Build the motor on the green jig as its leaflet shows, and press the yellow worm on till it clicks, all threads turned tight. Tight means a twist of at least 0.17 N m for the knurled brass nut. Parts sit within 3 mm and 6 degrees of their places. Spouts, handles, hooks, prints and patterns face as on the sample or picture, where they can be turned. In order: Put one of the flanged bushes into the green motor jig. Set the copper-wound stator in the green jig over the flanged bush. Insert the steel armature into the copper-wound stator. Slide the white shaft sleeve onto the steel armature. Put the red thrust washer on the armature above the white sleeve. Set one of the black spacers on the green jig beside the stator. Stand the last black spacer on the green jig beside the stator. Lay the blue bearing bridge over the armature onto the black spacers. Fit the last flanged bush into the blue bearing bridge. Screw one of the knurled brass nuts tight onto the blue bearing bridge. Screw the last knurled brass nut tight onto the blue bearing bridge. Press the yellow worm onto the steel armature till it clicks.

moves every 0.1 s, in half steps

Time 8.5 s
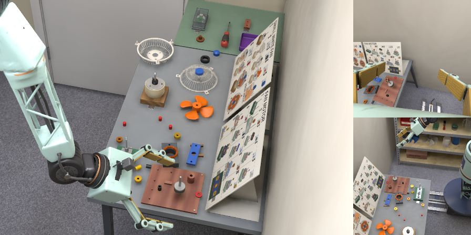C546 R511804469579560516499527404176e413640461

hold
B497500505
B489500517
B478500534
B468501550
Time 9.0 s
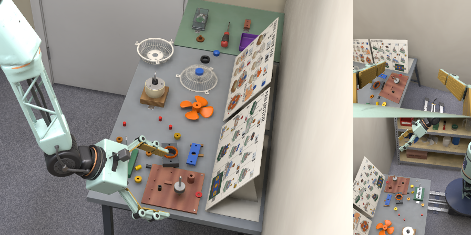C546 R506804482577560521505528404176e410640466

B460502562
B455504570
B453507573
B454509571
B459510565
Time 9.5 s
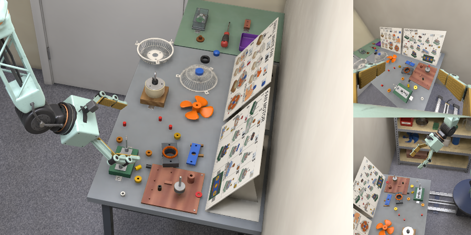C546 R477804531570560538527527408176e388640491

B467510553
B477508539
B488505522
hold
hold
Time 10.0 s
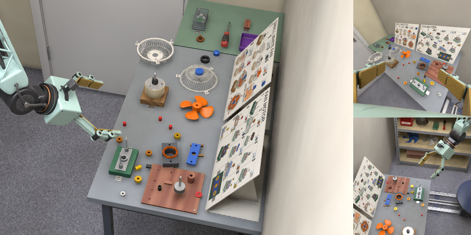C546 R462804549566560545536527411176e375640504

hold
hold
hold
hold
R501516512507506508460
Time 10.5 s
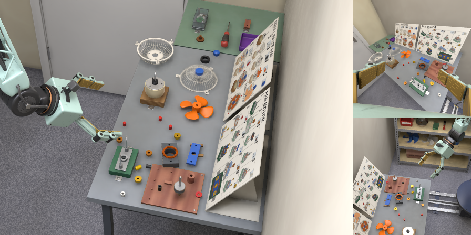C546 R463804549566560546536528411176e376640503

R502530524515512517460
R504542534528524528460
R502542532539534535460
R500544532543540541460
R502544534543542543460
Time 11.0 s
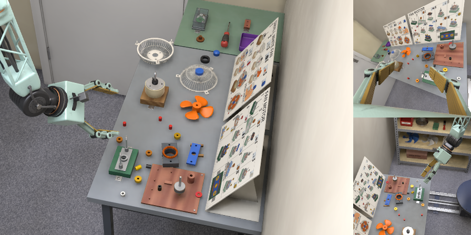C546 R463815557561564547500559419119e384646509

R502544534543544545460
R502546534541546545460
R502546532541546545460
R502544532539546543460
R502546530539548543471
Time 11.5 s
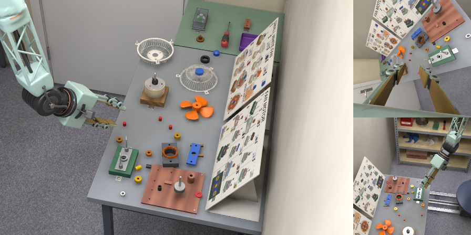C546 R464826566554569548447572456047e392652516

R502548532537548544500
R502548530537550546500
R502548528535550544500
R502550526533552544500
R502550526533552544500
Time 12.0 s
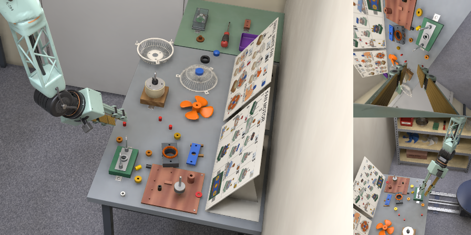C546 R465839573548574548414550510039e400661523

R502548524533554544500
R501550520531554544500
R501554518531554542500
R503552516527552540500
R501552510520542533500
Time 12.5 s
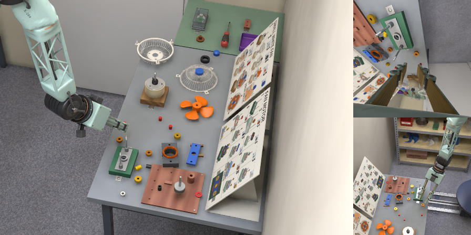C546 R466853578542578547420508559039e408670530

R501544508512528523500
R500530502507514512500
hold
hold
hold
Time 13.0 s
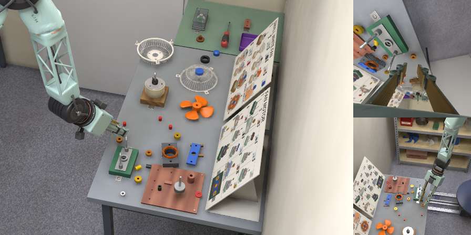C546 R466857579541579546425500566039e412675532

R500514502
R500526502
R502538502498500500500
R502538502
R500534502
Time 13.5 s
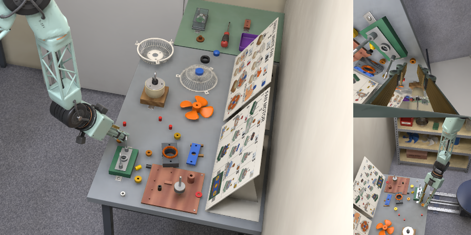C546 R466865579540579546425500566039e416680534

R500526500
R498512498
hold
hold
R500500500500500500461
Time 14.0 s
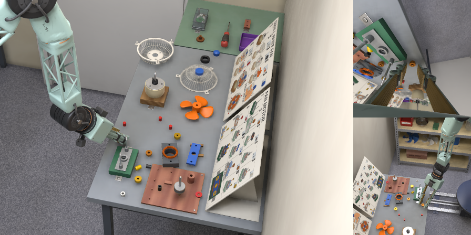C546 R466867579541579546425500566039e419683535

hold
hold
hold
hold
hold
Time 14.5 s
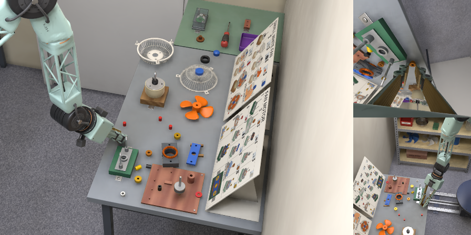C546 R466868579541579546425500566022e419684535

hold
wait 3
R500478500
R502454500500498500500
R502422494500494500500
R503404488500490500500
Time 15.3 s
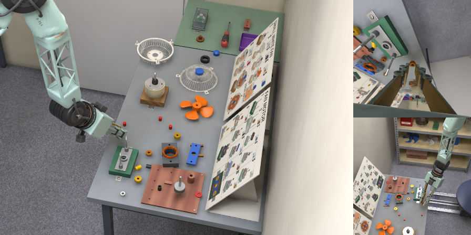C546 R466859579541579546424501565022e414676532

R506398472500484502500
R511404457500482502500
R516422439500480502500
R517444427502480500500
R518488419502480500500
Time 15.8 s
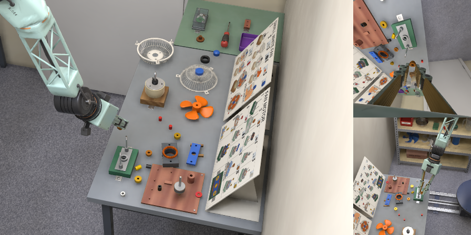C546 R468837567533579551415501553022e402659513

R520534418502478502500
R516574437500478502500
R509594459500480500500
R505586484498488498500
R504564494498494498500
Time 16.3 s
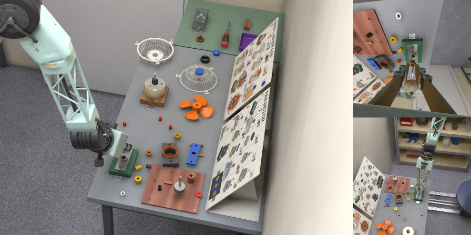C546 R472854553523579557407500537022e420674501

R500530498
R500510500498500500500
hold
hold
hold
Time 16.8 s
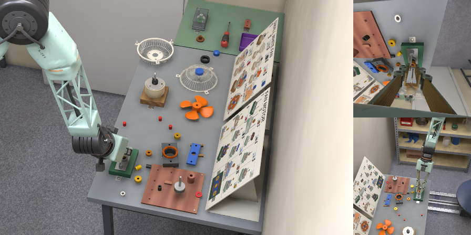C546 R472858553522580556407500537022e422676501

hold
R502498500
hold
hold
hold
R500508498
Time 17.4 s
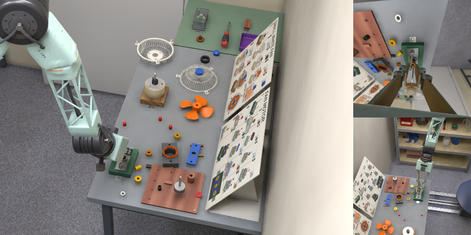C546 R472857553522579556407500537022e422676501

R500514498
R502518500
R500518500
R500522502
R502526502
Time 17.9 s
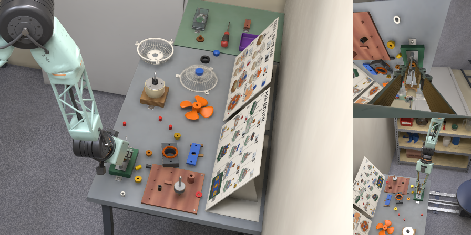C546 R472861553523579557407500537022e425679501

R502522502
hold
hold
R500512502
R500504500498500500510
R500502500
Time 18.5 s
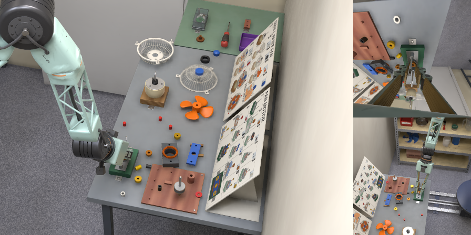C546 R472861553523579557407500537022e425680501

hold
hold
hold
hold
R500478500500502500500
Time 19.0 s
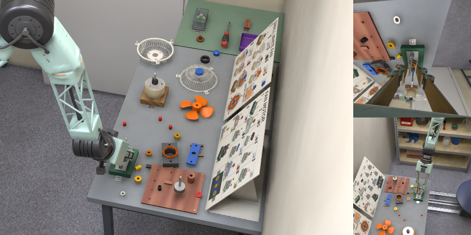C546 R472861553523579557407500537032e425680501

R500454500500506500540
R502434502500516500540
R508432503500528500540
R519434507500536500540
R531440508500538498540
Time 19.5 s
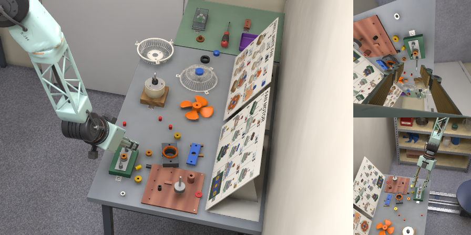C546 R475845554534579551417500555069e412667504

R545458511500540498540
R555474512502540498528
R563492514500540498500
R567504513500540498500
R565514516500540498500
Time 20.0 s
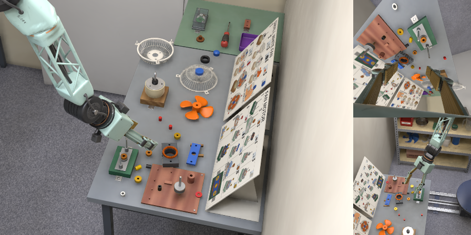C546 R489841557549579537441499580105e407663513

R561524512500540496500
R557528512500538496500
R555532512498538496500
R555534510498536496500
R551538513498536496500
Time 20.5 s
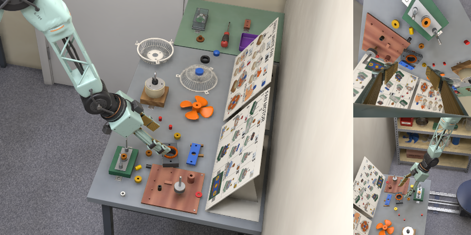C546 R504848560559578520469499595105e411671526

R549540511500536496500
R545542511500534496500
R537546508498528496500
R528544506498518498500
R516528503498510498500
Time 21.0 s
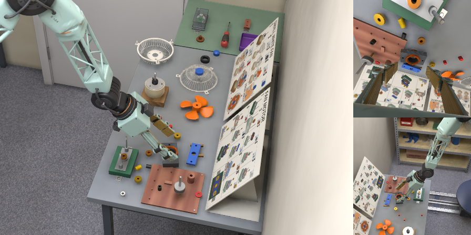C546 R513858562562578506491499600105e417683537

hold
R500500500
hold
hold
hold
R500514500
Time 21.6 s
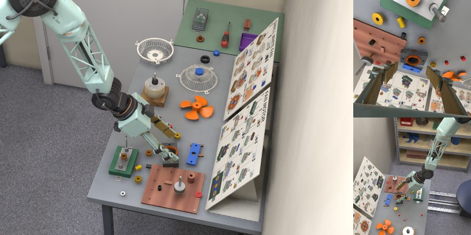C546 R513859562563577505492500600105e418685539

R500526500
R500538500
R500538500
R500532500
R500524500
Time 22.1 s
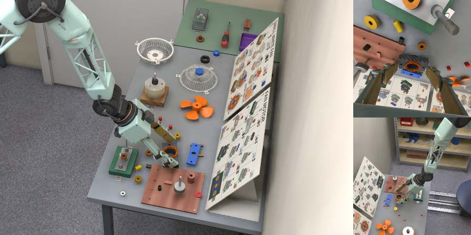C546 R513867562563577505492500600105e422691541

R500514500
R500506500500498500500
hold
R500498500500500500460
R500500500500500500460
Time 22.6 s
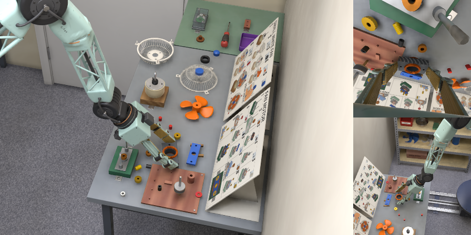C546 R513869562563577505492500600104e423692541

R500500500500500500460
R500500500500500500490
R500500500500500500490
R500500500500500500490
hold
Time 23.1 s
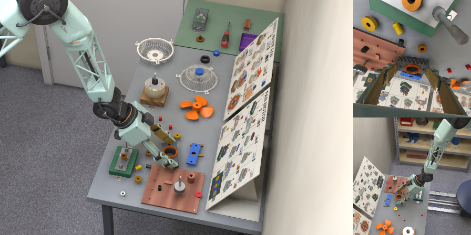C546 R513869562563577505492500600098e423692541

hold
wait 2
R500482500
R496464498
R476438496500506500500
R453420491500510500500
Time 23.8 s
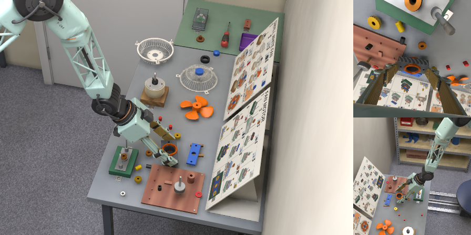C546 R512863561563578505493500600099e420687540

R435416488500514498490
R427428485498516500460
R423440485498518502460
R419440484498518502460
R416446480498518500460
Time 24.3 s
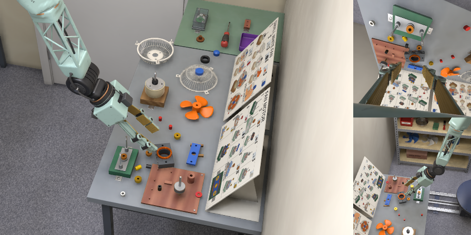C546 R494844558564577497505499600072e402669540

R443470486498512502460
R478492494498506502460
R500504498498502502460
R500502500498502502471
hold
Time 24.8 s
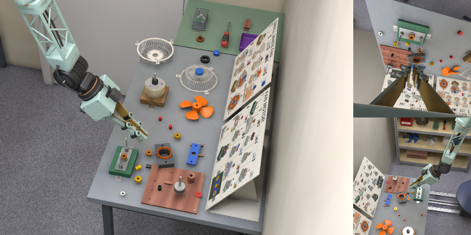C546 R486840557563577493511500599000e396664541

hold
R516506503500496500540
R535514508500490500540
R557536512500482500540
R569554515500474500540
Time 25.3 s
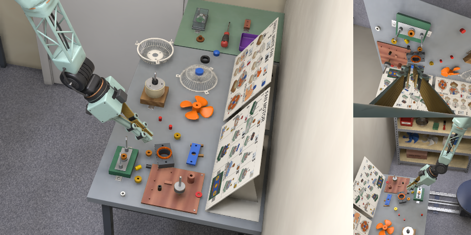C546 R493843558563577497505500600016e401668540

R575568513502468500540
R569568513502468500540
R549558509502474500540
R530546506502482498540
R514526503504492498540
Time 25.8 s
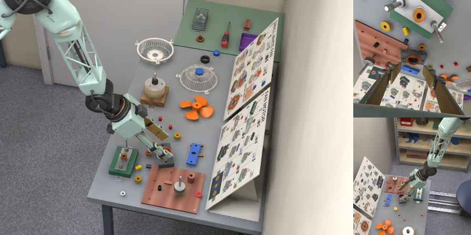C546 R507858561562578510483501599088e417682536

R504510500502496500527
R500500500
hold
R500502500
R500512500502500498500
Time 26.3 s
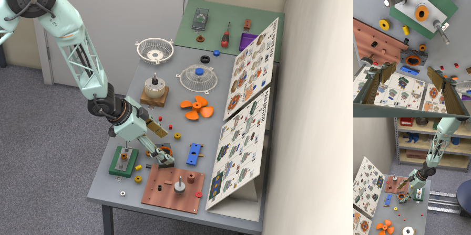C546 R508859561562578512481500598115e418683535

R500524500
R500536500
R500536500
R500532500
R500524500
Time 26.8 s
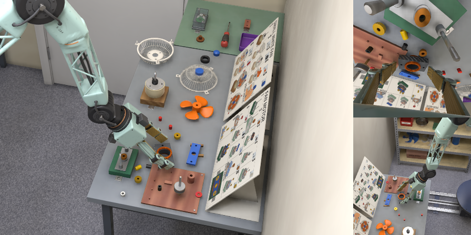C546 R508867561562577512481500598115e423689537

R500512500
hold
hold
R500498500500500500460
R500500500500500500460
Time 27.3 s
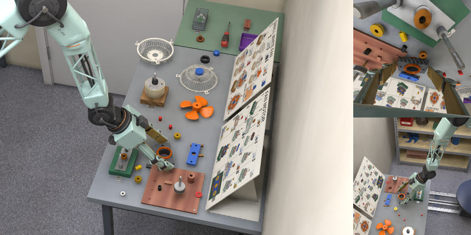C546 R508869561562577512481500598115e424691537

R500500500500500500460
hold
R500500500500500500460
R500500500500500500490
R500500500500500500490
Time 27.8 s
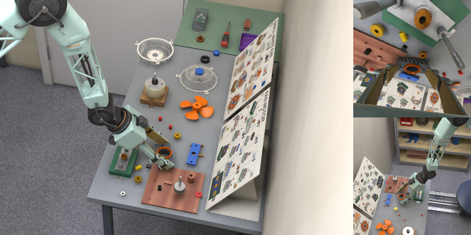C546 R508869561563577512481500598098e424691537

R500500500500500500490
hold
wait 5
R498502500
hold
hold
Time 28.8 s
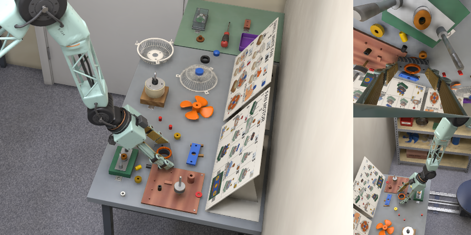C546 R508869561563577512481500598098e424691537

hold
R498482500
R492458499500502500500
R474428494500510500500
R449408491500518500500
R429406489500524500500
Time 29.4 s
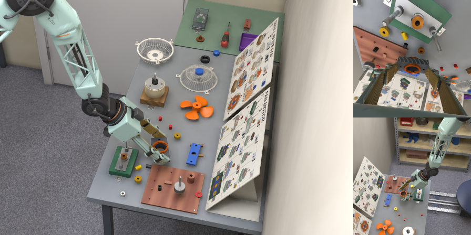C546 R503857560563577509487499599098e415680537

R421412485498526500500
R415422484498528500500
R411430482498528500500
R404448481500528500500
R406474480498526500500
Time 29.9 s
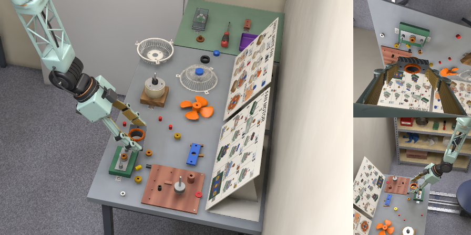C546 R481839556564577494510499599098e394662541

R433508487498520500500
R466530494498512500500
R490530499
R496512500500502502500
hold
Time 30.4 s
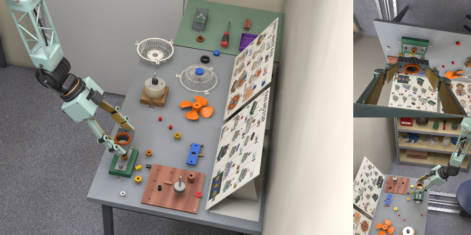C546 R472843554563577487520500598098e392664547

hold
R500502500
R502508500
R502516500
R500522498
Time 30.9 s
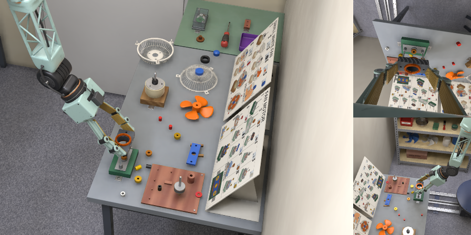C546 R472845554562577487520500598098e394666548

R498534500502500500500
R498542500
R498548500
R498550500
R498536500
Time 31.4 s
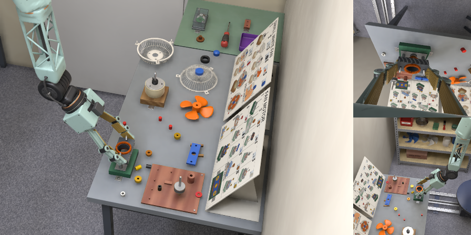C546 R472856553563577489520498598098e402675552

R498520502
R498508500
hold
hold
hold
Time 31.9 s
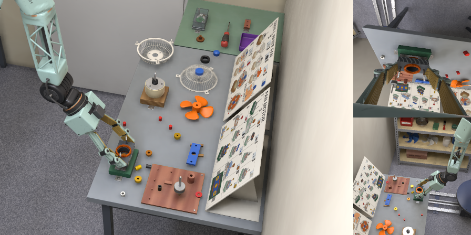C546 R472859554562577486521500598098e403677554

R498500502502498500510
hold
hold
R500500498
hold
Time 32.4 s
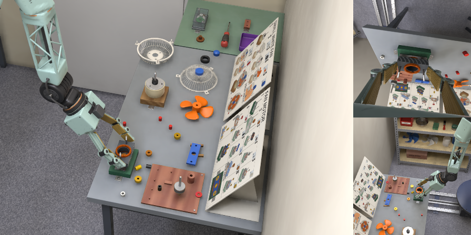C546 R472859554562577487520500598108e403677554

hold
hold
hold
R500482500
R502460500
R510432493500498500500
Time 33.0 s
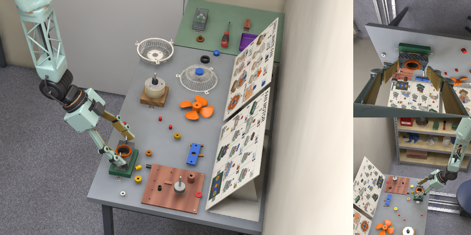C546 R472854554562577487520500598108e401674552

R523418482500496500460
R546424467500494500460
R567440453502494502460
R582462444500492502460
R586470440500490500460
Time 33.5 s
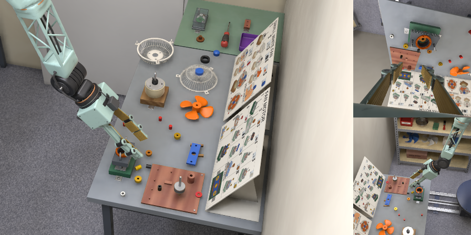C546 R487838543562578491514500599068e397662535

R586480440500490498460
R588486438500492498460
R588492438500492498472
R588498438500492498500
R586506440500490496500
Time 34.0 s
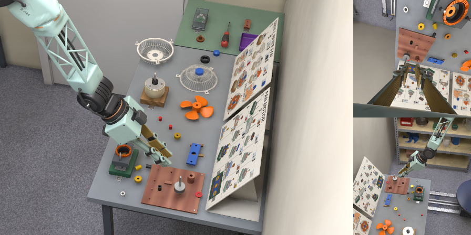C546 R509836527562578496507500600025e406663518

R580514444500492496500
R561522458502494498500
R540524473
R517518489
hold
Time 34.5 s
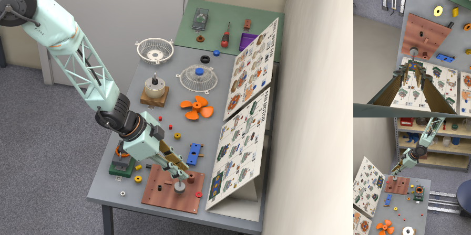C546 R521840519563578499503499600025e414670509

hold
hold
hold
hold
R500514500
R500526500
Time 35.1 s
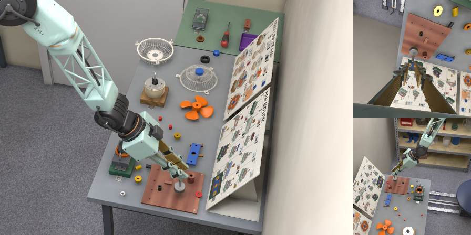C546 R521841519563578499503499600025e415670509

R500536500498500498500
R500536500
R500532502
R500526500
hold
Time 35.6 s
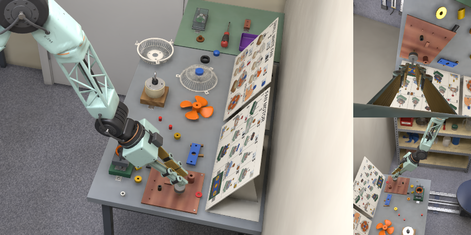C546 R521849519564577498503500600025e420676511

hold
R500500500
R500500500500500502476
hold
hold
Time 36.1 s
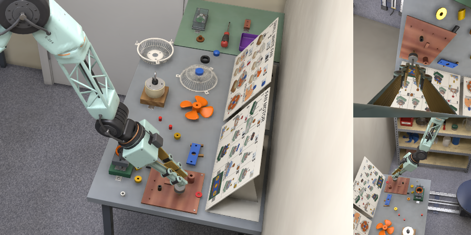C546 R521850519563577498503500600016e420676511

hold
hold
hold
hold
hold
R498480502
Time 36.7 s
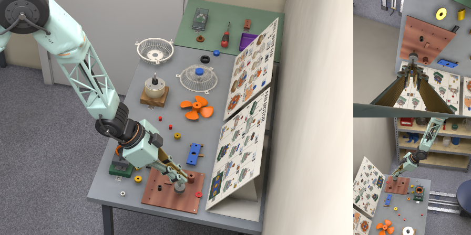C546 R521850519563578498503500600006e420676511

R490460507
R465438522500498500500
R442432538500494500500
R427432549500492500500
R421436554500492500500
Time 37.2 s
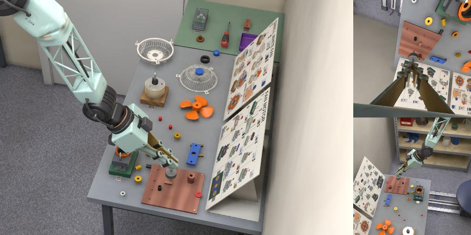C546 R511836526564577500499500600006e408664513

R418446558500492502500
R414452560500492502500
R410462560500492502500
R408472562500492502500
R408490564500490502500
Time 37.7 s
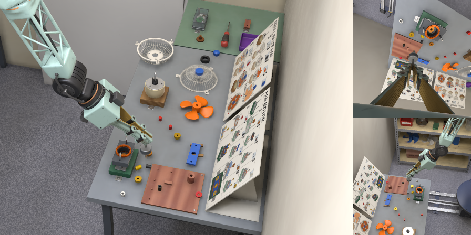C546 R488824541564577504493501600006e389652520

R412512564500490502500
R425548553502492504500
R443574540502492504500
R467578522
R485562511500496502500
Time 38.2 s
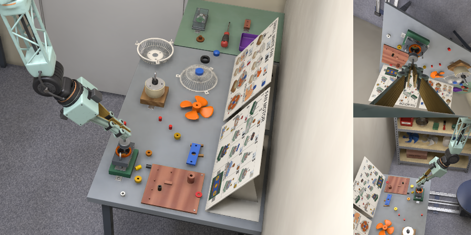C546 R472835553564577508487500599006e391656532

R496534502
R500512500500498502500
hold
hold
R500508500
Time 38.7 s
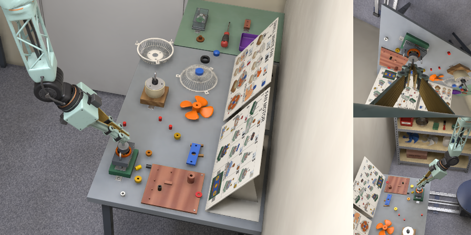C546 R471840554562578509485500599006e394659533

R498516500
R500528500
R500534500
R500532500
R498526500
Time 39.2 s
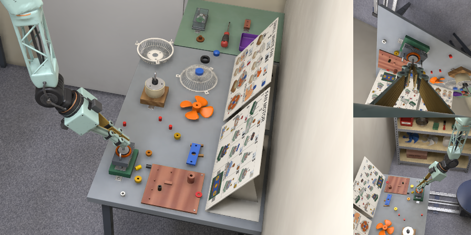C546 R471846554563577509485500599006e399665536

R498516500
R500506500
hold
hold
R500500500502500500511
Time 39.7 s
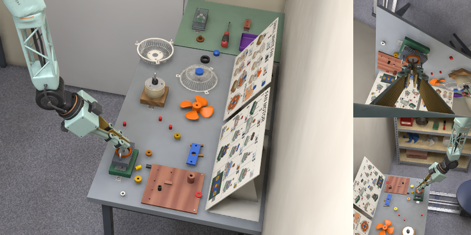C546 R471848554562578509485500599006e401666537

hold
R500500500500500500500
R500500500
hold
hold
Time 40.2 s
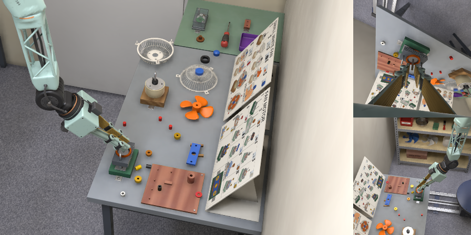C546 R471848554563577509486500599018e401666537

R500482500
R500460498
R499434492
R501428480500502500500
R505460450500506502500
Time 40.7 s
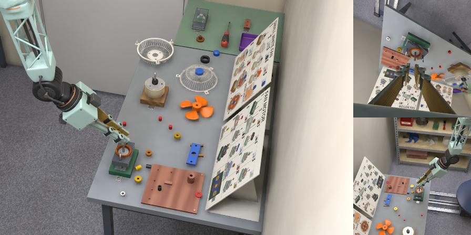C546 R471835551563577509486500599018e393657531

R504508420500510502500
R508548405500514502500
R506558405500514502514
R506562409498514502500
R506568415498514502500
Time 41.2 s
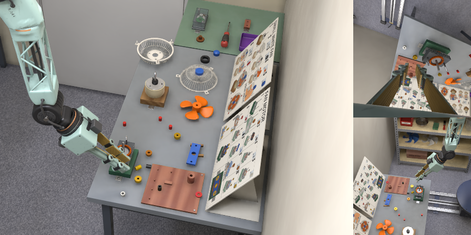C546 R473847528561579503497499600032e403662521

R503576432498514502500
R501582450496510502500
R500574474
R499554490
R498530498
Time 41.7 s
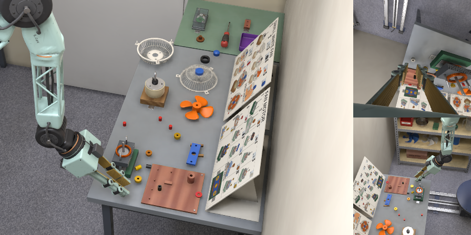C546 R473864519561580499502500600032e420678519

R500512502500502500500
hold
R500498500
hold
hold
R500508500
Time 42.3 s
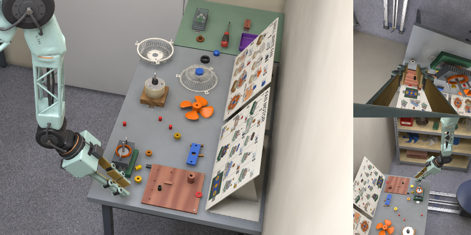C546 R473865519561580499503500600032e421680520

R500518500
R500522500
R500518500
R500510500
hold
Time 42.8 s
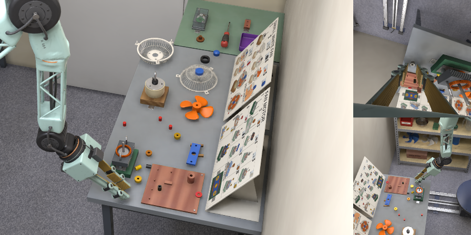C546 R473869519561580499503500600032e424684521

hold
R500500500500500500469
hold
hold
hold
hold
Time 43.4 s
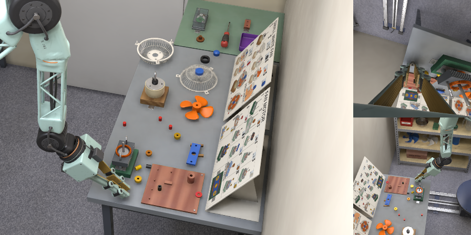C546 R473869519561580498503500600015e424684521

hold
hold
hold
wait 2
R500480500
R500458502500498500500
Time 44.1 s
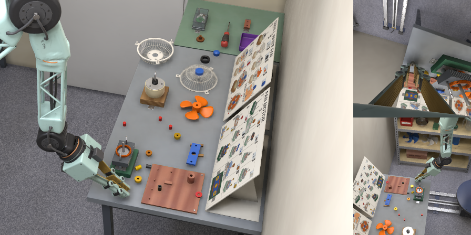C546 R473868519561579499503500600014e423683521

R497428512500496500500
R498412528500492500500
R497408548498490502500
R496414564500488502500
R498428582500488500500
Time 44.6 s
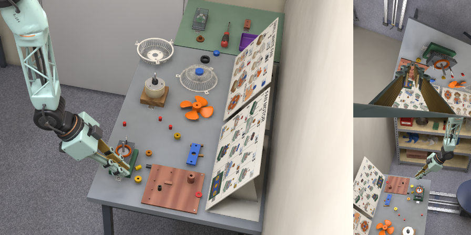C546 R473848528560580502496500600014e405663520

R496438590502488500500
R499454598502486500500
R497470596502486500500
R497492576
R499512550502494498500
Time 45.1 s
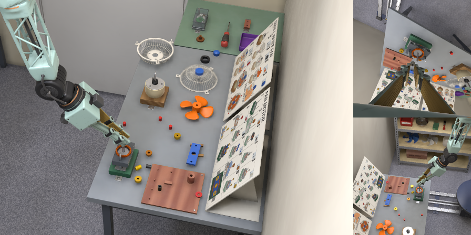C546 R472837551560580507487501599014e392656530

R502514522
hold
R500500500
hold
hold
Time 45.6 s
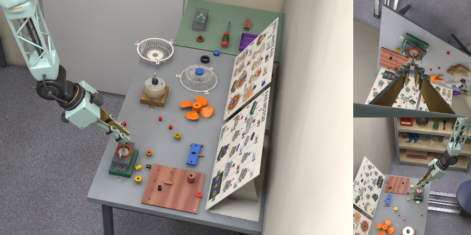C546 R472839554560579509485500599014e393658532

R500506500
R500514500
R502524500
R500532500
R500542500
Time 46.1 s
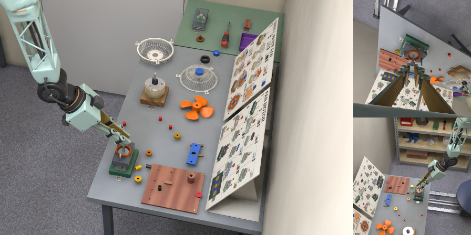C546 R472843554560579509485500599014e397661534

R500548500
R500542500
R500530500
R498514500
hold
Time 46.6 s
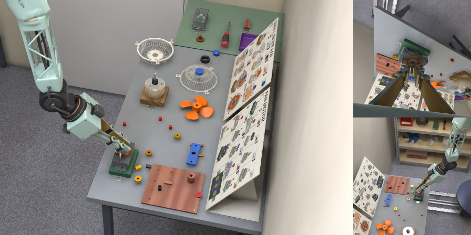C546 R472852554561579509485500599014e404669537

hold
R500500500
R500502500500500502510
R500500500500500500507
R500498500500500500500
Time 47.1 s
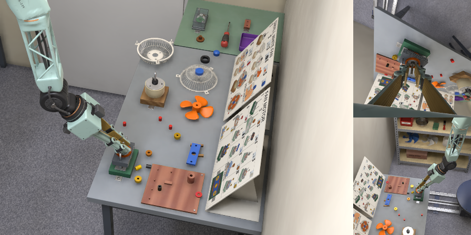C546 R472852554560580509485500599024e403669537

hold
hold
hold
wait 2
R500480500
R504456498500500500518
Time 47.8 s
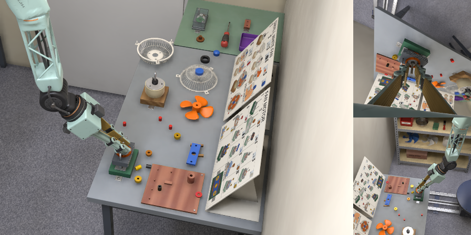C546 R472851554560579509485500599021e402668537

R519430489
R545428477500500500500
R574448463
R593478454500500498500
R605504449
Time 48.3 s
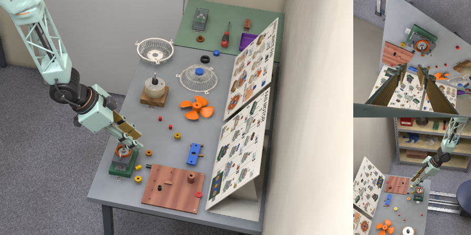C546 R485837547560579509485500599039e398659525

R603514449502500496500
R601522449
R601530449
R599538449500500494500
R597542449
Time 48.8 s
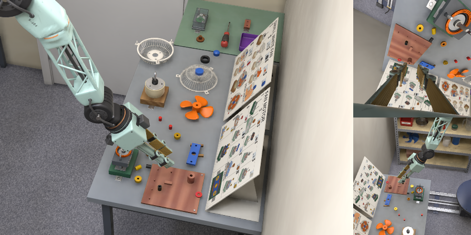C546 R511843534561579510485500599039e413669514

R595548453
R593554454502502494500
R587564458
R576568463
R552564474
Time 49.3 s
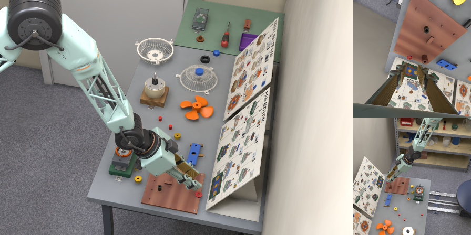C546 R534858522562578510485499599039e429686506

R529552486
R512532495
R502514502500500496500
hold
hold
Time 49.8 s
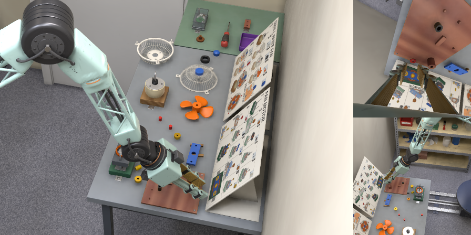C546 R538865520564577510485500599039e434693504

hold
hold
R500508500
R500516500
R500520500
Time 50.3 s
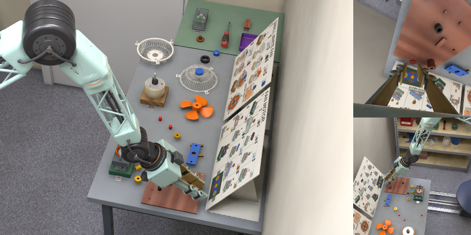C546 R538867520564577510485500599039e435694505

R500516500
hold
R500504500
hold
R500502500500500500461
hold
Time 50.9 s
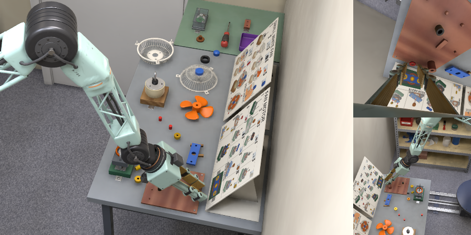C546 R538868520564576510485500599038e436696505

hold
hold
hold
hold
hold
hold
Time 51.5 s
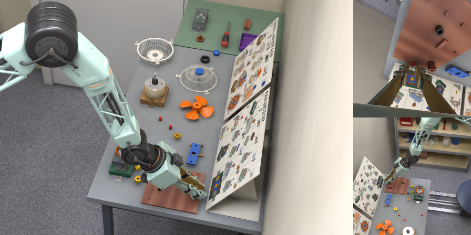C546 R538868520564576510485500599022e436696505

R498482500
R494460502
R477434512500502500500
R457424521498504502500
R436426532498506502500
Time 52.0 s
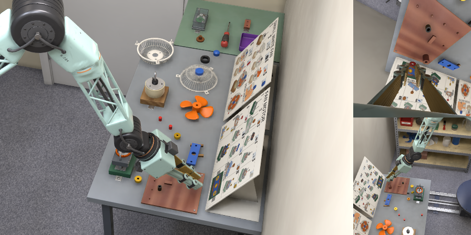C546 R532855523564576509487500599022e429686506

R423438539498508502500
R415452544500508500500
R411458544500508500500
R407464546500508502500
R405470549498508504500
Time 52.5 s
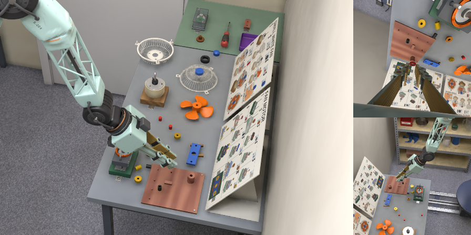C546 R509843534565576505494500600022e414671517

R405474549498508502500
R405478549500508502500
R403482549500508502500
R401486549
R403492549498506502500
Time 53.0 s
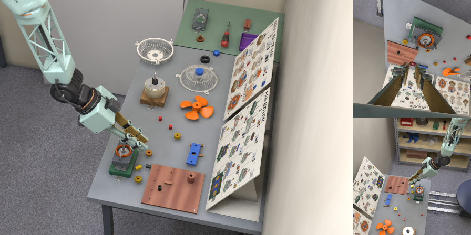C546 R485838547565576501499500600022e399662530

R409500546500508502500
R428510537
R453518523
R477516512
hold
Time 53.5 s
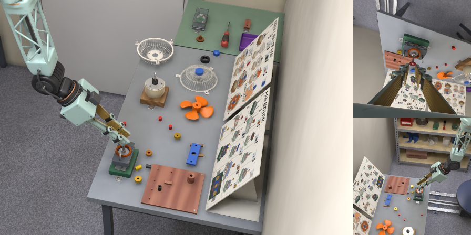C546 R471840554565576498503500600022e392661540

hold
hold
R500506500
R500514500
R500520500
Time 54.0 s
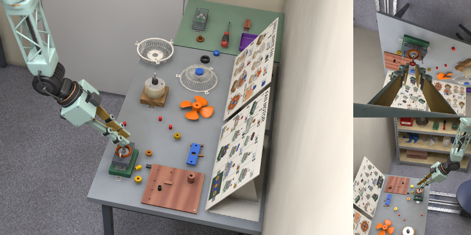C546 R471842554564576499503500600022e393662541

R500524500
R500532500
R500540500
R500534502
R500524500
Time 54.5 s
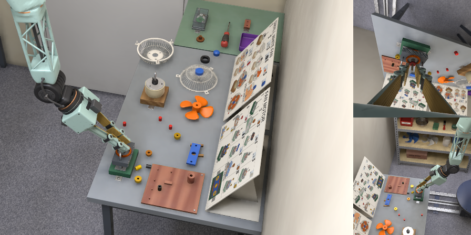C546 R471850554565576499503500600022e399668544

R500512500
hold
hold
hold
R500500500500500500510
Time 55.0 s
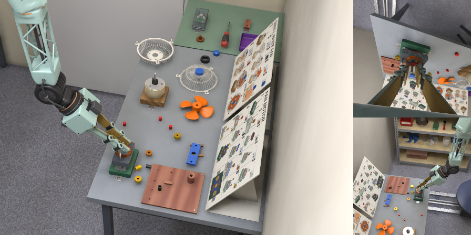C546 R471850554564576499503500600022e400669545

R500500500500500500507
hold
hold
hold
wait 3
R500478500
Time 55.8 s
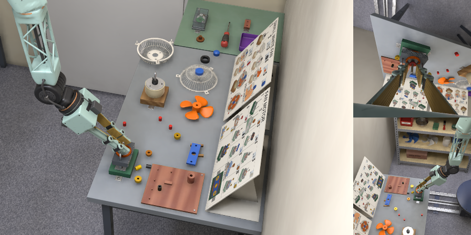C546 R471851554564576499503500600029e400670545

R506456496500502500500
R528442474500506500500
R555452452500508502500
R576482433500510504500
R583512426500512502500
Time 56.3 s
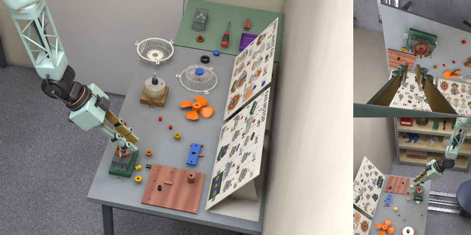C546 R481840545563577495508500600029e397662534

R585542428500512500500
R581554430500512500500
R574564435500512500500
R566572441498512500500
R545568459498508498500
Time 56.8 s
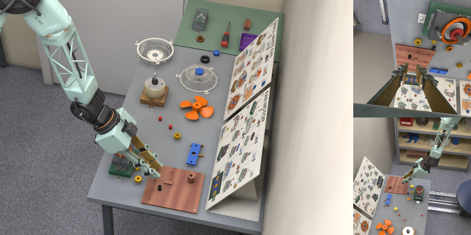C546 R501854528561579489518500598029e415675525

R526554476
R509530491500502498500
hold
hold
R498502500
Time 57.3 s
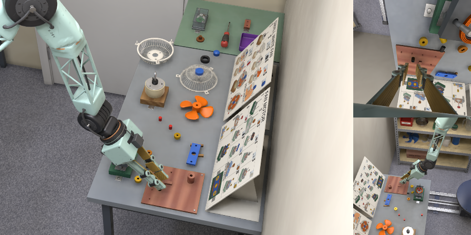C546 R504861525561578488520500598029e421682525

R500504500
R500512500
R500520500
R500526500
R500522500
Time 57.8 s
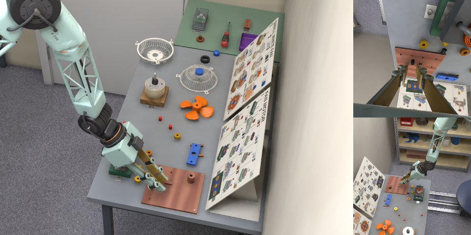C546 R504865525561579488520500598029e423685526

R500512500
hold
R500500500
R500502500500500500471
hold
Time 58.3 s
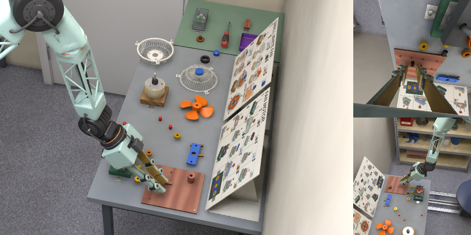C546 R504867525561578488520500598029e424686526

R500500500
hold
hold
hold
hold
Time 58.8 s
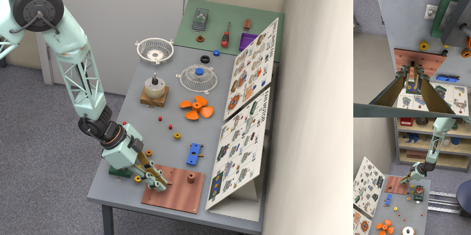C546 R504866525561578488520500598012e424686526

hold
R500480500
R496458502
R481432509
R463418519
R444420530
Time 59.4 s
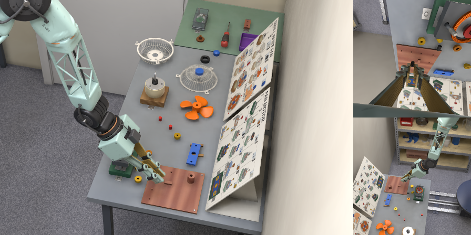C546 R501855527561578488520499598012e416676525

R429430541
R419446546
R413454548
R411468550
R413480548
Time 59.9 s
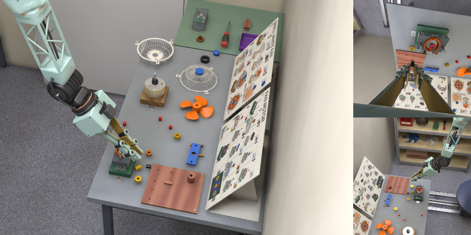C546 R480840538562578488520499598012e397662533

R429498539
R452510527
R477514514
hold
hold
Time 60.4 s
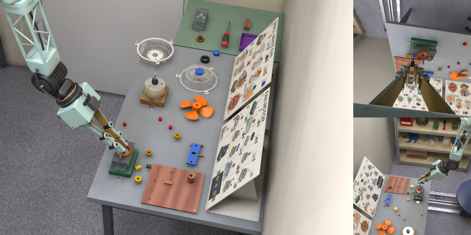C546 R469841544561578487520500598012e392660540

hold
R500506500
R500512500
R500520500
R500526500
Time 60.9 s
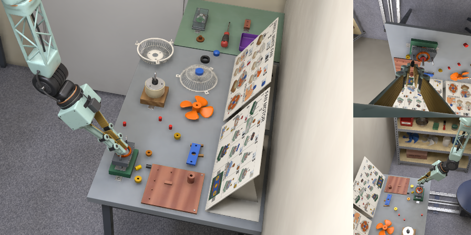C546 R469843544561578488520500598012e394662540

R500534500
R500542500
R500536500
R500526500
R498512500
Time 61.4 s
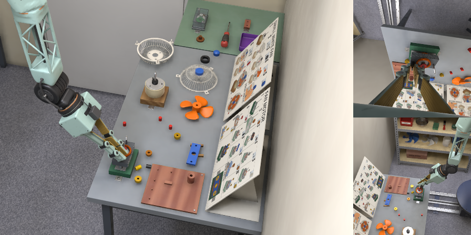C546 R469851544561578487520500598012e400669544

hold
hold
hold
R500500500500500500510
R500500500500500500507
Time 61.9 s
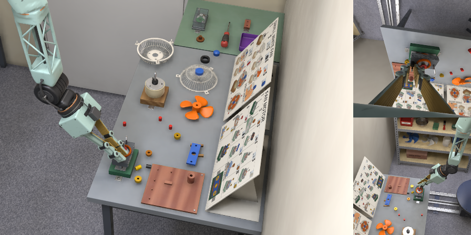C546 R469852544561578488520500598020e400669544

hold
hold
hold
hold
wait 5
R500484500
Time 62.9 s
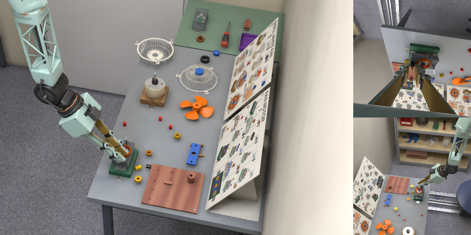C546 R469852544561578488520500598020e400669544

R504466502
R516444505500500502500
R533442510500500504510
R559466518501498508500
R578504525503498510500
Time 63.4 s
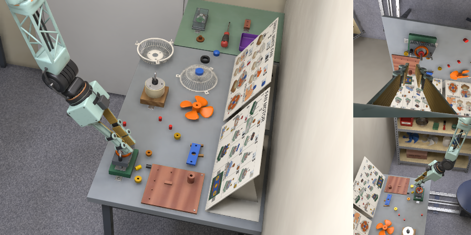C546 R478841547558580488519500598030e394661538

R580546525503498510500
R565568518503498508500
R545582513503496508500
R529586508503496508500
R514572503
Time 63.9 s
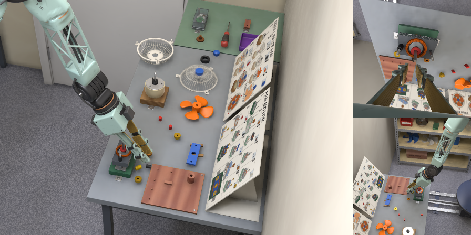C546 R491859550551586490518501598029e409675540

R506552502502498502500
R500526500502498500500
hold
hold
hold
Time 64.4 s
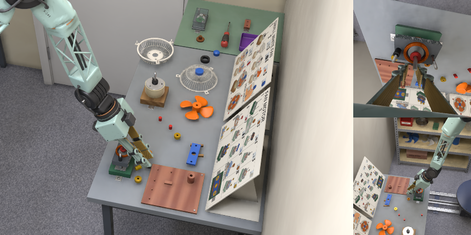C546 R491864550551586491517500598030e414680541

R500514502
R500526502
R500532500
R500526500
R500516500
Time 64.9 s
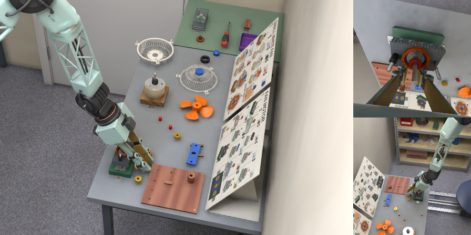C546 R491870550551586491517500599030e417685542

hold
R500502500500500500490
R500502500500500500490
R500502500500500500490
R500502500500500500490
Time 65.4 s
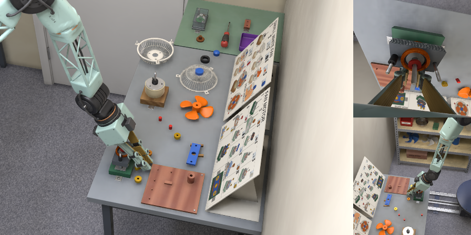C546 R491870551551586491517500599018e417685542

R500500500500500500481
hold
hold
hold
hold
hold
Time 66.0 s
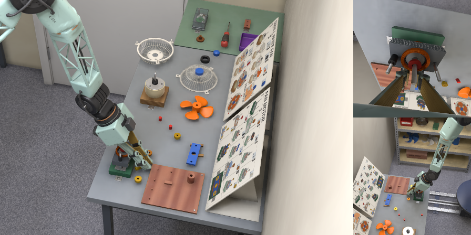C546 R491870551551586491517500599012e417685542

R500480498502496502500
R500462498502488504500
R500452498505476508500
R502458498505464512500
R502460496503454518500
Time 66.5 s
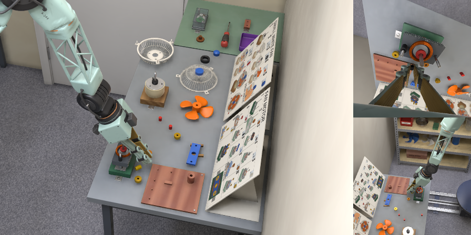C546 R491861550547588502498499600012e414677534

R500458496500448524500
R502462498500452524500
R500470500501458520500
R502472504501462516500
R503472508501462514500
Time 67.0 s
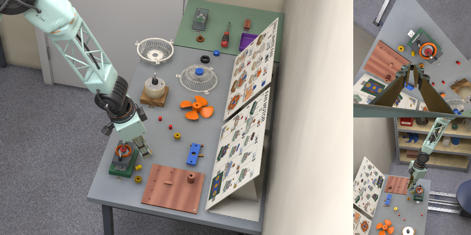C546 R491853550528595515461497592012e412670520

R499470508495454514500
R493468509489446515500
R491470511481444511500
R491472513475446510500
R487476517466446508500
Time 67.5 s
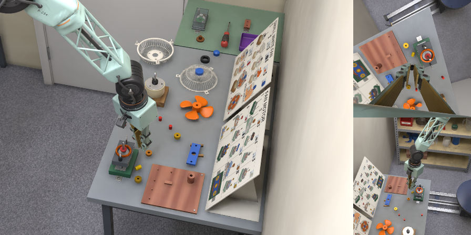C546 R489845553511599510424502564012e411669520

R485476517460444507500
R481480521454444505500
R480482525450444503500
R476486528446444500500
R474490526442444498500
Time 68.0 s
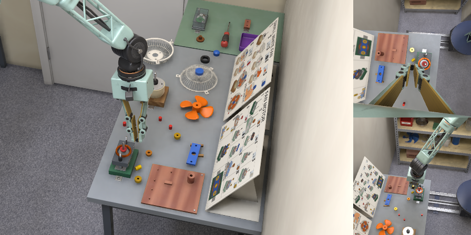C546 R484840558510596476402514516012e406671538

R472496528440446496500
R472500528440448496500
R470504526439450494500
R468506526439450492500
R468510526439448490500
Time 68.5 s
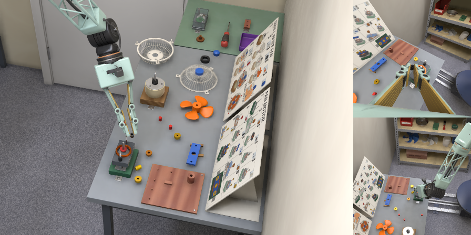C546 R477840564532574441407512464012e398681565

R467514522441450490500
R469518520451458491500
R473522518466470496500
R481518511480484499500
R490510503492494501500
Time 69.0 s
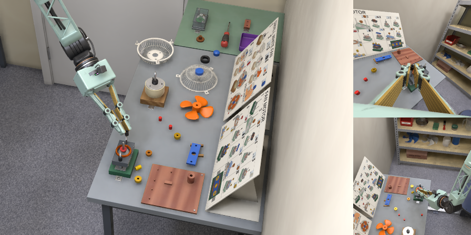C546 R471844568554551433422500438012e391694586

hold
hold
hold
hold
R500506500
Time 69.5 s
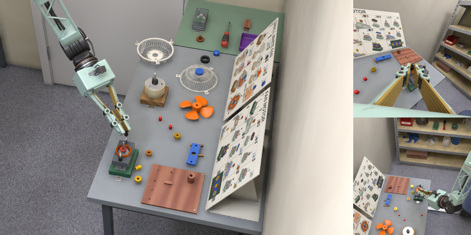C546 R471844568553551433422500438012e391694586

R500512500
R500518500
R500522500
R500530500
R500536500
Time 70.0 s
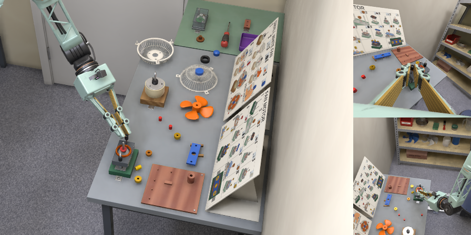C546 R471850568553551433422500438012e393698588

R500532500
R500524500
R500512500
R500504500
hold
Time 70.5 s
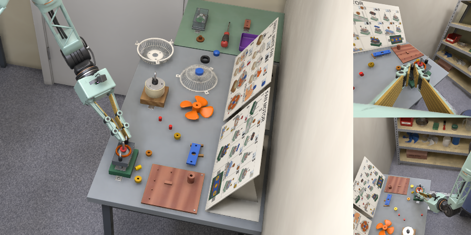C546 R471854568553551433422500438012e395702590

hold
R500500500500500502511
hold
hold
hold
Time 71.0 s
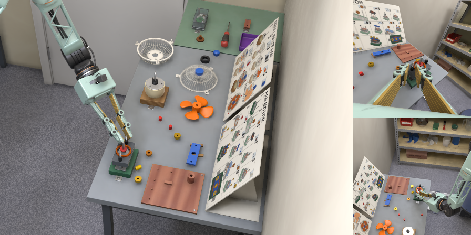C546 R471854567553552433422499438023e395702589

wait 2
R500480500
R502458500500498500540
R512430499502492502540
R528420498504486506540
R558428496507480510540
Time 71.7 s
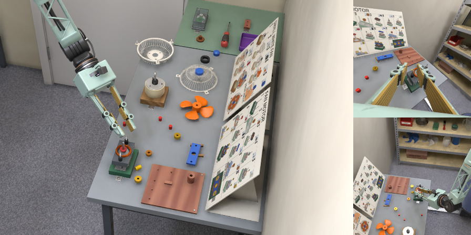C546 R473842568556553437425499434043e391691583

R582452494507476512540
R602486495507474512540
R606508497509472511540
R606528497509472509529
R604538495509470509500
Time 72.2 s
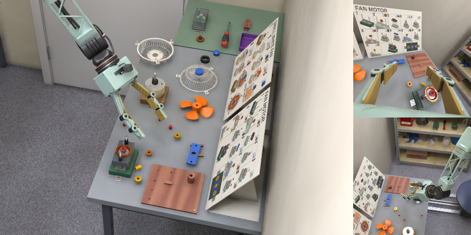C546 R497838566561563452441496419115e399683567

R600548497509470509500
R598550495511470509500
R594558496511470509500
R592562496511468511500
R586564496511470509500
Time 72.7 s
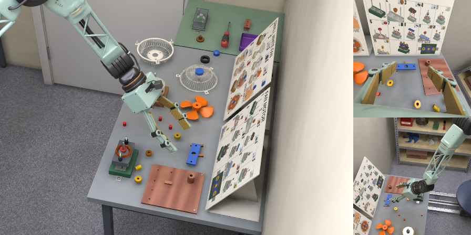C546 R522851565563572471462496408115e414691556

R578566497511474509500
R560558498508480505500
R538546499506488502500
R516524503
R506512502
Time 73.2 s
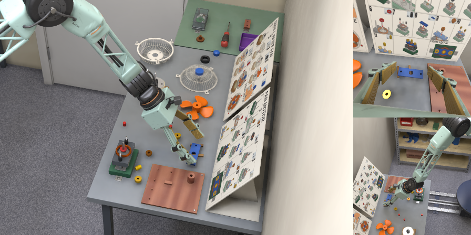C546 R535864564562577483475499403115e425700549

hold
hold
R500510500
R500520500
R500524500
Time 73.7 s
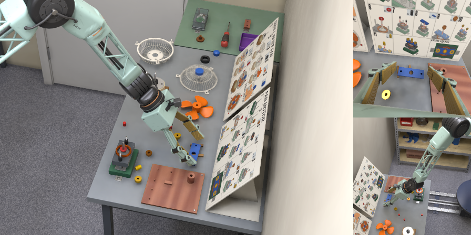C546 R535866564563576484475500403115e426702549

R500520500
R500510500
R500506500
hold
R500500500502500500460
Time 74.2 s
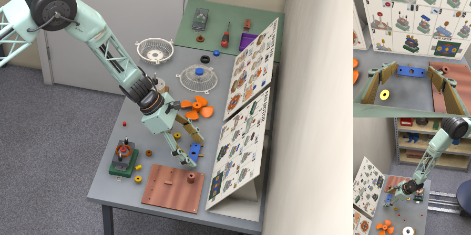C546 R535868564563576484475500403115e427704550

R500500500500500500460
R500500500500500500460
R500500500500500500460
R500502498500500500460
R500502498500500500490
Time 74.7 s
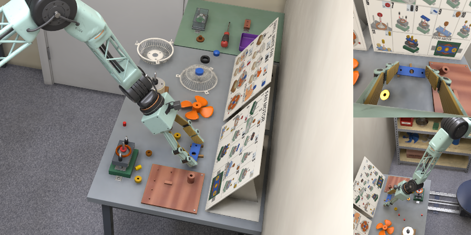C546 R535868564563576484475500403097e427703550

R500502500500500500490
R500502500500500500490
hold
hold
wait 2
R498482500
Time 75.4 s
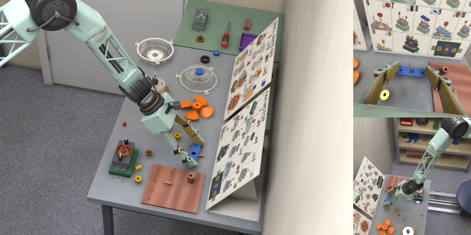C546 R535868564563576484475500403097e427703550

R494460498
R476432496500498502500
R453420491
R429422487
R413434484498500500500
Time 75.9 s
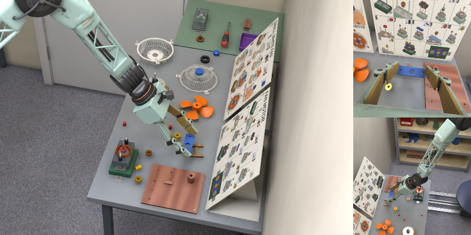C546 R526853563563576486477501403097e418688546

R405448482
R398456481498500502500
R394464481498500504500
R394470479498500504500
R392476479498500504500
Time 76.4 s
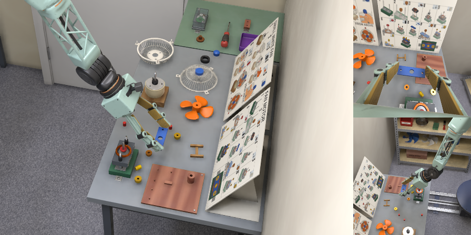C546 R501842559564576487479501402097e403671544

R392480479498500502500
R392488479498500502500
R396496481
R419506486498500504500
R445516490
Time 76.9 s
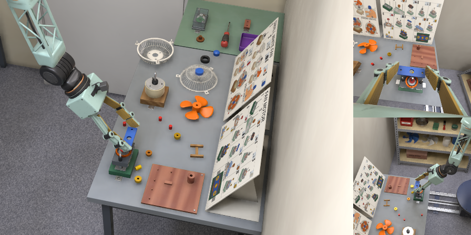C546 R475838554565575488480502402097e391662545

R474516494
hold
R500502498
hold
hold
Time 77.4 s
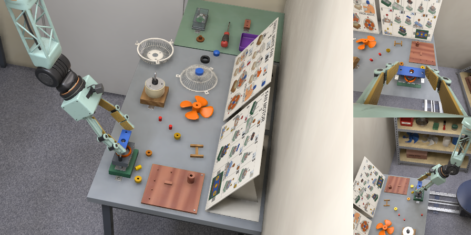C546 R472841553563576487480500402097e391663546

R498506502500500498500
R498512502498500496500
R500518500
R500518498
R500518498
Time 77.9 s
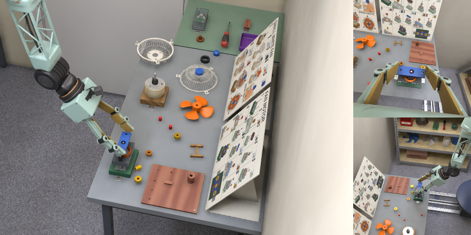C546 R472844554565575486480500402097e393666549

R500516500
R500518500
R500518500
R500518500
R498514500
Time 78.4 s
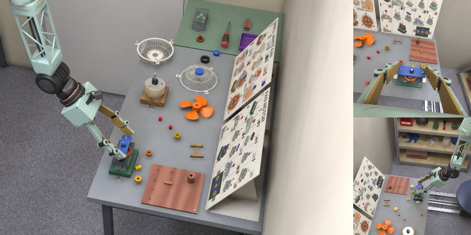C546 R472848554565575486480500402097e396670551

R498510500
hold
hold
R500500500
R502500500500500500511
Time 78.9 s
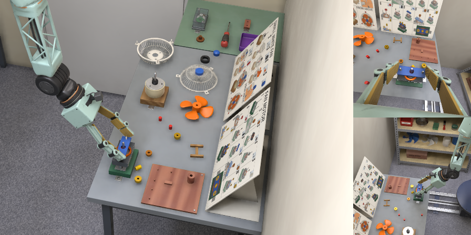C546 R472850554564575486480500402097e397670551

hold
R500500500
hold
hold
hold
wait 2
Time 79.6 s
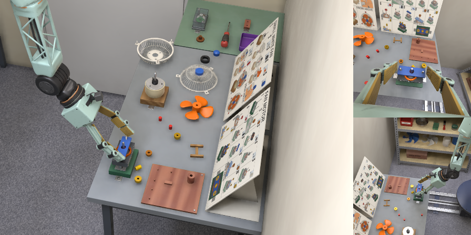C546 R472850554565575486480500402108e397670551

R500480500
R506462502500498500460
R527456512502494506460
R552476527503490510460
R570518533501486514460
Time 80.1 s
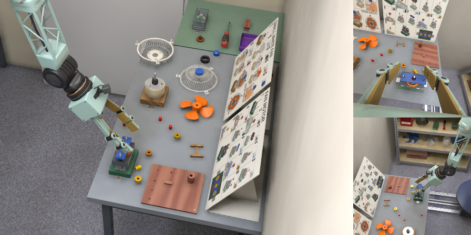C546 R479843557562578490484500401083e394665546

R573556535501484514460
R568582531503484512464
R558584528505484510500
R544570521505488508500
R529552514504492504500
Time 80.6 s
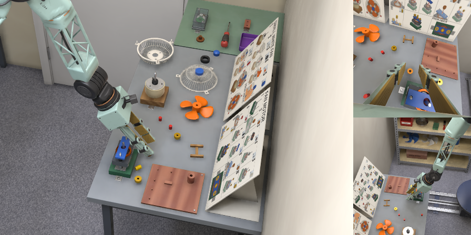C546 R493862564554584497495499400043e409679546

R513528507
hold
R500500500500498500500
hold
hold
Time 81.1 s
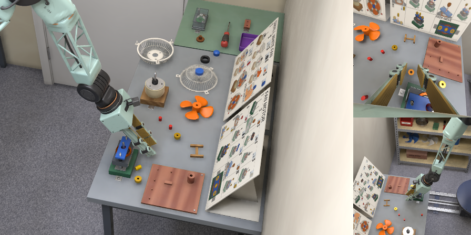C546 R494864564554584498497500400040e412682546

R500510500
R500518500
R500524502
R500518502
R500510500
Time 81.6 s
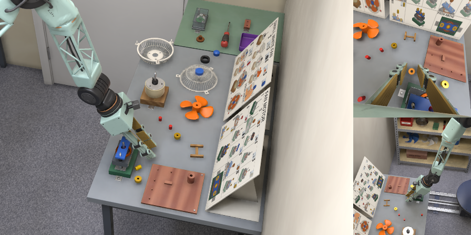C546 R494868564554584498497500400040e414685547

hold
hold
R500500500502500500461
hold
R500500500500500500500
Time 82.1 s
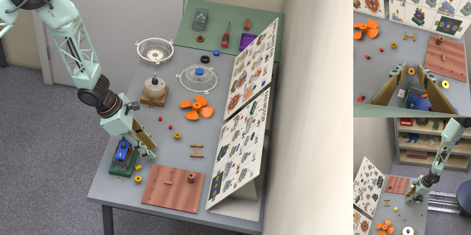C546 R494868564554584499497501400036e415685547

hold
hold
hold
hold
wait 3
R498478500
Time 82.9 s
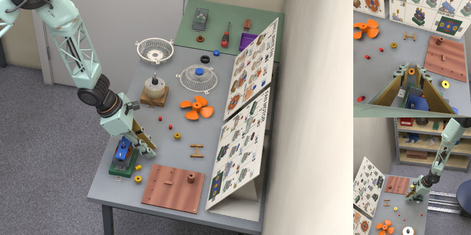C546 R494868564554584498497500400022e415685547

R496454498500502500500
R488420495500506500500
R479404489500512500500
R461396481500514502500
R444404472498516502500
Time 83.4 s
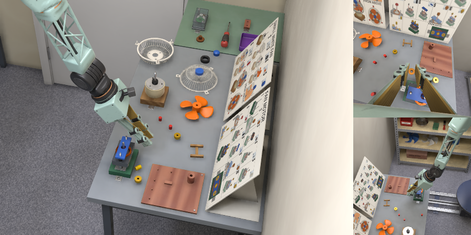C546 R490849562554584496491501400022e402670542

R427422463498516502500
R419442459498516500500
R431474465498512500500
R452504475496508502500
R477518486
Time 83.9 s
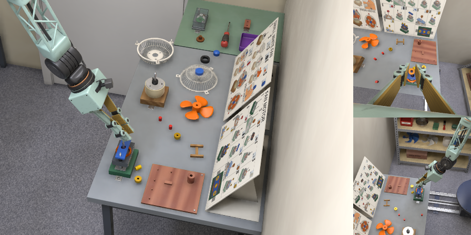C546 R473836554554584491481501402022e388657538

hold
hold
hold
R500508500
R500516500
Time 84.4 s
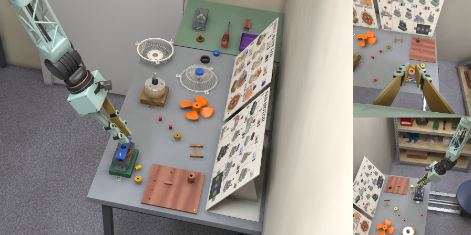C546 R472838554553584489480500402022e389658539

R502528500
R500536500
R500538500
R500534500
R500528500
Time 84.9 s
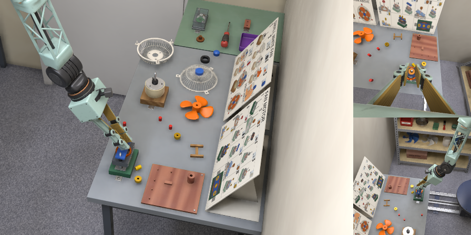C546 R472846553553584489480500402022e395664543

R502528500
R502526500
hold
hold
R500514500
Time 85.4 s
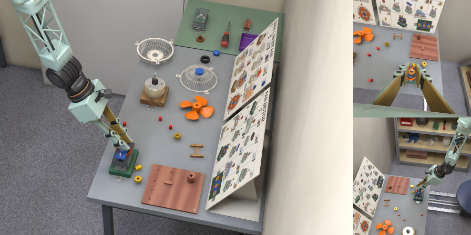C546 R472847554554584489480500402022e395664543

R498506500500500502511
R498504500
hold
hold
hold
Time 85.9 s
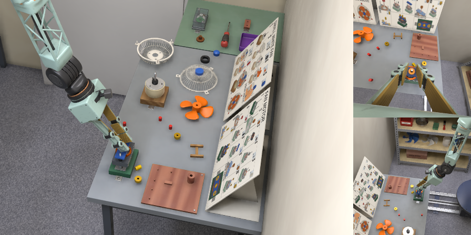C546 R472847554553584489480500402033e395664543

hold
R502484498
R504466494502502504508
R513468479503504510500
R522486466505506518500
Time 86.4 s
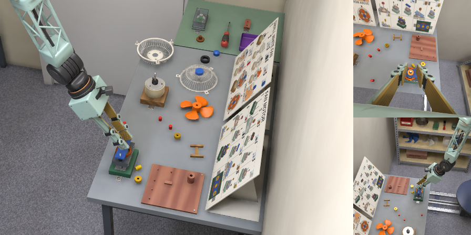C546 R473842552551586489479500402033e392660539

R526504464505506520500
R520508469505504518500
R514512475505504516500
R515514479505504514500
R513514481505504512500
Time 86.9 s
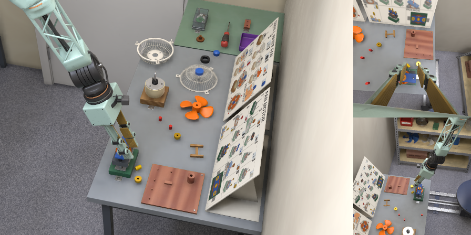C546 R478844544537593491474501403041e398661529

R513514483503504510500
R513514481503504512500
R511516483503502512500
R511520483503502512500
R511522483505504514500
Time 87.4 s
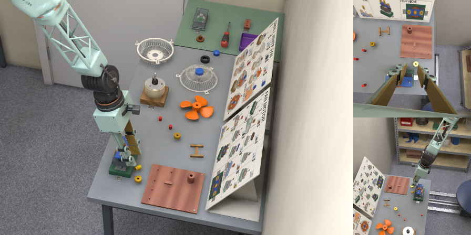C546 R481848540527596493471501404041e404664525

R513524481505506516500
R515530481507506518500
R515544481508506524500
R517554479508508528500
R513554485508508524500
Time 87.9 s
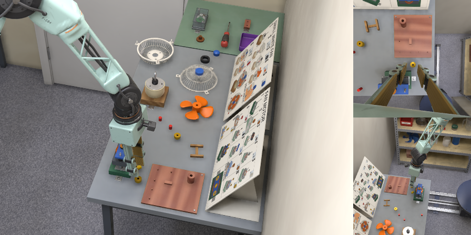C546 R485858535508600497466500406041e416674519

R508548493507506518500
R502528498
R502512500502500502500
hold
hold
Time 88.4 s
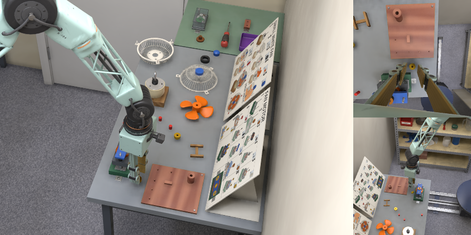C546 R486864534500600500463500407041e423681517

R500512498
R500522498
R500530498
R500524500
R500514500
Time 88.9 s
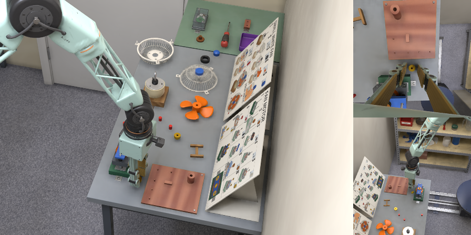C546 R486869534500600500463500407041e425684518

hold
hold
R500498500500500500460
hold
hold
hold
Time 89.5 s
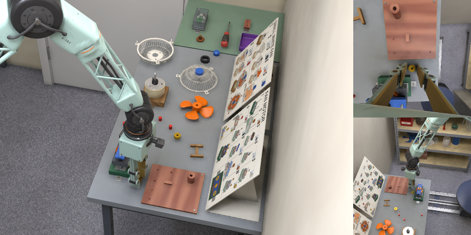C546 R486870534500600500463500407032e426685518

hold
hold
hold
hold
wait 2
R500480500
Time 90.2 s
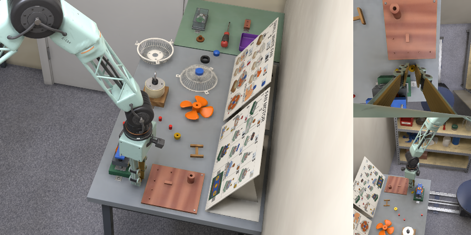C546 R486870534500600500463500407023e426685518

R500458500500496500500
R496426502500482500500
R490412507500470500500
R481402513500464502500
R469406520498464502500
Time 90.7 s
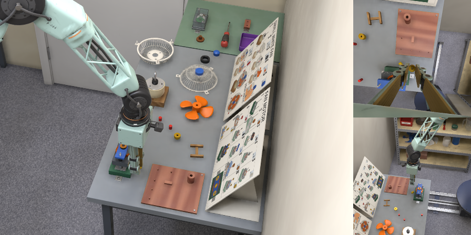C546 R484852535501600501480501402023e415672516

R450426531498462502500
R437448540498464502500
R442480538500474502500
R458504529500484504500
R479514513
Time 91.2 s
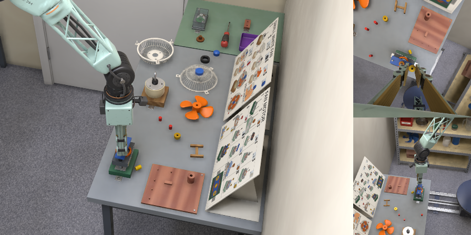C546 R471841543501600500506499400023e403662520

R492508505
hold
hold
R500506500
R498510500
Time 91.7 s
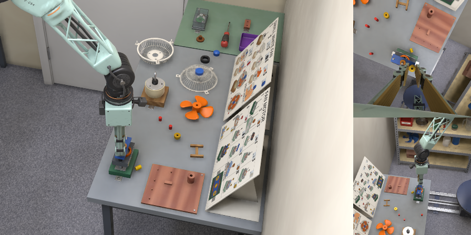C546 R470842544500600500507500400023e404663521

R498516500
R500514500
R500516500
R500512500
R500508500
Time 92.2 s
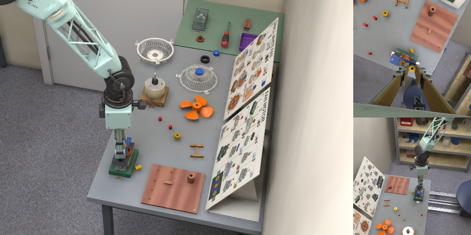C546 R470845544500600500507500400023e406665521

hold
hold
R500506500500534500500
R500506500500568500500
R500506500500586500500
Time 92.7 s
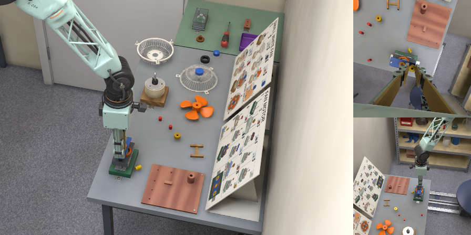C546 R470845544500600500484500401023e406665521

R500506500500586500500
R500506500500586500500
R500506500500588500500
R500506500500588500500
R500506500500588500500
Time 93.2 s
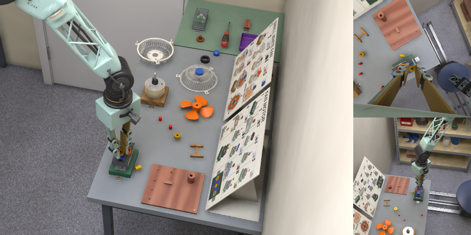C546 R470846544500600500420501440023e406665521

R500506500500588502500
R500506500500586502500
R500506500500588500500
R500506500500588502500
R500506500500588502500
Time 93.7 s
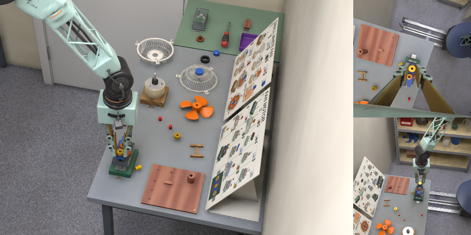C546 R470846544500600501401500513023e406665521

R500506500500586502500
R500506500500586502500
R500506500500588502500
R500506500500588502500
R500504500500588502500
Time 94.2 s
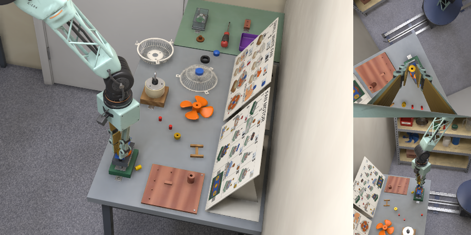C546 R470846544500600500438500578023e406665521

R500504500500588502500
R500504500500588502500
R500504500500588500500
R500504500500586500500
R500504500500588500500
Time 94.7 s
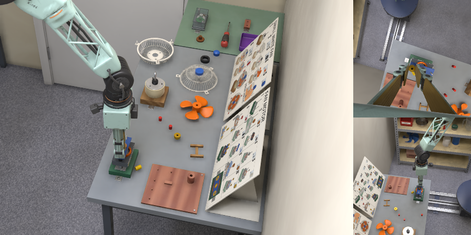C546 R470846544500600500510500600023e406665522

R500504500500588502500
R500504498500588500500
R500504498500588500500
R500504500500588500500
R500504500500586500500
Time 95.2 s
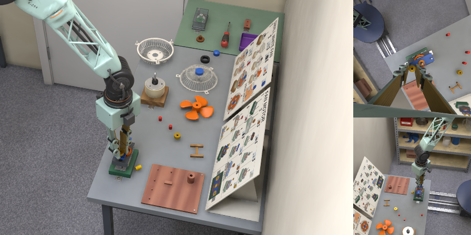C546 R470846544500600500577500564023e406665522

R500504500500586500500
R500504498500588500500
R500504498500588500500
R500504500500588500500
R500504500500588500500
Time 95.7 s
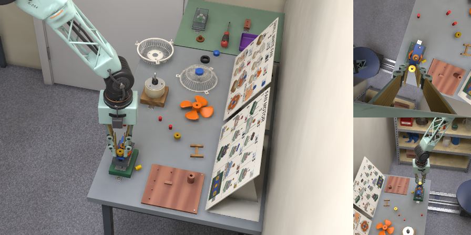C546 R470846544500600500600500493023e406665522

R500504500500588500500
R500504498500588500500
R500504498500588500500
R500504498500586500500
R500504500500576500510
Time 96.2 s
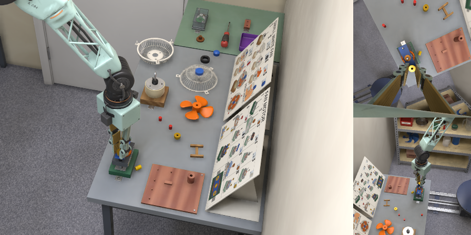C546 R470846544500600500566500425023e406665522

R500504500500546500507
hold
hold
R500500500500490500500
R500498500500460500500
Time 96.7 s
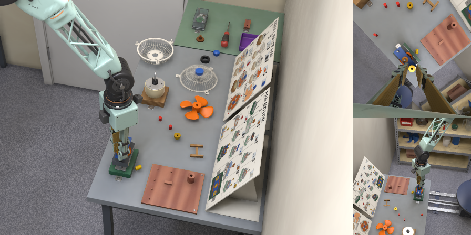C546 R470846544500600500552500414031e406665522

R500498500500432500500
R500498500500416500500
R500500500500414500500
R500498500500414500500
R500500500500416500500
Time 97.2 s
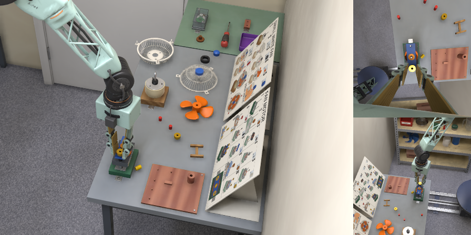C546 R470846544500600500594500467030e406665522

R500500500500416500500
R500500500500416500500
R500500500500416500500
R500500500500416500500
R500500500500416500500
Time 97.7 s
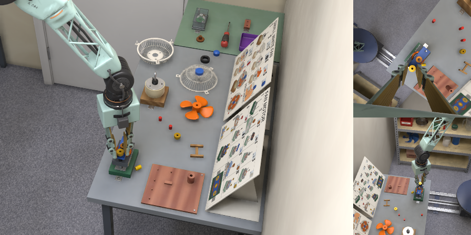C546 R470846544500600500592500540030e406665522

R500500500500416500500
R500500500500416500500
R502500500500414500500
R500500500500414500500
R500500500500416500500
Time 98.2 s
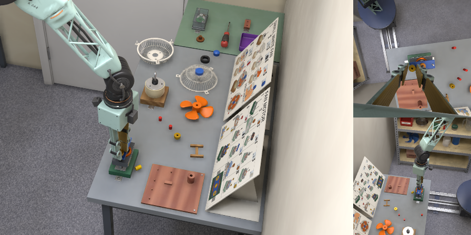C546 R470846544500600500538500592030e406665522

R500500500500416500500
R500500500500416500500
R500500500500416500500
R500500500500416500500
R500500500500416500500
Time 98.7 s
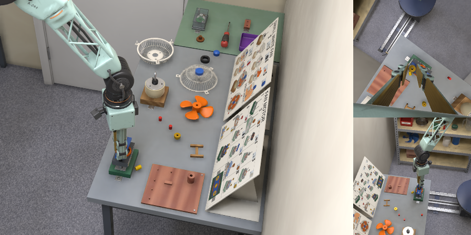C546 R470846544500600500465500594030e406665521

R500500500500416500500
R500500500500416500500
R500500500500414500500
R500500500500414500500
R500500500500416500500
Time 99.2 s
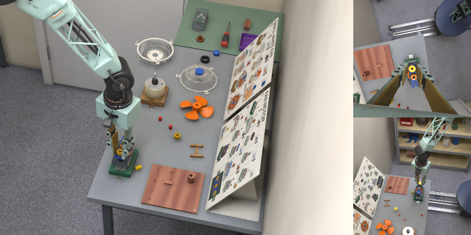C546 R470846544500600500410500543030e406665521

R500500500500416500500
R500500500500416500500
R500500500500416500500
R500500500500416500500
R500500500500416500500
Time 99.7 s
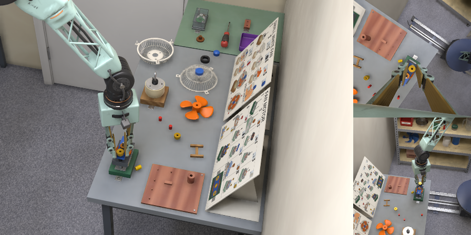C546 R470846544500600500405500470030e406665521

R500500500500416500500
R500500500500416500500
R500500500500416500500
R500500500502416500500
R500500500502414500500
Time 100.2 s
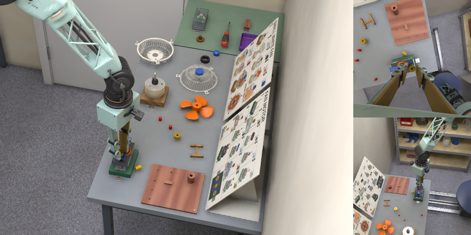C546 R470846544500600500451500413030e406665521

R500500500500414500500
R500500500500416500500
R500500500500426500470
R500500498500456500500
R500500500
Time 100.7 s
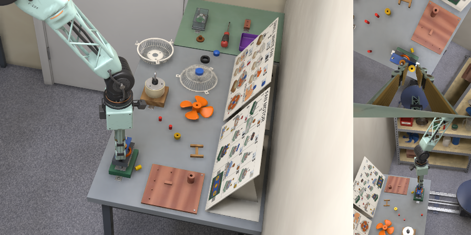C546 R470846544500600500514500401026e406665521

hold
hold
R500500500500500500500
hold
hold
R500500500500534500500
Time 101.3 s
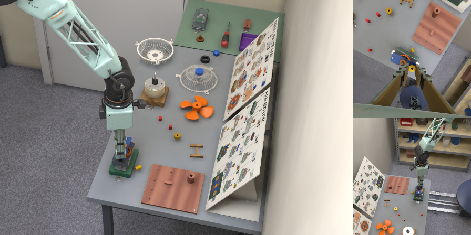C546 R470846544500600500515500401023e406665521

R500500500500568500500
R500500500500584500500
R500500500500584500500
R500500498500584500500
R500500498500584500500
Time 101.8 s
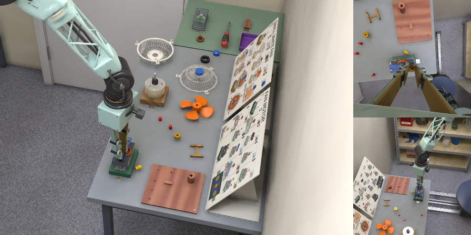C546 R470846544500600500449500414023e406665521

R500500500500584500500
R500500500500584500500
R500500500500586500500
R500500498500586500500
R500500498500584500500
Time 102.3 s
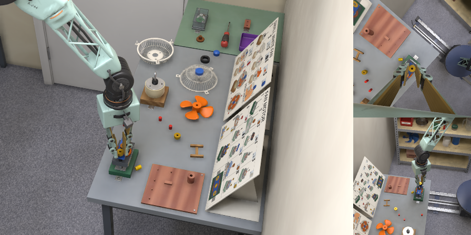C546 R470846544500600500404500473023e406665521

R500500498500584502500
R500500500500584502500
R500500498500584500500
R500500498500584502500
R500500498500584502500
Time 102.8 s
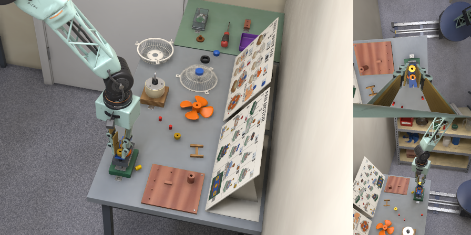C546 R470846544500600500411500546023e406665521

R500500498500586502500
R500500500500586502500
R500500500500584502500
R500500498500584502500
R500500498500584500500
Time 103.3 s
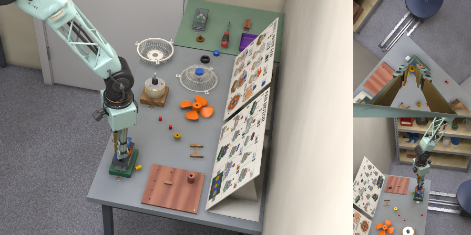C546 R470846544500600500467500595023e406665522

R500500498500584500500
R500500500500584502500
R500498500500586502500
R500498500500584500500
R500498498500584500500
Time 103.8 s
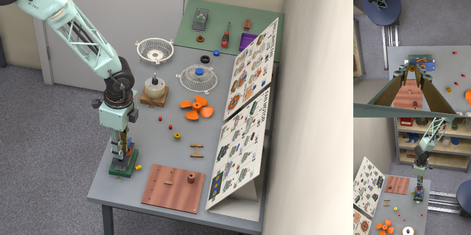C546 R470846544500600500541500591023e406665522

R500498500500584500500
R500498500500586500500
R500498500500586500500
R500498500500584500500
R500498500500584500500
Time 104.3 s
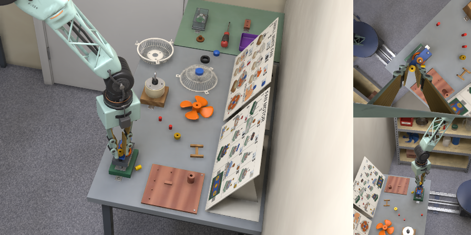C546 R470846544500600500593500538023e406665522

R500498500500584500500
R500498500500584500500
R500498500500584500500
R500498500500586500500
R500498500500584500500
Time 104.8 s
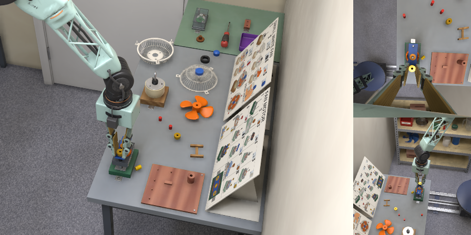C546 R470846544500600500593500464023e406665522

R500498500500584500500
R500498500500584500500
R500498500500580500510
R500498500500552500508
hold
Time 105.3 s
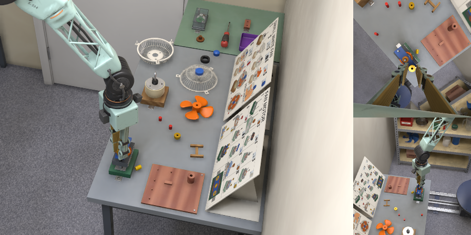C546 R470846544500600500550500414034e406665522

hold
R500500500500494500500
R500500500500466500500
R500500500500434500500
R500500500500418500500
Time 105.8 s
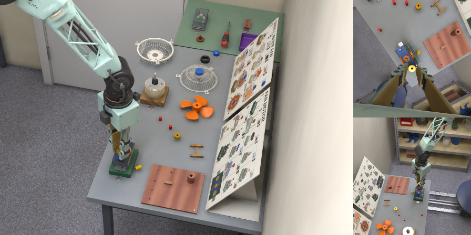C546 R470846544500600500568500426031e406665522

R500500500500414500500
R500500500500416500500
R500500500500416500500
R500500500500416500500
R500500500500414500500
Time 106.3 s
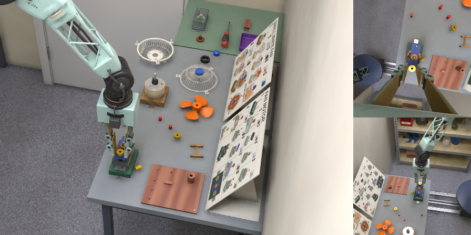C546 R470846544500600500600500493031e406665522

R500500500500414500500
R500500500500416500500
R500500500500416500500
R500500500500416500500
R500500500500416500500
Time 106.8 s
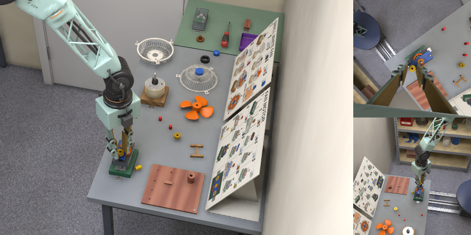C546 R470846544500600500577500564031e406665522

R500500500500416500500
R500500500500416500500
R500500500500416500500
R500500500500416500500
R500500500500416500500
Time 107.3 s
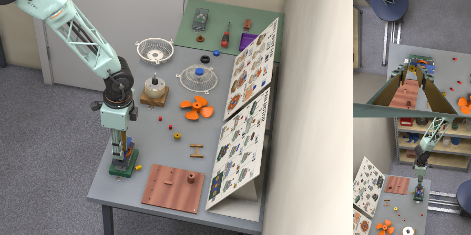C546 R470846544500600500513500599031e406665521

R500500500500414500500
R500500500500416500500
R500500500500416500500
R500500500500416500500
R500500500500416500500
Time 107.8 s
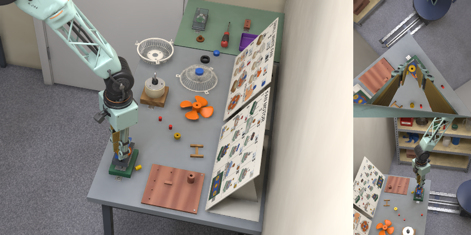C546 R470846544500600500441500581031e406665521

R500500500500416500500
R500500500500414500500
R500500500500414500500
R500500500500416500500
R500500500500416500500
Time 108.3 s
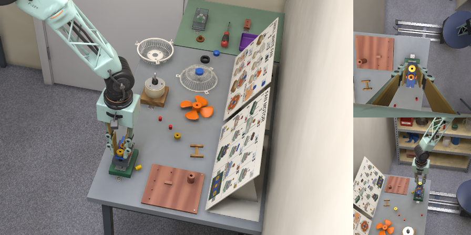C546 R470846544500600500402500518031e406665521

R500500500500416500500
R500500500500416500500
R500500500500416500500
R500500500500416500500
R500500500502416500500
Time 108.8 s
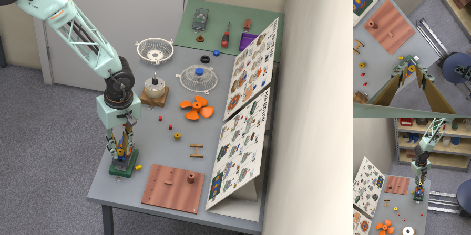C546 R470846544500600500416500445031e406665522

R500500500502416500500
R500500498500416500500
R500500500500416498500
R500500500500414498500
R500500500500416500500
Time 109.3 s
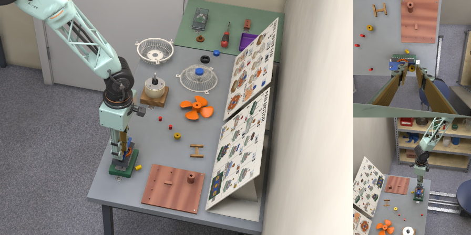C546 R470846544500600500477500403031e406665521

R500500500500420500500
R500500500500450500500
R500500500500480500500
hold
R500500500500500500469
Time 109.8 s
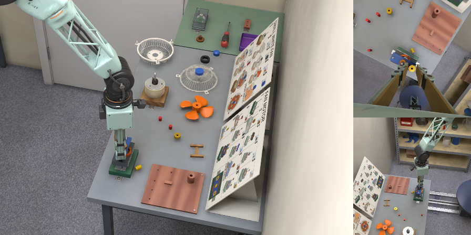C546 R470846544500600500515500401031e406665522

hold
R500500500
hold
hold
hold
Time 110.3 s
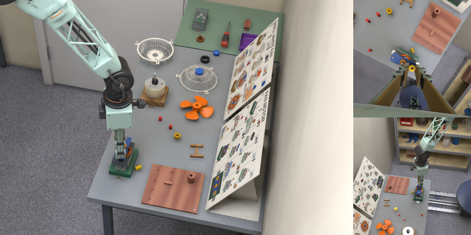C546 R470846544500600500515500401023e406665521

hold
hold
R502500500500534500500
R502500500500568500500
R502500500500586500500
R502500500500586500500
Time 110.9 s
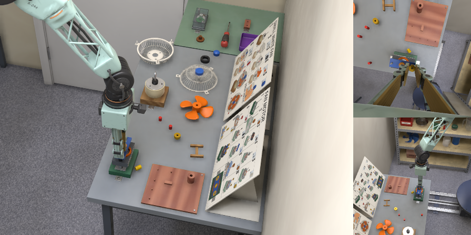C546 R470846544500600500477500403023e406665521

R502500500500586500500
R502500498500586500500
R502500498500586500500
R502500498500586500500
R500500500500586500500
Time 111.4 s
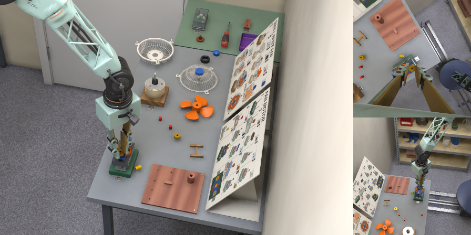C546 R470846544500600500416500445023e406665521

R500500498500586502500
R500500498500584502500
R500500498500584500500
R500500498500584502500
R500500498500586502500
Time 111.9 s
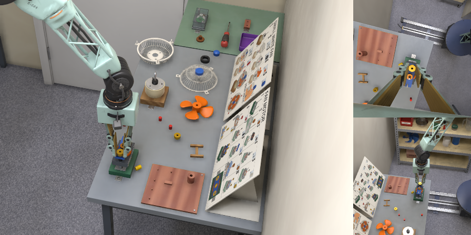C546 R470846544500600501402500517023e406665521

R500500498500586502500
R500500498500586502500
R500500498500586502500
R500500498500584502500
R500500498500584502500
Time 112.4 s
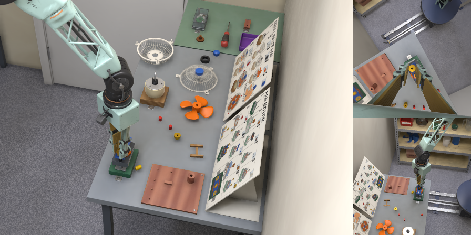C546 R470846544501600500441500580023e406665522

R500500498500586502500
R500500498500586502500
R500500498500584502500
R500500498500584502500
R500500498500586500500
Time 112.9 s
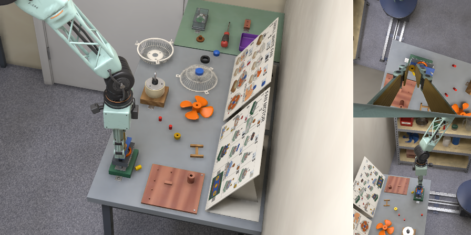C546 R470846544500600500512500599023e406665522

R500500500500586500500
R500500500500584500500
R500500500500584500500
R500500500500584500500
R500500500500586500500
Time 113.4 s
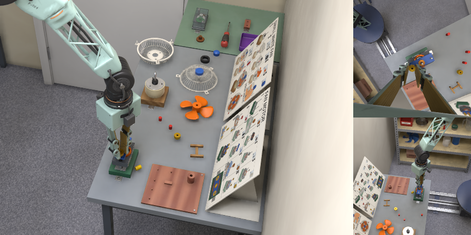C546 R470846544500600500577500564023e406665522

R500500500500584500500
R500500500500584500500
R500500500500584500500
R500500500500586500500
R500500500500584500500
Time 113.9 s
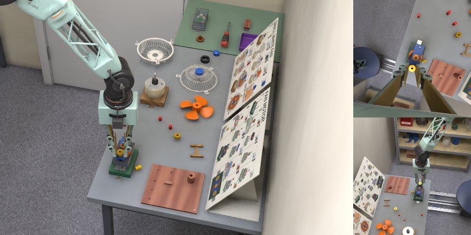C546 R470846544500600500600500493023e406665521

R500500500500584500500
R500500500500584500500
R500500500500584500500
R500500500500584500500
R500500500500580500510
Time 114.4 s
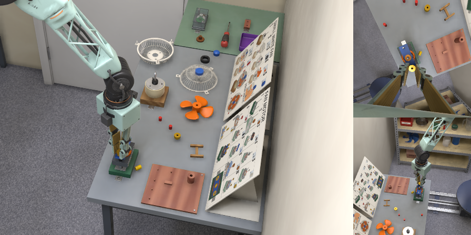C546 R470846544500600500568500427023e406665521

R500500500500552500508
hold
hold
R500500500500494500500
R500500500500466500500
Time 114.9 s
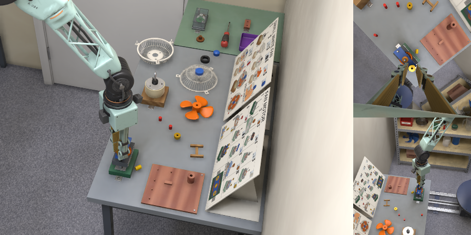C546 R470846544500600500550500414031e406665521

R500500500500434500500
R500500500500416500500
R500500500500414500500
R500500500500416500500
R500500500500416500500
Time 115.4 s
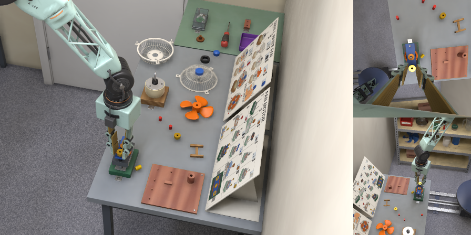C546 R470846544500600500593500464031e406665521

R500500500500416500500
R500500500500416500500
R500500500500416500500
R500500500500416500500
R500500500500416500500
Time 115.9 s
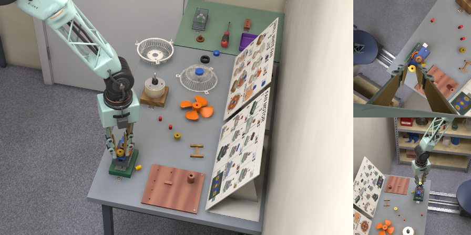C546 R470846544500600500593500538031e406665521

R500500500500416500500
R500500500500414500500
R500500500500416500500
R500500500500416500500
R500500500500416500500
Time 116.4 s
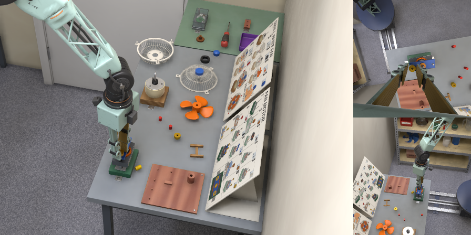C546 R470846544500600500542500591031e406665522

R500500500500414500500
R502500500500416500500
R502500500500416500500
R500500500500416500500
R498500500500416500500
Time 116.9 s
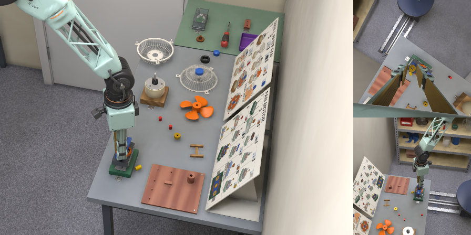C546 R470846544500600500467500595031e406665521

R500498500500416500500
R500500500500416500500
R500500500500416500500
R500500500500416500500
R500500500500416500500
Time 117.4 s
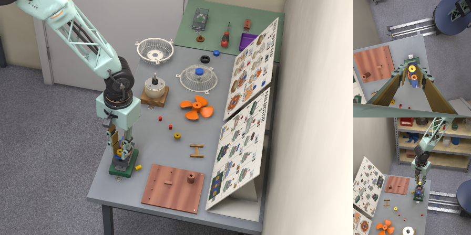C546 R470846544500600500412500547031e406665521

R500500500500416500500
R500500500500416500500
R500500500500414500500
R500500500500414500500
R500500500500416500500
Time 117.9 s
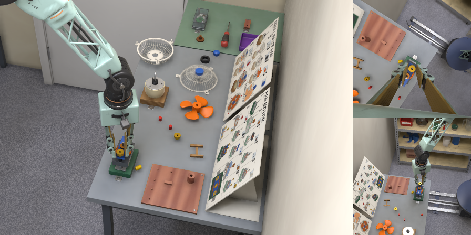C546 R470846544500600500404500472031e406665522

R500500500502416500500
R500500500502416500500
R500500500500416500500
R500500500500416500500
R500500500500416500500
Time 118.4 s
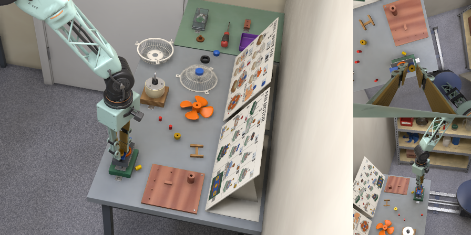C546 R470846544500600500449500414031e406665521

R500500500500416500500
R500500500500416500500
R500500500500420500500
R500500500500448500500
hold
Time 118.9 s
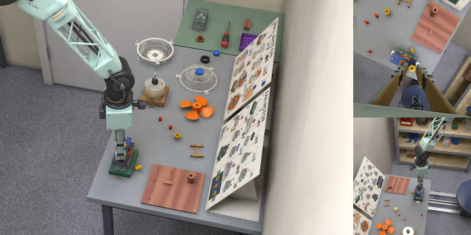C546 R470846544500600500514500401031e406665522

hold
R500500500500502500469
hold
hold
hold
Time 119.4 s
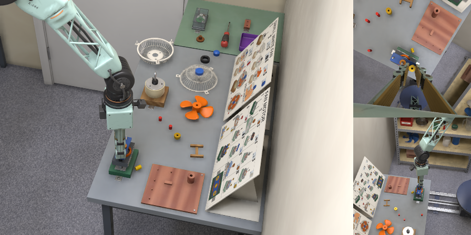C546 R470846544500600500514500401024e406665522

hold
hold
hold
hold
R500500500500534500500
R500500500500568500500
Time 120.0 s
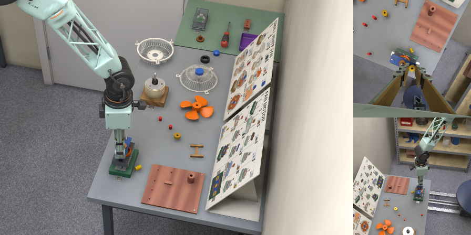C546 R470846544500600500499500400023e406665522

R500500500500584500500
R500500500500584500500
R500500498500584500500
R500500498500584500500
R500500500500584500500
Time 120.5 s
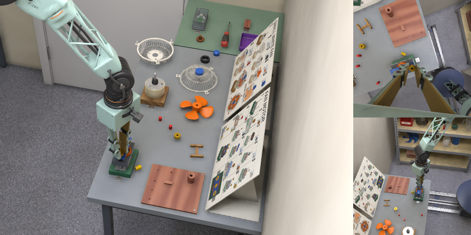C546 R470846544500600500431500428023e406665521

R500500500500584500500
R500500500500584500500
R500500498500584500500
R500500498500584500500
R500500498500586500500
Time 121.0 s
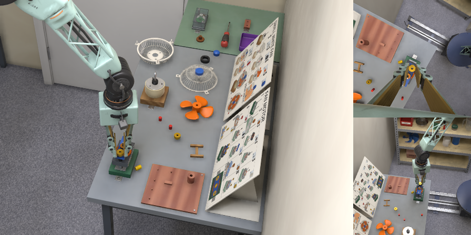C546 R470846544500600500400500495023e406665521

R500500500500584500500
R500500500500584500500
R500500498500584500500
R500500498500586500500
R500500498500586502500
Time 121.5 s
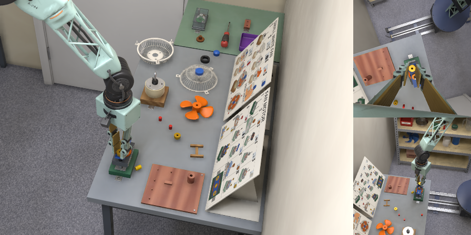C546 R470846544500600500424500565023e406665521

R500498500500584502500
R500498500500584502500
R500498500500584502500
R500498498500586502500
R500498498500584502500
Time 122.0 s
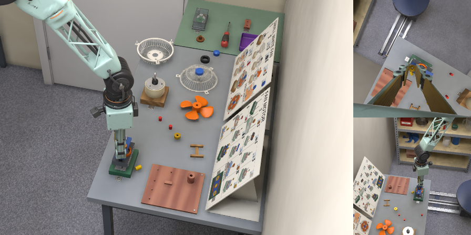C546 R470846544500600500490500599023e406665521

R500498498500584502500
R500498500500584502500
R500498500500584502500
R500498500500584500500
R500498500500586500500
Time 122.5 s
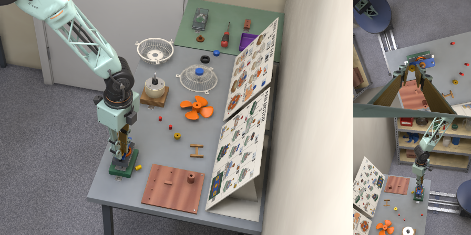C546 R470846544500600500561500579023e406665522

R500498500500584500500
R500498500500584500500
R500498500500584500500
R500498500500584500500
R500498500500586500500
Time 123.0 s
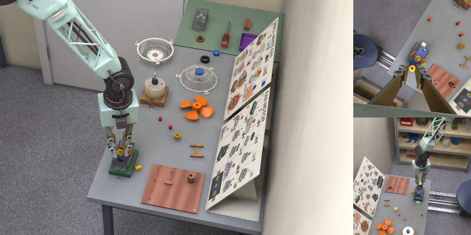C546 R470846544500600500599500516023e406665521

R500498500500586500500
R500498500500584500500
R500498500500584500500
R500498500500584502500
R500498500500584502500
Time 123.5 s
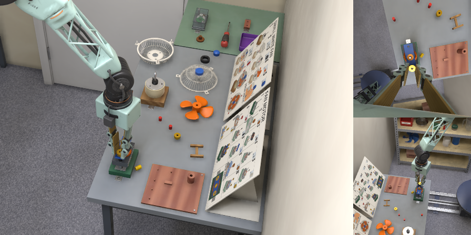C546 R470846544500600500583500444023e406665522

R500498500500584500500
R500498500500580502510
R500498500500552502508
hold
R500498500500502500500
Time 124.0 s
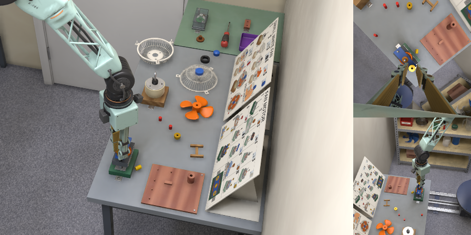C546 R470846544500600500549500413031e406665522

R500500500500494500500
R500500500500464500500
R500500500500432500500
R500502500500416500500
R500500500502412500500
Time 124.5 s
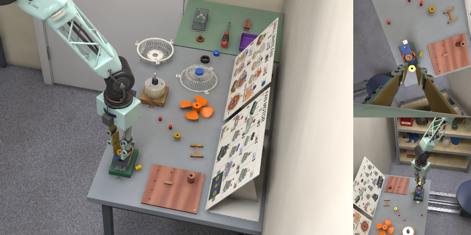C546 R470846544500600500583500445031e406665522

R500500500502412500500
R500500498500412500500
R500500500500412500500
R500500500500412500500
R500500500500414500500
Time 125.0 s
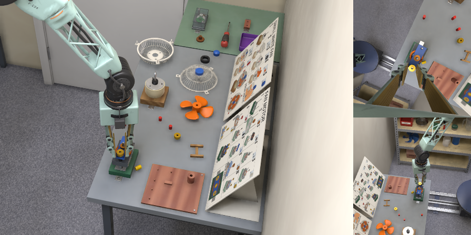C546 R470846544500600500598500520031e406665521

R500500500500414500500
R500500500500412500500
R500500500500412500500
R500500500500412500500
R500500500500412500500
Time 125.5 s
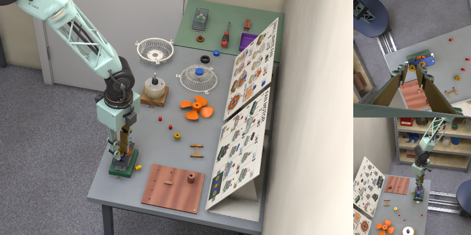C546 R470846544500600500555500583031e406665522

R500500500500412500500
R500500500500414500500
R500500500500414500500
R500500500502412500500
R500500500502412500500
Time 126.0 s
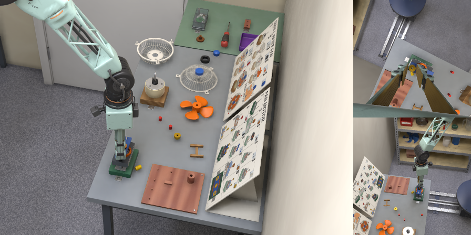C546 R470846544500600500480499598031e406665521

R500500500500412500500
R500500500500412500500
R500500500500412500500
R500500500500414500500
R500498500500414500500
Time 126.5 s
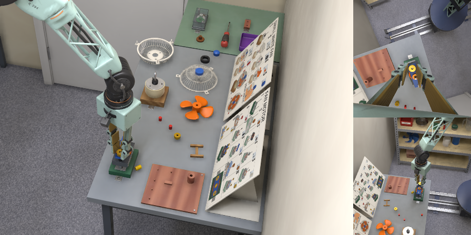C546 R470846544500600500417500556031e406665521

R500500500500412500500
R500500500500412500500
R500500500500412500500
R500500500500432500500
R500500500502464500500
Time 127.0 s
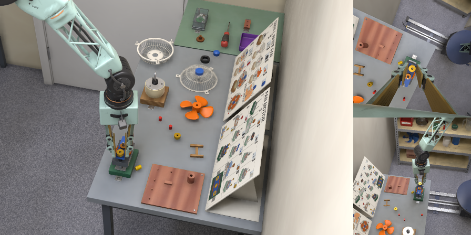C546 R470846544499600500401499489031e406665522

hold
hold
R500500500500502500469
hold
hold
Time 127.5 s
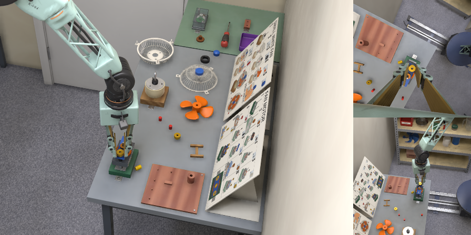C546 R470846544499600501401500489024e406665521

hold
hold
hold
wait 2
R500500500500534500500
R500500500498568500500
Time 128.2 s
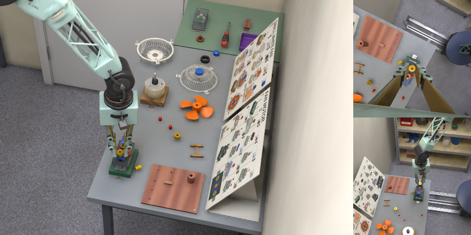C546 R470846544500600501400500496023e406665521

R500500500498586500500
R500500500500586500500
R500500500500588500500
R500500500500586500500
R500500500500586500500
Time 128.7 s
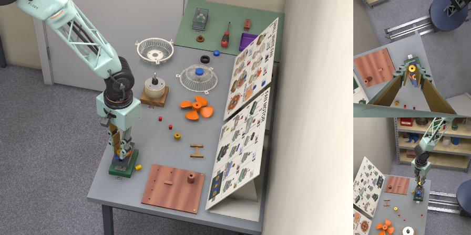C546 R470846544500600500426500567023e406665521

R500500500500586500500
R500500500500586500500
R500500500500586500500
R500500500500586500500
R500500500500588500500
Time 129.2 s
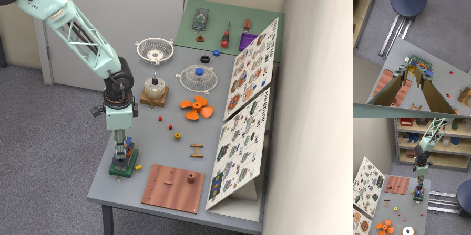C546 R470846544500600500494500600023e406665521

R500500500500588500500
R500500500500586500500
R500500500500586500500
R500500500500586502500
R500500500500586502500
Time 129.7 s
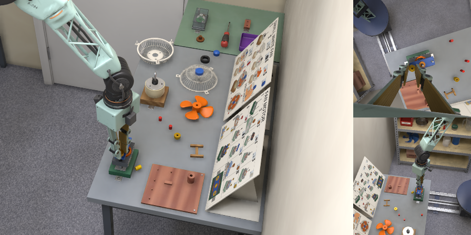C546 R470846544500600500566500575023e406665521

R500500498500568500500
R500500498500534500500
hold
R500500500500500500500
hold
hold
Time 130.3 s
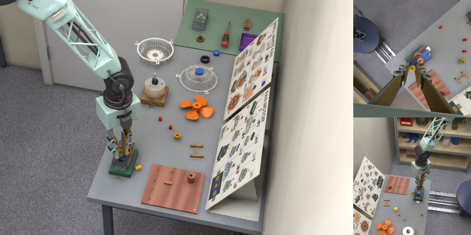C546 R470846544500600501586500552023e406665521

R500500498498532500500
R500500498498566500500
R500500500500584500500
R500500500500586502500
R500500498500586502500
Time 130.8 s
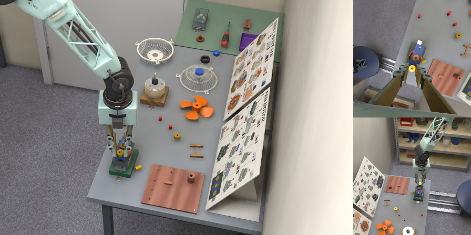C546 R470846544500600500600500494023e406665522

R500500498500584502500
R500500498500570502500
R500500500500540502500
hold
hold
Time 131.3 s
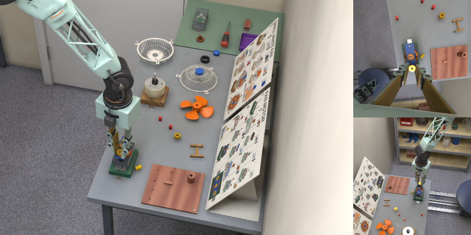C546 R470846544500600500590500456023e406665521

R500500498500532502500
R500500498500564502500
R500500498500582502500
R500500500500578502500
R500500500500550502500
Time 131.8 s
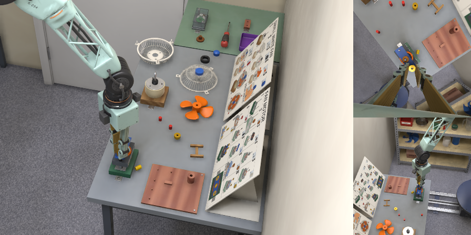C546 R470846544500600500553500415023e406665522

R500500500500520502500
hold
hold
R500500498500500502510
R500500498500500502507
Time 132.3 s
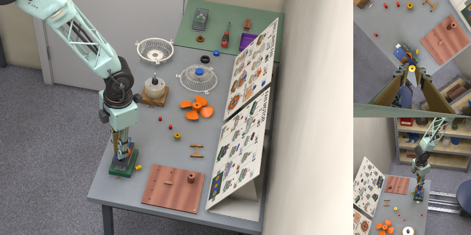C546 R470846544500600500550500413027e406665522

hold
hold
R500500502500494500500
R500500500500466500500
R500500500500434500500
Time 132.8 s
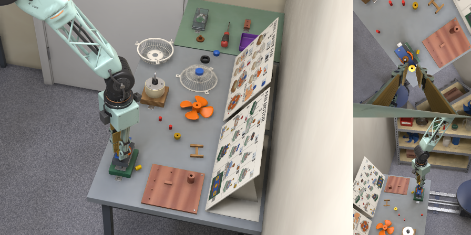C546 R470846544500600500563500422030e406665522

R500498500502418500500
R500498500502414500500
R500500500500416500500
R500502500500416500500
R500500500500414500500
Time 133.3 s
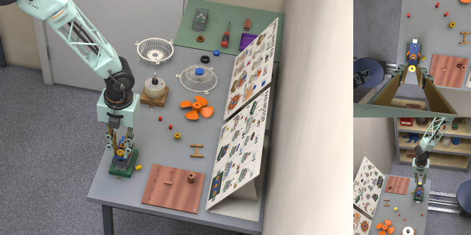C546 R470846544500600500599500487030e406665521

R500498500500414500500
R500500500500416500500
R500502500500416500500
R500500500500416500500
R500500500500416500500
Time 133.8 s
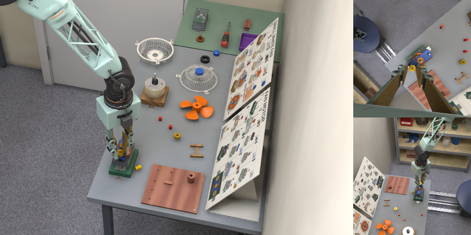C546 R470846544500600500581500559030e406665521

R500500500500414500500
R500500500502424500500
R500500500502456500500
R500500500500484500500
hold
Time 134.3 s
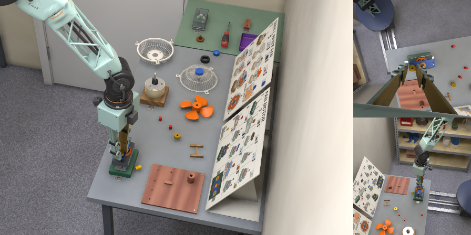C546 R470846544500600500548500587030e406665521

R500500500500502500470
R500500500500502500500
hold
hold
hold
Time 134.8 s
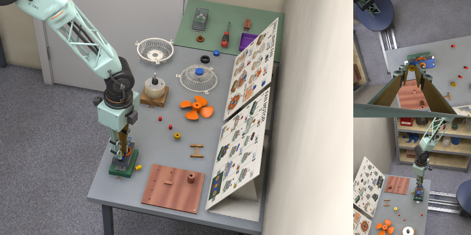C546 R470846544500600500549500587023e406665521

hold
R500500500500510500500
R500500500500540500500
R500500500500570500500
R500500500500584500500
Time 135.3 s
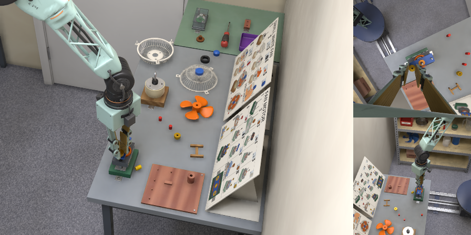C546 R470846544500600500575500566023e406665521

R500500500500584500500
R500498500500584500500
R500498500500586500500
R500498500500582500500
R500498500500552500500
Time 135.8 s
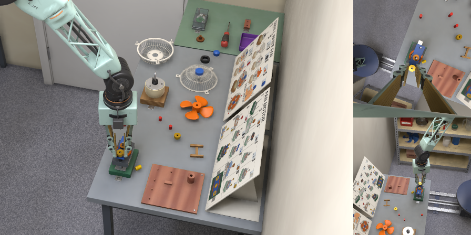C546 R470846544500600500600500500023e406665521

R500498500500522500500
hold
hold
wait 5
R500496500500530500500
R500496500500558502500
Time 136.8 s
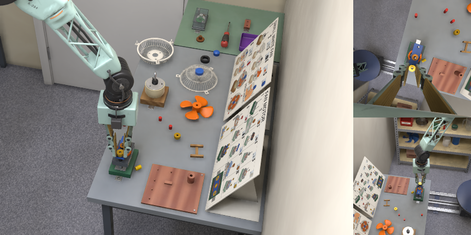C546 R470846544500600500600500490023e406665521

R500496500500572502500
R500498500500568500500
R500498500500544498500
R500498500500520500500
hold
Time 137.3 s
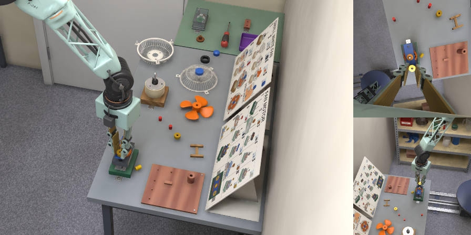C546 R470846544500600500587500450023e406665521

hold
R500498500500504500510
R500498500500504500508
hold
hold
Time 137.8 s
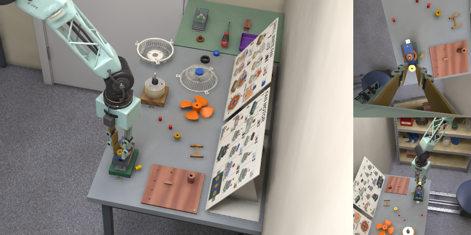C546 R470846544500600500586500449031e406665521

R500500500
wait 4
R500502500
hold
hold
hold
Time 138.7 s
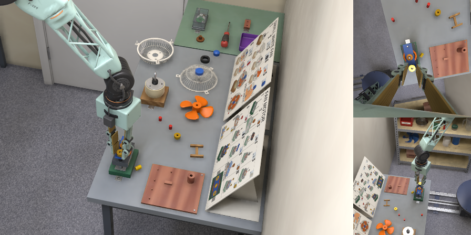C546 R470846544500600500585500448031e406665521

R500478500500498500500
R504458504500492500510
R521448519500470500500
R540462533500446500500
R549482543498430502500
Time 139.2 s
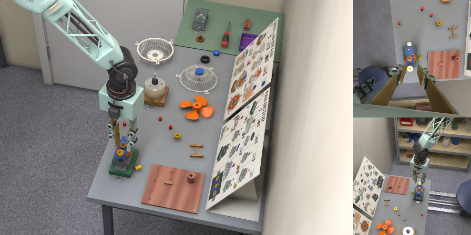C546 R474837547500600500594500466041e403662521

R549496543500424500500
R551510543500422500500
R549516541502422500500
R549520543502424498500
R547522541502424498500
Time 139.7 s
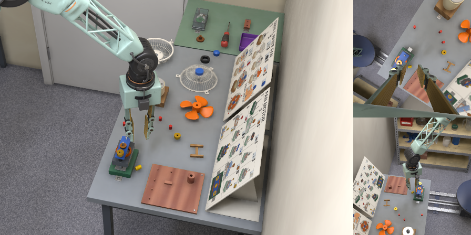C546 R487839558499600500594501533041e410671528

R547522541502424498500
R547526539502424498500
R547528539502426498500
R547528539502424496500
R547530539502424496500
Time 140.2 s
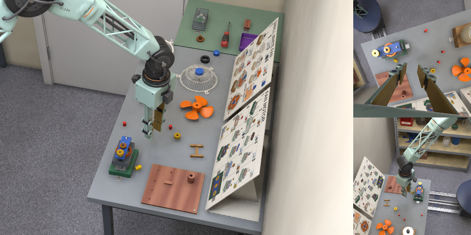C546 R499845568499600499553501585041e418682534

R545530539502424498500
R545530539502424498500
R545532537504424498500
R543534535504424498500
R543536535502426496500
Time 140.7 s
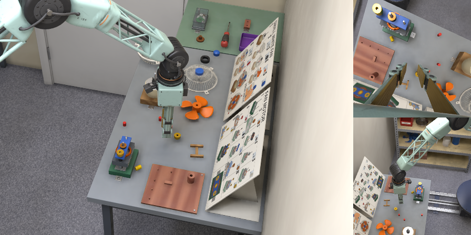C546 R510853577498600500487500599041e426696540

R543538537502426496500
R541540535502430496500
R536542528502448498500
R526540522502468498500
R515524513502486498500
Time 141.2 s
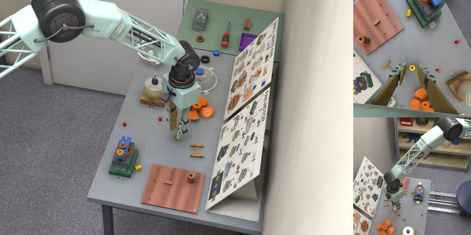C546 R520863585499600499439500580041e433711546

R504510506
hold
hold
R500512500
R500522500
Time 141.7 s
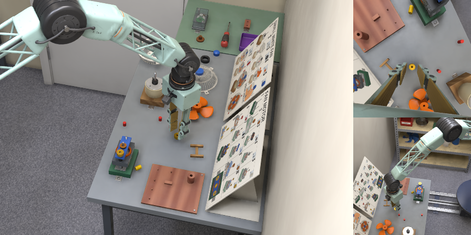C546 R520865586500600500438500578041e433712546

R500530500
R500524500
R500512500
R500504500
hold
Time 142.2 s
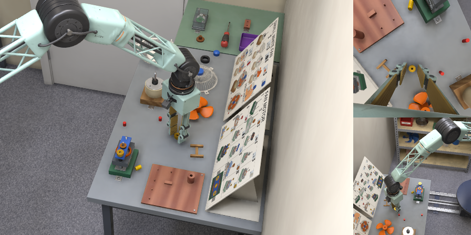C546 R520870586500600500438500578041e434715546

R500500500500500498460
hold
hold
hold
hold
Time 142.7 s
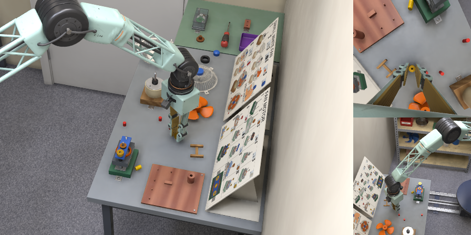C546 R520870586501600500438500578023e434714547

hold
hold
hold
R498478498500496500500
R492458497500488500500
R479444489500464500500
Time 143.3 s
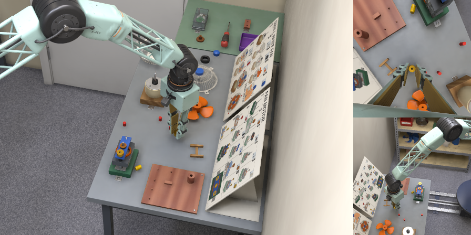C546 R519864585501600500433501574023e433711546

R467452482500440502500
R460460479500426502500
R458464479498422502500
R459470481498422502500
R456470479498422502500
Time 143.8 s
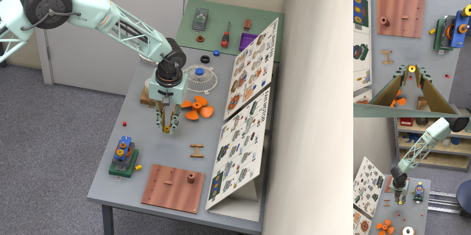C546 R509855580502600501402501517023e426696542

R456470479498422502500
R456472479498422502500
R456474479498422502500
R454476477498424504500
R454476477498422504500
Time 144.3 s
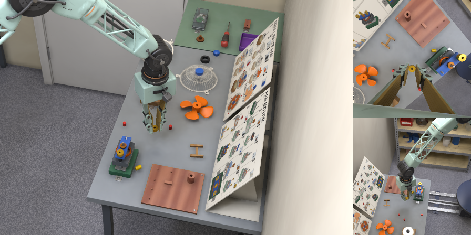C546 R497848575501600501413501450023e418684538

R454478477498422502500
R454478475498422502500
R454478475498422502500
R452480475498422502500
R452482477498422502500
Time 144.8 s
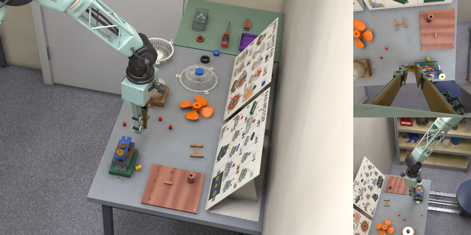C546 R485843569501600501466501406023e411674535

R452484477498424502500
R452488477498428502500
R456498479500444502500
R463506481500462502500
R477508488498482504500
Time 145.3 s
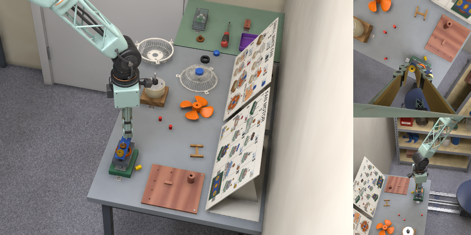C546 R475842563501600501515501401023e404667532

hold
hold
hold
R500506500
R500510500
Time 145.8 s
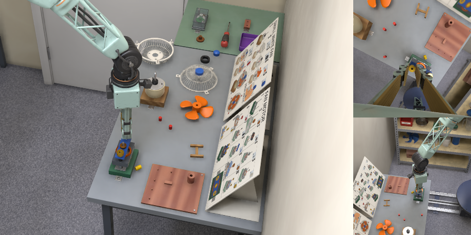C546 R474843563500600500516500401023e405668532

R500514500
R500514500
R500514500
R500512500500500500500
hold
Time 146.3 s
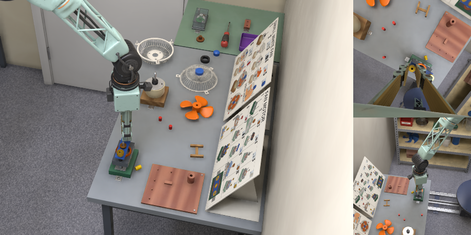C546 R474845563500600500516500401023e406669533

hold
R500506500500534500500
R500506500500568500500
R500506500500586500500
R500506500500588500500
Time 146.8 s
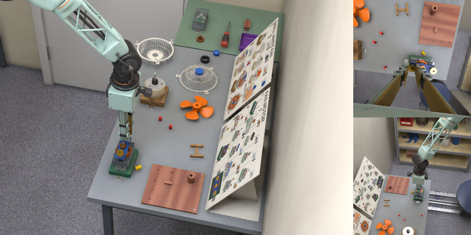C546 R474845563500600500471500404023e406669533

R500506500500588500500
R500506500500586500500
R500506500500588500500
R500506500500588500500
R500506500500588500500
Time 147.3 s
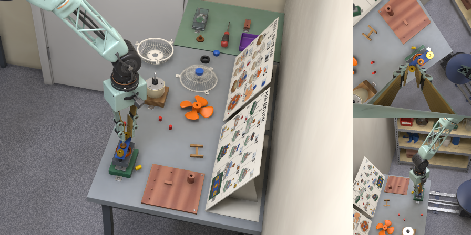C546 R474845563500600500412500452023e406669533

R500506500500586500500
R500506500500588500500
R500506502500588500500
R500506500500588502500
R500506500500588500500
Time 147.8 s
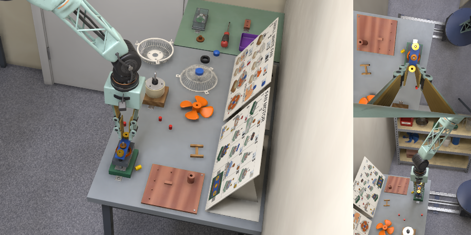C546 R474845563500600500404500527023e406669533

R500506500500588500500
R500506502500586502500
R502506500500588500500
R502506500500588500500
R502506500502588500500
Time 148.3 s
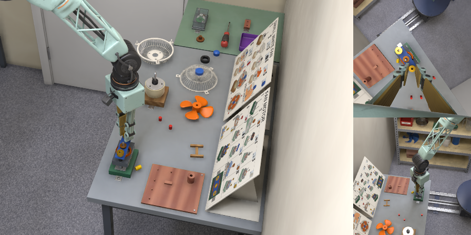C546 R474845563500600500449500586023e406669533

R502506500500588500500
R502506500500588500500
R502506500500588500500
R502506500500586500500
R502506500500588500500
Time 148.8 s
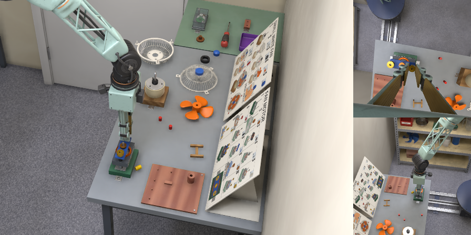C546 R474846563500600500524500597023e406669533

R502506500500588500500
R502506500500588500500
R502506500500588500500
R502506498500586500500
R502506498500586500500
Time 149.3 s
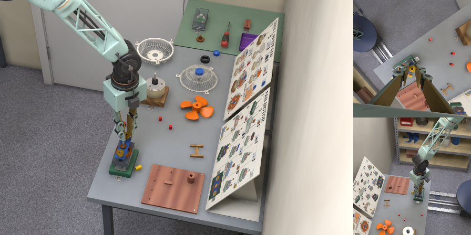C546 R474846563500600500585500553023e406669533

R502506498500588500500
R502506498500588500500
R500506498500588500500
R500506498500588500500
R500506498500588500500
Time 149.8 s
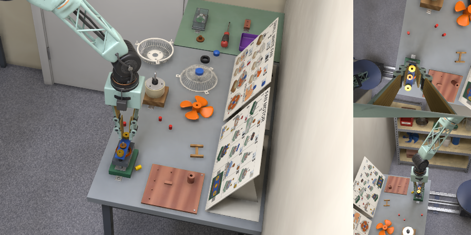C546 R474846563500600501598500478023e406669533

R500506498500588500500
R500504498500588500500
R500504498500588502500
R500506498500576502510
R500506498500546500508
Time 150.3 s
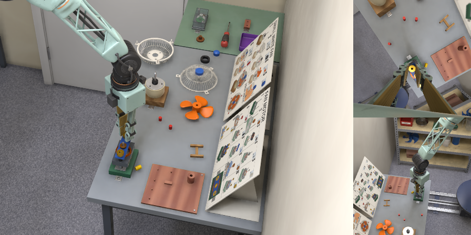C546 R474846563500600501559500420025e406669532

hold
hold
R500498500500490502500
R500498502500460502500
R500498500500430500500
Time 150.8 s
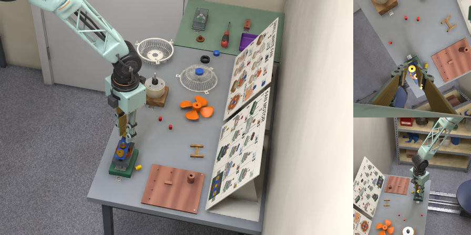C546 R474846563500600501571501429031e407670533

R500498500500416500500
R500498500500414500500
R502500500500416500500
R500500500500416500500
R500500500500416500500
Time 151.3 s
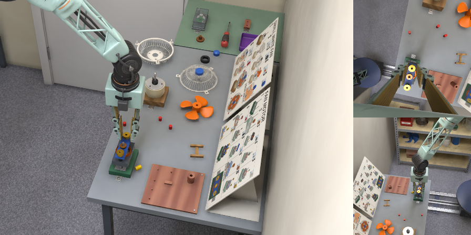C546 R474846563500600500600500497031e407670533

R500500500500414500500
R500500500500416500500
R500500500500416500500
R498500500500416500500
R498500500500414500500
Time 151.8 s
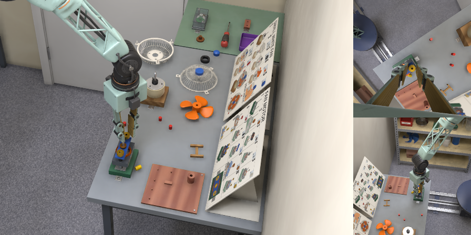C546 R474846563500600500574500567031e407670533

R500500500502416500500
R500500500502416500500
R500500500500416500500
R500500500500416500500
R502500500500416500500
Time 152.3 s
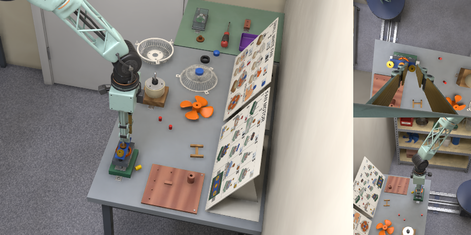C546 R474846563500600500508500600031e407670533

R500500498500414500500
R500500500500416500500
R500500500500416500500
R500500500500416500500
R500500500500416498500
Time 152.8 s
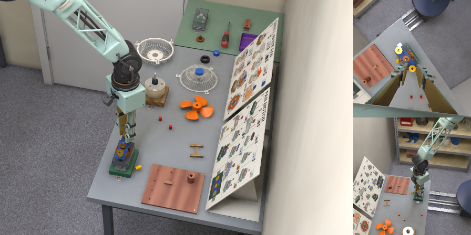C546 R474846563500600500437500578031e407670533

R500500500500416498500
R500500500500416500500
R500500500500416500500
R500500500500416500500
R500500500500416500500
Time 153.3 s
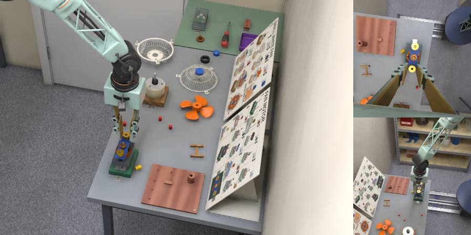C546 R474846563500600500401500514031e406669533

R500500502500414500500
R500500500500416500500
R500500500500416500500
R500500500500416500500
R500500500500414500500
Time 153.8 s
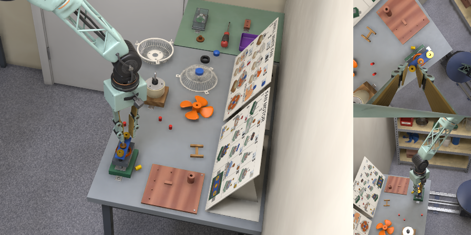C546 R474846563500600500419500442031e407670533

R500500500500416500500
R500500500500416500500
R500500500500416500500
R500500500500416500500
R500500500500416500500
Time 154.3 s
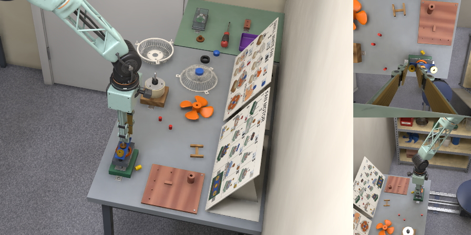C546 R474846563500600500481500402031e406669533

R500500500500414500500
R500500500502424500469
R500500500502456500500
R500500500500486500500
R500500500
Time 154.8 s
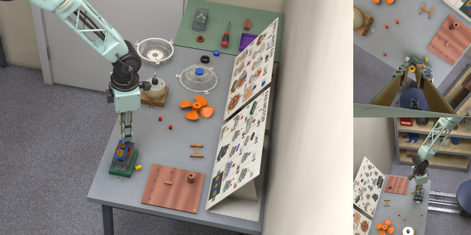C546 R474846563500600500523500403023e407669533

hold
hold
hold
hold
R500500500500534500500
R500500500500566500500
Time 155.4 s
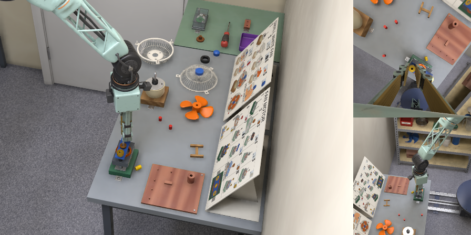C546 R474846563500600500515500401023e407669533

R500500500500584500500
R500500500500584500500
R500500500500584500500
R500500500500584500500
R500500500500584502500
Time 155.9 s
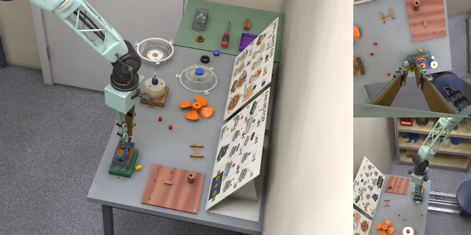C546 R474846563500600500444500417023e406669533

R500500500500586502500
R500500500500586500500
R500500500500584500500
R500500500500584500500
R500500500500586502500
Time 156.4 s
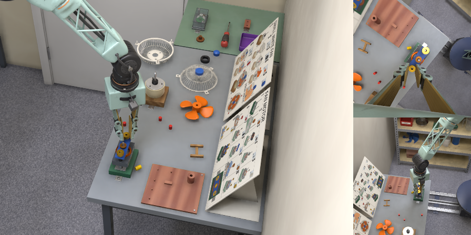C546 R474846563500600500402500479023e406669533

R500500500500584502500
R500500500500584500500
R500500500500584500500
R500500500500584502500
R500500500500584502500
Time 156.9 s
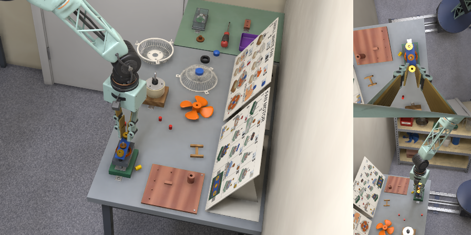C546 R474846563500600500414500552023e407669533

R500500500500586500500
R500500500500586500500
R502498500500584500500
R502498500502584500500
R502498500500584500500
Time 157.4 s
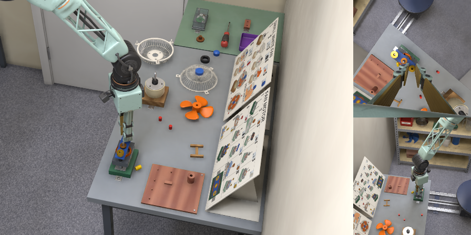C546 R474846563500600500473500596023e406669533

R502498500500584500500
R500498500500584500500
R502498500500584500500
R502498500500586500500
R502498500500584500500
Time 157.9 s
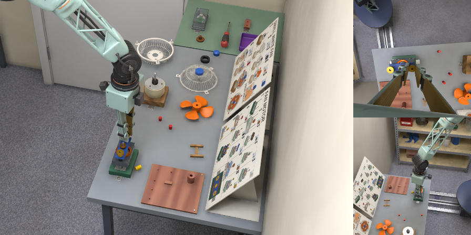C546 R474846563500600500547500588023e407670533

R500498500500584500500
R500498500500584500500
R500498500500586500500
R502498500500584500500
R502498498500584500500
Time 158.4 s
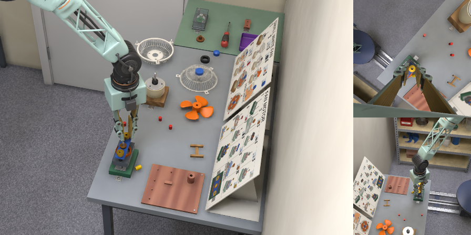C546 R474846563500600500595500532023e407670533

R500498500500584500500
R500498500500584500500
R500498500500584500500
R500498498500586500500
R500498498500586500500
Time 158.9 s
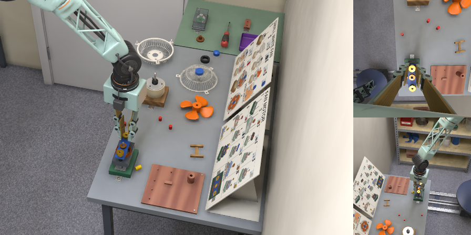C546 R474846563500600500591500458023e407670533

R500498500500584500500
R500498500500578500510
R500498500500550500508
R500498500500520500500
R500500500
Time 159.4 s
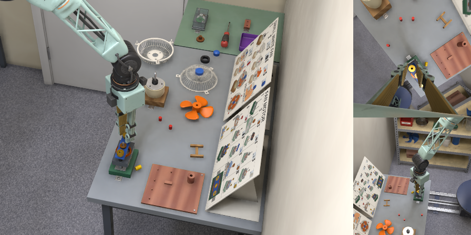C546 R474846563500600500557500418031e406669532

R500500500500494500500
R500500500500466500500
R500500500500436500500
R500500500500418500500
R500500500500414500500
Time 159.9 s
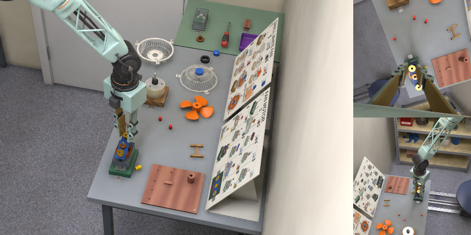C546 R474846563500600501583500444031e406669532

R500500500500414500500
R500500500500416500500
R500500500500416500500
R500500500500416500500
R500500500500414500500
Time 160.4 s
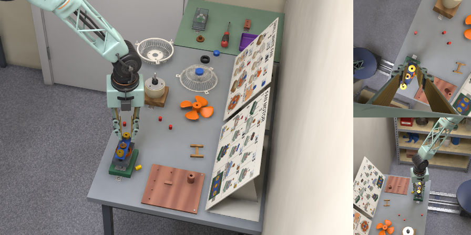C546 R474846563500600500599500517031e407669533

R500500500500414500500
R500500500500416500500
R500500500500416500500
R500500500500416500500
R500502500500416500500
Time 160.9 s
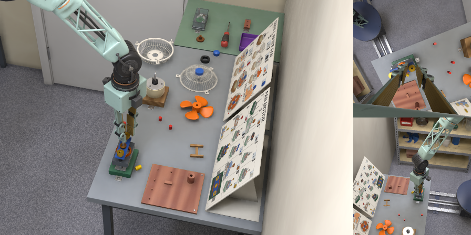C546 R474846563500600500559500580031e407670533

R500500500500416500500
R500500500500416500500
R500500500500416500500
R500500500500416500500
R500500500500414500500
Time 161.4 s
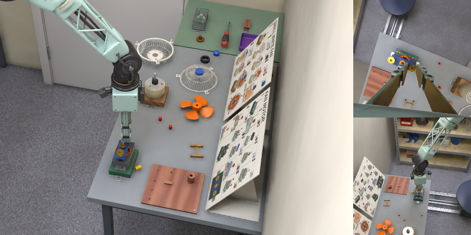C546 R474846563500600500488500599031e407670533

R500500500500416500500
R500500500500416500500
R500500500500416500500
R498500500502416500500
R500500500502416500500
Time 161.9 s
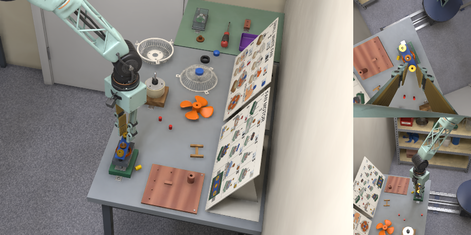C546 R474846563500600500423500564031e407670533

R500500498500416500500
R500500500500416498500
R500500500500416500500
R500500500500414500500
R502500500500414500500
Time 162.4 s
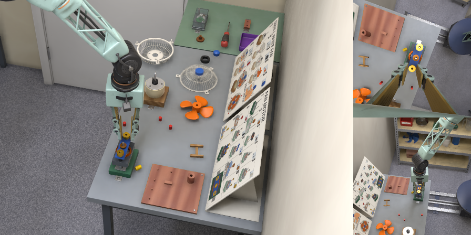C546 R474846563500600500400500494031e407670533

R500500500500416500500
R500500500500416500500
R500500500500416500500
R500500500500416500500
R500500500500416500500
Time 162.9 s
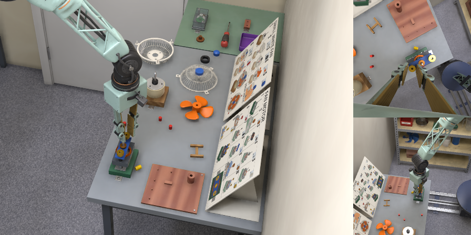C546 R474846563500600500432500427031e407670533

R500500500500416500500
R498500500502416500500
R498500500502416500500
R500500500500416500500
R502500500500420500500
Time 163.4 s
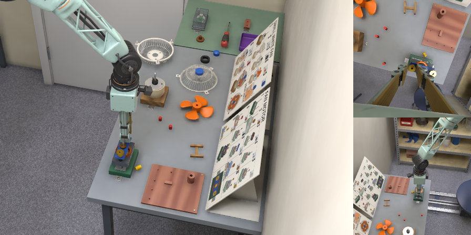C546 R474846563500600500500500400031e407670533

R500500500500448500500
hold
hold
R500500500500502500469
hold
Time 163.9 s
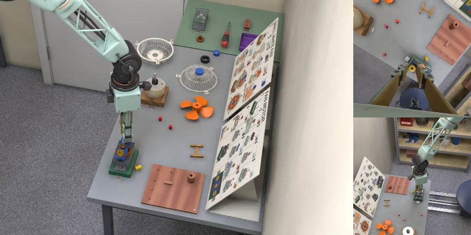C546 R474846563500600500523500403030e407670533

hold
hold
hold
hold
hold
hold
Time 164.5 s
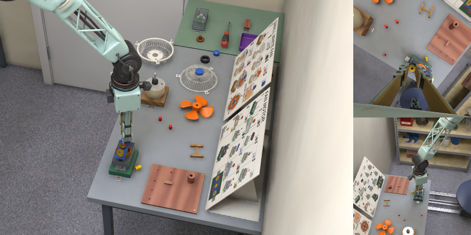C546 R474846563500600500523500403023e407670533

R500500500500534500500
R500500500500566500500
R500500500500584500500
R500500500500584500500
R500500500500584500500
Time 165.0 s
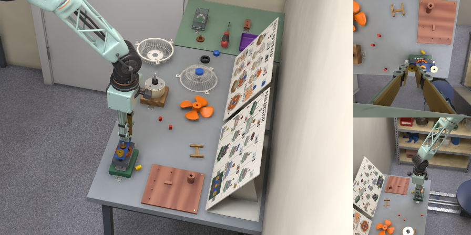C546 R474846563500600500464500407023e407670533

R500500500500584500500
R500500500500586500500
R500500500500586500500
R500500500500584500500
R500500500500584500500
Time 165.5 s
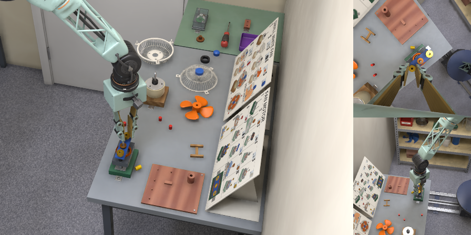C546 R474846563500600501409500457023e407669533

R500500500500584500500
R500500500500584500500
R500500500500584500500
R500500500500584502500
R500500500500586502500
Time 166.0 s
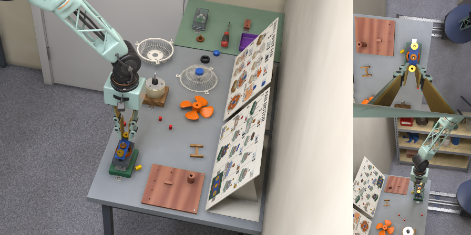C546 R474846563500600500405500531023e406669533

R500500500500586500500
R500500500500584502500
R500498500500584502500
R500498500500584502500
R500498500500584502500
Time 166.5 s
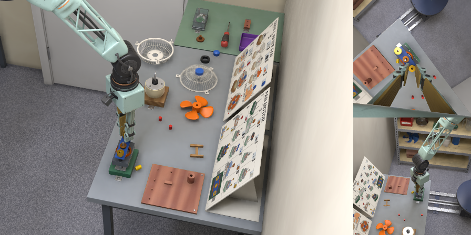C546 R474846563500600500452500588023e406669533

R500498500500584502500
R500498500500586502500
R500498500500584502500
R500498500500584502500
R500498500500584500500
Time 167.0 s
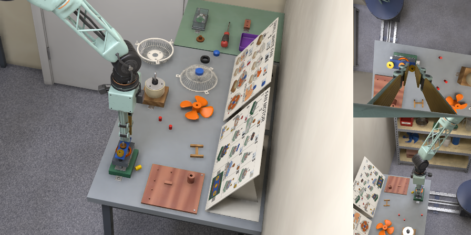C546 R474846563500600500526500597023e407670533

R500498500500584500500
R500498500500584500500
R500498500500586500500
R500498500500584500500
R500498500500584500500
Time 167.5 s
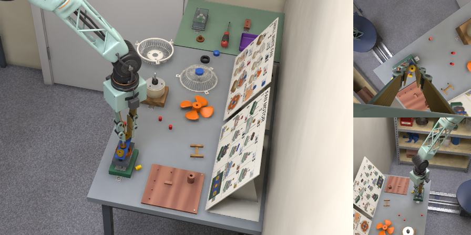C546 R474846563500600500585500553023e407670533

R500498500500584500500
R500498500500586500500
R500498500500584500500
R500498500500584500500
R500498500500584500500
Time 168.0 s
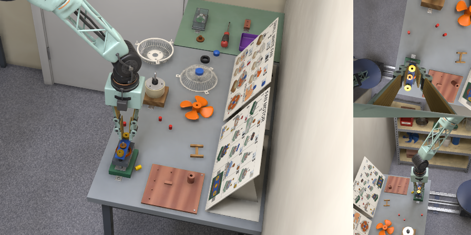C546 R474846563500600500598500480023e407670533

R500498500500584500500
R500498500500586500500
R500498500500586500500
R500498500500580500510
R500498500500550500508
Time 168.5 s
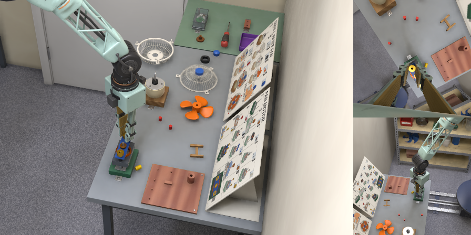C546 R474846563500600500560500420024e407670533

R500498500500520500500
hold
R500500500500494500500
R500500500500464500500
R500500500500434500500
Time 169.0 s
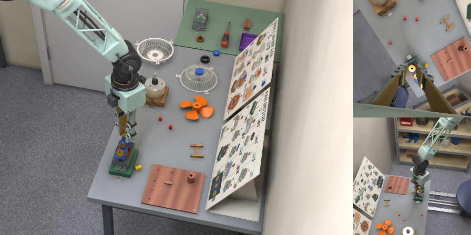C546 R474846563500600500569500427031e406669533

R500500500500418500500
R500500500500416500500
R500500500500416500500
R500500500500414500500
R500500500500414500500
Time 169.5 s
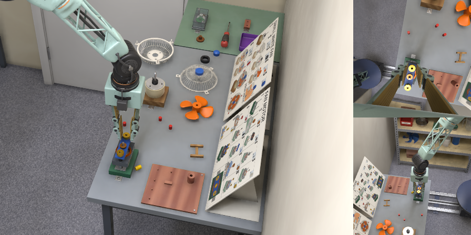C546 R474846563500600500600500495031e407669533

R500500500500416500500
R500500500500416500500
R500500500500416500500
R500500500500416500500
R500500500500416500500
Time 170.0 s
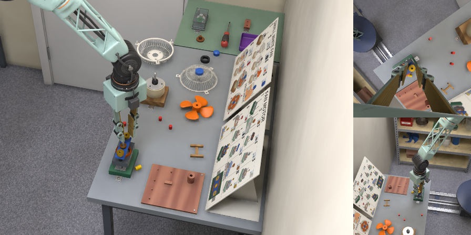C546 R474846563500600500576500565031e406669533

R500500500500416500500
R500500500500416500500
R500500500500416500500
R500500500500414500500
R500500500500416500500
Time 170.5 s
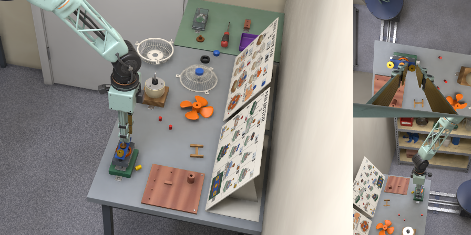C546 R474846563500600500511500599031e406669533

R500500500500416500500
R500500500500416500500
R500500500500414500500
R500500500500416500500
R500500500500416500500
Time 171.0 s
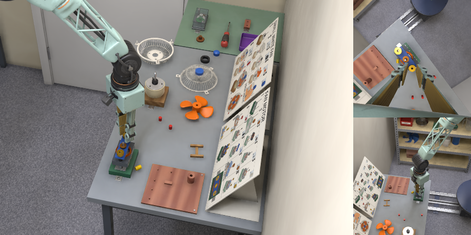C546 R474846563500600500440500580031e406669533

R500500500500416500500
R500500500500414500500
R500500500500414500500
R500500500500416500500
R500500500500416500500
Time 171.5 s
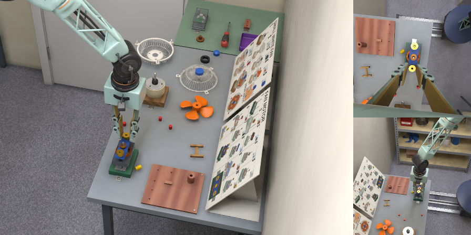C546 R474846563500600500401500516031e407669533

R500500500500416500500
R500500500500416500500
R500500500500416500500
R500500500500416500500
R500500500500416500500
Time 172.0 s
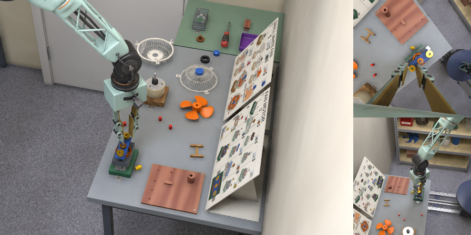C546 R474846563500600500417500444031e407670533

R500500500500416500500
R500500500500414500500
R500500500500414500500
R500500500502416500500
R500500500502416500500
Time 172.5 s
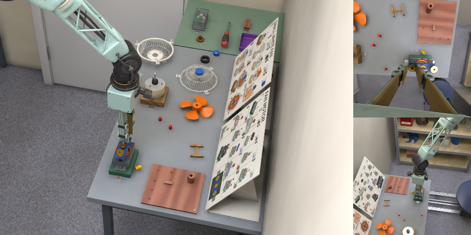C546 R474846563500600500478500402031e407670533

R500500498500416500500
R500500500500422500500
R500500500500450500500
R500500500500480500500
hold
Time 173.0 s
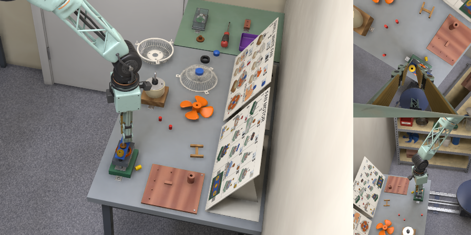C546 R474846563500600500524500403031e407670533

R500500500500500500469
hold
hold
hold
hold
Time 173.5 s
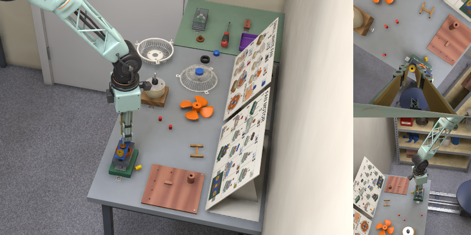C546 R474846563500600500524500403023e407670533

hold
hold
hold
R500500500500534500500
R500500500500568500500
R500500500500586500500
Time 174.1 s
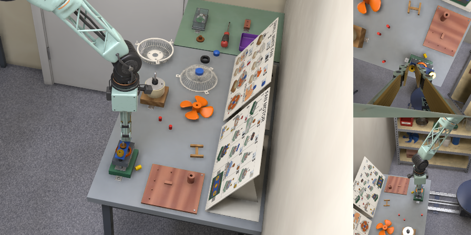C546 R474846563500600500493500400023e407670533

R500500500500584500500
R500500500500584500500
R500500500500584500500
R500500500500586500500
R500500500500584500500
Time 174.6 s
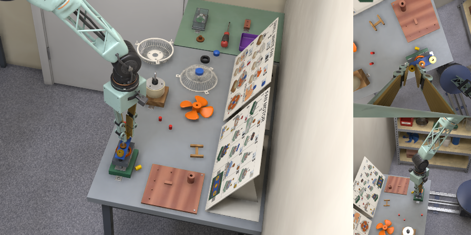C546 R474846563500600500426500432023e407669533

R500500500500584500500
R500500500500584500500
R500500500500586500500
R500500500500584502500
R500500500500584502500
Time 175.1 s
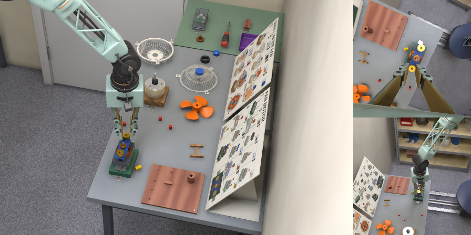C546 R474846563500600500400500501023e406669533

R500500500500584500500
R500500500500586502500
R500500500500586502500
R500500500500584500500
R500500500500584502500
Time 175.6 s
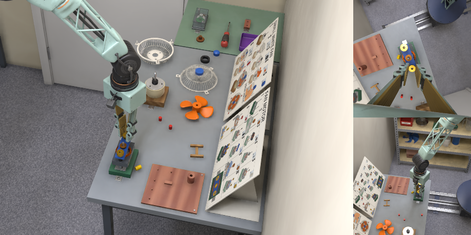C546 R474846563500600500428500570023e406669533

R502500500500584502500
R502500500500584502500
R502500500500584500500
R500500500500586500500
R500500500502586500500
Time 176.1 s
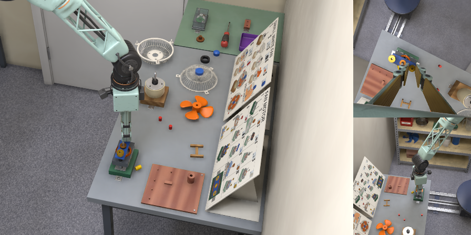C546 R474846563500600500496500600023e407670533

R502500500500584500500
R502500500500584500500
R502500500502584500500
R502500500500584500500
R500500500500584500500
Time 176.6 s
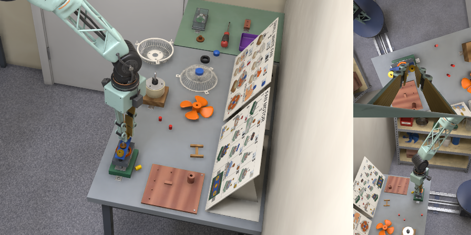C546 R474846563500600500566500576023e407670533

R500498500500586500500
R500498500500584500500
R502498498500584500500
R502498498500584500500
R500498500500584500500
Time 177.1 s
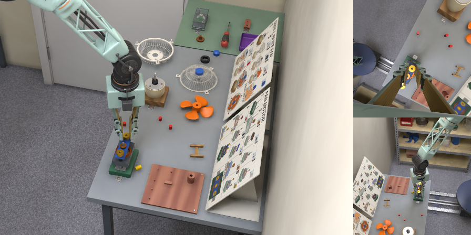C546 R474846563500600500600500510023e407670533

R500498500500584500500
R500498500500584500500
R500498498500584500500
R500498498500586500500
R500498500500586500500
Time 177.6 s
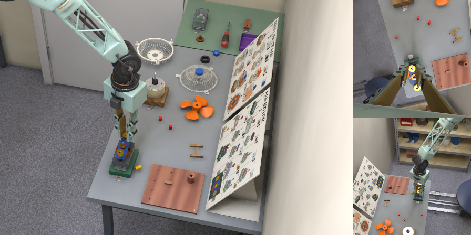C546 R474846563500600501579500438023e407669533

R500498500500578500510
R500498500500550500508
R500498500500520500500
R500500500
R500500500500494500500
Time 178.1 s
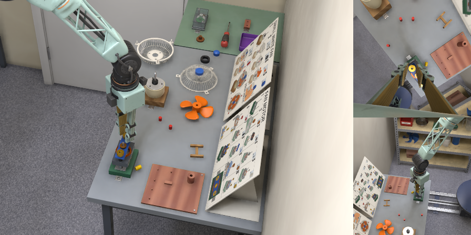C546 R474846563500600501557500418031e406669532

R500500500500466500500
R500500500500434500500
R500502500500418500500
R500500500500416500500
R500500500500416500500
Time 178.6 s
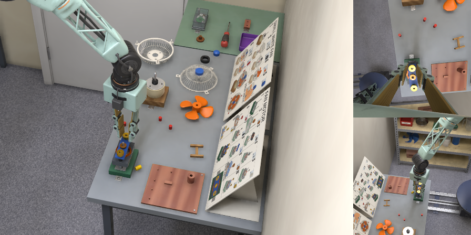C546 R474846563500600501593500464031e407669533

R500500500500414500500
R500500500500414500500
R500500500500416500500
R500500500500416500500
R500500500500416500500
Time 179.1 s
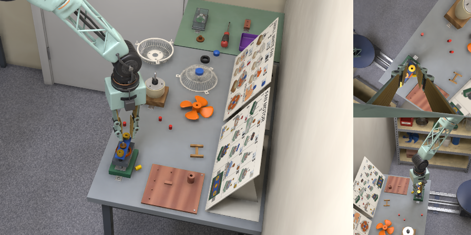C546 R474846563500600500592500539031e407670533

R500500500500414500500
R500500500500416500500
R500500500500416500500
R500500500500416500500
R500500500500416500500
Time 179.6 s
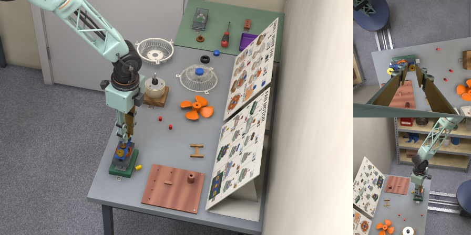C546 R474846563500600500540500592031e407670533

R500500500500416500500
R500500500500416500500
R500500500500414500500
R500500500500416500500
R500500500500416500500
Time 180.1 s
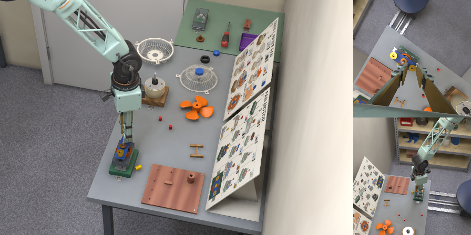C546 R474846563500600500467500594031e407670533

R498500500500416500500
R500500500500414500500
R500500500500414500500
R500500500502416500500
R500500500502416500500
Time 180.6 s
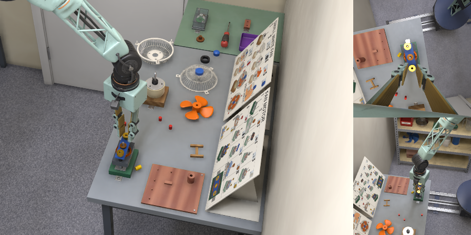C546 R474846563500600500411500545031e407670533

R500500498500416500500
R500500500500416500500
R500500500500416500500
R500500500500416500500
R500500500500416500500
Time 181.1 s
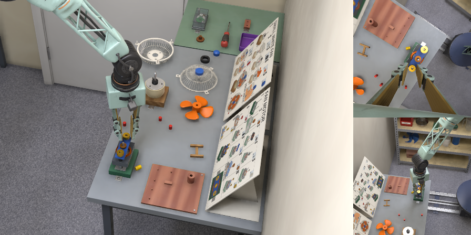C546 R474846563500600500404500472031e407670533

R500500500500416500500
R500500500500416500500
R500500500500416500500
R500500500502416500500
R500500500502416500500
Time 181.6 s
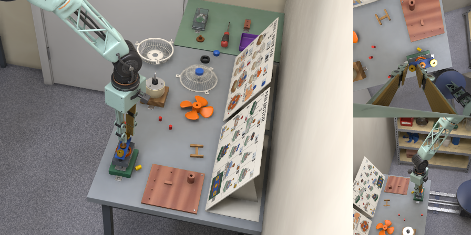C546 R474846563500600500450500414031e407670533

R500500500500416498500
R500500500500416498500
R500500500500416500500
R500500500500420500500
R500500500500448500500
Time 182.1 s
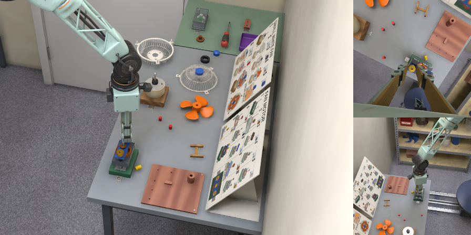C546 R474846563500600500520500402031e407670533

R500500500500480500500
hold
R500500500500502500469
hold
hold
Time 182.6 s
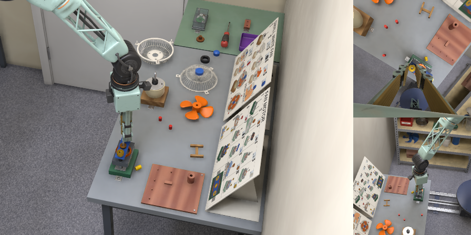C546 R474846563500600500523500403024e406669533

hold
hold
hold
hold
hold
R500500500500532500500
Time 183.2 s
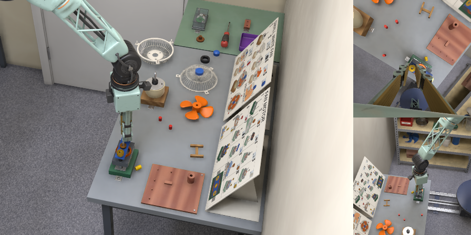C546 R474846563500600500521500402023e406669533

R500500500500566500500
R500500500500584500500
R500500500500584500500
R500500500500586500500
R500500500500584500500
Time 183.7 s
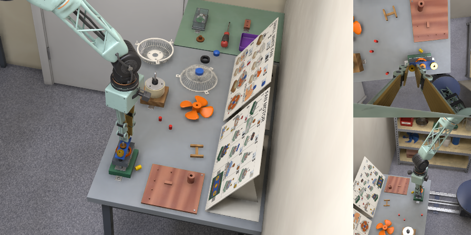C546 R474846563500600500450500414023e406669533

R500500500500584500500
R500500500500584500500
R500500500500586500500
R500500500500584502500
R500500500500584502500
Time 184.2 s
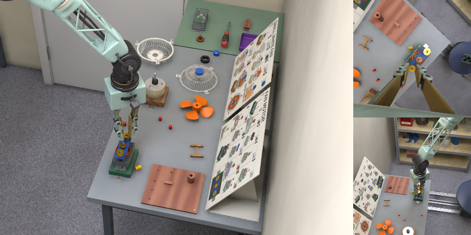C546 R474846563500600500404500471023e406669533

R500500500500584500500
R500500500500584500500
R500500500500584502500
R500500500500584500500
R500500500500584500500
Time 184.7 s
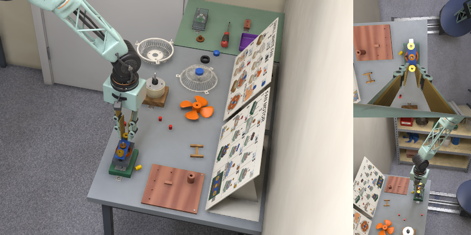C546 R474846563500600500411500545023e406669533

R500500500500584502500
R500500500500584500500
R500500500500584500500
R500500500500584500500
R500500500500586500500
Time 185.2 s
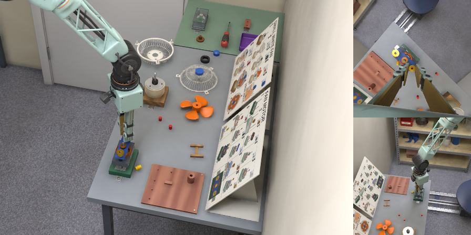C546 R474846563500600500466500594023e406669533

R500500500500586500500
R500500500500584500500
R500500500500584500500
R500500500500584500500
R500500500500584500500
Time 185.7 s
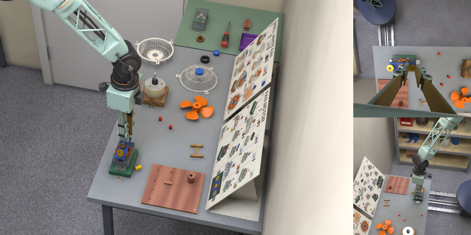C546 R474846563500600500539500592023e406669533

R500500500500586500500
R500500500500586500500
R500500500500586500500
R500500500500588500500
R500500500500588500500
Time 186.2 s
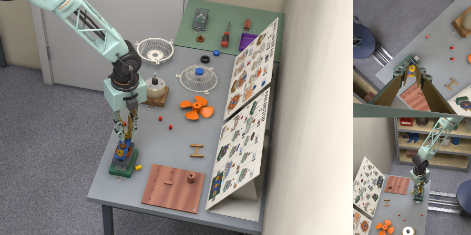C546 R474846563500600500591500541023e407670533

R500500500500588500500
R500500500500590500500
R500500500500592500500
R500500500500590500500
R500500500500588500500
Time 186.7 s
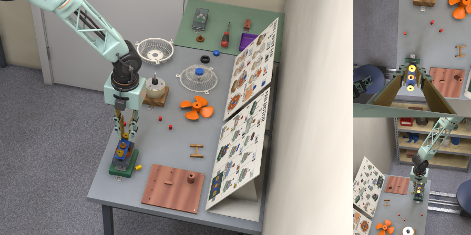C546 R474846563500600500595500468024e407670533

R500500500500588500500
R500500500500590500500
R500500500500584500500
R500500500500554500500
hold
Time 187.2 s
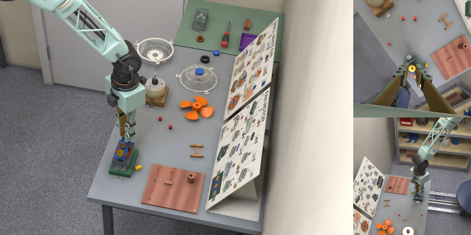C546 R474846563500600500559500420023e407670533

hold
hold
R500500500500504500510
R500500500500504500507
hold
hold
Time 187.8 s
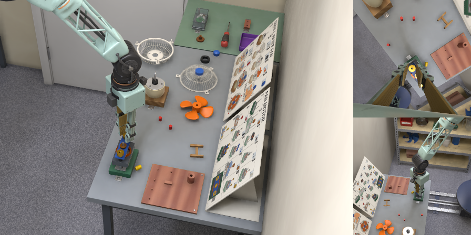C546 R474846563500600500558500419030e407670533

hold
hold
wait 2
R504478496
R511458489502502498491
R536452467502506496500
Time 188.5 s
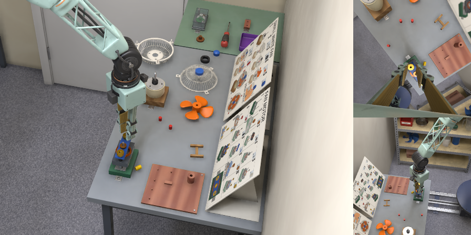C546 R476840562501600501557500418030e405667531

R560472446500508498500
R566524443496508504500
R555572454493504511500
R536608473491502513500
R523614484491500511500
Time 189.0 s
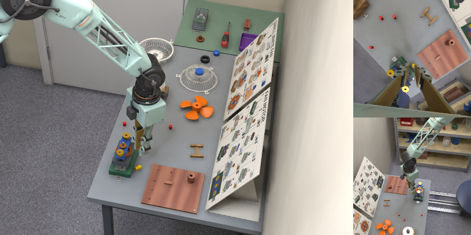C546 R489853551493600497553501415021e418678527

R512594493493498509500
R506570500494496504500
R500536500
R498514500500500498500
R500502500
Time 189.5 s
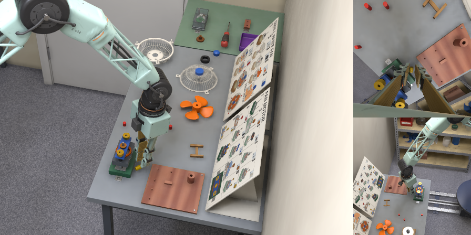C546 R490865550490599494554500416021e427691530

R500500500
R498502500
R500514500
R500526500500498500500
R500532500
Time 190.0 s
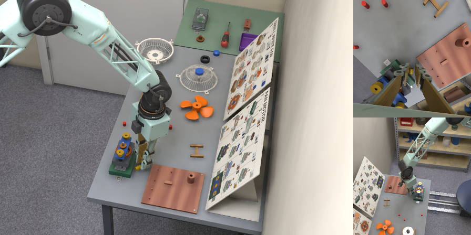C546 R490869550490599494555500416021e428692530

R500526500
hold
R500506500
R500502500500500500490
R500502500500500500479
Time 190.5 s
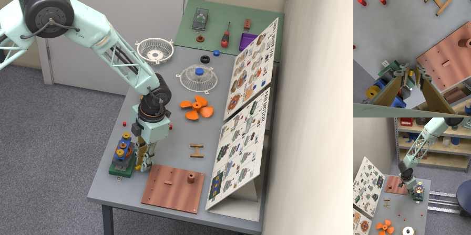C546 R490871550490599494555500416016e429695531

hold
hold
hold
hold
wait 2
R500482500504498502500
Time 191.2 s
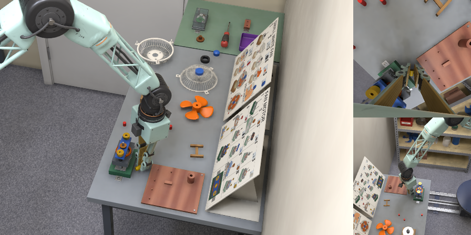C546 R490871550490599494555500417013e429695531

R500464498508494505500
R502454496521490511500
R504460494531486518500
R503466492541482519500
R502468494547482517500
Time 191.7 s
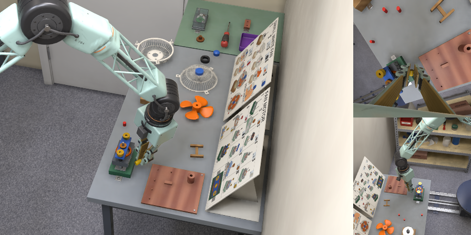C546 R490861549480597513564523426013e430691520

R502470494553484512500
R499470492557486508500
R499472492560486504500
R497470492562488500500
R495472492564492494500
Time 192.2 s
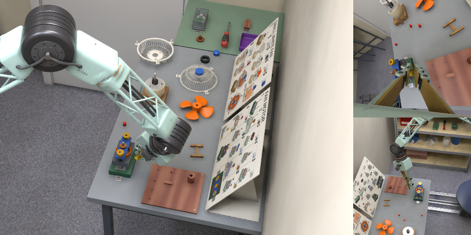C546 R489853548473581552571553454013e436694499

R493472490563496490500
R493474492565500484500
R492474495563504480500
R488474495560510476500
R484476497558514472500
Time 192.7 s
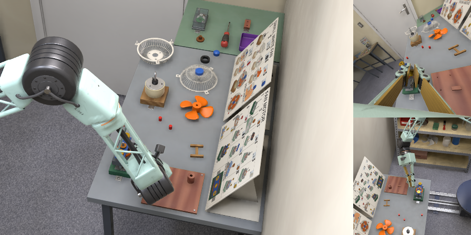C546 R486847546487549586581555481013e441701478

R482476497554518468500
R480478499546524467500
R476478502538528465500
R474478504530532464500
R470480506521534462500
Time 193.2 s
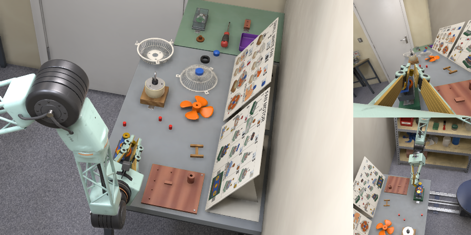C546 R481841547520518596591534475013e444708468

R466482508511534461500
R465486510501534458500
R463490513493532460500
R463502513488526469500
R465510510489518481500
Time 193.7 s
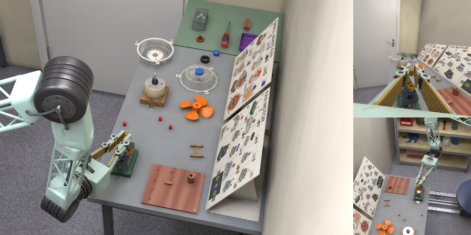C546 R472839549550511586586503449013e446712474

R478512507493508490500
R492506503
hold
R500498500500498500500
R500500500
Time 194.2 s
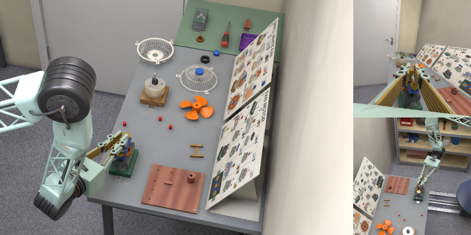C546 R470840550552511585585500448013e448714477

R500508502
R500514502
R500520502
R500520500
R500524500
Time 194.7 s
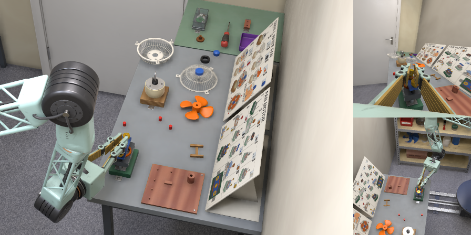C546 R470843550552511585585500448013e449718477

R500526500500500500500
R502528502
hold
hold
R502530504
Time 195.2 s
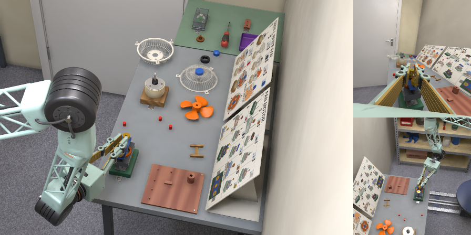C546 R470843550552507585585499448013e451722477

R502534504
hold
hold
R502520502
R502508502490500507511
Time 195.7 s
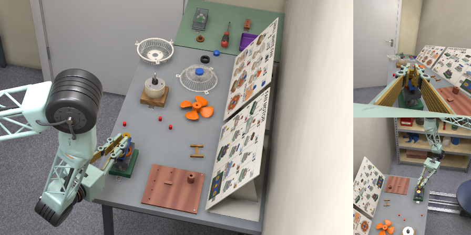C546 R470843550552507585585500448013e451723477

R502504502
hold
hold
hold
hold
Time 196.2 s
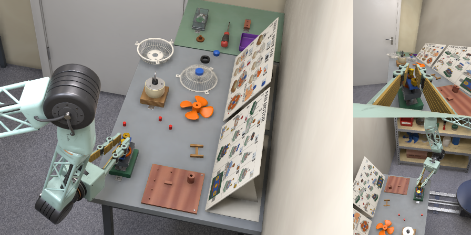C546 R470844550552510585585500448024e450719477

hold
R500486500
R498470498500500500521
R489452487
R482446471
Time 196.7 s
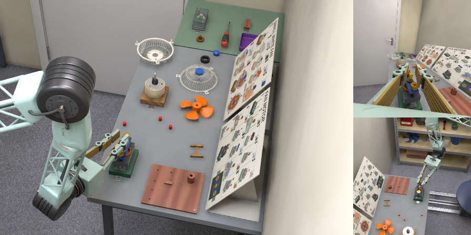C546 R469837548552511585585500448031e447713476

R473444454
R468456446
R471474452
R480488465
R491498485
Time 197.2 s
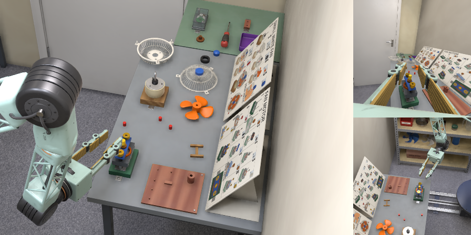C546 R462829537553511584585500447045e441703463

hold
hold
hold
hold
hold
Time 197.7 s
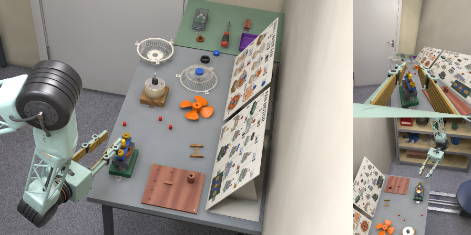C546 R462829537552511585585500448045e441704462

hold
hold
hold
hold
hold
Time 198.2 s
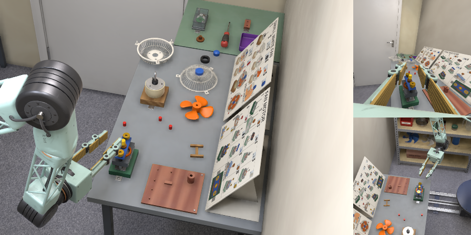C546 R462829537552511585585500448045e441704462

done
